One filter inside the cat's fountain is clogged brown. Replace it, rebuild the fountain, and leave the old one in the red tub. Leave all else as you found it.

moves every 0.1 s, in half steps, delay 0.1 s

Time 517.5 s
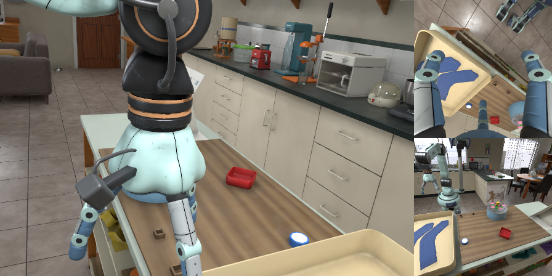C520 R492564331500600501445499583142t500418647i571541647m429541647e408485316

hold
R500496500
R500484500e500486500
R500470500e500470500
R502458501e498460499
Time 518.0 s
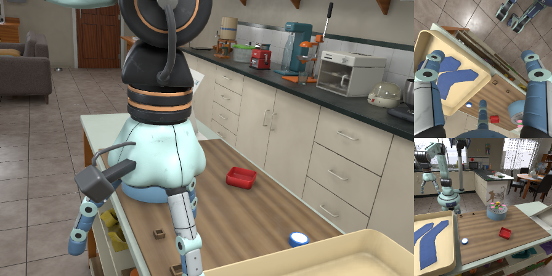C520 R492561330500600501445499583142t500418647i571541647m429541647e408484316

R502448501e498458499
R500448500e498456499
R500456500e500456500
R502458501e500456500
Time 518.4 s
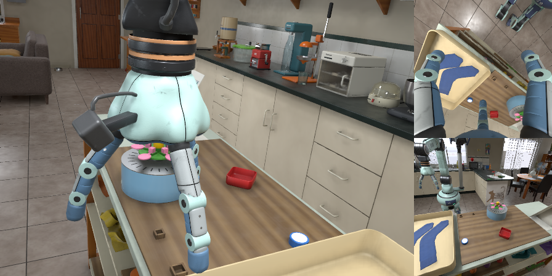C520 R492550330500600501445500583142t500418647i571541647m429541647e407475316

R502458501501500498500e500454500
R502458501e500454500
R500458500e501452498
R500462500e503452500
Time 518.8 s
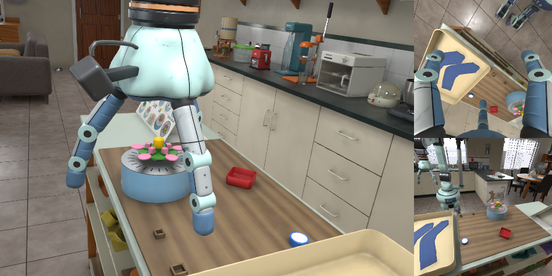C520 R492540331501600501445499583142t500418647i571541647m429541647e407465316

R502462501e503452500
R500470500e506454499
R498486499499500502500e506462499
hold
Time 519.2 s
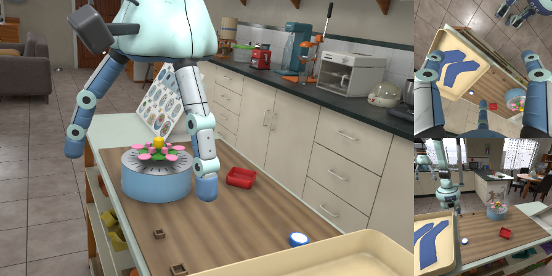C520 R492533331501600501445499583142t500418647i571541647m429541647e408455315

R498504499
hold
hold
hold
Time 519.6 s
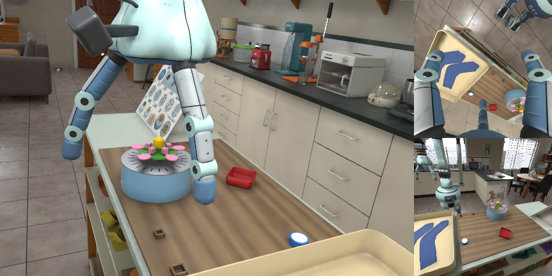C520 R491534330500600501445499583142t500418647i571541647m429541647e408453316

B501501499
B504505497
B509510495
B514516491
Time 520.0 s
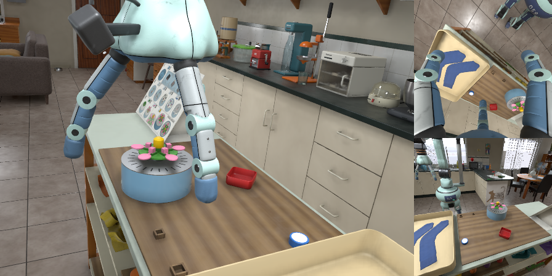C520 R492534331500600501445499584142t500418647i571541647m429541647e408453316

B518522488
B522527485
B525531483
B527533481
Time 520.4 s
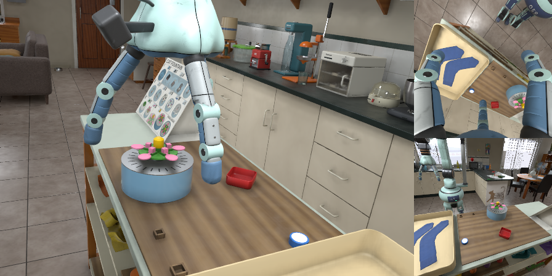C520 R494533341500600501448499586142t500418647i571541647m429541647e410453327

B529534481
B529534481
B528533481
B527532482
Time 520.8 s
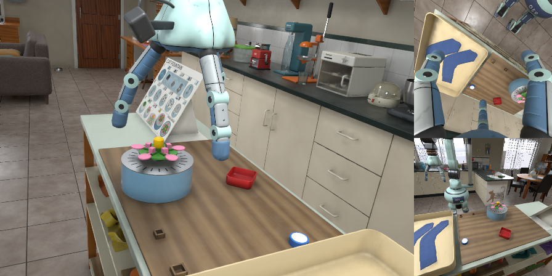C520 R498534354500600501454499589142t500418647i571541647m429541647e413453346

B524529484
B520525486
B516520488
B512514491
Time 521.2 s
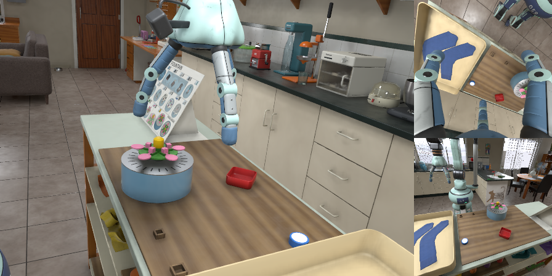C520 R502534366500600501458500591142t500418647i571541647m429541647e417453361

B507508495
hold
hold
hold
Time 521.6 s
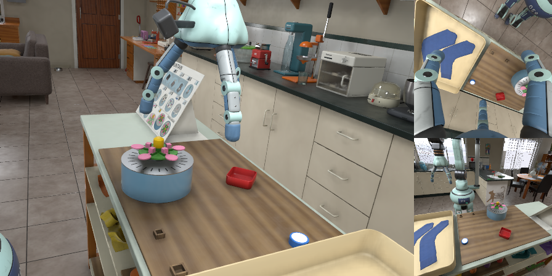C520 R503534368500600501459500591142t500418647i571541647m429541647e418453367

hold
hold
R494510526500526500500t500508500i493496500m507496500
R487518554500556500500t500512500i490494500m510494500
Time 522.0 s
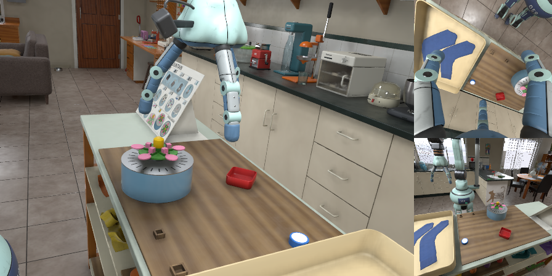C520 R503534368500600501461499592142t500418647i570541647m430541647e418453366

R480524580500578500500t500511500i490495500m510495500
R478530594500594500500t500508499i491495499m509495499
R475534599500602500500t500506500i491495500m509495500
R475534599503602499500t500505500i491494500m509494500
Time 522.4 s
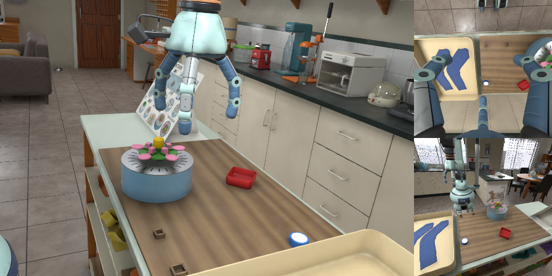C520 R498540386500600500522500597117t500433647i557533647m443533647e417452368

R475532599503602499500t500506500i490494500m510494500
R475532599502604501500t500507500i490494500m510494500
R477532600502604501500t500508500i490494500m510494500
R477534600503602499500t500508500i490494500m510494500
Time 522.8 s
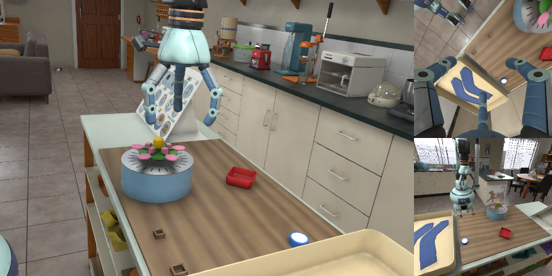C520 R493547408500600499584500553094t500440647i546526647m454526647e420453371

R475534599503600499500t500508500i490494500m510494500
R475532599503602499500t500508500i489494500m511494500
R476532602503604499500t500508500i490495500m510495500
R477534600503604499500t500511500i495497500m505497500
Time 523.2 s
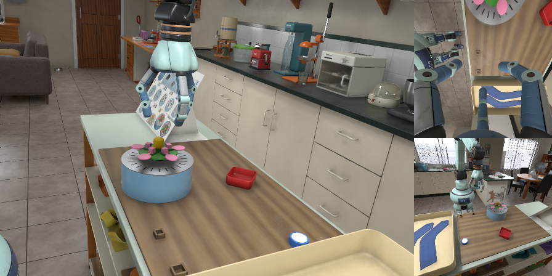C520 R488554429500600499598499480069t500450647i534519647m466519647e425455379

R477534600503604499500t500512500i497498500m503498500
R477534600503602499500t500512500
R476534602503602499500t500510498i484491495m516491495
R477534600503602499500t500504500i499500500m501500500
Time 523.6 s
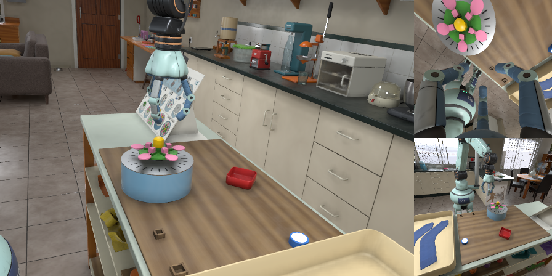C520 R482561451500600499556499417052t500465647i529517647m471517647e431460391

R476534597503602499500
R477532591502596501500
R481524573502576501500
R487516552503554499500
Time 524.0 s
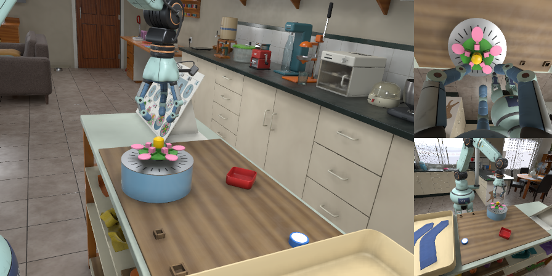C520 R477568471500600499487499401049t500467647i528516647m472516647e434468405

R494508526503528499500i501500500
hold
hold
R501500498500500500500
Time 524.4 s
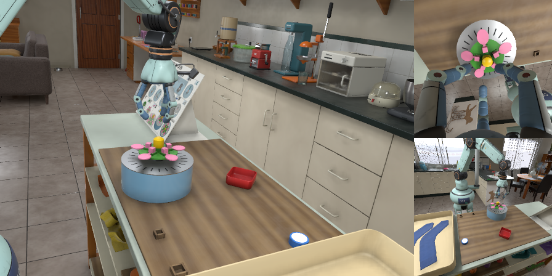C520 R476570476500600500470500405050t500467647i529517647m472517647e435471410

hold
hold
R502518496500502500500t500505500i496497500m504497500
R504538493500504500500t500512496i485491494m515491494
R505550489500504500500t500504500i496498500m503498500
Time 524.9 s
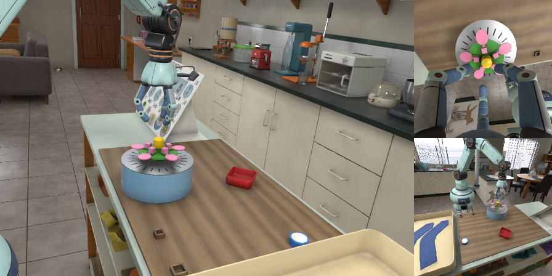C520 R476572476500600500469500405045t500470647i527515647m474515647e435471410

R505550489500504500500t500513495i484491493m516491493
R502544492t500497502i505503503m495503503
R500534496501502498500i505503502m495503502
R499526497
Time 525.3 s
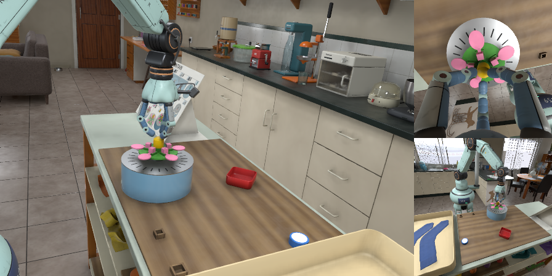C520 R477583474500600500466500406027t500477645i518510645m482510645e438474412

R501520498
R500510500
R500504500
hold
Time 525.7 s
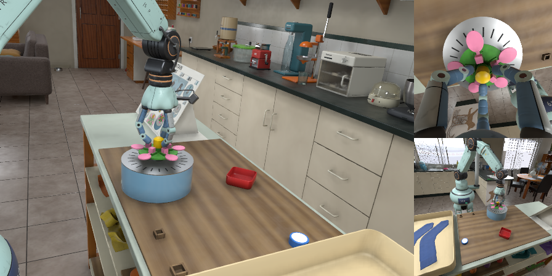C520 R477586474501600500466500406039t500472647i524513646m476514646e439475413

hold
Rt500506500i495498500m505497500
Rt500512500i490494500m510494500
Rt500509500i492496500m508496500
Rt500506497i493496497m507496497
Rt500512493i485491491m515491491
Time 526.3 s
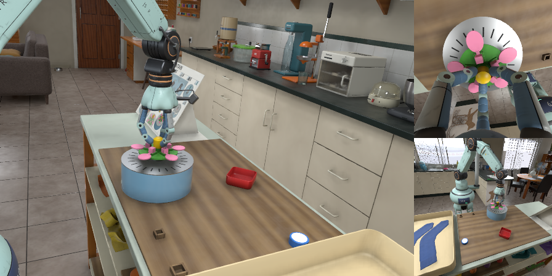C520 R477586474501600500466500406025t500480648i518511647m482511647e439475413

Rt500519489i476486484m524486484
R500498500500498500500t500520489i476486484m524486484
R500498500500484500500t500519490
R500498500500468500500
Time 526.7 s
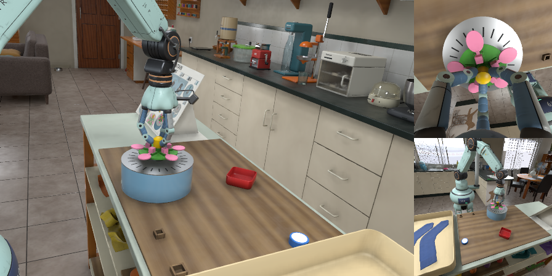C520 R477586474501600500466500406022t500481646i517510646m483510646e439475413

R500500500499450502500
R500500500499432502500i478485485m524488485
R500498500500414500500i480484486m526490485
R500498500500402500500
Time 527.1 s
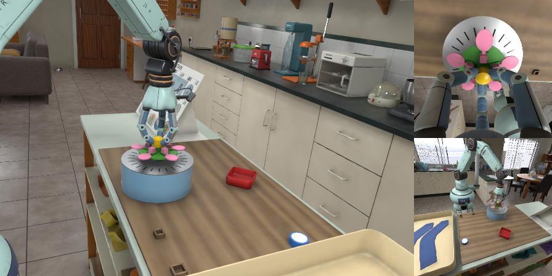C520 R477586474500600500502500400022t500481646i515512645m481508646e439475413

R500500500500398500500t500513494i487487491m520494490
R500500500500398500500t500514493i484486490m520491489
R500498500500398500500t500516492i481485488m522489487
R500498500500398500500t500519490i477485485m524487485
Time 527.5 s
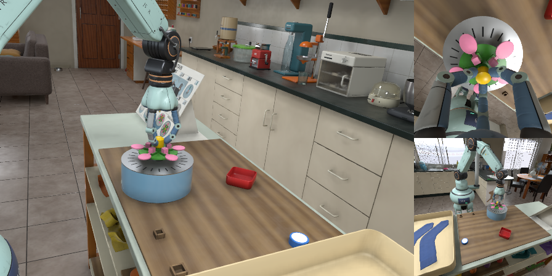C520 R477586474500600500570500429023t500481646i517510645m483510646e439475413

R500498500499396502500m523487485
R500500500497396501500
R500500500500396500500
R500498500500398500500
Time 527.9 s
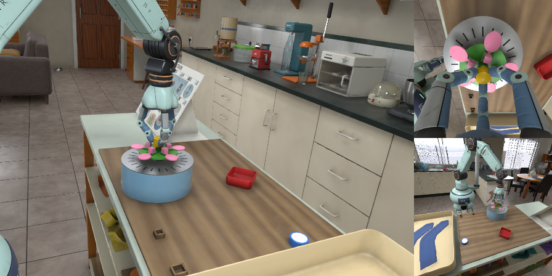C520 R477586474500600500600500499022t500481646i517510645m484510645e439475413

R500498500500398500500
R500500500500398500500
R500500500500396500500
R500500500498398499500
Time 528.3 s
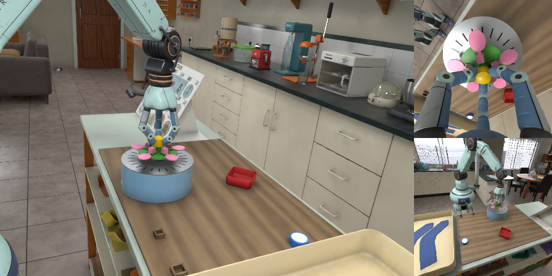C520 R477586474500600500572500569022t500481646i517510645m484510645e439475413

R500498500498398499500
R500498500500396500500
R500498500500396500500
R500500500498396499500
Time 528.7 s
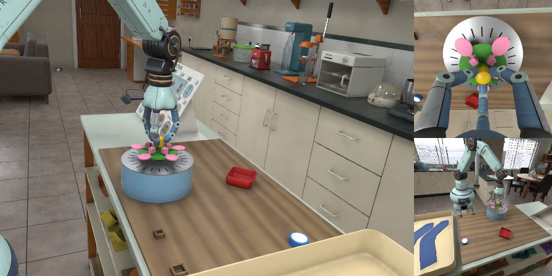C520 R477586474500600500503500600022t500481646i517510645m484510645e439475413

R500500500498398499500
R500500500499398502500
R500498500499398502500
R500498500500396500500
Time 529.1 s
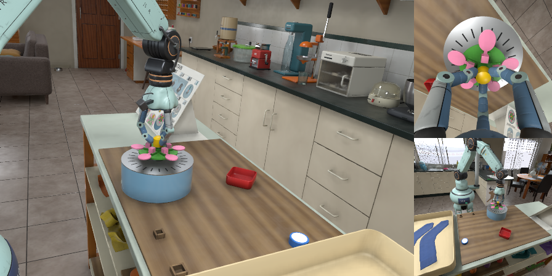C520 R477586474500600500432500573022t500481646i517510645m484510645e439475413

R500498500501396498500
R500498500500398500500
R500500500500396500500
R500500500500398500500
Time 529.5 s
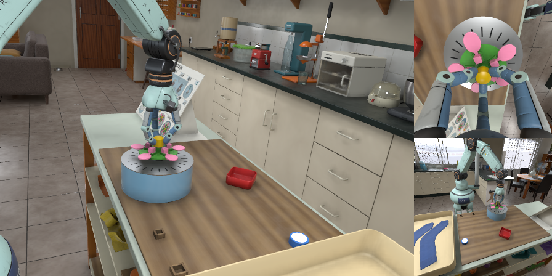C520 R477586474500600500400500504022t500481646i517510645m484510645e439475413

R500498500500398500500
R500498500500404500500
R500500500500440500500
R500500500500478500500
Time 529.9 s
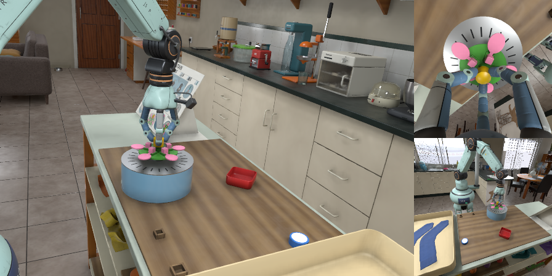C520 R477586474500600500425500434022t500481646i517510645m484510645e439475413

hold
hold
R498498499500502500500t500514493i482488489m517490489
R498498499500512500500t500505498i494496497m506496497
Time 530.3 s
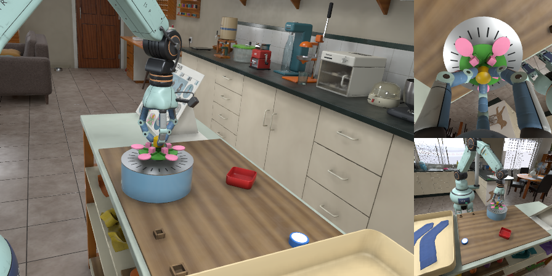C520 R477586474500600500432500427022t500481646i517510645m484510645e439475413

R500500500500546500500t500499500i501500500m499500500
R500500500500582500500t500497500i503502500m498502500
R500500500500600500500t500496500i504502500m496502500
R500498500500604500500
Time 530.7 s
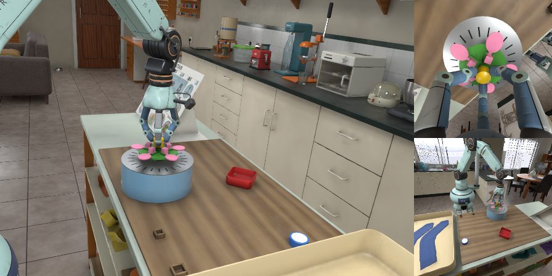C520 R477586474500600500412500453027t500479646i519511646m482511646e439475413

R500500500500604500500t500498500i501501500
R500500500501604498500t500498500i501501500m498501500
R500500500500604500500t500498501i501501501m498501501
R500500500500604500500t500498501i502501501m498501501
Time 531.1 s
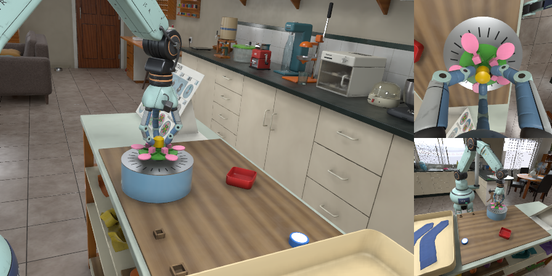C520 R477586474500600500404500529033t500475646i522512646m479512646e439475413

R500500500500604500500
R500500500500604500500t500499500
R500500500500604500500
R500500500500604500500
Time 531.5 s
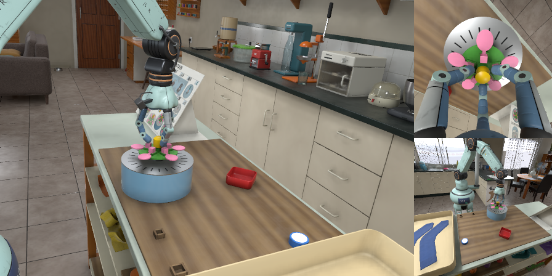C520 R477586474500600500453500588037t500473647i523513647m477513647e439475413

R500500500500604500500
R500500500501604498500
R500500500501602498500
R500500500502602501500
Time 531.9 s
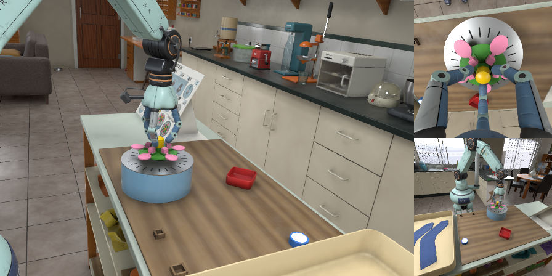C520 R477586474500600500530500595037t500473647i523513647m477513647e439475413

R500500500502604501500
R500500500500604500500
R500500500500604500500
R500500500500602500500
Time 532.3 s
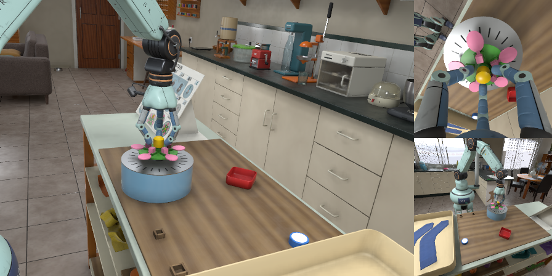C520 R477586474500600500588500547037t500473647i523513647m477513647e439475413

R500500500500604500500
R500500500501604498500
R500500500501604498500
R500500500500602500500
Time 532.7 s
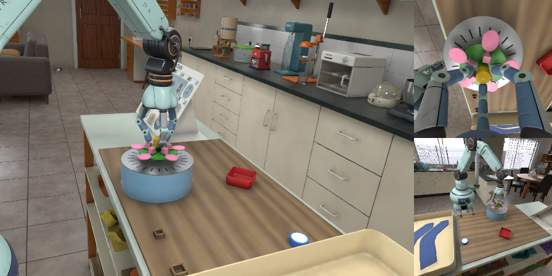C520 R477586474500600500596500471037t500473647i523513647m477513647e439475413

R500500500500604500500
R500500500501604498500
R500500500501604498500
R500500500502602501500
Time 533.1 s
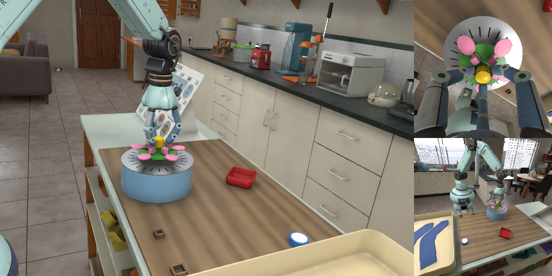C520 R477586474500600500548500412037t500473647i523513647m477513647e439475413

R500500500502604501500
R500500500500596500500
R500500500500560500500
R500500500500522500500
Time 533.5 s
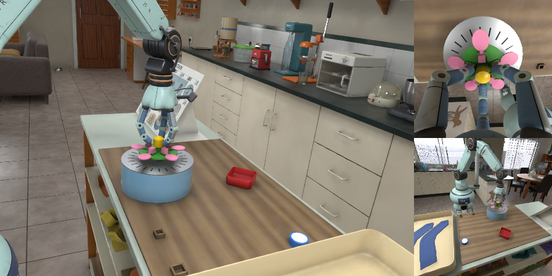C520 R477586474500600500474500403037t500473647i523513647m477513647e439475413

R500500500
hold
R500500500500498500500t500506500i495497500m505497500
R500500500500494500500t500503499i498499499m502499499
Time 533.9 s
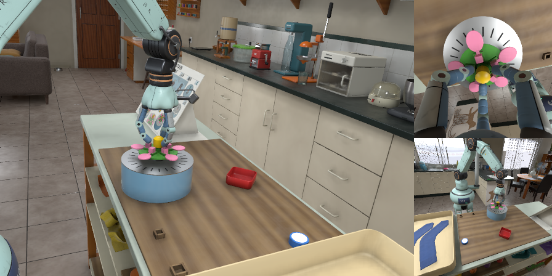C520 R477586474500600500465500406037t500473647i523513647m477513647e439475413

R500500500500490500500t500507498i491495497m508495497
R500500500500484500500t500505500i496498500m504498500
R500500500500474500500t500503501m502499501
R500500500500458500500t500501499i498498499m502499499
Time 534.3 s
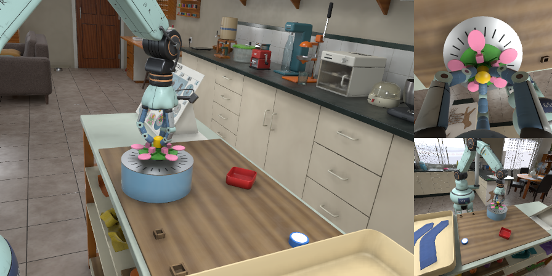C520 R477586474500600500472500404026t500479646i518510646m482510646e439475413

R500500500500440500500t500507496i490493494m510494494
R500502500500420500500t500513493i484490490m517491490
R500500500500404500500i484491491
R500498500498398499500
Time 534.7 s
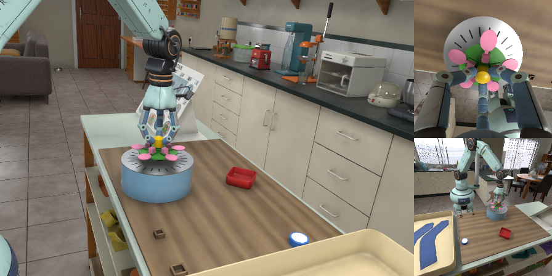C520 R477586474500600500516500401023t500479646i517510645m483509645e439475413

R500498500498396499500
R500500500500396500500
R500500500500396500500
R500498500499396502500
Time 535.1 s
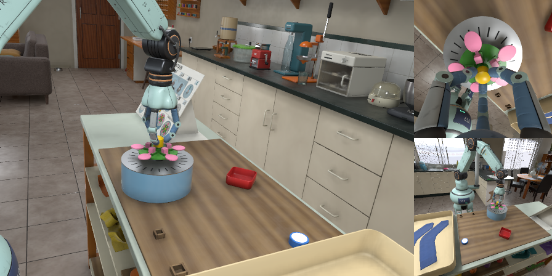C520 R477586474500600500580500441023t500480645i516510645m483510645e439475413

R500498500499396502500
R500500500500398500500
R500500500500396500500
R500498500500396500500
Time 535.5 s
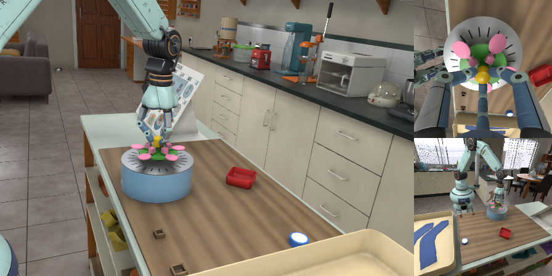C520 R477586474500600500599500515023t500480645i516510645m483510645e439475413

R500498500500396500500
R500498500498396499500
R500500500498396499500
R500500500499396502500i486490492
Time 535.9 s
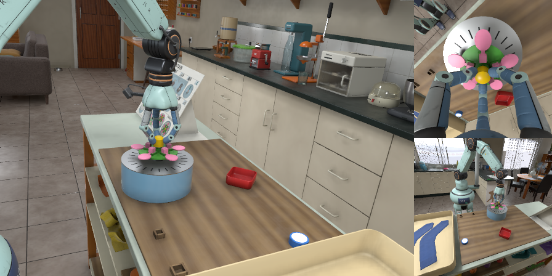C520 R477585474500600500559500581023t500480645i516510645m483510645e439475413

R500500500499398502500
R500498500500398500500
R500498500500396500500
R500500500500396500500
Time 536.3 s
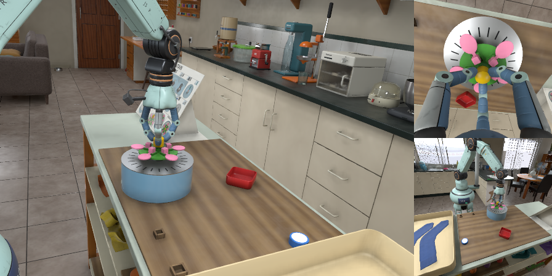C520 R477585474500600500485500599023t500480645i517509645m483510645e439475413

R500500500500396500500
R500498500500396500500
R500498500498398499500
R500500500498396499500
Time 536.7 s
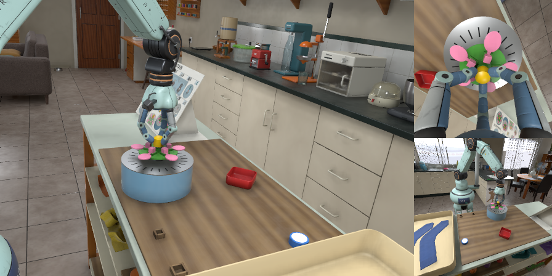C520 R477585474500600500420500560023t500480645i517509645m483510645e439475413

R500500500500394500500
R500498500500396500500
R500498500500396500500
R500500500500396500500
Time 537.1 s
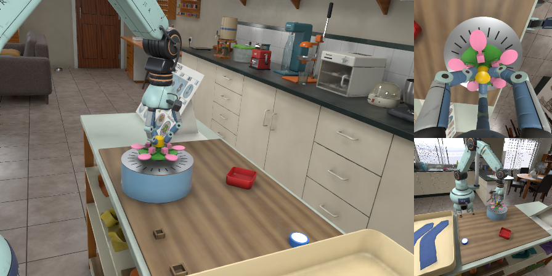C520 R477585474500600500401500485023t500480645i517509645m483510645e439475413

R500500500500404500500
R500498500500442500500
R500500500500478500500
hold
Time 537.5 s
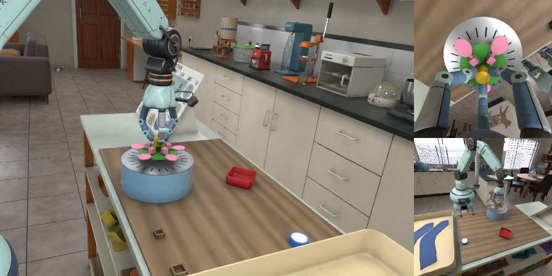C520 R477585474500600500430500429023t500480645i517509645m483510645e439475413

hold
R500500500500502500500t500509496i489493494m511493494
R500500500500512500500t500503499i496498498m504498498
R500500500500546500500t500499500i501501500m499500500
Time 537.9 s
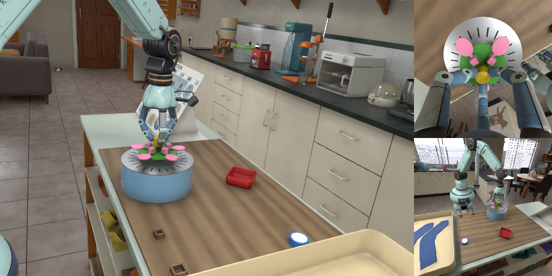C520 R477585474500600500431500428023t500480645i517509645m483510645e439475413

R500500500500582500500t500497500i502502500m497501500
R500500500500600500500t500497500i502502500m497501500
R500500500500604500500i502501500
R500500500500604500500i502501500
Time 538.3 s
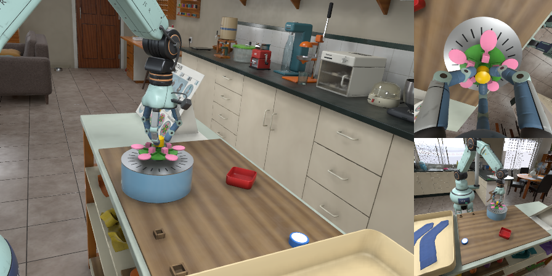C520 R477585474500600500404500472029t500477646i519511645m481511645e439475413

R500500500500604500500t500498501i502501501m498501501
R500500500500604500500t500498501i503502501m498502501
R500500500500604500500t500498501m497502501
R500500500501602498500t500498500
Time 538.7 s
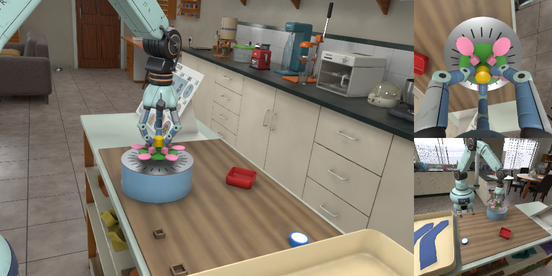C520 R477585474500600500412500548034t500475646i522512646m479512646e439475413

R500500500501602498500
R500500500500604500500
R500500500502602501500
R500500500502604501500
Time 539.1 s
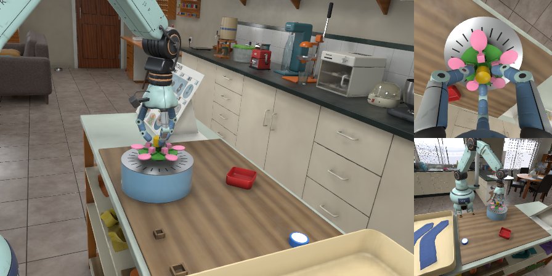C520 R477585474500600500471500596037t500473646i523513646m477514646e439475413

R500500500500604500500
R500500500500602500500
R500500500500604500500
R500500500500602500500
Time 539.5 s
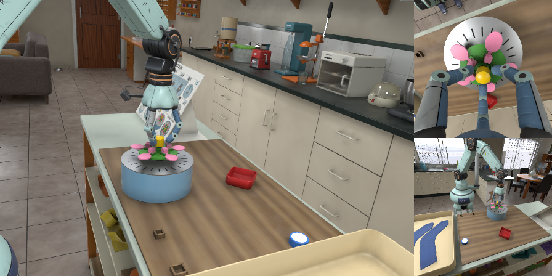C520 R477585474500600500547500588038t500473646i523513646m477514646e439475413

R500500500500604500500
R500500500501604498500
R500500500501604498500
R500500500502604501500
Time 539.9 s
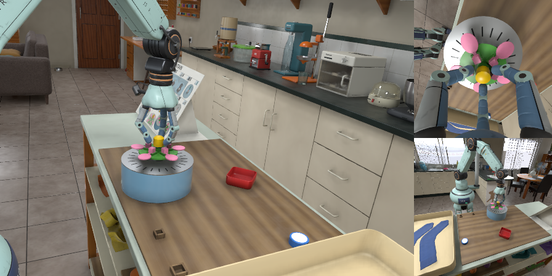C520 R477585474500600500595500530038t500473646i523513646m477514646e439475413

R500500500502602501500
R500500500500604500500
R500500500500604500500
R500500500500602500500
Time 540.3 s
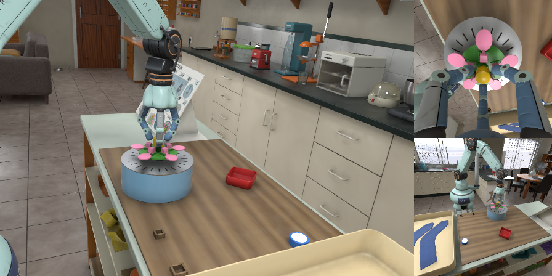C520 R477585474500600500588500453038t500473646i523513646m477514646e439475413

R500500500500602500500
R500500500501602498500
R500500500501602498500
R500500500500602500500
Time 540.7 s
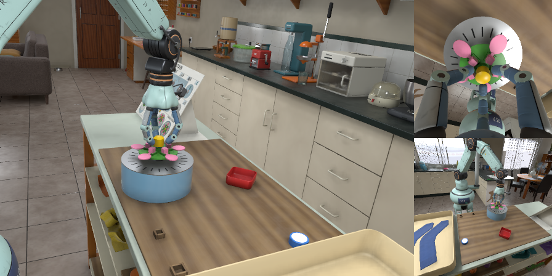C520 R477585474500600500530500405038t500473646i523513646m477514646e439475413

R500500500500596500500
R500500500500560500500
R500500500500522500500
R500500500
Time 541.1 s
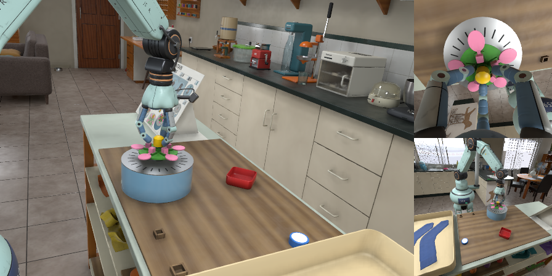C520 R477585474500600500467500405038t500473646i523513646m477514646e439475413

hold
R500500500500498500500t500505500i495497500m504497500
R500500500500496500500t500511500i490494500m509494500
R500500500500490500500t500509500i493496500m507496500
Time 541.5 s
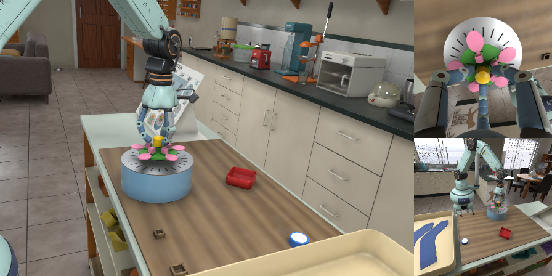C520 R477585474500600500466500406036t500474646i522513646m477513646e439475413

R500500500500482500500t500504499i495497498m505497498
R500500500500474500500t500508496i489493494m511494494
R500500500500458500500t500513492i483489489m518490489
R500498500500440500500t500514493i483490490
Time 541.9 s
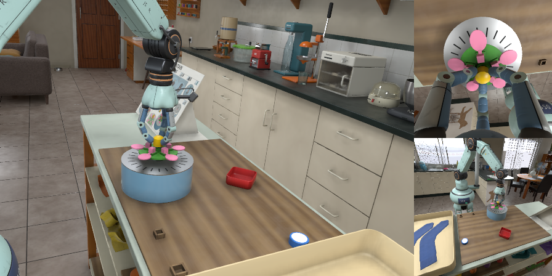C520 R477585474500600500478500402024t500480647i517510646m482510646e439475413

R498498499500420500500
R500498500500406500500t500513494m517491491
R500500500500398500500
R500500500500396500500
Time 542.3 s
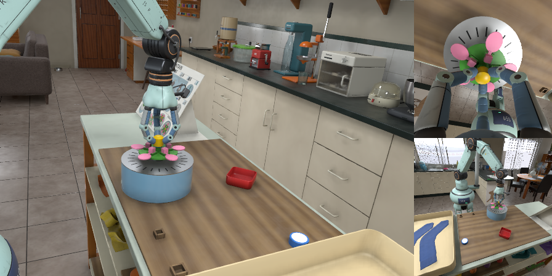C520 R477585474500600500535500406023t500480646i516510646m483510646e439474413

R500498500500396500500
R500498500498396499500
R500498500498396499500
R500500500499394502500
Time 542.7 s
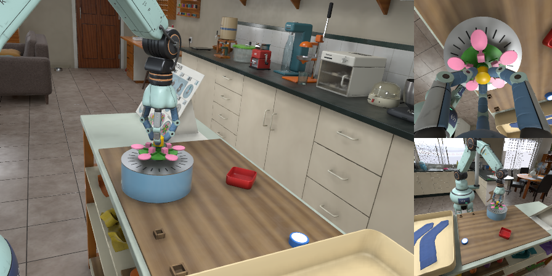C520 R477585474501600500591500458023t500480646i516510646m483510646e438474413

R500500500499398502500
R500500500500398500500
R500498500500396500500
R500498500500394500500
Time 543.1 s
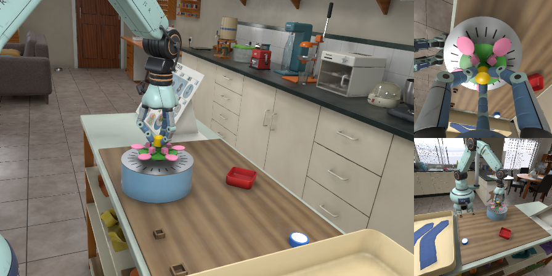C520 R477585474500600500594500534023t500480646i516510646m483510646e439474413

R500498500498394499500
R500500500498396499500
R500500500499398502500
R500500500499396502500
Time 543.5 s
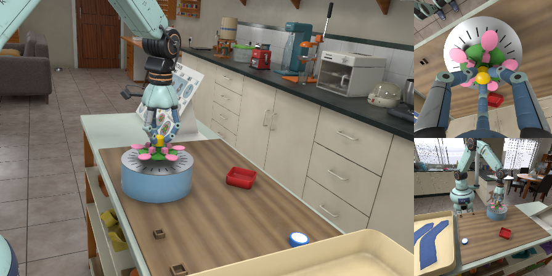C520 R477585474500600500542500591023t500480646i516509646m483510646e438474413

R500498500500396500500
R500498500500396500500
R500498500500396500500
R500500500498396499500
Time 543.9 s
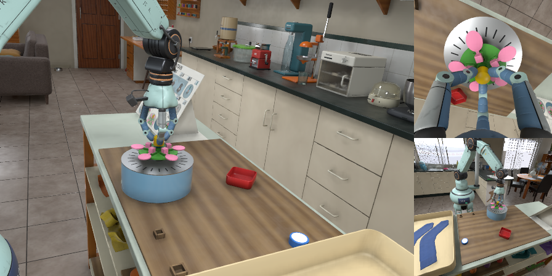C520 R477585474500600500466500594023t500480646i516509646m483510646e439474413

R500500500498396499500
R500500500500396500500
R500498500500396500500
R498498499500396500500
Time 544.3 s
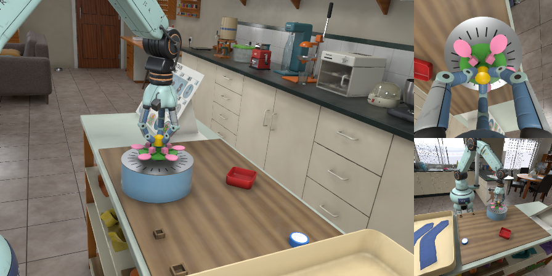C520 R477585474500600500409500542023t500480646i516509646m483510646e439475413

R500498500500396500500
R500500500500398500500
R500500500500396500500i485490491m516490491
R500498500500404500500
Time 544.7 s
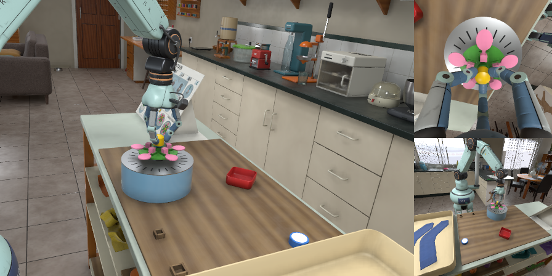C520 R477585474500600500406500466023t500480646i516509646m483510646e439474413

R500498500500440500500
R500498500500478500500
hold
R500500500
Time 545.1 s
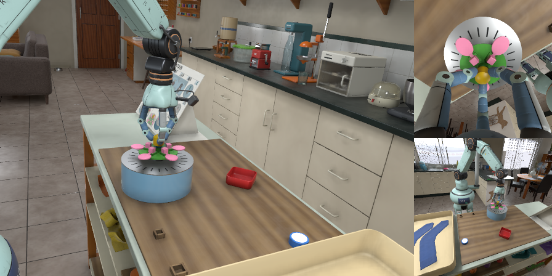C520 R477585474500600500431500427023t500480646i516509646m482510646e439474413

Rt500510496i488492494m513492494
R500500500500502500500t500503499i496497498m504497498
R500500500500510500500t500499500i501501500m499501500
R500498500500546500500t500497500i503502500m497502500
R500498500500584500500t500496500i504502500m496502500
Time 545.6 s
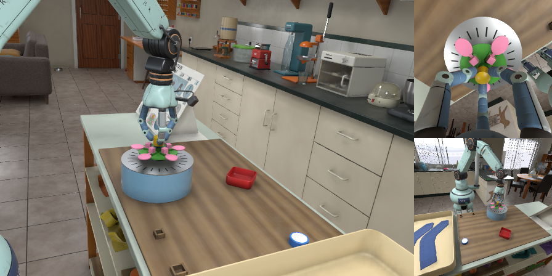C520 R477585474500600500426500433026t500479646i518510646m481511646e439474413

R500500500500602500500
R500502500500606500500i502502500
R500500500500606500500t500498500i502502500m499501500
R500500500500604500500i502502500m499501500
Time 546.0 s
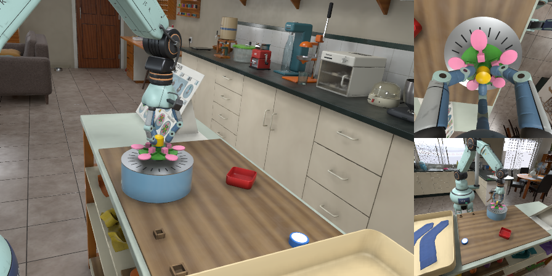C520 R477585474500600500400500502034t500475646i521512646m478512646e439474413

R500500500500604500500t500498500
R500500500500604500500
R500500500500606500500
R500500500500604500500
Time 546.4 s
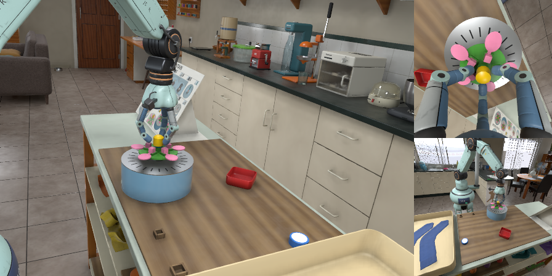C520 R477585474500600500431500573037t500473646i523514646m477513646e439474413

R500500500500604500500
R500500500500604500500
R500500500501606498500
R500500500501604498500
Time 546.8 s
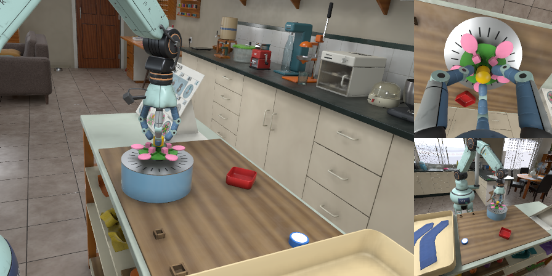C520 R477585474500600500503500600037t500473646i523514646m477513646e439475413

R500500500500604500500
R500500500502598501500
R500500500502562501500
hold
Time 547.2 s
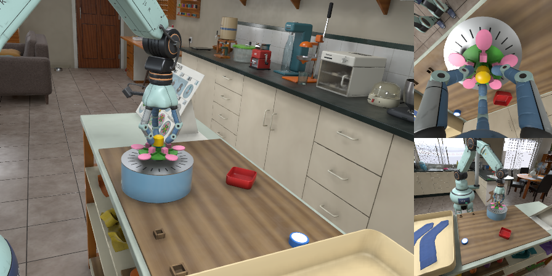C520 R477585474500600500569500573037t500473646i523514646m477513646e439474413

hold
R500500500500500500500
hold
Rt500505500i496497500m504498500
R500500500500496500500t500511500i491494500m509495500
R500500500500490500500t500511500m509495500
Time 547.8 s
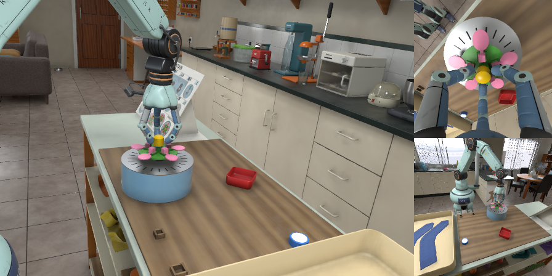C520 R477585474500600500572500570033t500476646i521512646m479512646e439474413

R500500500500482500500t500503499i495497499m505498499
R500500500500474500500t500507496i490494494m510494494
R500500500498458499500t500513492i483490489m517490489
R500500500498440499500m517491490
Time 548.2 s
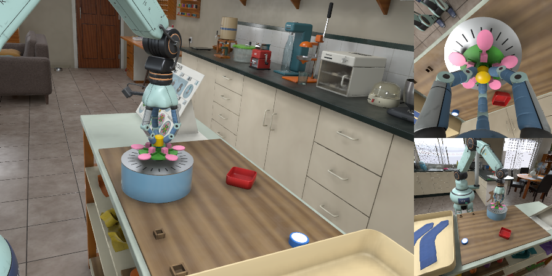C520 R477585474500600500559500581024t500480646i517510646m482509646e439474413

R500498500500420500500
R500498500500404500500i485490491
R500498500500398500500
R500498500500398500500
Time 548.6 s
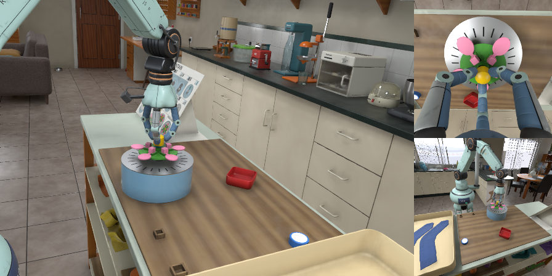C520 R477585474500600500500500600023t500480646i517510645m483509646e438474413

R500498500499396502500
R500498500497396501500
R500500500500396500500
R500500500500396500500
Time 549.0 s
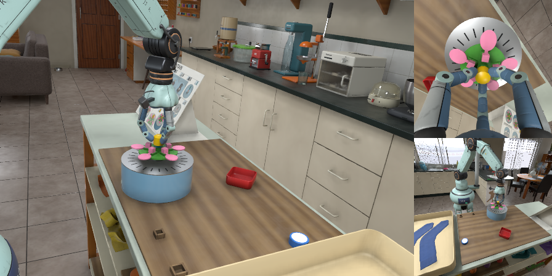C520 R477585474500600500430500571023t500480646i517510645m483509646e439474413

R500498500500394500500
R500498500500398500500
R500498500500398500500
R498500499500396500500
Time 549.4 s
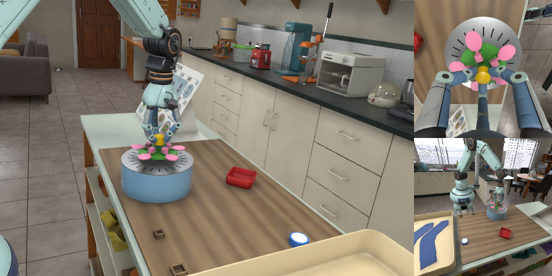C520 R477584474500600500400500500023t500480646i517509645m483509646e439474413

R500500500500396500500
R500498500498404499500
R500494500498440499500
R500488500500478500500
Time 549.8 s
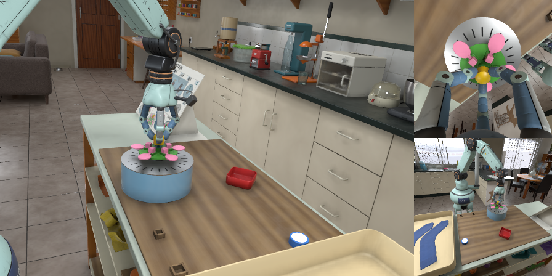C520 R477584474500600500425500434023t500480646i517509645m483509646e438474413

R500484500
R500486500
R500492500
hold
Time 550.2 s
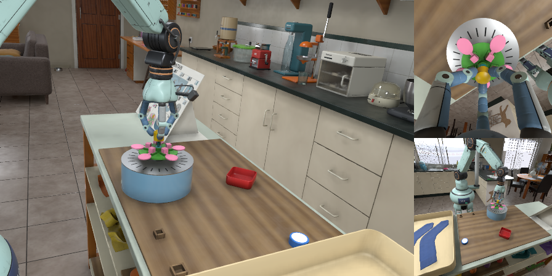C520 R477581474500600500428500431023t500480646i517509645m483509646e438473412

hold
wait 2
R511486496500506500500
R524476492500514500500
R549484482500524500500
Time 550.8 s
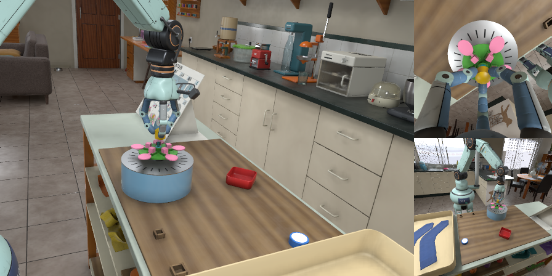C520 R479579473500600500425500433023t500480646i517509645m483509646e438473411

R573502474500530500500
R585520469500534500500
R588532468500536500500
R582540470500534500500
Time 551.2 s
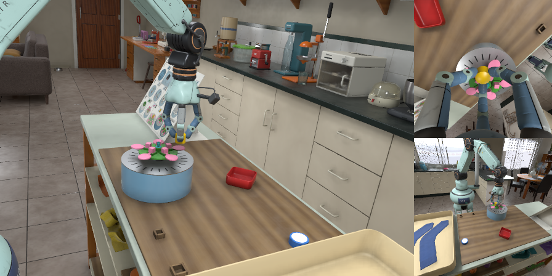C520 R494581467500600500412500452023t500480646i517509645m483509646e444475410

R580548470501534498500
R577556471501536498500
R572560473499536497500
R565568477498536499500i485489491m516491491
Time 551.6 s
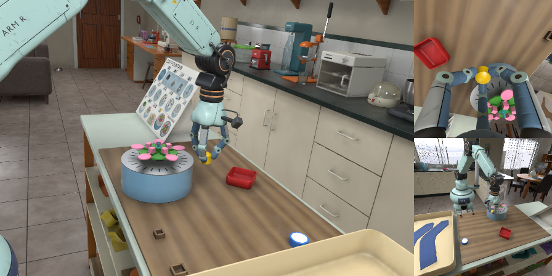C520 R512592461499600500403499477023t500480646i517509645m483509646e455484410

R557574479500536500500
R544578484501532498500
R529574487501528498500
R514556494501520498500
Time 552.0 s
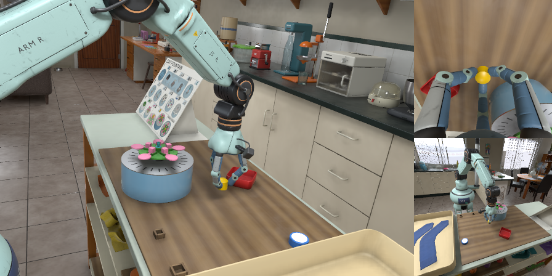C520 R523608457499600500400499503023t500480646i517509645m483509645e466497412

R505540498501512498500
R502526501501506498500
R500520500
R500512500
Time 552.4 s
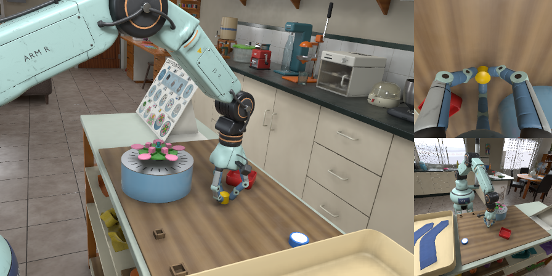C520 R524616457500600500401500511023t500480646i518509645m483509645e469503413

Rt500513494i484491491m515490491
hold
hold
Rt500507497i492495496m508495496
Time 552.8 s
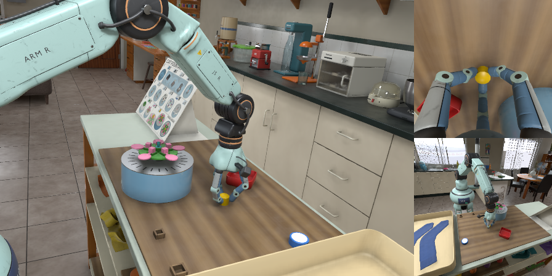C520 R524617457500600500401500511023t500480646i517509645m483509645e469503413

R500500500500502500500t500500499i500499500m501500500
Rt500498500i502501500m498501500
R500500500500502500500t500496500i503502500m497502500
R500492500t500490500i509506500m490506500
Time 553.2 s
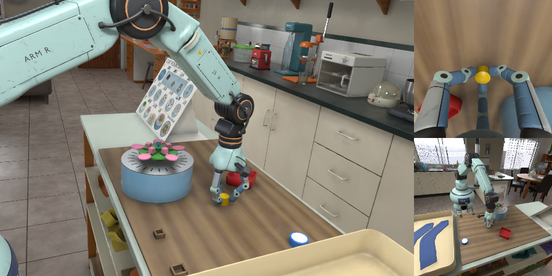C520 R524617457500600500401500512027t500478646i519510646m482510646e469503413

R500482500t500486501i513508501m487508501
R500468500t500490501i510507501m490506501
R497456501500502500500
R489436504
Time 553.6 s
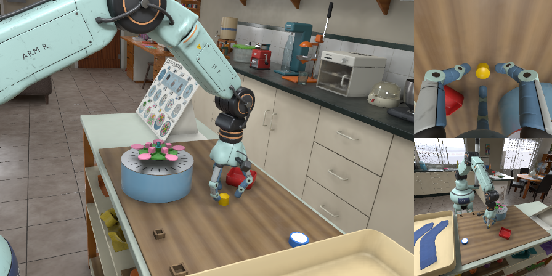C520 R524612457500600501401500513053t500465647i530517646m470517646e468501413

R476422508499502502500m499501500
R459420515499504502500
R443426521
R432436524500502500500
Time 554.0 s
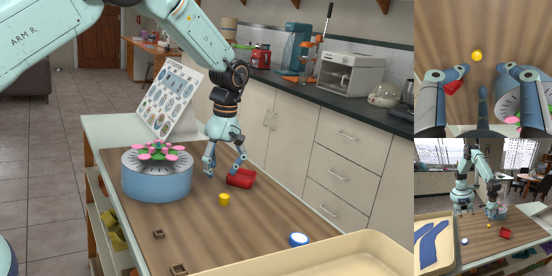C520 R517596459500600500401500515055t500464647i531518647m469518646e462491411

R426444528500504500500
R420450530
R418454530499502502500
R416460530499504502500
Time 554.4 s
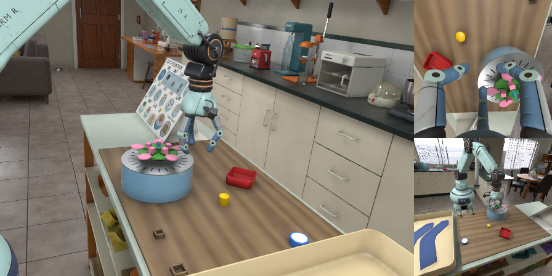C520 R501583465501600500401500517056t500464647i531518647m469518646e450480410

R416464530
R416468530500502500500
R420474530500502500500
R437482522
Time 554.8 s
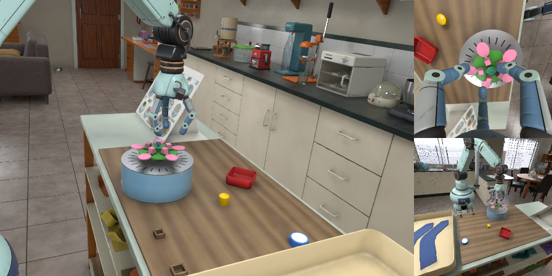C520 R482576471501600500402501519056t500464647i531518647m469518646e439472409

R456488516501502503500
R478494509
R495498502
hold
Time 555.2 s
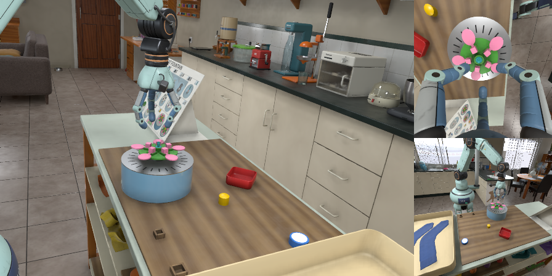C520 R474574474500600500402500521056t500464647i531518647m469518646e435470409

hold
hold
Rt500491500i494497500m505497500
hold
Ri494497500m506497500
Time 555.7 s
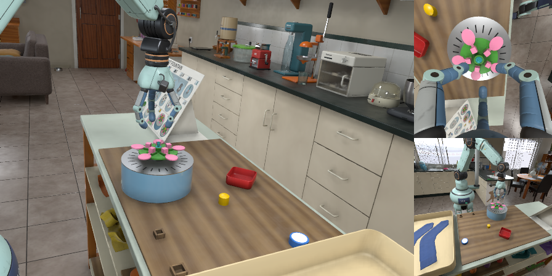C520 R474574474500600500402500521055t500460647i529517647m471517647e435470409

Rt500497500i495497500m505497500
Ri497498500
hold
hold
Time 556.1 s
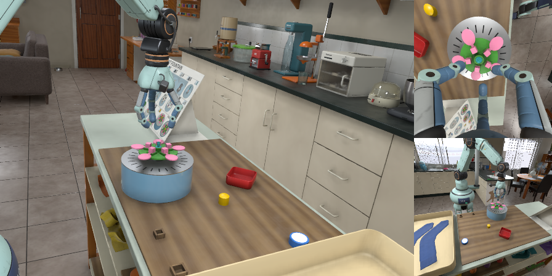C520 R474574474500600500402500521050t500455647i523514647m477513646e435470409

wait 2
R500518500
R500538500
R499550502498500499500
R499550502
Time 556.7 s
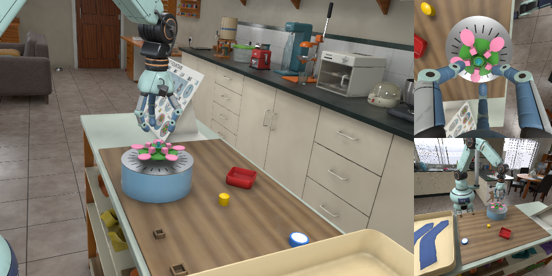C520 R474578474500600500402500521049t500455647i523513647m477513646e436471410

R500542500
R501536498
R500528500
R498522499
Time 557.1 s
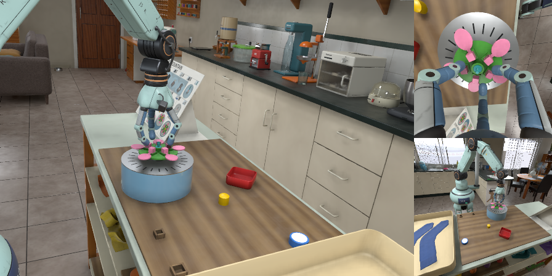C520 R474587474500600500402500521049t500455647i523513647m477513646e438475414

R500512500
hold
hold
hold
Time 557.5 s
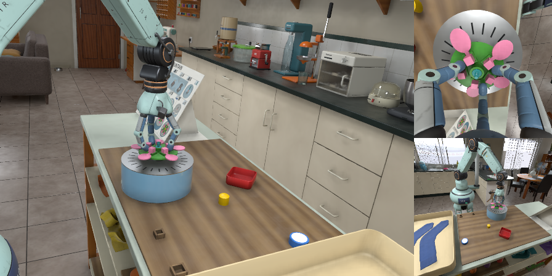C520 R474590474500600500402500521049t500455647i523513647m477513646e438476415

Rt500507501i497498501m504498501
Rt500505502
Rt500506502i497498501
Rt500507501i496498501m504498501
Rt500509500i496498501m504498501
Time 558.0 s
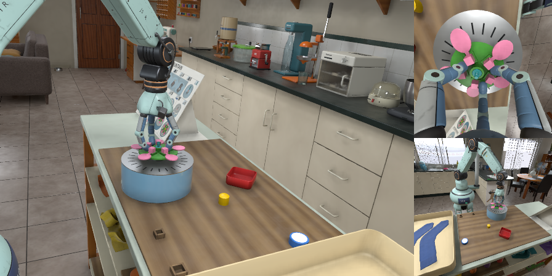C520 R474590474500600500402500521041t500460648i521512648m480512647e438476415

Rt500510499
Rt500511498i497497500m503497500
Rt500512497i497497500m503497500
Rt500513496i498496500m503496500
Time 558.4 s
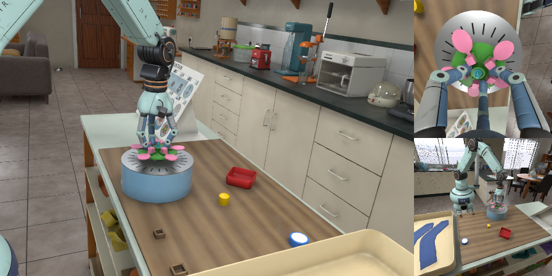C520 R474590474500600500402501521032t500468649i517511649m484511649e438476415

Ri498495500m502495500
Rt500512497i499493500m501493500
Ri499491500m501491500
R498502499
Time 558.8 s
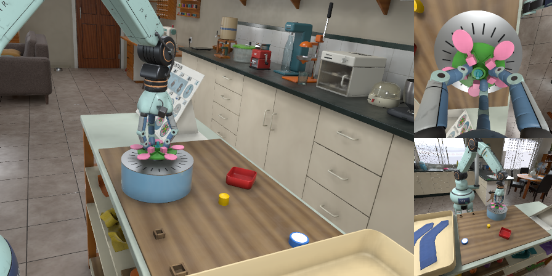C520 R474590474500600500402500521030t500469649i516511650m485511650e438476415

R500494500
R500488500
R500488500
hold
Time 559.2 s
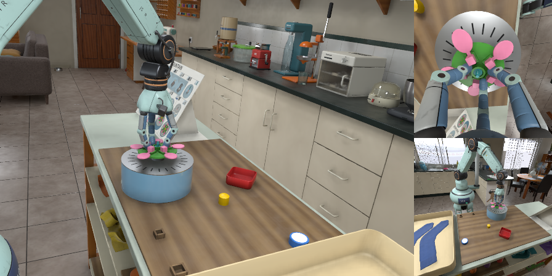C520 R474588474500600500402500521029t500468649i515510651m485510651e438475414

R500498500
hold
hold
hold
R500480500
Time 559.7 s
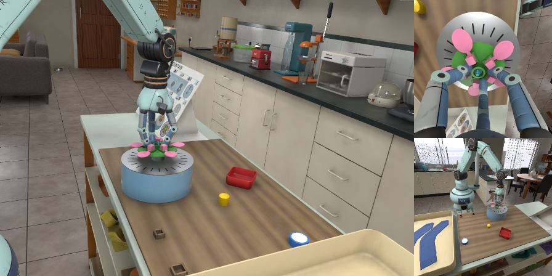C520 R474588474500600500402500521029t500468649i515510651m485510651e438475414

R498460504
R492446516
R484442532
R472454555
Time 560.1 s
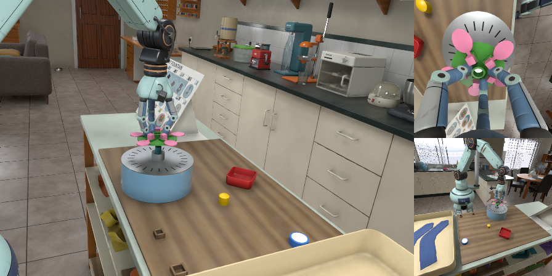C520 R473579477500600500402500521029t500468649i515510651m485510651e436473412

R462472572
R457492581501500503500
R457506581
R458518580
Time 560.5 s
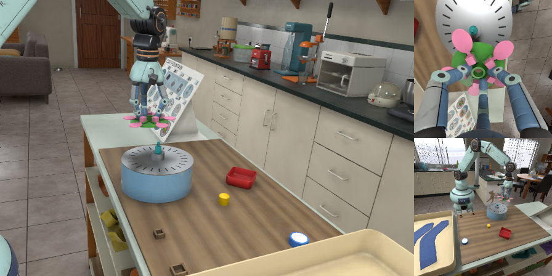C520 R465574492499600500402499521029t500468649i515510651m485510651e433476419

R460530576
R463544573502500501500
R467554566
R470566556501500503500
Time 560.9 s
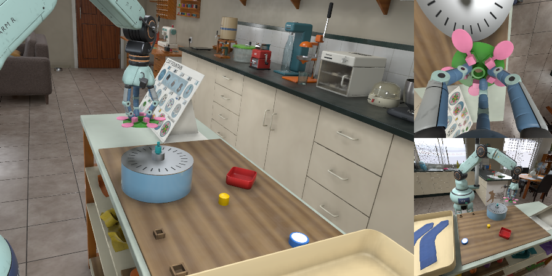C520 R456581509499600500402499520029t500468649i515510651m485510651e431487431

R474574547
R479582537
R486584529504500502500
R491580518
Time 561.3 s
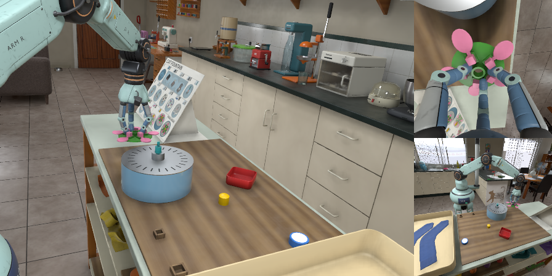C520 R451598518497600499402498521029t500468649i515510651m485510651e430501441

R496574509
R498556504
R499536502
R500524500
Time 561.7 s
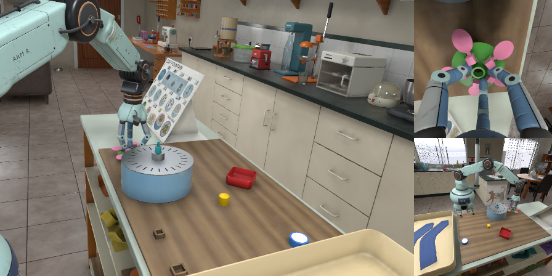C520 R450612521497600500402497521029t500468649i515510651m485510651e430511446

R500520500
R500512500
hold
hold
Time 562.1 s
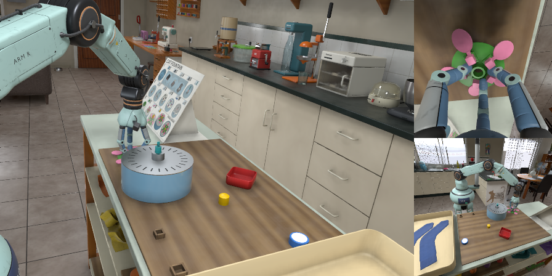C520 R450616521497600501402497521029t500468649i515510651m485510651e430513447

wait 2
Rt500507498i500496499m500496499
R500502500500502500500t500501500i500500501m501500500
Rt500498500i502501500m498501500
R500500500500502500500t500495500i504502500m496502500
R500492500t500491498i513507497m487507497
R501480498500502500500t500480497i523513495m477512496
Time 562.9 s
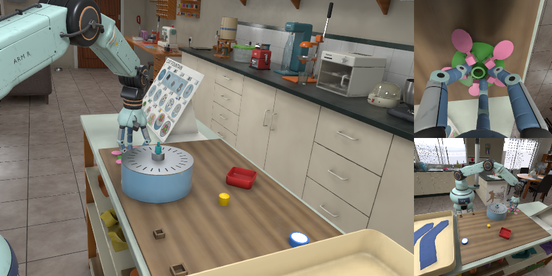C520 R450616521497600501402497522032t500466649i516510651m484510651e430513446

R502462496500504500500t500487497i517509496m482509496
R505448489498510499500t500498499i509505498m490505498
R518438469498526499500t500508500m498501499
R532432445498540499500t500510500i499499500
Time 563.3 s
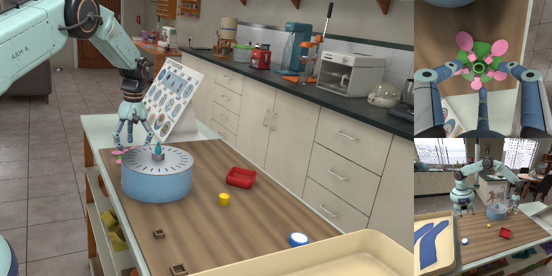C520 R450608520497600501403497525070t500451646i535520647m465520647e430508444

R542430429498546499500m501499500
R544434426498548499500t500503500
R546440422498550499500
R546444420498548499500
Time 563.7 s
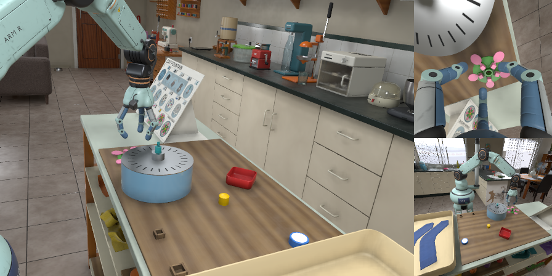C520 R459594506498600501417498556063t500461646i534520647m466520647e433491433

R546448420498548499500
R548450417496548498500
R548458417496546498500
R546470420498544499500
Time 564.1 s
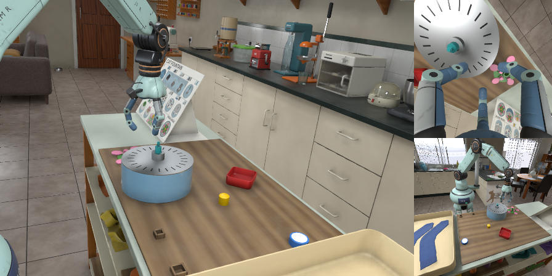C520 R469582488500600501443499582062t500461647i534520647m466519647e435478419

R538494438498536499500
R523514462498526499500
R510514485
hold
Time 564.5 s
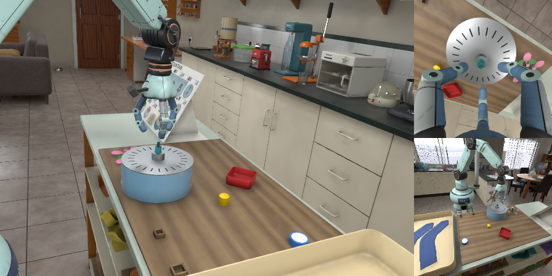C520 R477580474500600500467500594062t500461647i534520647m466519647e437473411

R498500499500500500500
hold
hold
hold
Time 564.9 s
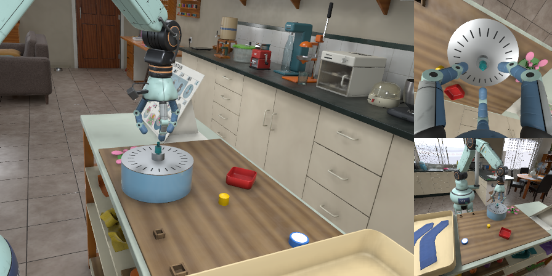C520 R477580474500600500469500595062t500461647i534520647m466519647e437473411

R499520502t500502500i498499500m503499500
R499540502499500502500t500506499i492495498m508496498
R500550500t500502499i497498499m503499499
R500550500t500507499i491495498m508495498
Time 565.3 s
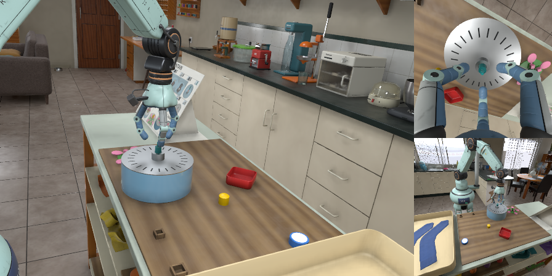C520 R477586474500600500469500595053t500464646i530517646m470517646e438474413

R500542500t500502500i498499500m502499500
R500532500t500507499i492495498m508495498
R500524500t500498501i504502501m496502501
R500520500
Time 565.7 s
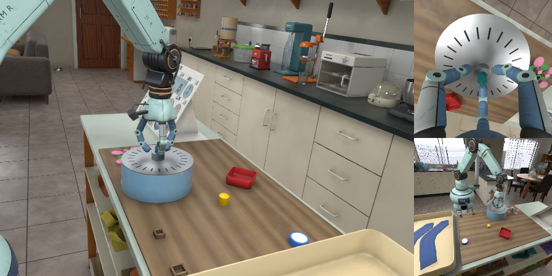C520 R477594474499600500469500595042t500469645i524514645m476514645e441478416

R498512499
hold
R500500500
hold
Rt500506500i496498501m504498501
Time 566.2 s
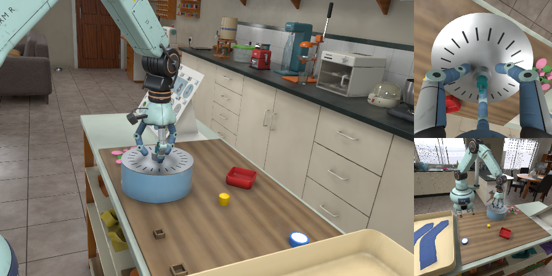C520 R477597474500600500469500595052t500466647i530517646m470517646e441479417

Rt500512500i491495501m509495501
Rt500512500i490494500m510494500
Rt500512500i489494500m511494500
Rt500501499i497498499m504498499
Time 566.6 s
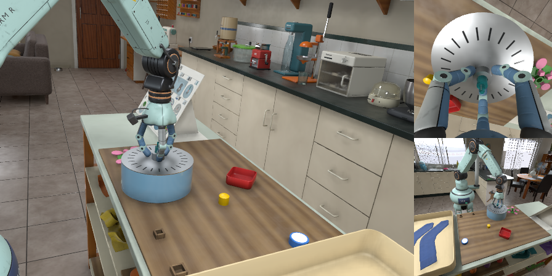C520 R477597474500600500469500595033t500477647i522512647m478513647e441479417

Rt500507496i491495495m510494495
Rt500513493i484491490m518489490
Rt500514494i483491491m518489490
R500496500t500513494i484492492
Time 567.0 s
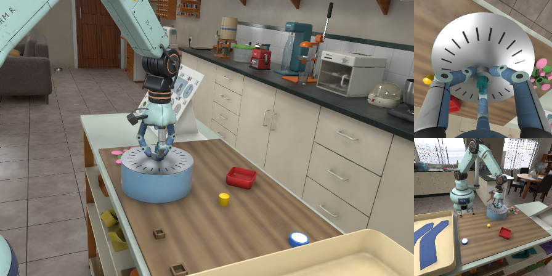C520 R477597474500600500469500595028t500478646i519510646m480512646e441479417

R500486500m517489491
R500472500
R500452500
R500436500
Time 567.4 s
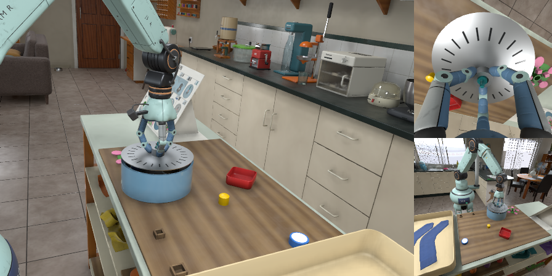C520 R477593474500600500469500595028t500479646i519510645m480512646e441478416

R505428494t500515493i482491490m519488488
R514430485t500517492i479490489m522486487
R536450460t500519491i477488487m524485485
R556476432
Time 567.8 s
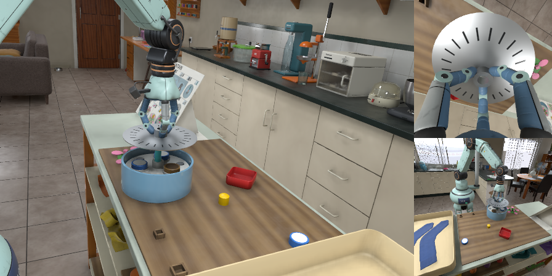C520 R479578471500600500468500595028t500479646i519510645m480512646e438472410

R567498419
R568516418i478489487m524484485
R567528419498500499500
R563534422
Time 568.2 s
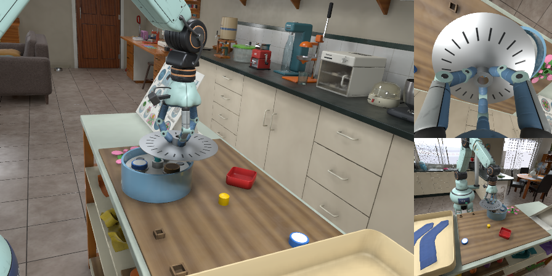C520 R493579454499600500469500595027t500479646i518510645m480512646e442470402

R563540424
R561546423
R559550427
R557556430
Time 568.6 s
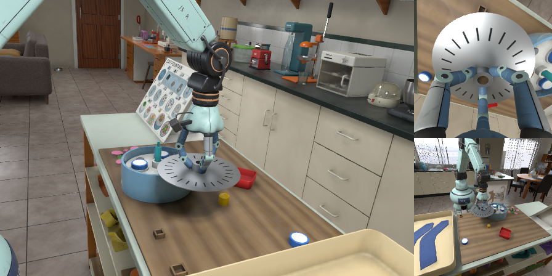C520 R507589437499600500469500595027t500479646i518510645m480512646e450473398

R552562436
R547570441
R540576451
R530576463
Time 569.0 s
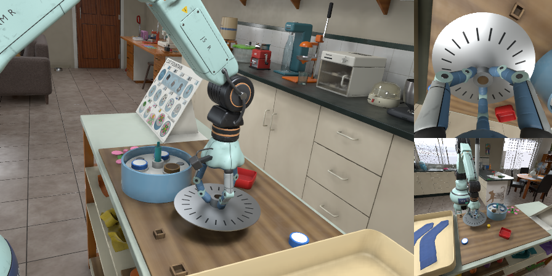C520 R518603424499600500469500595027t500479646i518510645m480512646e461480395

R515562479
R506542492
R501528498
R498522499
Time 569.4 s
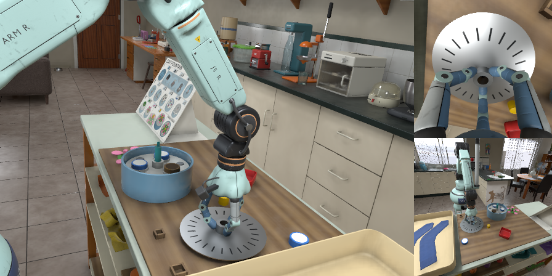C520 R522616420500600500469500595027t500479646i518510645m480512646e469488395

R498512499
hold
Ri477490487m523483484
hold
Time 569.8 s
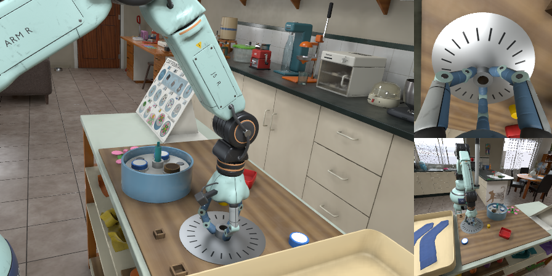C520 R522618419500600499469501595027t500479646i518510645m480512646e470490396

hold
R500500500t500510496i488494495m513491494
R500500500500498500500t500501500i500499500m501500500
Rt500498500i502501500m499501500
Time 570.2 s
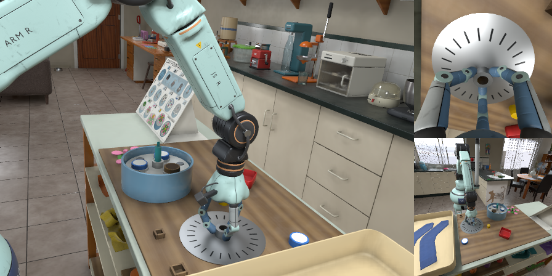C520 R522618420500600499469501595028t500479646i518511646m479511646e470490396

R500498500500498500500t500496500i504502500m497502500
R500490500t500491500i508504500m494504500
R499480502t500490500i508504500m493505500
R496462504t500494500i506503501m496503500
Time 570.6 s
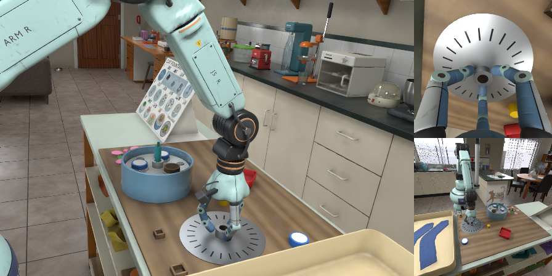C520 R522616420500600499467501594041t500471646i524513646m474514647e470489395

R489448513i503502501
R472440533
R456438556
R444444568
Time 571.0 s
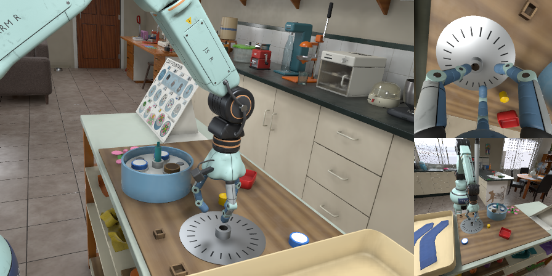C520 R517605425500600500467501595049t500467646i528516647m471517647e464483395

R439450572
R440454575
R437456576502502501500
R437460576
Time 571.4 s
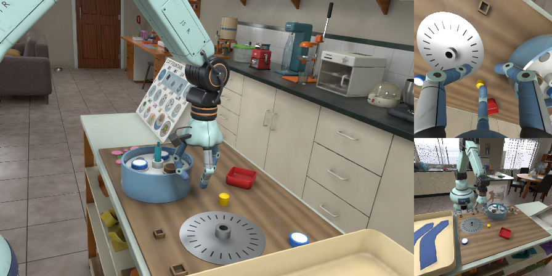C520 R504594441501600499468501595049t500467646i528516647m471517647e453476400

R437462578
R436462580
R437464578
R437466576
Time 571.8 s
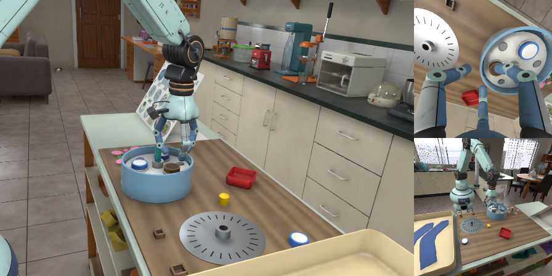C520 R490585458501600500468501595049t500467646i528516647m471517647e444472405

R441470573
R453476559
R466484541502502501500
R484492519
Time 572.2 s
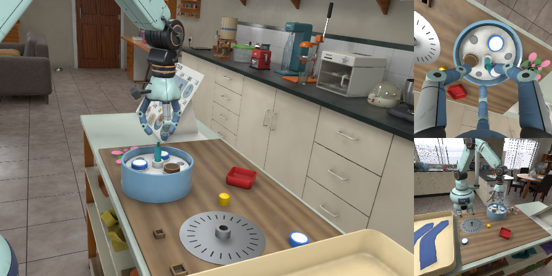C520 R478579472500600500468500595049t500467646i528516647m471517647e438472410

hold
R500500500
hold
hold
R517492488
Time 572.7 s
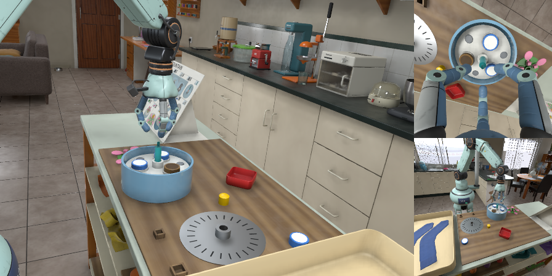C520 R477579474500600500469500595049t500467646i528516647m471517647e437472410

R537488476500502500500
R547502468499506502500
R547520468499506502500
R531532478498504499500
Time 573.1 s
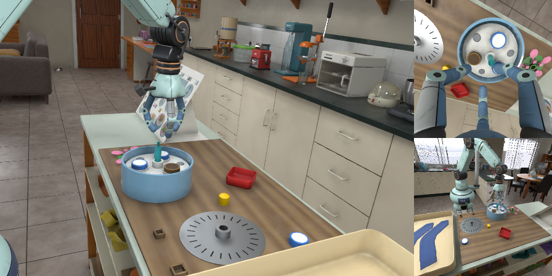C520 R483578469499600500471500596049t500467646i528516647m471517647e439472408

R514534489
R504522497500502500500
R500506500
hold
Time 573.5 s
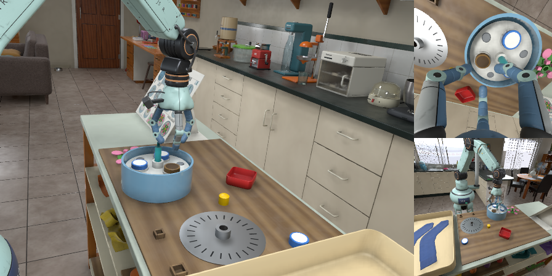C520 R488584466499600500473500596049t500467646i528516647m471517647e443474409

hold
hold
R500522500501500498500
R500544500501502498500
R498556499
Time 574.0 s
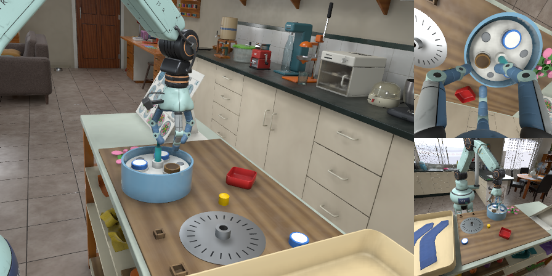C520 R488585466500600500473500596049t500467646i528516647m471517647e443475410

R500554500
R501544498
R500532500
R498526499
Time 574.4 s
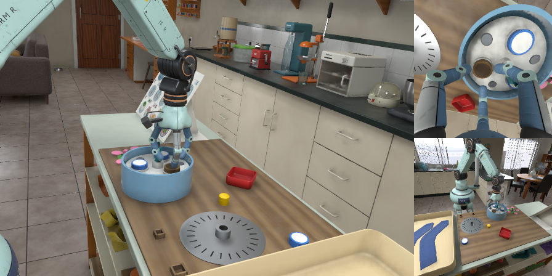C520 R488597466500600500474500597049t500467646i528516647m471517647e446479413

R500520500
R500512500
hold
hold
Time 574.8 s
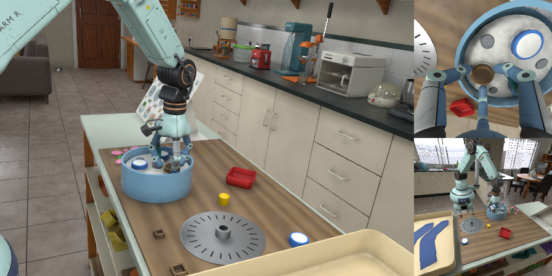C520 R488601466500600500474500597049t500467646i528516647m471517647e447482415

hold
Rt500511500i489494500m510494500
hold
Rt500511500i490495500m510494500
Rt500502498i496498497m505497497
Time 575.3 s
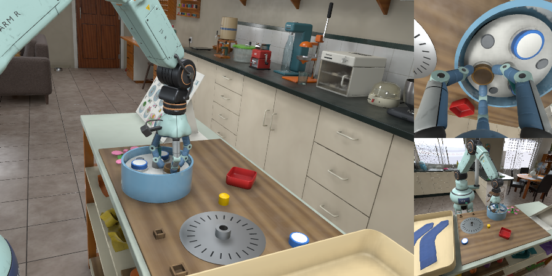C520 R488601466500600500474500597039t500473647i523513648m475515648e447481415

Rt500507496i490494494m511493494
Rt500512494i484491491m517489491
R500494500m516490492
R500482500
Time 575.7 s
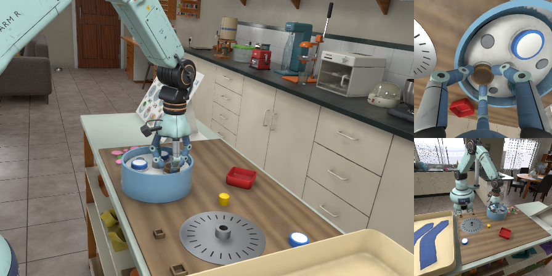C520 R488601466500600500474500597038t500473646i523512647m476514647e447482415

R500464500
R500446500
R502436501
R504434502
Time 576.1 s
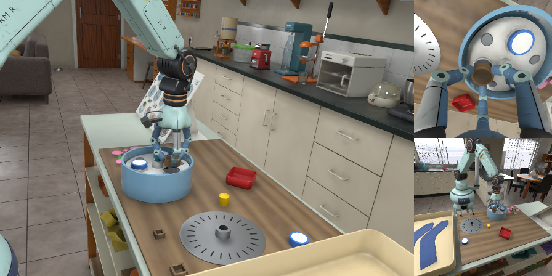C520 R488594466500600500474500597038t500473646i523512646m476514646e445478412

R524452510501500498500
R559482525503500495500
R586512534503500495500
R595528538504500496500
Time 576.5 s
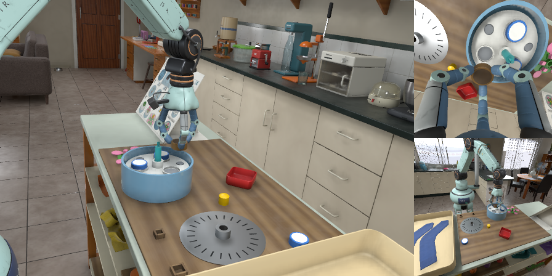C520 R494584469502600501474499597038t500473646i523512646m476514646e445477411

R593534538505500494500
R591536537505500494500
R589538536505500494500
R591540537506500492500
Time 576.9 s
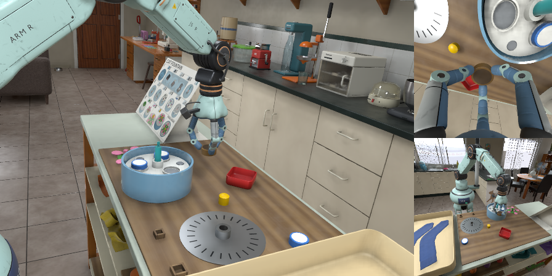C520 R514590477505600504474497597038t500473646i523512646m476514646e457492417

R589540538506500492500
R585540536505500494500
R574536530505500494500
R554526522504500496500
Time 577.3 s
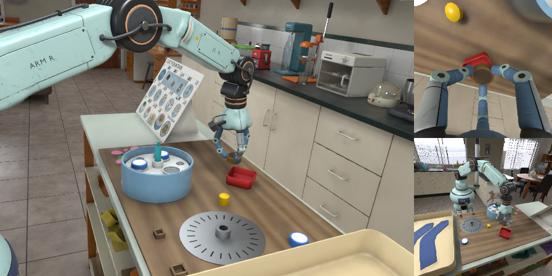C520 R533599485509599508474495596038t500473646i523512646m476514646e467514423

R531516513
R513508506502500496500
hold
hold
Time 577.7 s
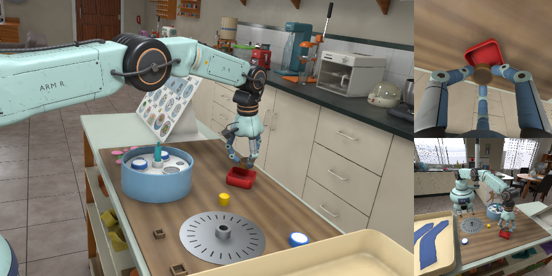C520 R541603488511599510474494596038t500473646i523512646m476514646e470528425

hold
hold
R500518500499500502500
R498534499i486492494m515489493
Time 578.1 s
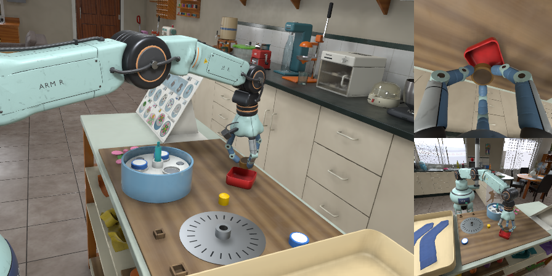C520 R541603488512599510474494596038t500473646i523512646m476514646e470527425

R499542502501500503500
R499536502
R500530500
R500520500
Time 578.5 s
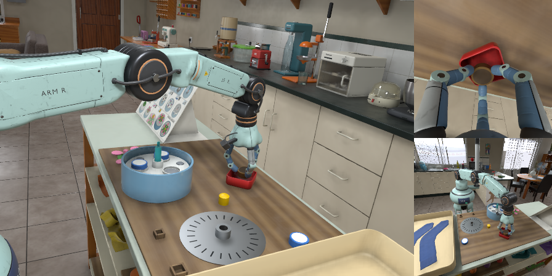C520 R541611488510599510474493596038t500473646i523512646m475513646e471533425

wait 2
R500500500
hold
Rt500510496i489494495m512492495
Rt500503499i496498499m504497499
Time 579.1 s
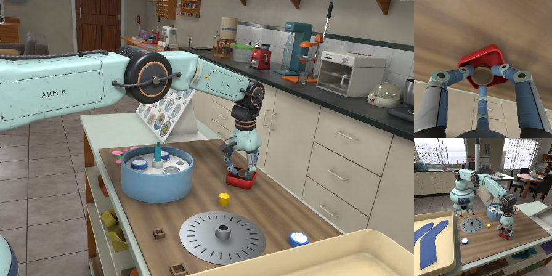C520 R541613488510599510474493596038t500473646i523512646m475513646e471535425

R500500500500502500500t500499500i501501500m499500500
Rt500497500i503502500m497501500
R500500500500502500500t500496500i504502500m497502500
R500500500500504500500
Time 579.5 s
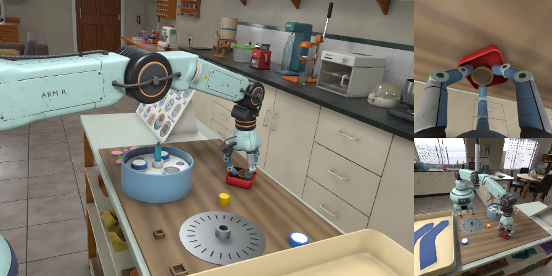C520 R541613488510599510475493596042t500470647i524513647m474514647e471535425

R500498500m498502500
R500490500m498502500
R501482498m498501500
R503470490499504502500i502501500m500500499
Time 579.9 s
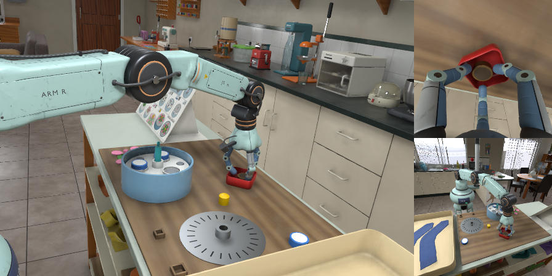C520 R541612488510599510476493597048t500468647i527515647m472516647e471534425

R508462475499510502500m501500500
R520464447500518504500i501501500
R530474419499526506500
R533482403499528506500i500501500
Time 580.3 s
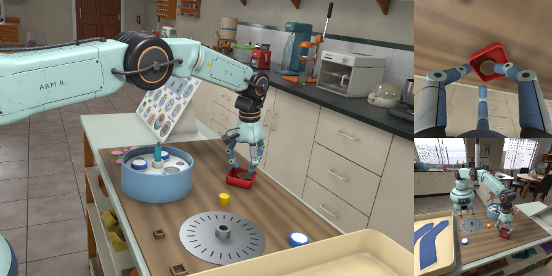C520 R543605482509599509484493598049t500468647i528515647m472516646e472526422

R533486403499528506500
R534490401496530507500
R533494403496530507500
R535494403497530505500
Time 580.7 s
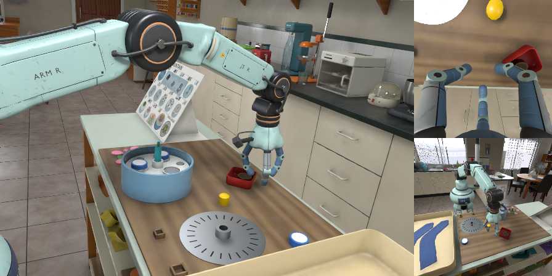C520 R550602461506600506506493600049t500467647i528516647m472516647e477516412

R536494402497530505500
R533496403497530505500
R533496403496530504500
R534496405496528504500
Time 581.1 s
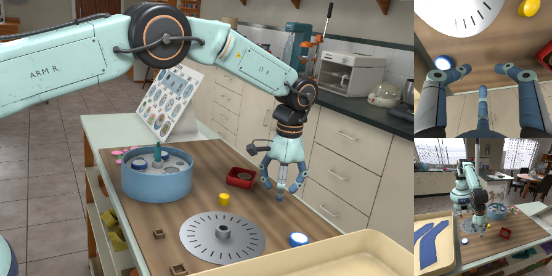C520 R558601439503600504529496596049t500467647i528516647m472516647e481513401

R532498409496526504500
R524500429496522503500
R516500450497516501500
R508500475499508502500
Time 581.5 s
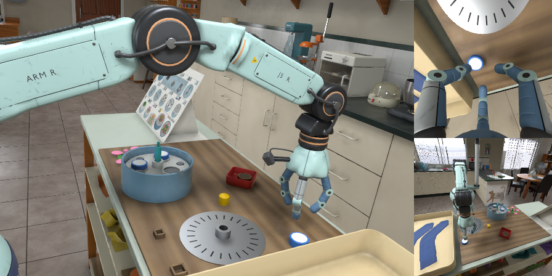C520 R564600420500600501547499588049t500467647i528516647m472516647e485514393

hold
hold
hold
R500500500
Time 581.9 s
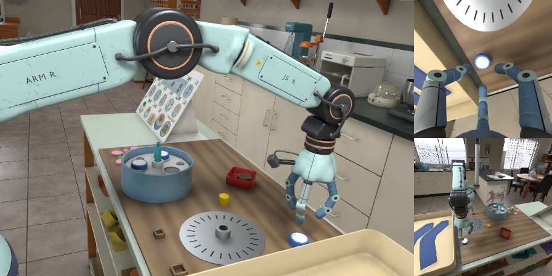C520 R565600417499600501551500586049t500467647i528516647m472516647e486515391

hold
hold
R500526500t500498500i502501500m498501500
R501552498498500499500
R501562498
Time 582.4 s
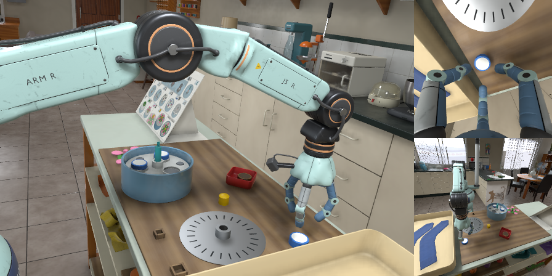C520 R565604417499600500551500586051t500467647i529517647m471517647e486516391

R500558500
R500544500
R500530500
R500514500501500498500
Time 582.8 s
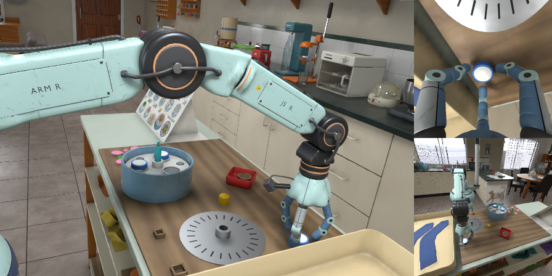C520 R566615417500600500551501586053t500466647i530517647m470517647e488522392

hold
hold
hold
Rt500506500i495497500m505497500
Rt500512500i489494500m511494500
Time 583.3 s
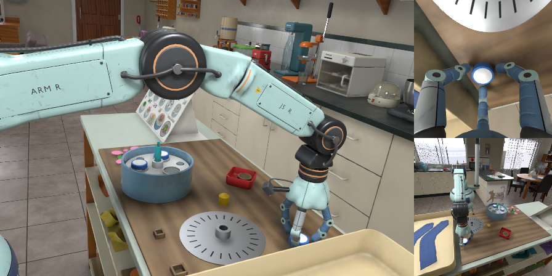C520 R566616417500600500551500586053t500466647i530517647m470517647e488523392

Rt500512500
Rt500505500i495497500m505497500
R500502500t500504497i493496496m507496496
Rt500510494i485491492m514491492
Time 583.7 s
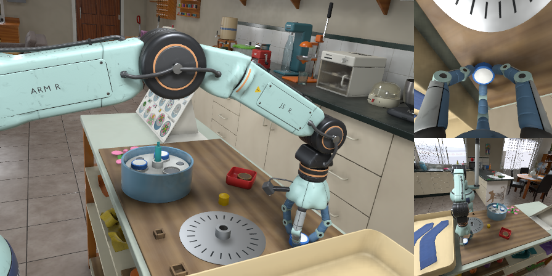C520 R565616417500600500551500586040t500473648i525514648m476514648e488523392

R500500500t500514493i481489490m519489490
R497486501m518490491
R490470506
R468462520500498500500i483490492
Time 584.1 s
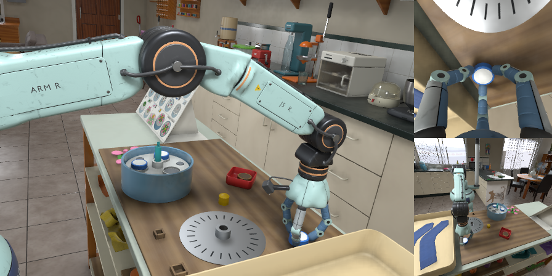C520 R565614417500600500551500586038t500473646i523514646m476513646e488522392

R444460537
R425458547
R416462552500498500500
R413464553
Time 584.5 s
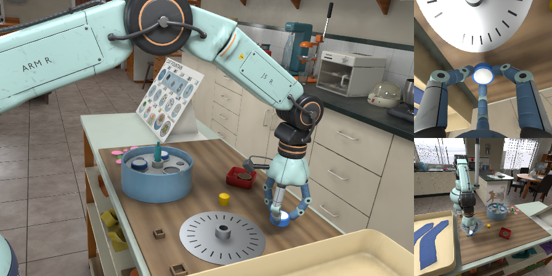C520 R552606425501600500550500587038t500473646i524514646m477513646e481507395

R415468554499498502500
R415470554
R414470555499498502500
R412470555
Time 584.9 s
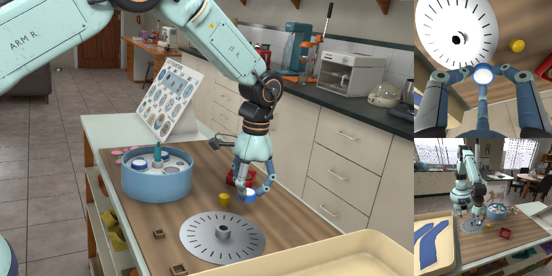C520 R533599437501600499548500587038t500473646i524514646m477513646e470492400

R412472555502498501500
R414472555
R415472554499498502500
R414474555499498502500
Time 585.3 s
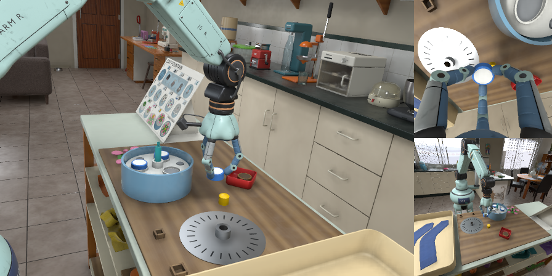C520 R514593449501600500547500588038t500473646i524514646m477513646e458483404

R411474556
R416476552501498503500
R422478548i483489491m517491492
R440482539500498500500
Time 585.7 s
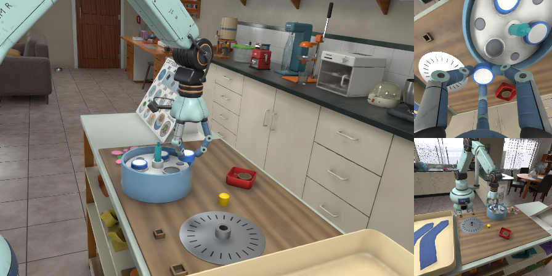C520 R495587461501600500546500589038t500473646i524513646m477513646e448477408

R460488527
R480494513
R494498504501500503500
hold
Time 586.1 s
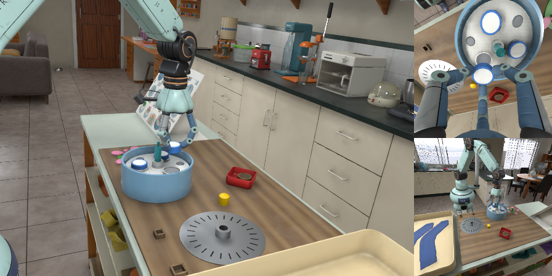C520 R487585466501600499545500589038t500473646i524513646m477513646e443474409

hold
hold
R499522502
R498544504
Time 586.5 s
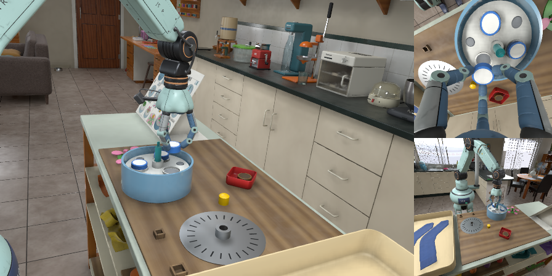C520 R487585466500600500545500589038t500473646i524513646m477513646e443475409

R500554504
R499550502
R499538497
R499526497
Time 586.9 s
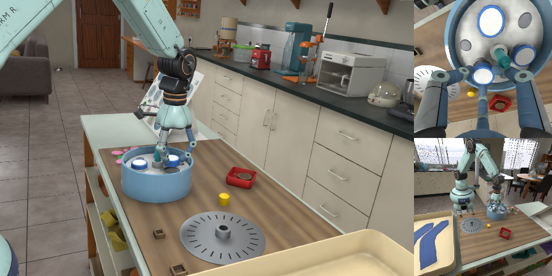C520 R487596467500600500545500589038t500473646i524513646m477513646e446479413

R500512500
hold
R500500500
hold
R500500500500498500500
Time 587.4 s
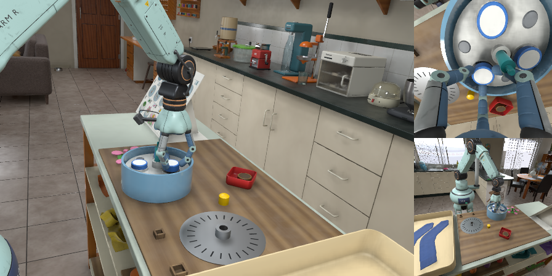C520 R487599467500600500545500589038t500473646i524513646m477513646e447480414

hold
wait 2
R501502498
R501506498
R500508500
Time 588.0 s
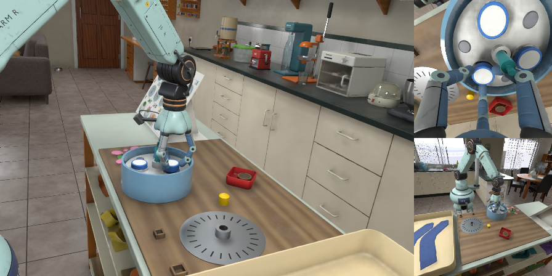C520 R487599466500600500545500589038t500473646i524513646m477513646e447481414

R500510500
R500510500
R500510500
R500510500
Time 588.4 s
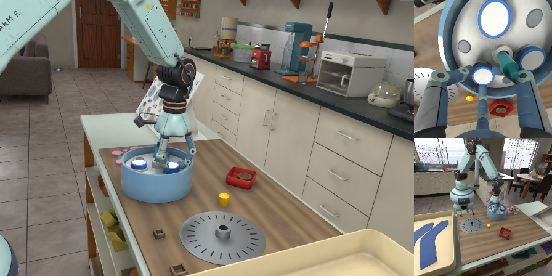C520 R488601466500600500545500589038t500473646i524513646m477513646e447481415

R500512500
hold
hold
Ri484489493
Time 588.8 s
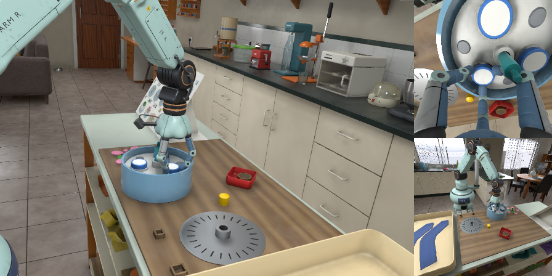C520 R488602466500600500545500589038t500473646i523513645m477513646e448482415

hold
R500500500
hold
hold
hold
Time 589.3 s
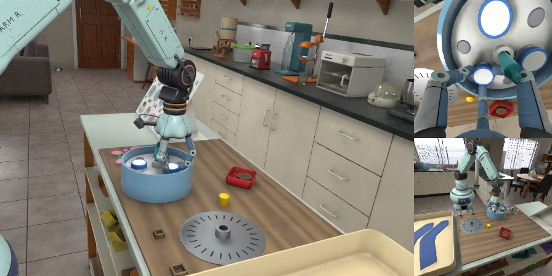C520 R488601466500600500545500589038t500474646i524513646m477513646e447482415

R500500500
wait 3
Rt500513495m516491493
R500504500t500506498i492494497m508496497
R498508499t500499500i500500501m500500501
R498508499500498500500t500498500i502501500m498501500
R498506499500496500500t500497500i503502500m497502500
R500494500
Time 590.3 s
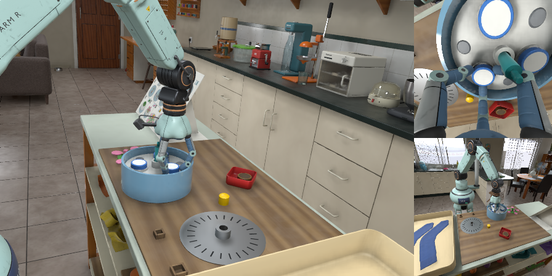C520 R487602466500600500544500590041t500471646i525515646m475514646e448482415

R500484500
R500468500
R500452500
R501430498
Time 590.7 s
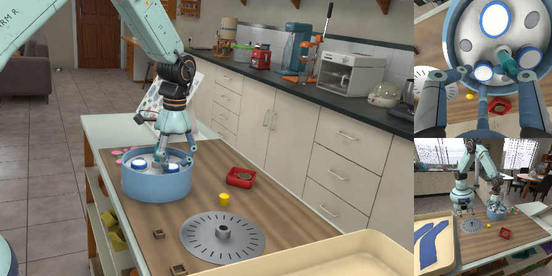C520 R487597466500600500543500590046t500470646i527516646m473516646e447480414

R507422490
R528452462t500499500
R549492433i501500500m499500500
R559516422500502500500t500498500
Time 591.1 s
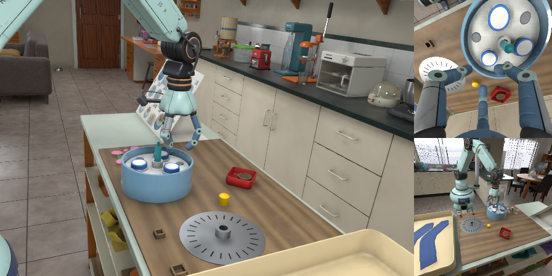C520 R491585460500600500543500590046t500469646i527516646m473516646e444474408

R559524422500502500500t500498501
R559530422
R556532423m499501501
R557534421
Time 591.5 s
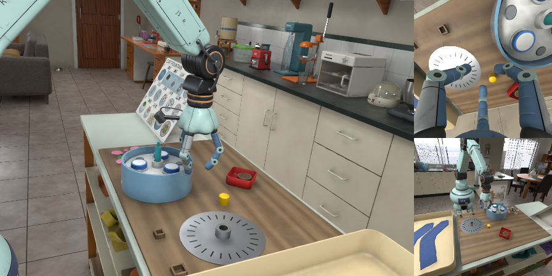C520 R505591443500600500544500590048t500467647i528516646m472516646e450474401

R556534423500502500500
R555536427i500501501
R552534432
R541526445
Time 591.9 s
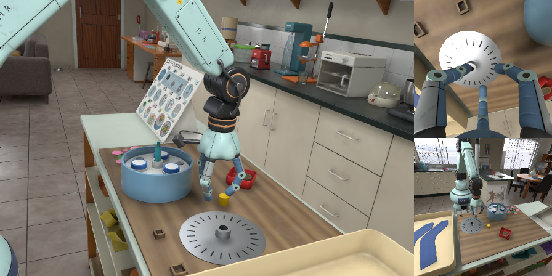C520 R517598427499600501545499589050t500467647i528516647m471517647e459478395

R529518461
R514510480
hold
hold
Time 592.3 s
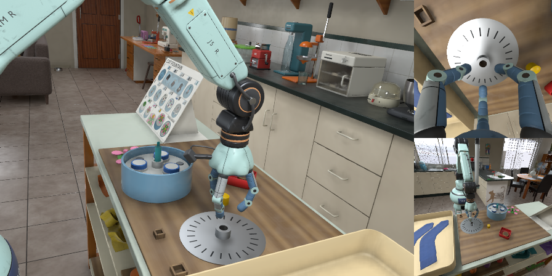C520 R522602420500600501545499589050t500467647i528517647m471517647e464481392

hold
hold
R500518500
R500538500
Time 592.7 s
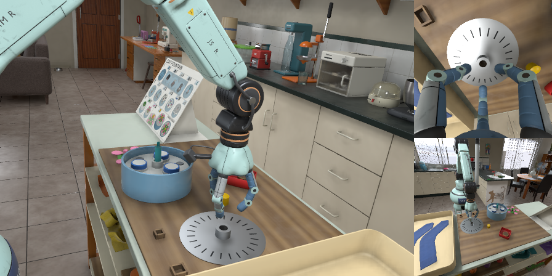C520 R522602420500600501545499589050t500467647i528517647m471517647e464481392

R500550500498500499500
R499550502
R499542502
R500532500500500500500
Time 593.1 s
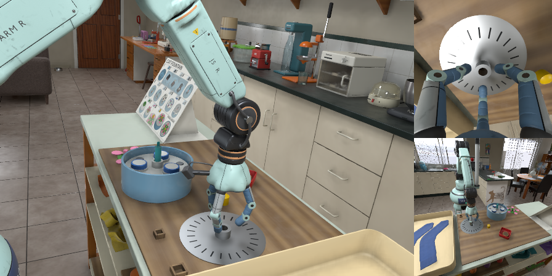C520 R522612420500600500545500589050t500467647i528517647m471517647e468486394

R500524500
R500520500
R500512500
hold
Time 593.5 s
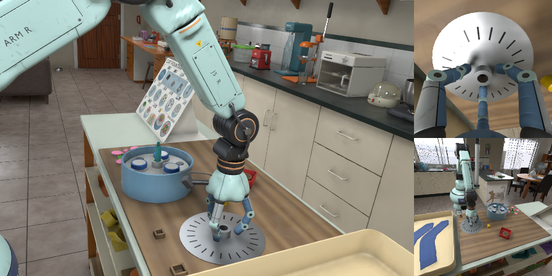C520 R522618420500600500545500589050t500467647i528517647m471517647e470490396

hold
Rt500506500i494496500m506496500
Rt500512500i489493500m511493500
Rt500512500i489493500m512493500
Rt500512499i490494499m511494499
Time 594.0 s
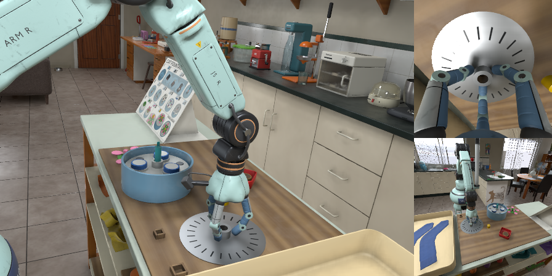C520 R522618420500600500545500589034t500475647i521512647m478512647e470490396

Rt500505497i493496496m507496496
Rt500513493i483490489m517490489
Rt500520488i474485482m526485482
hold
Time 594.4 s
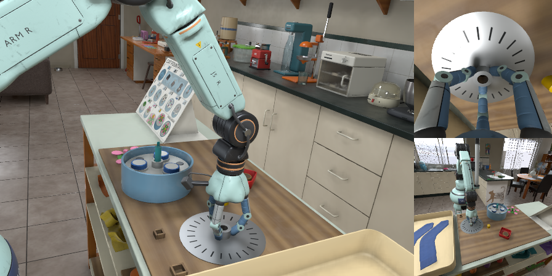C520 R522618420500600500545500589028t500477646i519510646m480511647e470490396

R500496500i475487485
R500484500t500519491
R498466504m525485484
R490444511
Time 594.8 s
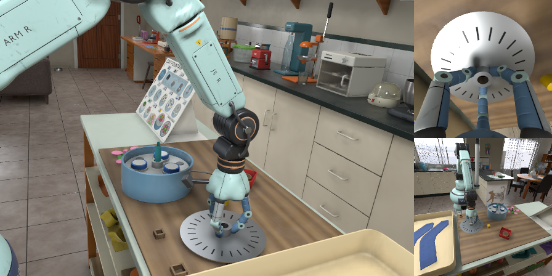C520 R522615420500600500545500589027t500478645i518510646m481511646e470489395

R480426521
R470418538
R459420551
R450430560
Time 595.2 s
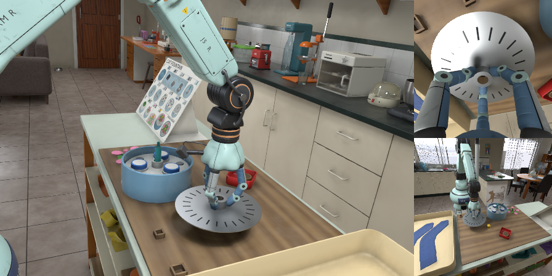C520 R517600427501600500545500589028t500478646i518510646m480511646e462480395

R447438565
R443442570
R442446572
R438454574
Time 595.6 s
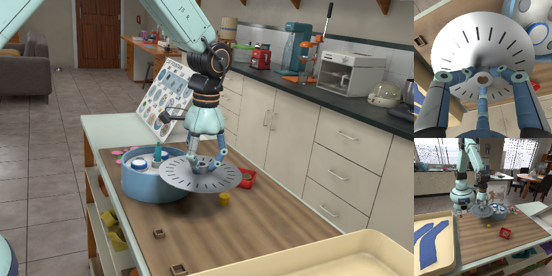C520 R505586441501600499545500589027t500478646i518510646m480511646e451473398

R438460574
R437466578
R437472578
R435482581
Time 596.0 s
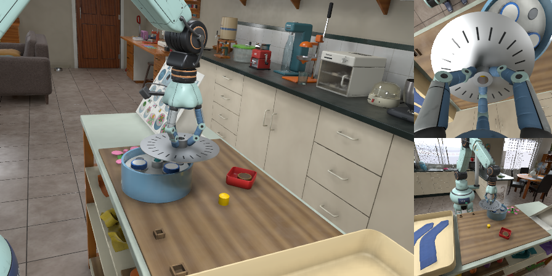C520 R491578458500600499545500589027t500478646i518510646m480511646e442470402

R437494578
R449516562
R467534539
R484536519
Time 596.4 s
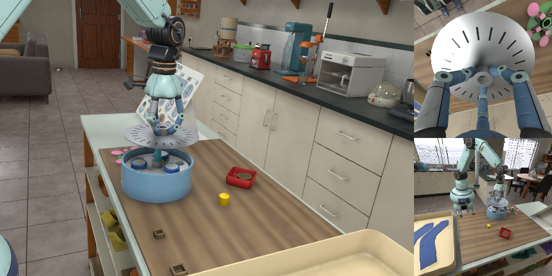C520 R478579473500600499545501589027t500478646i518510646m480511646e438472409

R496530504
R498526499
R501524498
R501514498
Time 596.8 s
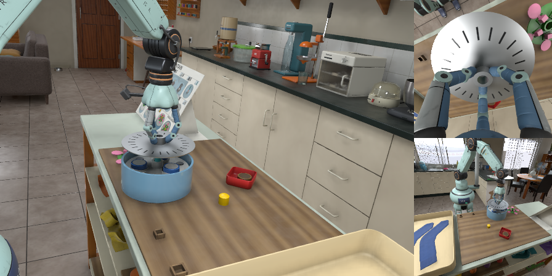C520 R477586474500600499545500589027t500478646i518510646m480511646e439475413

hold
Ri475488485m525484484
hold
hold
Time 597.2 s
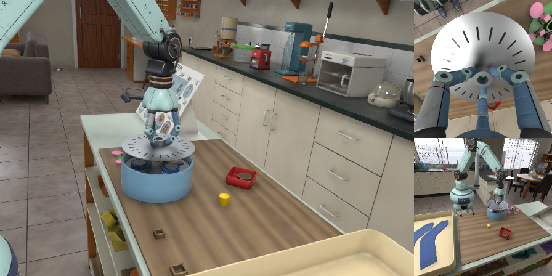C520 R477587474500600500545500589028t500478646i518511646m480511646e439475414

R497500501
R496502500499500497500
R496506500
R497508501
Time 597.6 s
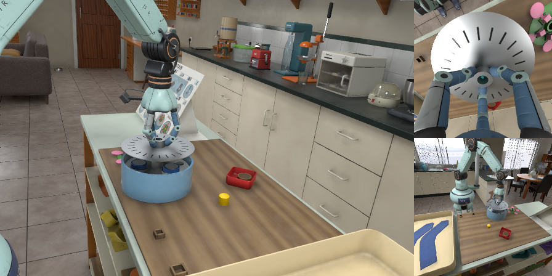C520 R477587474501600499545500589028t500478646i518511646m480511646e439475414

R500508500
R501508498
R501510498
R500510500
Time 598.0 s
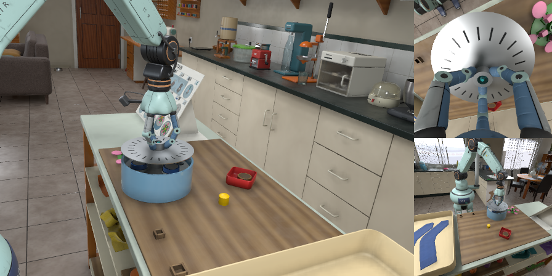C520 R477590474501600499545500589028t500478646i518511646m480511646e439476415

R500510500
R500508500
R500508500
R500508500
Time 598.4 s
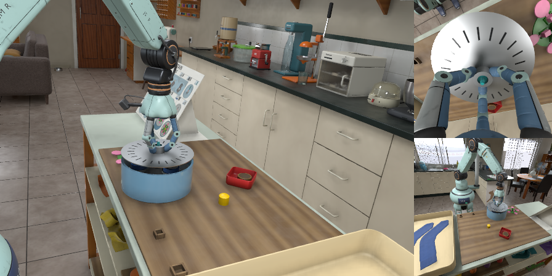C520 R477592474501600499545500589028t500478646i518511646m480511646e440477415

R498510499
R498508499
R500508500
R500508500
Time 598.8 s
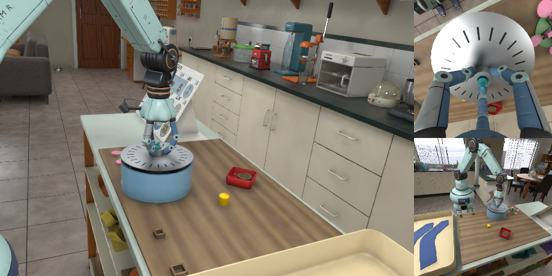C520 R477594474501600499545500589028t500478646i518511646m480511646e440478416

R500510500
R500510500
R500508500
R500508500
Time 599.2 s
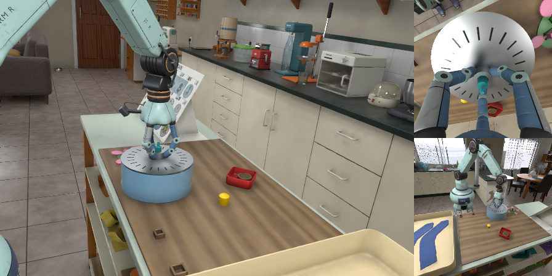C520 R477597474501600499545500589028t500478646i518511646m480511646e441479417

R500506500
R500498500
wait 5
Rt500515493i480490489m521487487
R500500500500498500500t500506498i492496497m509495496
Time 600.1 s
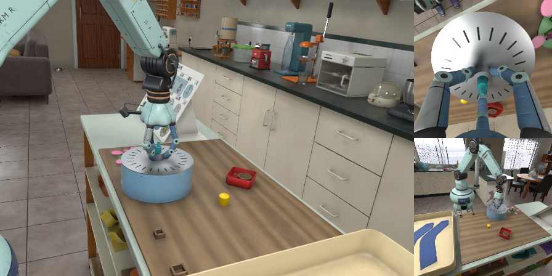C520 R477597474501600499545500589028t500478646i518511646m480511646e441479417

Rt500499500i501500500m499500500
R500500500500498500500t500497500i503501500m498501500
R500492500500498500500t500495500i504502500m496502500
R500480500t500487500i512507500m489507500
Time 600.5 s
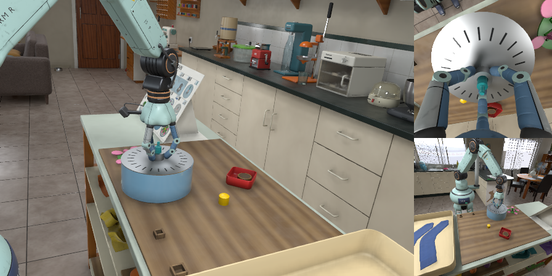C520 R477597474501600499543500590033t500475646i520512646m478512647e441479417

R500462500t500489500
R498450504500498500500t500493500m494505500
R488442523500492500500i503502500
R477448547500484500500
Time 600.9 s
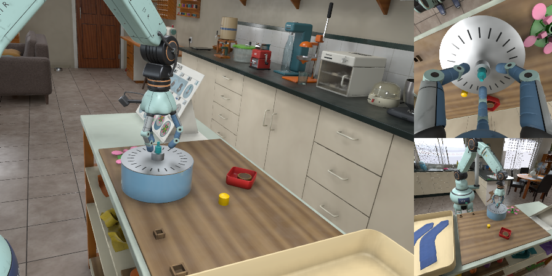C520 R476588475501600500542500591056t500464646i531518646m468518647e439476415

R464478572500478500500
R456512588499474502500
R454530593499472502500
R454536591502472501500
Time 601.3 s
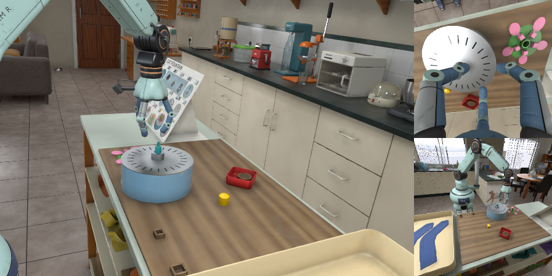C520 R468585491501600499526501597056t500464646i531518646m469518647e435479421

R454540591502470501500
R455542589502472501500
R456544588502472501500
R459542582502474501500
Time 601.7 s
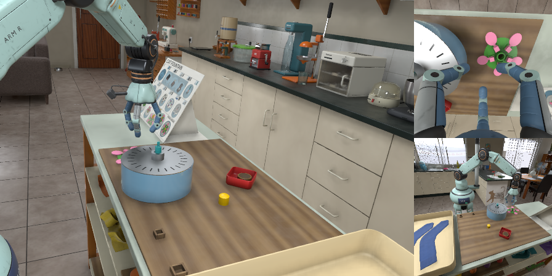C520 R458593511500600499504501600056t500464646i531518646m469518647e433493435

R468534564503480499500
R479524543503486499500
R489512521
R496504507500498500500
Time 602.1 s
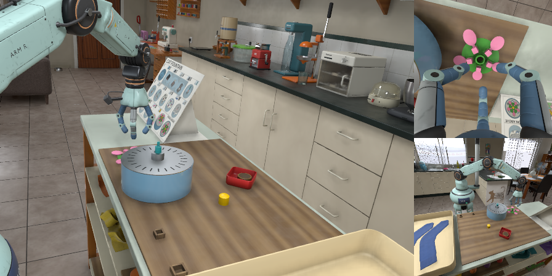C520 R452600523500600500490500600056t500464646i531518646m469518647e429507444

hold
hold
hold
Rt500491501i492495501m508495500
hold
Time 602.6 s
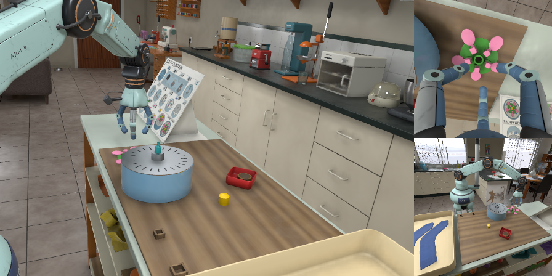C520 R452600523500600500490500599056t500464646i531518646m469518647e429508445

Rt500493500i493496500
hold
hold
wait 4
R500520500
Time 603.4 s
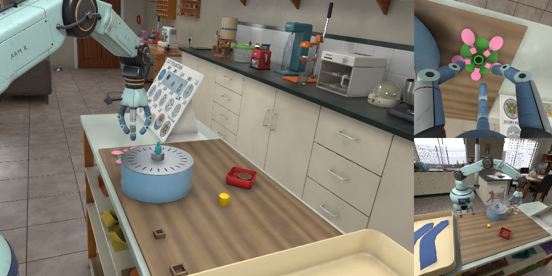C520 R452600523500600500490500600050t500455646i523514647m476514647e429508445

R500538500502498501500
R500548500
R500548500500498500500
R500544500
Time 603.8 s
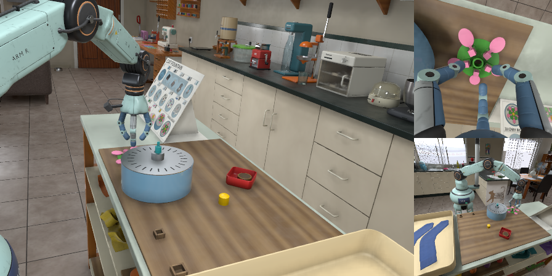C520 R452607524500600501489499599050t500455646i523514647m476514647e430511446

R500536500
R500526500
R500522500
R500512500
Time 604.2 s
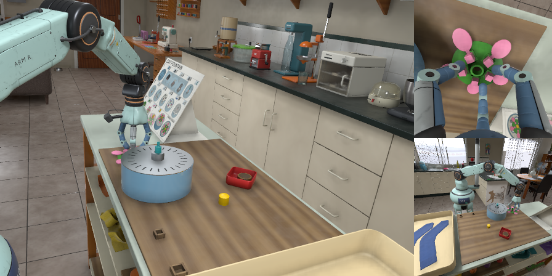C520 R452615523500600500489500599050t500455646i523514647m476514647e430516448

hold
hold
Rt500509500i496498501m504498501
Rt500505502
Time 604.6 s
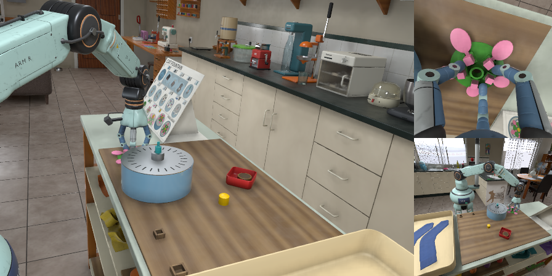C520 R452617524500600500489500599050t500455646i523514647m477514647e430517448

Rt500505502
Rt500506502i497498501m504498501
Rt500507501i497498501m503498501
Rt500508500i497498501m503498501
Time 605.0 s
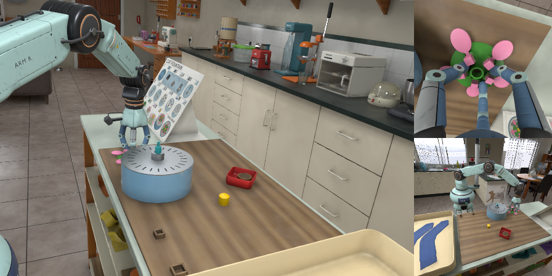C520 R452616523500600500489500599038t500463649i519511648m481511648e430517448

Rt500511498i497498500m504498500
Rt500511498i497497501m504497500
Ri497497500m505497499
Ri498496500m504496499
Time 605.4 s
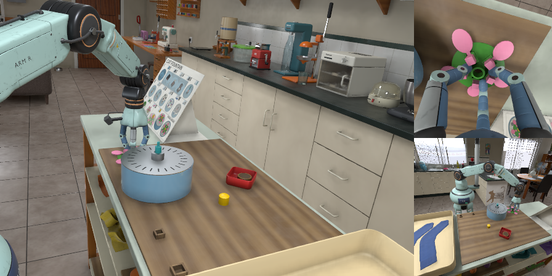C520 R452616523500600500489500599030t500468649i516511650m485510649e430517448

Ri497494499m504495499
hold
R499502502t500509498
R500494500
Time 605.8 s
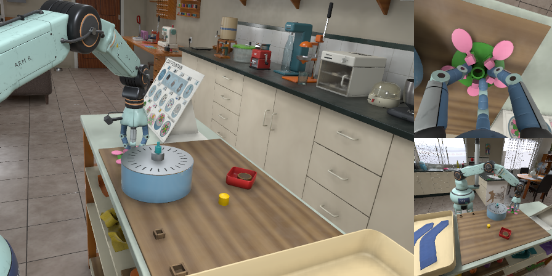C520 R452616523500600500489500599028t500467649i515509650m486509649e430517448

R500486500
hold
R500494500
hold
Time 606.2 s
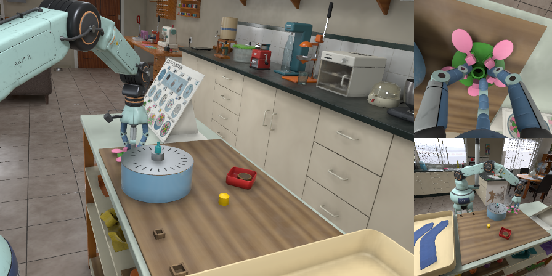C520 R452614523500600500489500599028t500468649i515509650m487509650e430515448

hold
hold
R500478500
R501454498
R504430493
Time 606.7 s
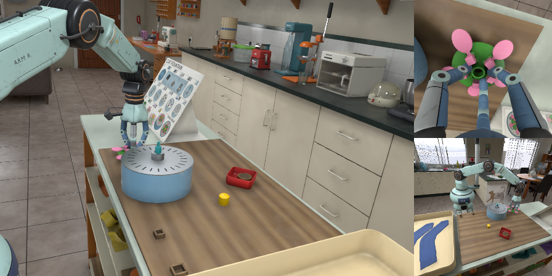C520 R452611524500600500489500599028t500468649i515510650m487509650e430514447

R507414486
R514406476
R520412465
R526418453
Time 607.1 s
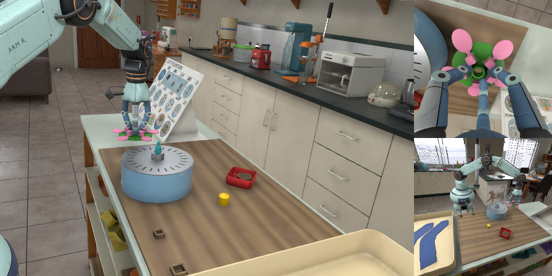C520 R454593519500600501489499599028t500468649i515510650m487509650e430502442

R531426442
R537440431
R541452422
R543466419
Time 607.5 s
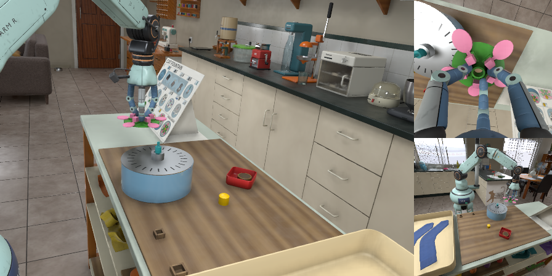C520 R461578506500600501489499599028t500468649i515510650m487509650e432487431

R545478415
R546492413497500501500
R545504415
R539518426
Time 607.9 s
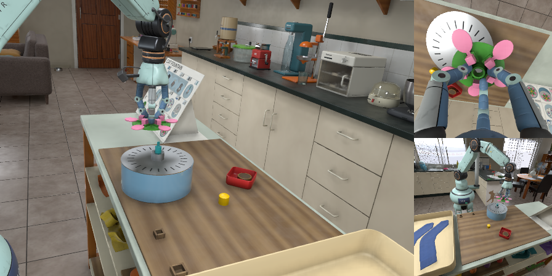C520 R471574487500600501489499599028t500468649i515509650m487509650e434476418

R531528442
R519532467
R505530489
R500528500
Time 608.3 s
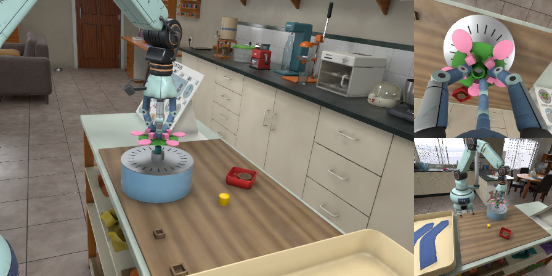C520 R477580477500600500489500599028t500468649i515509650m487509650e437474413

R500524500
R498514499
hold
hold
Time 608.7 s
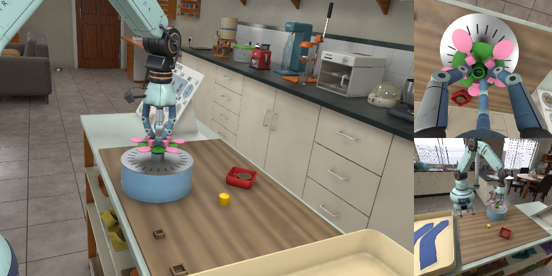C520 R477585476500600500489500599028t500468649i515509650m487509650e438475414

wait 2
R502502501
R502506501
R503510499
R501510498
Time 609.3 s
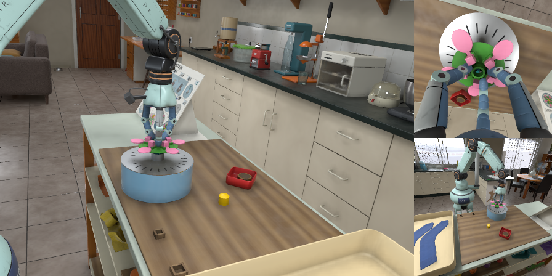C520 R477585477500600500489500599028t500468649i515510650m487509650e439476415

R500510500
R500510500
R500510500
R500512500
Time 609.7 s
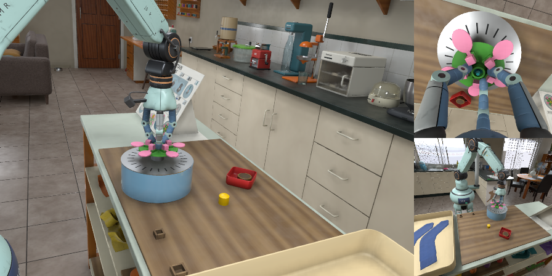C520 R477588477500600500489500599028t500468649i515509650m487509650e439477415

R500512500
R498510499
R498506499
R500500500
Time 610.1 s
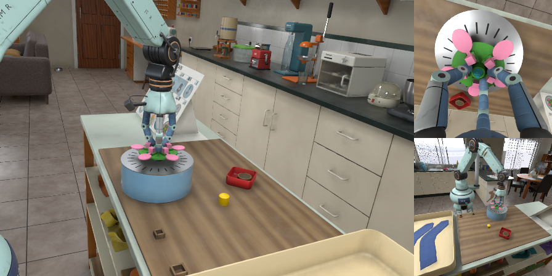C520 R477590477500600500489500599028t500468649i515509650m487509650e440477416

hold
hold
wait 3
R498500499500498500500t500505499i499497499m501497499
Rt500501500i500499500m500499500
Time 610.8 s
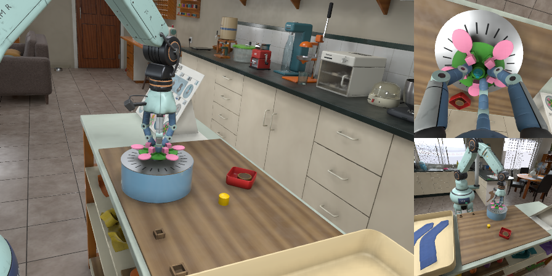C520 R477590477500600500488500599028t500468649i515509650m487509650e440478416

R500500500500498500500t500498500i502501500m498501500
R500498500t500496500i504502500m496502500
R500492500t500492498i511506498m488507498
R500482500500498500500t500484497i520511497m479512497
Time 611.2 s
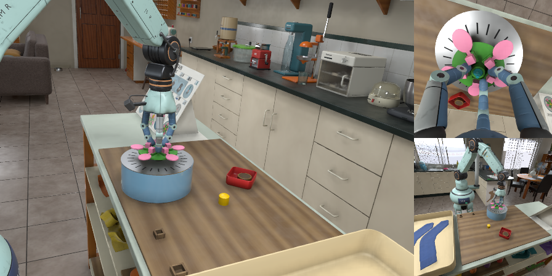C520 R477589476500600500487500599033t500465649i517511650m484510649e440477416

R503468499500496500500t500491498m482509498
R511460496500492500500t500499499i511506499m489505499
R539466484500476500500t500506499i503502499
R571480470499460502500i500500499
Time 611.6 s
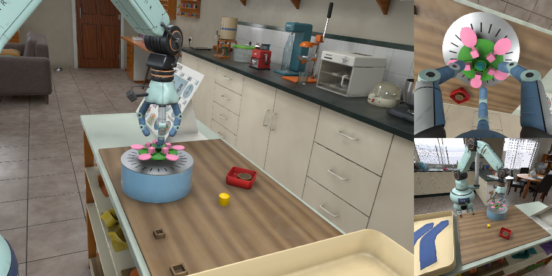C520 R479582476500600500481500598066t500456647i534520647m466520647e439475414

R589498464499450502500t500503500
R593510462500448500500
R593520462501446498500t500501500
R589526462501448498500
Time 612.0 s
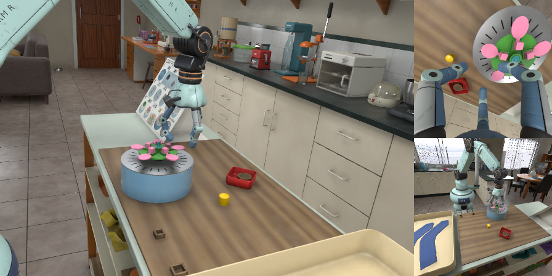C520 R498582468499600500447499585063t500460647i534520646m466520647e447478411

R588534463500448500500
R585540464500446500500
R576552469501448498500
R563558473499452497500
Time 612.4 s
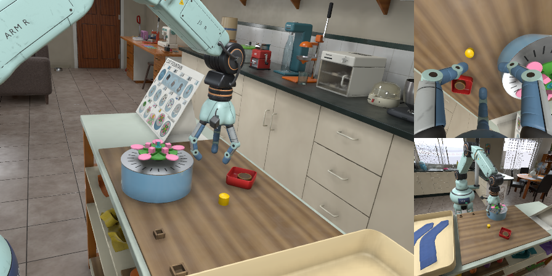C520 R517590460498600500418498557063t500461646i534520646m466520647e458486410

R540554482499462497500
R520544492501474498500
R505526498501486498500
hold
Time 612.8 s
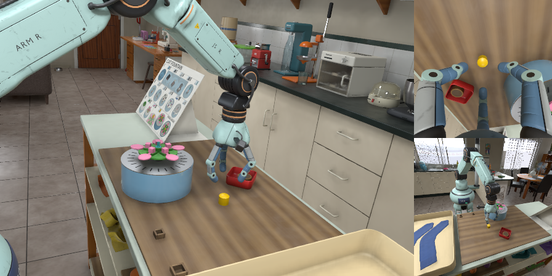C520 R524601457499600500406499535063t500461646i534520646m466520647e465495410

hold
hold
hold
R500526500t500505500i496497500m505497499
R500552500
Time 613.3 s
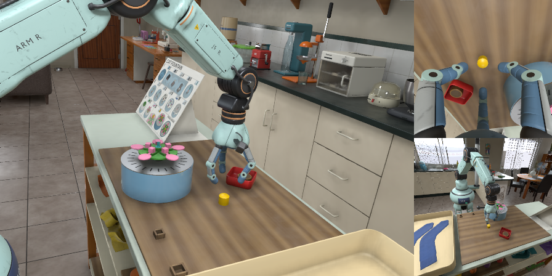C520 R524601457500600500406500534063t500461646i534520646m466520647e465495411

R500562500t500505500m505497500
R500556500t500504500i496498500m504498500
R498544499t500503499i496498499m504498499
R498530499t500502500i498499500m501499500
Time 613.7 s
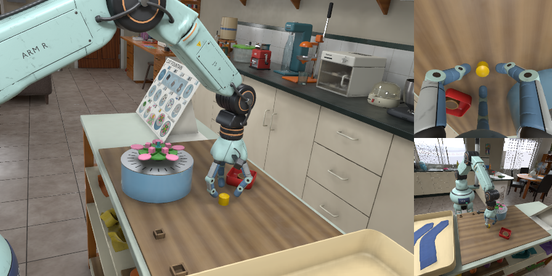C520 R524613457500600500406500534051t500467646i530517646m471517647e468501413

R500514500t500504499i495497498m506496498
Rt500499501i501500501m499500501
Rt500499501i501500501m499501501
hold
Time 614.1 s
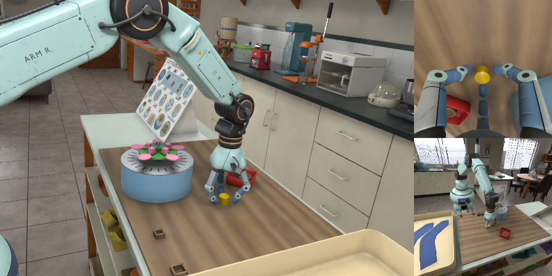C520 R524617457500600500406500534046t500469647i527515646m474515646e469503413

Rt500506500i495498500m505497500
Rt500513500i489494500m511494500
Rt500513500m511494500
Ri490494500m509495500
Rt500504498i495497498m506496497
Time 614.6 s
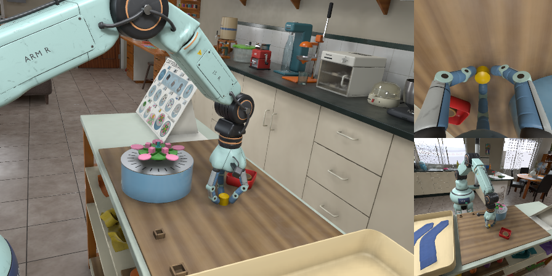C520 R524617457500600500406500534028t500479647i520511647m481511647e469503413

Rt500509495i488493493m512493493
Rt500515492i482490489m519489488
Ri482490489
R500498500i482490490
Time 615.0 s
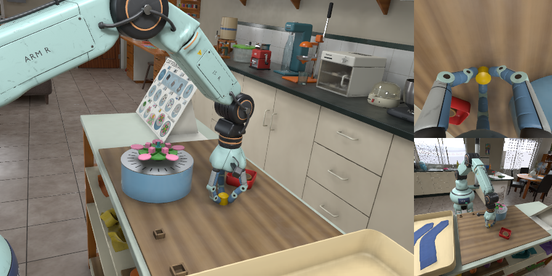C520 R524617457500600500406500534023t500481646i518510646m483510646e469503413

R500486500500498500500m518490490
R500470500500494500500
R495446502500482500500
R487426504500470500500
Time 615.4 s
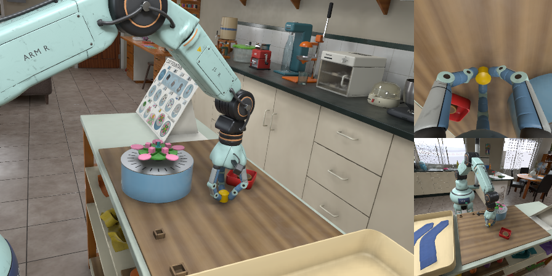C520 R524614457500600500405500532023t500481646i517510646m483509646e468501413

R472416511500460500500
R458416517499456502500
R444420523497454501500
R432428524500454500500
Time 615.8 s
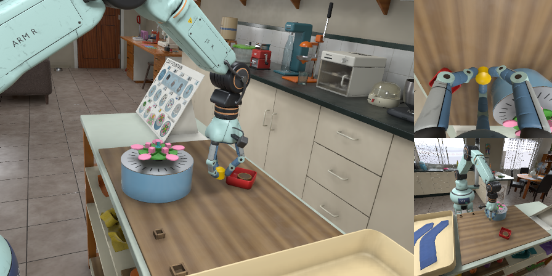C520 R518597459500600500400500505023t500481646i517510646m483509646e461490411

R421440528500456500500
R418450530499456502500
R414460533499454502500
R412468532499454502500
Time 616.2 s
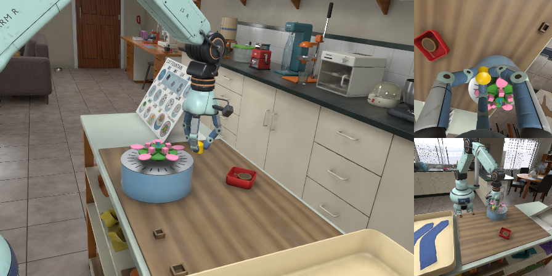C520 R502583465500600500404500471023t500481646i517510646m483509646e450479409

R415474531499458502500
R418480530499462502500
R434488525502470501500
R456494516502478501500
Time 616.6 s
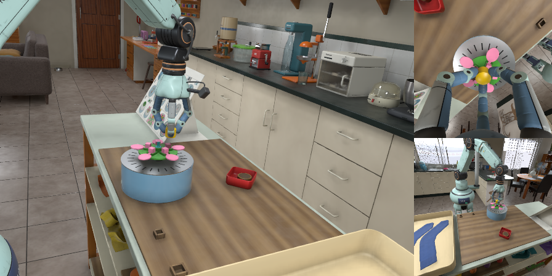C520 R483577472500600499419500442023t500481646i517510646m483509646e439473410

R479498507
hold
R500500500499500502500
hold
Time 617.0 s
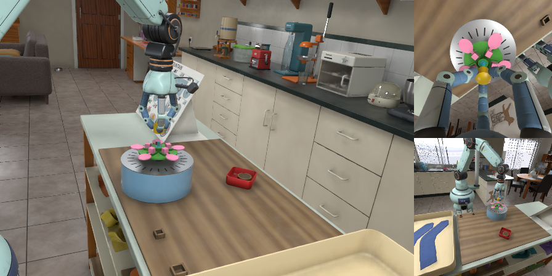C520 R477576474500600500425500434023t500481646i517510646m483509646e436471410

hold
hold
R502504501
R500508500
R500510500
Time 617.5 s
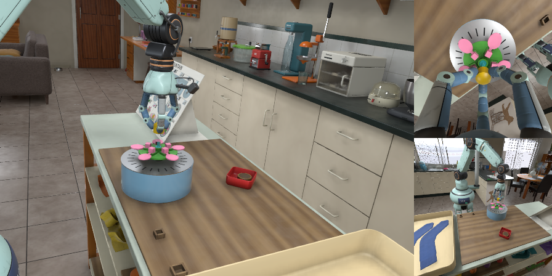C520 R477577474499600500425499434023t500481646i517510646m483509646e437472410

R500510500501500498500
R500510500
R498510499
R498512499
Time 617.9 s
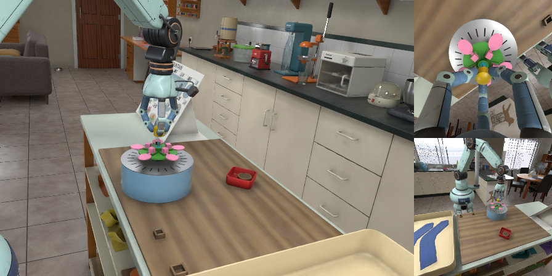C520 R477579474500600500425500434023t500481646i517510646m483509646e437472411

R500510500
R500510500
R500510500
R500510500
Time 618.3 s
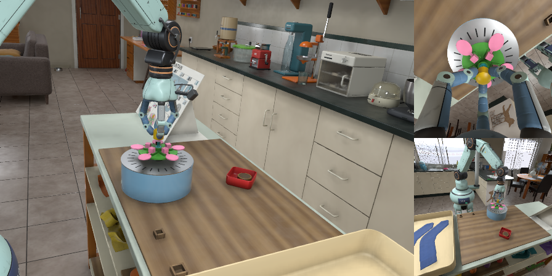C520 R477581474500600500425500434023t500481646i517510646m483509646e438473411

R500510500
R500510500
R500510500
R500510500
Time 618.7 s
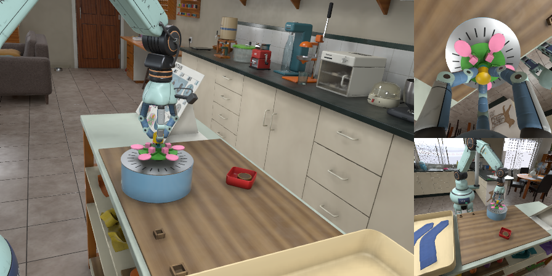C520 R477583474500600500425500434023t500481646i517510646m483509646e438474412

R500510500
R500510500
R500510500
hold
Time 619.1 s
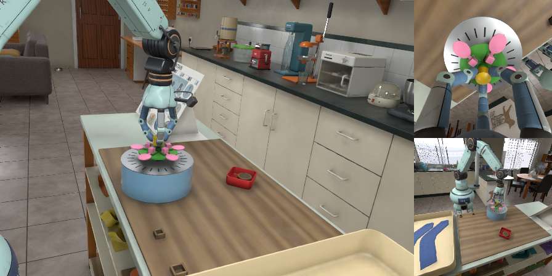C520 R477585474500600500425500434023t500481646i517510646m483509646e439475413

R500500500
hold
hold
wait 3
R500500500500516500500
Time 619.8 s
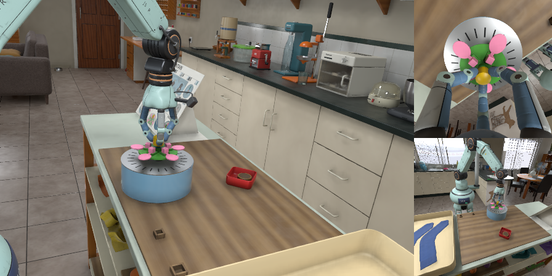C520 R477585474500600500425500434023t500481646i517510646m483509646e439475413

R500500500500534500500
R500500500500550500500
R500500500500568500500
R500500500500588500500
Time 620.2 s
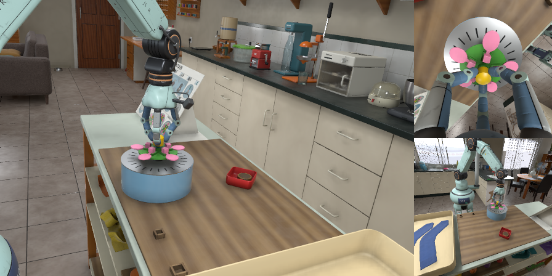C520 R477585474500600500409500459023t500481646i517510646m483509646e439475413

R500500500500600500500
R500502500502608501500
R500502500503608499500
R498500499500610500500
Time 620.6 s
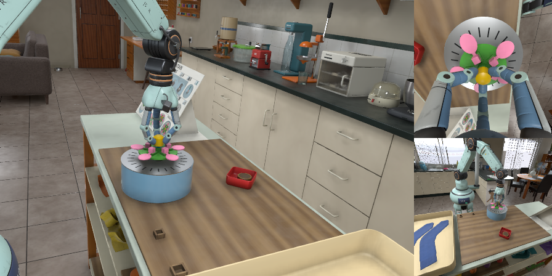C520 R477586474500600500406500533023t500481646i517509646m483509646e439475413

R498500499500610500500
R500502500500608500500
R500500500500610500500
R500500500500608500500
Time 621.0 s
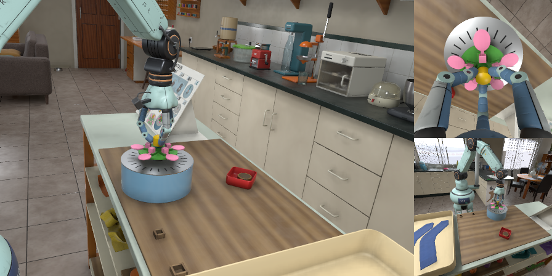C520 R477586474500600500461500592023t500481646i518509646m483510646e439475413

R500500500502608501500
R500500500502610501500
R500500500500610500500
R500500500500608500500
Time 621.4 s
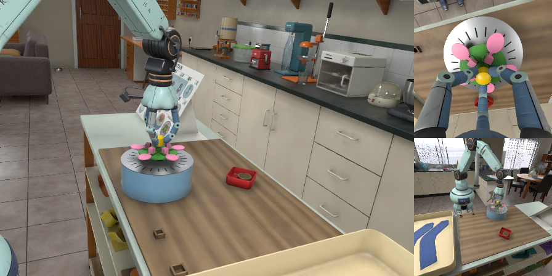C520 R477586474500600500541500591023t500481646i518509646m483510646e439475413

R498500499501608498500
R498500499501610498500
R500500500500610500500
R500500500502610501500
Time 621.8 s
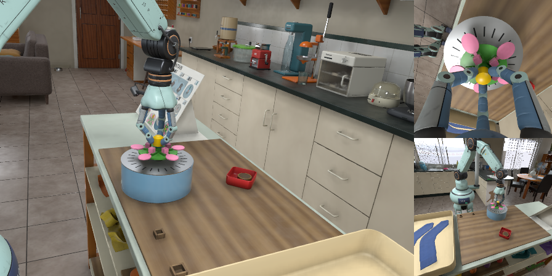C520 R477586474500600500595500533023t500481646i518509646m483510646e438474413

R500500500502610501500
R500500500500608500500
R500500500500610500500i482492490m518491490
R499500502501608498500
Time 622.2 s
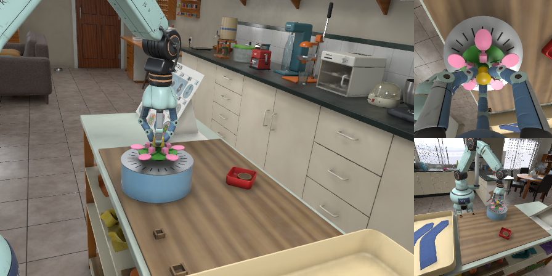C520 R477586474500600500588500453023t500481646i518509646m483510646e439475413

R500500500501608498500
R500500500500608500500
R500500500500610500500
R500500500500610500500
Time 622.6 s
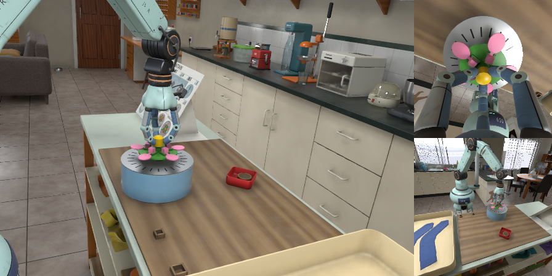C520 R477586474500600500525500403023t500481646i518510646m483510646e439475413

R500500500500602500500
R500500500500564500500
R500500500500524500500
hold
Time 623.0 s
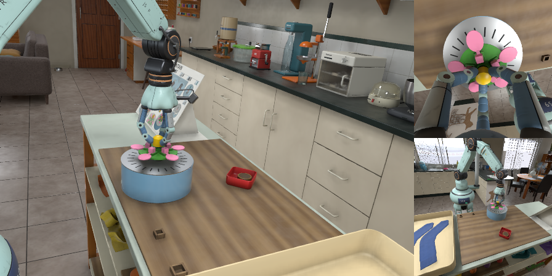C520 R477586474500600500467500406023t500481646i518510646m483510646e439475413

hold
R498500499500498500500t500510496i485494493m514492493
R498500499500488500500t500503499i495498498m505497498
R500500500500454500500t500499500i501500500m499501500
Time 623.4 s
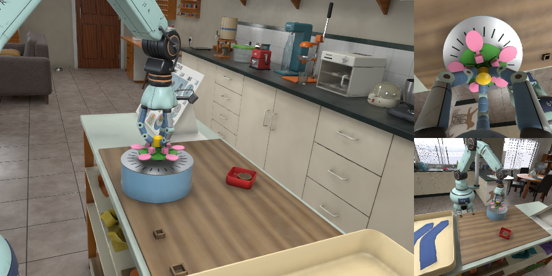C520 R477586474500600500468500405023t500481646i518510646m483510646e439475413

R500500500500418500500t500497500i503501500m498502500
R500500500500400500500t500495500i504502500m496503500
R500500500500396500500t500494500i505503500m495503500
R500500500500398500500t500495500
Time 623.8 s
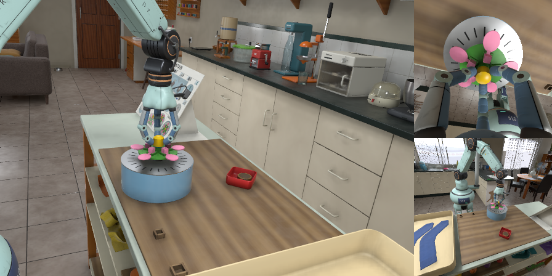C520 R477586474500600500528500404031t500477646i521512646m480512646e438474413

R500500500500398500500i502501500m498501500
R500500500498396499500
R500500500498396499500
R500500500499396502500
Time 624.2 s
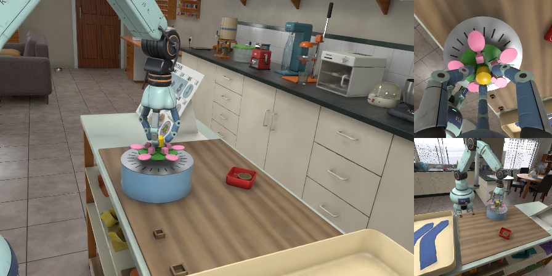C520 R477586474501600500587499451038t500473646i524513646m477513647e438474413

R500500500499396502500
R500500500500398500500
R500500500500396500500
R500500500498396499500
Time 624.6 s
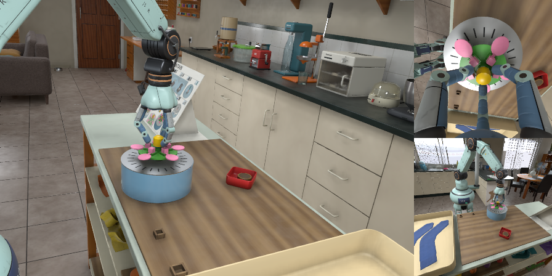C520 R477586474500600500596500527038t500473646i524513646m477513647e438474413

R500500500498398499500
R500500500500398500500
R500500500499396502500
R500500500499398502500
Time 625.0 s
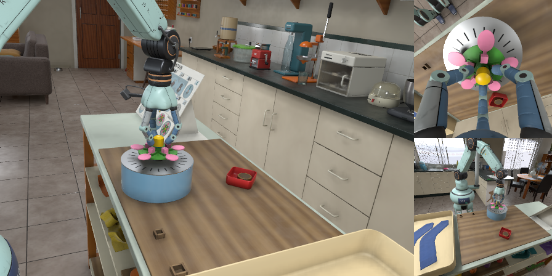C520 R477586474500600500549499587038t500473646i524513646m477513647e438474413

R500500500500398500500
R500500500500398500500
R500500500498396499500
R500500500498398499500
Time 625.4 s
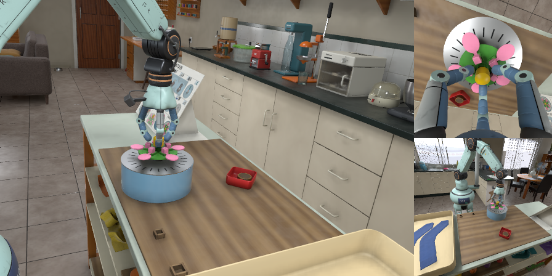C520 R477586474500600500474500596038t500473646i524513646m477513647e439474413

R500500500500398500500
R500498500500398500500
R500498500500396500500
R499500502500396500500
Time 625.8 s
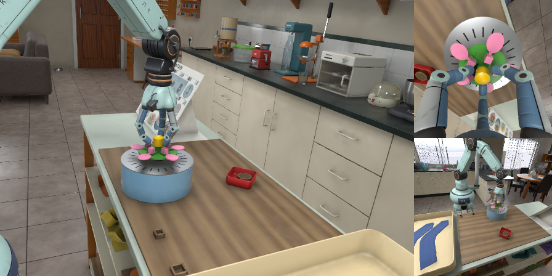C520 R477585474500600500414500551038t500473646i524513646m477513647e438474413

R500500500500396500500
R500500500498396499500
R500500500498398499500
R500500500500396500500
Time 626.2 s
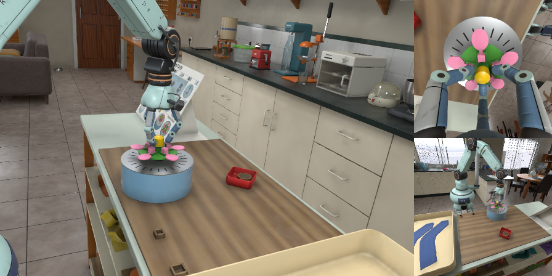C520 R477585474500600500403500475038t500473646i524513646m477513647e438474413

R500500500500404500500
R500500500500440500500
hold
R500500500500498500500
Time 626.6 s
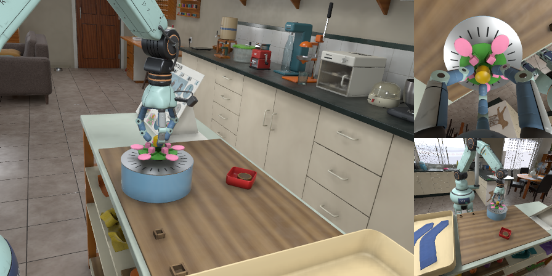C520 R477585474500600500431500427038t500473646i524513646m477513647e438474413

hold
Rt500505500i496498500m505497500
R500500500500504500500t500511500i490495500m510494500
R500500500500508500500t500511500
R500500500500516500500t500502499i497499499m503498498
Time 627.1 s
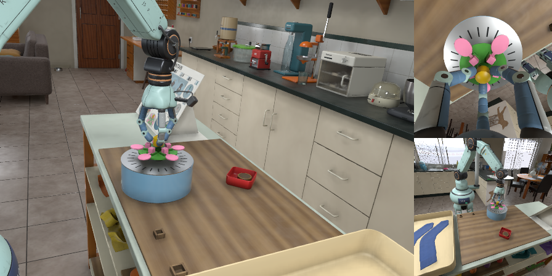C520 R477585474500600500430500429026t500479647i519511647m482510647e438474413

R500502500500528500500t500505496i492495494m509495494
R500502500500544500500t500511493i484491490m515491490
R500500500500560500500t500513493i483490490m517490490
R501498498500578500500t500512494i483491491m516491491
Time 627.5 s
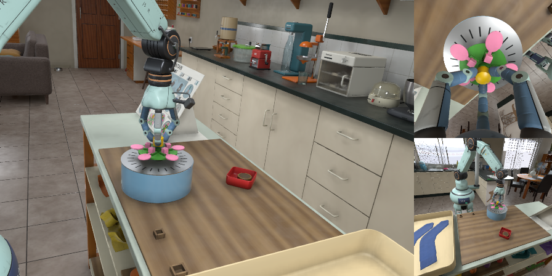C520 R477586474500600500414500449023t500480645i518510645m484509645e438475413

R501498498500594500500
R500500500500602500500t500511495
R500500500502604501500
R500500500503604499500
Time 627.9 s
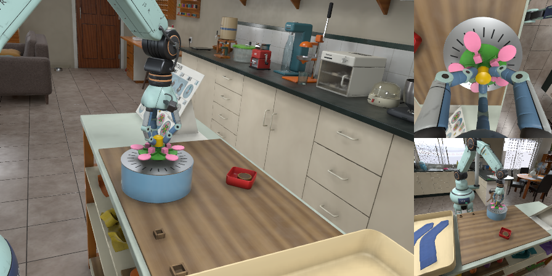C520 R477586474500600500402500518023t500481645i518510645m484509645e439475413

R500498500500604500500
R500498500500604500500
R500500500500604500500
R500500500500602500500
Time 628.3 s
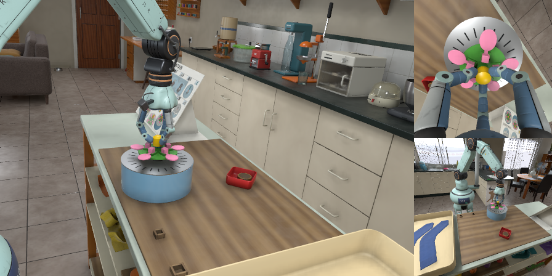C520 R477586474500600500443500582023t500481645i518510645m484509645e439474413

R500500500500602500500
R500500500500604500500
R500500500502604501500
R500500500502604501500
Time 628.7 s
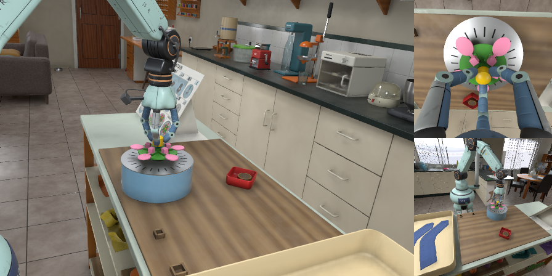C520 R477586474500600500518500598023t500481645i518510645m484509645e439475413

R500500500500604500500
R500500500500604500500
R500498500500602500500
R501498498500604500500
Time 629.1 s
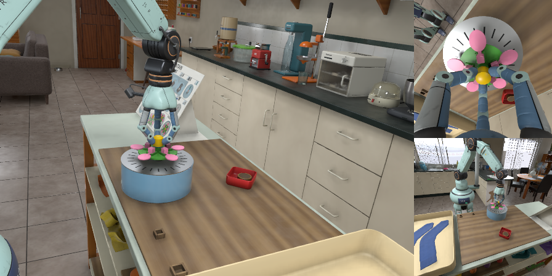C520 R477586474500600500582500557023t500481645i518510645m484509645e439475413

R501500498500604500500
R500500500501602498500
R500500500501604498500
R498498499500604500500
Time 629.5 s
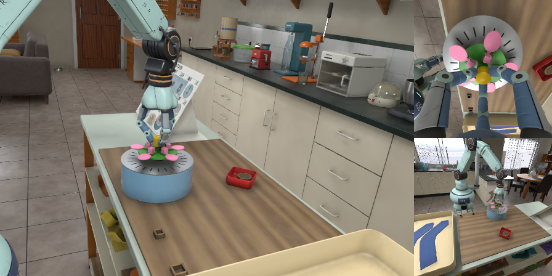C520 R477586474501600500599499483023t500481645i518510645m484509645e439475413

R498498499502604501500
R500500500502602501500i483492491m515490492
R500500500500604500500
R500500500500604500500
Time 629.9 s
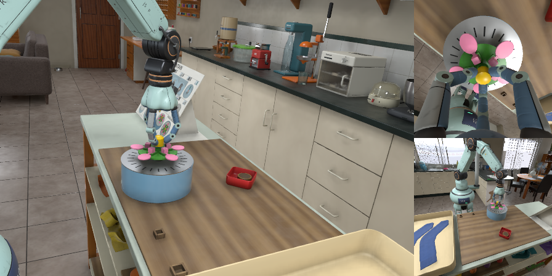C520 R477586474500600500558500418023t500481645i518510645m484509645e439474413

R500500500500604500500
R501500498500606500500
R500500500500598500500
R500498500501560498500
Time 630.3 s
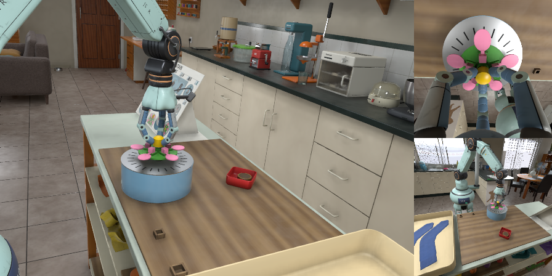C520 R477586473500600500484500401023t500481645i518510645m483509645e439475413

hold
R500500500500504500500
R500500500
hold
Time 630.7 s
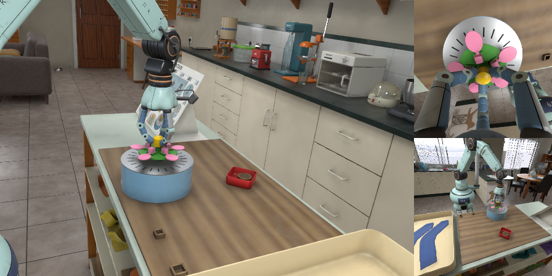C520 R477586474500600500466500406023t500481645i518510645m483509645e439475413

R500498500500498500500t500509496i488493494m512493494
Rt500503499i496498498m504498498
R500500500500490500500t500499500i501501500m499500500
R500500500500454500500t500497500i503502500m497502500
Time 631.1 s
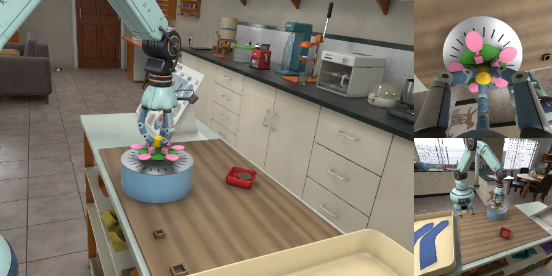C520 R477586474500600500468500405024t500480645i518510645m483509646e439475413

R500498500500416500500t500497500
R500498500498400499500
R500500500498396499500
R500500500500398500500t500498500i501501500m497502500
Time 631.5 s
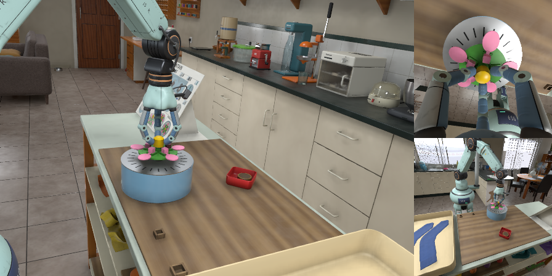C520 R477586474500600500528500404030t500477645i521512645m480511646e439475413

R500500500500396500500t500497501i502501501m497502501
R501500498500396500500i502501501m497502501
R498500499499396502500t500498501i502501501
R500500500497398501500
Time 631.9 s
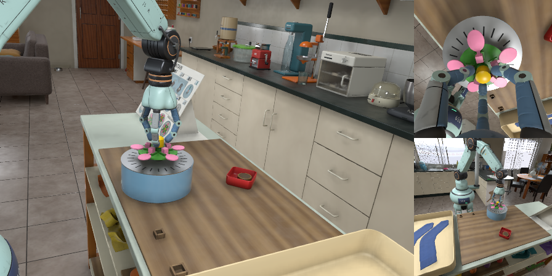C520 R477586473500600500588500452036t500474646i522513646m477513646e439474413

R500500500498396499500
R500500500500396500500
R500500500500396500500
R500500500500398500500
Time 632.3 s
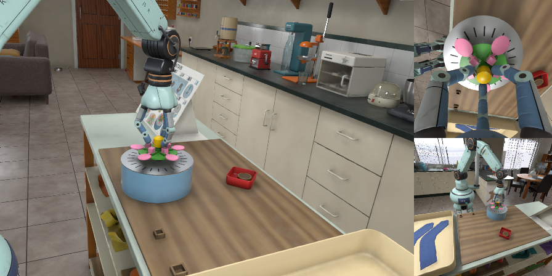C520 R477586473500600500596500527037t500473647i523513646m477513647e438474413

R500500500499398502500
R500500500499396502500
R500500500500398500500
R500500500498398499500
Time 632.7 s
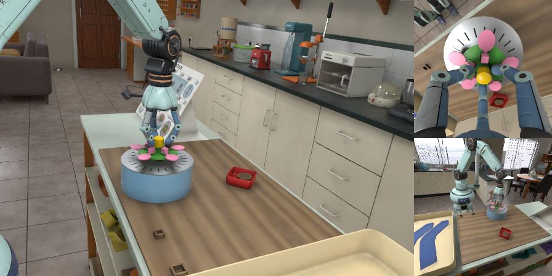C520 R477586473500600500549500587037t500473647i523513646m477513647e439475413

R500500500498396499500
R500500500500396500500
R500500500500398500500
R500500500500398500500
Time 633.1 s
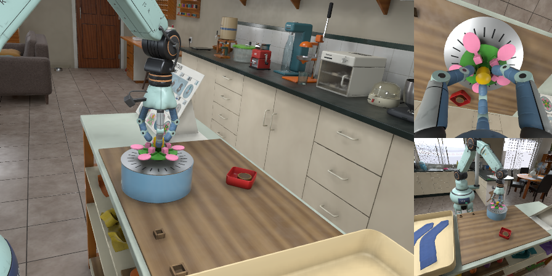C520 R477586473500600500474500596037t500473647i523513646m477513647e439474413

R500500500500398500500
R500498500498396499500
R500498500498398499500
R500500500500396500500
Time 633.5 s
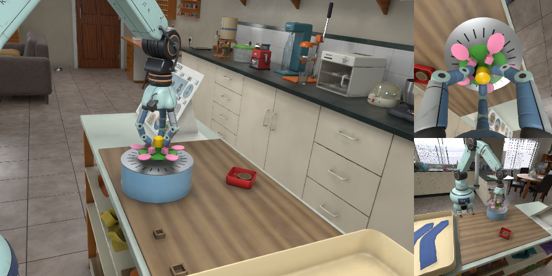C520 R477585473500600500414500550037t500473647i523513646m477513647e439474413

R500500500500396500500
R500500500498396499500
R500500500498398499500
R500500500499398502500
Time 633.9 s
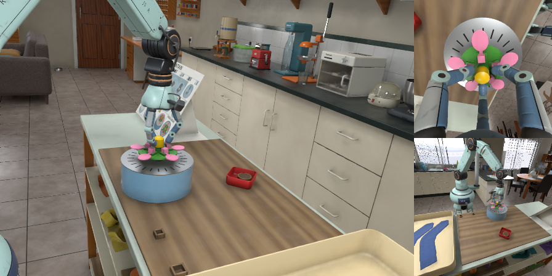C520 R477586473501600500403501475037t500473647i523513646m477513647e438474413

R500500500499404502500
R500500500500440500500
R500500500501478498500
hold
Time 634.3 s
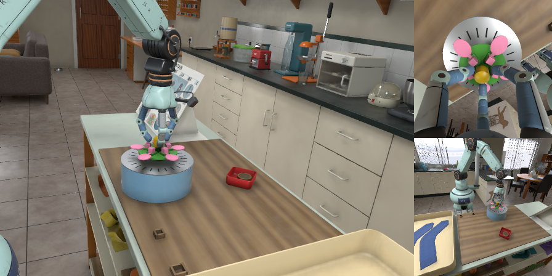C520 R477586473500600500431500428037t500473647i523513646m477513647e439474413

hold
R500500500500504500500t500511500i490494500m510495500
R500500500500510500500t500504499i496498499m505498499
R500500500500518500500t500504500i497498500m503498500
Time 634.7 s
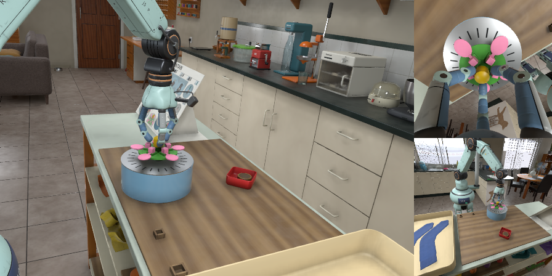C520 R477586473501600500430501429028t500478647i519511647m481511647e438474413

R500500500500526500500t500502499i498499499m502498499
R500500500500542500500t500509497i490494496m510494496
R500500500500560500500t500514494i483491492m516490492
R500500500502580501500t500514494m516490491
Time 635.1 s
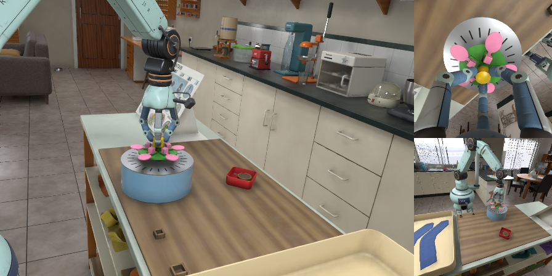C520 R477586473501600500414501449024t500480646i518510646m483510646e438474413

R499500502502596501500t500512495i486492493m513492493
R500500500500602500500t500513494i485491492m515491492
R500500500500604500500t500514494i483490491m517490491
R500500500500604500500t500515493i482489490m518489490
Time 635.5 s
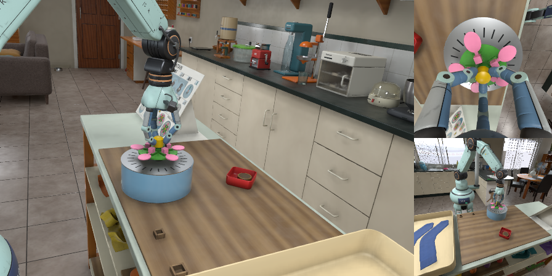C520 R477586474500600500402500518023t500481646i517510646m483510646e439474413

R500500500500604500500
R500500500500604500500
R500500500502604501500
R500500500502604501500
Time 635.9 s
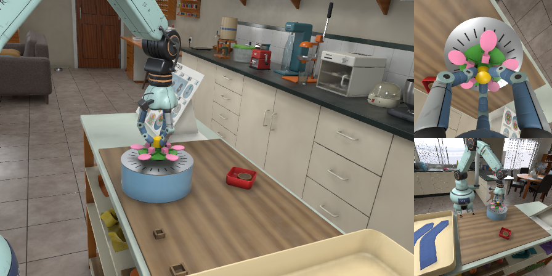C520 R477586474500600500443500582023t500481646i517510646m484510646e439475413

R500500500500604500500
R499500502500604500500
R497500501500604500500
R498500499500604500500
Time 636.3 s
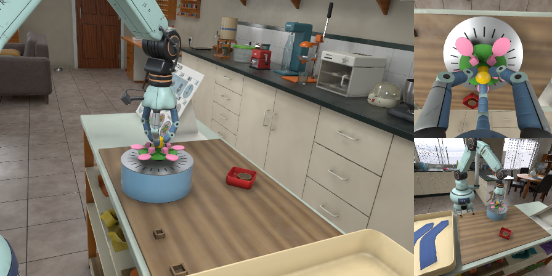C520 R477586474500600500518500598023t500481646i517510646m484510646e439475413

R500502500500602500500
R500502500501602498500
R500500500500604500500
R500500500502604501500
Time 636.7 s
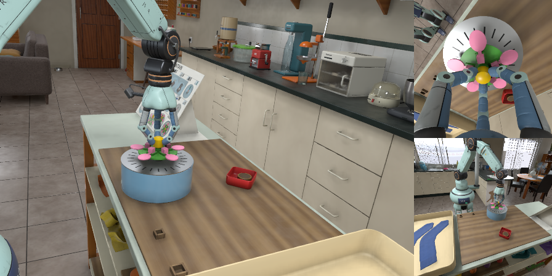C520 R477586474501600500582500557023t500481646i517510646m483510646e439475413

R500502500500604500500
R500502500500604500500
R500500500500604500500
R500500500501604498500m517488490
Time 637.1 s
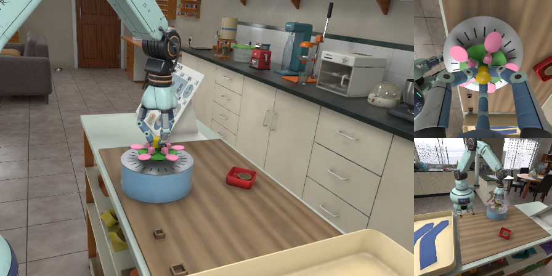C520 R477586474500600500599500483023t500481646i517510646m484510646e439475413

R500502500501604498500
R498502499500604500500
R498502499502604501500
R500502500500604500500
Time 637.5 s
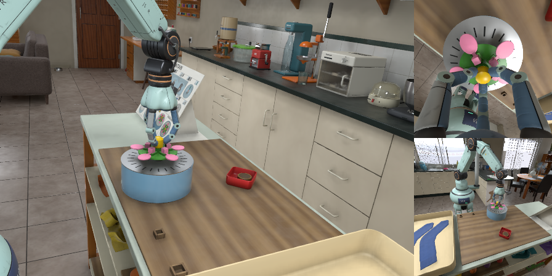C520 R477586474500600500558500418023t500481646i517510646m483510646e439475413

R500502500500604500500
R499502502500604500500
R498502499500596500500
R500502500500560500500
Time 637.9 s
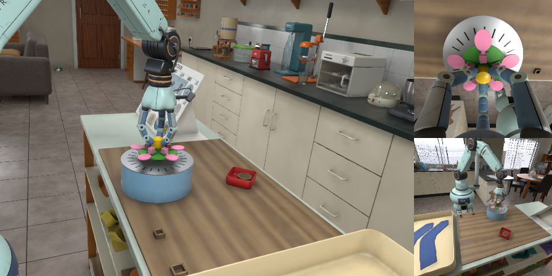C520 R477586474500600500483500401023t500481646i517510646m483510646e439475413

hold
R500502500500504500500
hold
hold
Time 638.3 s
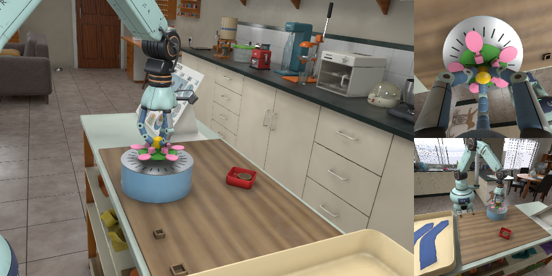C520 R477586474500600500466500406023t500481646i517510646m483510646e439475413

R500500500500496500500t500511495i486491493m513491493
R500500500500488500500t500504499i495497498m504497498
R500500500500452500500t500499500i501500500m499501500
R498500499500412500500t500497500i503501500m498502500
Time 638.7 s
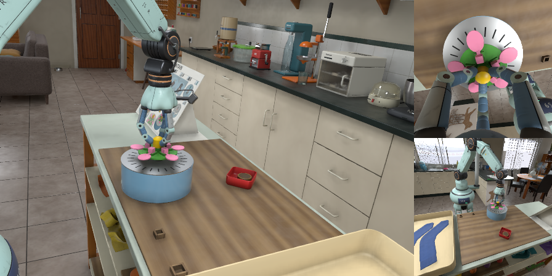C520 R477586474500600500474500403024t500480647i517510646m482510646e439475413

R498500499500396500500t500495500i504502500m496503500
R499500502499392502500t500494500i506503500m495503500
R501500503497390501500
R500500500500392500500t500498500i502501500
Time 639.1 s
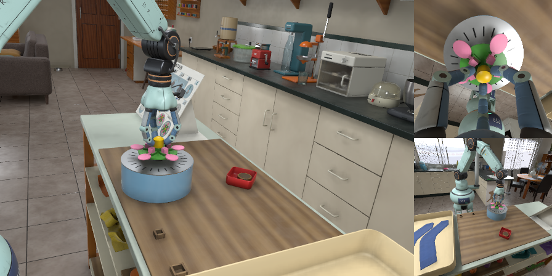C520 R477586474500600500550500413035t500474647i522513646m478513646e439475413

R500498500500392500500
R501498498500392500500
R500500500500394500500
R500500500500392500500
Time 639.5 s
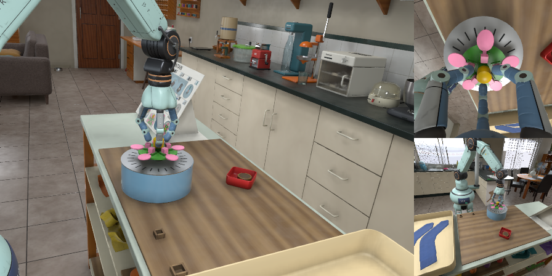C520 R477586474500600500597500477038t500473647i524513646m477514646e438475413

R500500500500392500500
R500500500498392499500
R500500500498392499500
R500500500499392502500
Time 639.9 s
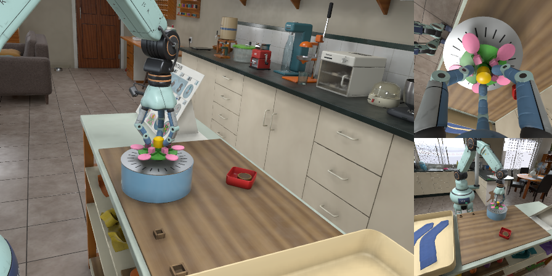C520 R477586474501600500584499555038t500473647i524513646m477514646e438474413

R500498500499392502500
R500498500500392500500
R500500500500392500500
R500500500498400499500
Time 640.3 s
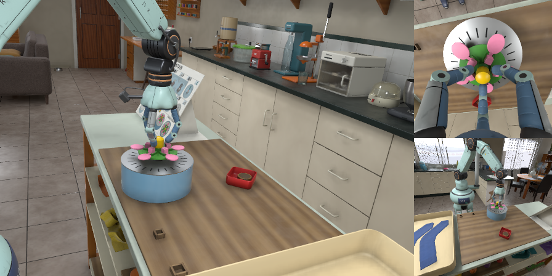C520 R477586474500600501517499599038t500473647i524513646m477514646e438474413

R500500500498438499500
R500500500500476500500
hold
hold
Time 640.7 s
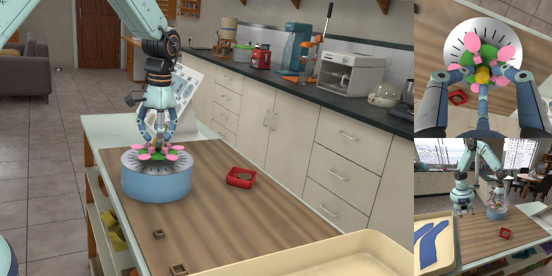C520 R477586474500600500478500598038t500473647i524513646m477514646e438474413

R500500500500506500500t500506500i496498500m505497500
R499500502500510500500t500512500i490495500m510494500
R499502502500518500500i490495500
R500502500500526500500t500505498i494497498m506496497
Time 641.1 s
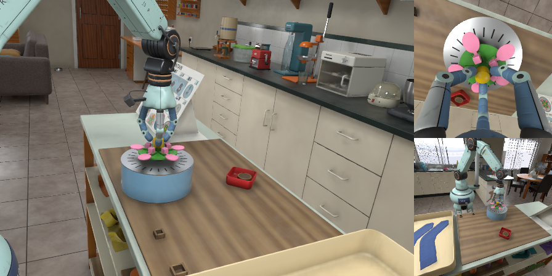C520 R477586474500600500484500599026t500480647i518511647m481511647e438474413

R500502500500542500500t500510494i488493493m514491492
R500502500500562500500t500517490i480488486m522486485
R500502500500582500500t500513494i486492492m516490491
R500502500500600500500t500513494i485492492m516489491
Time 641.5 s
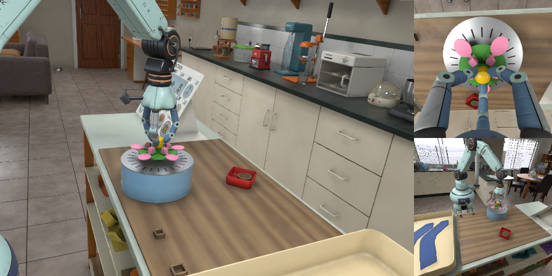C520 R477586474500600500522500598023t500481646i517509645m483511646e438475413

R500500500500610500500t500514493i483491491m518488489
R500500500502608501500t500516491i481490488m520487487
R500502500503592499500t500517491i480489488m521486486
R500502500501576498500
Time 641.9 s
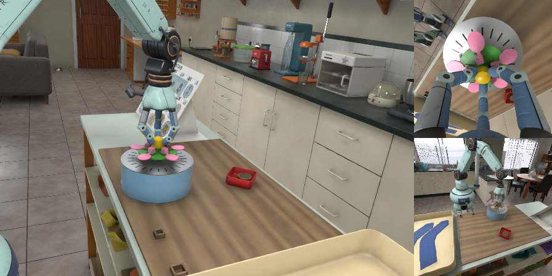C520 R477586474500600500585500553023t500481646i517509645m483510646e439475413

R498500499500558500500i480490488
R500500500500544500500
R500500500500538500500t500514493i483492490m518487489
R500500500500538500500t500511495i487494493m514489492
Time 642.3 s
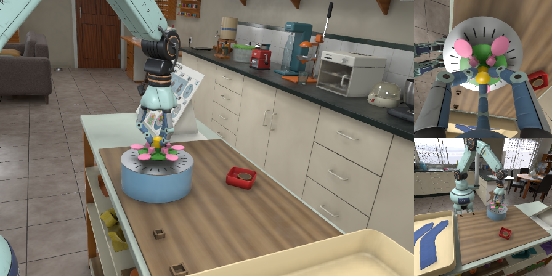C520 R477586474501600500599499514022t500481646i516509645m483510646e438475413

R500500500500540500500
R500500500500540500500
R500500500500538500500
R500500500500538500500
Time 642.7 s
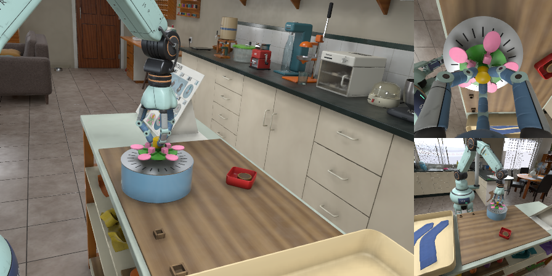C520 R477586474500600500599500484023t500481646i517509645m483510646e439475413

R500500500502538501500
R500500500502538501500t500514494i483493492m516487490
R500500500500540500500t500515493i481492490m518486489
R500500500500538500500t500517491i478491488m520484486
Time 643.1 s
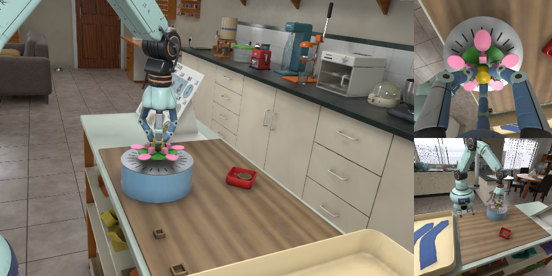C520 R477586474500600500590500457023t500481646i518509645m484511646e439475413

R500500500500528500500
R500500500500518500500i478492488m519483487
R500500500500494500500i477493488m517483487
hold
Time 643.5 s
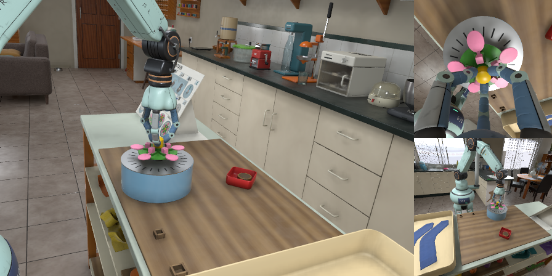C520 R477586474500600500582500442022t500481645i519507645m485512645e439475413

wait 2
Ri476494488m517482487
Rt500510495i486495493m511490493
R500500500500500500500t500502499i497499499m502498499
R500500500500498500500t500498500i501501500m499501500
Rt500497500i503502500m497502500
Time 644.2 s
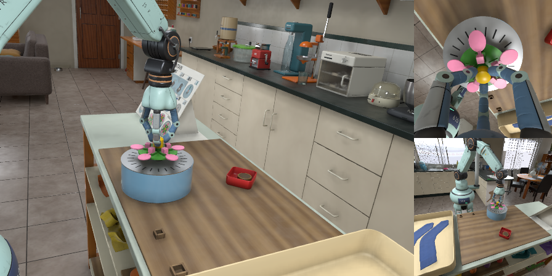C520 R477586474500600500585500447025t500480646i519508645m484512646e439475413

R500496500t500492500i506504500m493503500
R500488500t500479500i519513500m479510500
R499478497500494500500t500470501i526517501m472514501
R497464492500484500500t500467501i529518501m469516501
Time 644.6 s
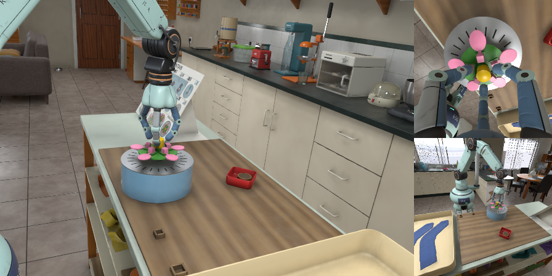C520 R477584474500600500585500447053t500465646i531516646m471518646e438474413

R492450480500470500500m479511500
R485436463500454500500
R480430450498442499500
R479430445497438501500
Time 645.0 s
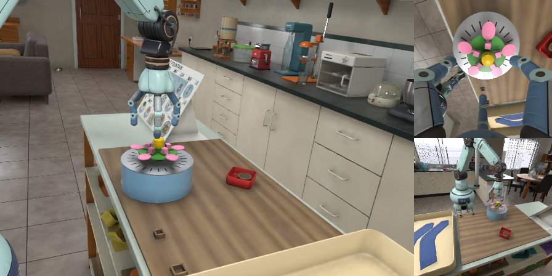C520 R474573468500600501596500473109t500438647i554531647m446531647e434468406

R481440448497444501500
R486456462499460502500i500501500
R490470475499472502500
R496486489
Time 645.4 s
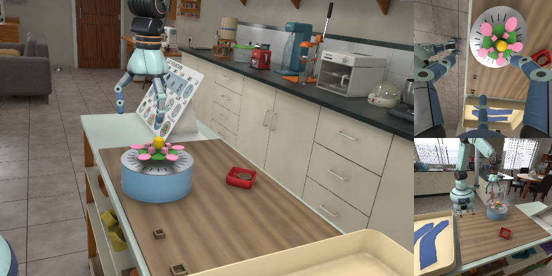C520 R471561458500600501600500509110t500437647i555531647m445531647e428460394

hold
hold
hold
hold
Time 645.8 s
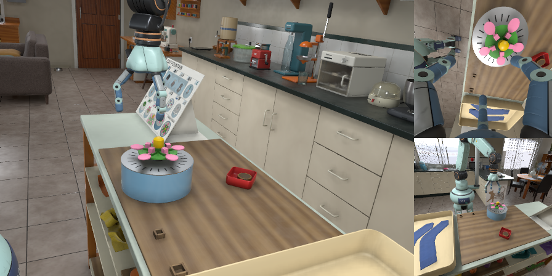C520 R470560457500600500599500513110t500437647i555532647m445531647e427459393

hold
hold
hold
hold
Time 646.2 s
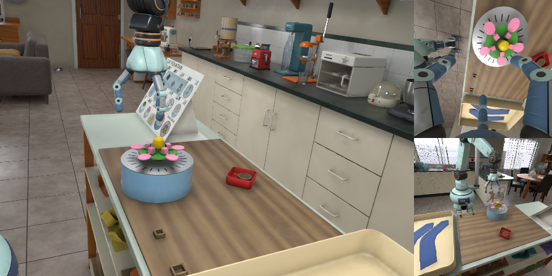C520 R470560457500600500599500512110t500437647i555532647m445531647e427460393

hold
hold
hold
hold
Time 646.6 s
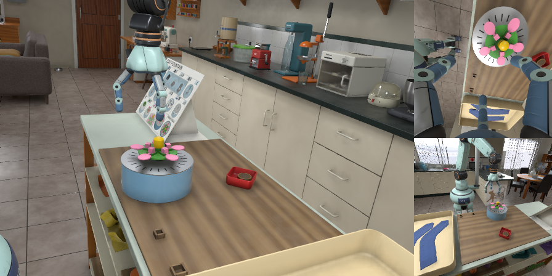C520 R470560457500600500599500512110t500437647i555532647m445531647e427460393

done
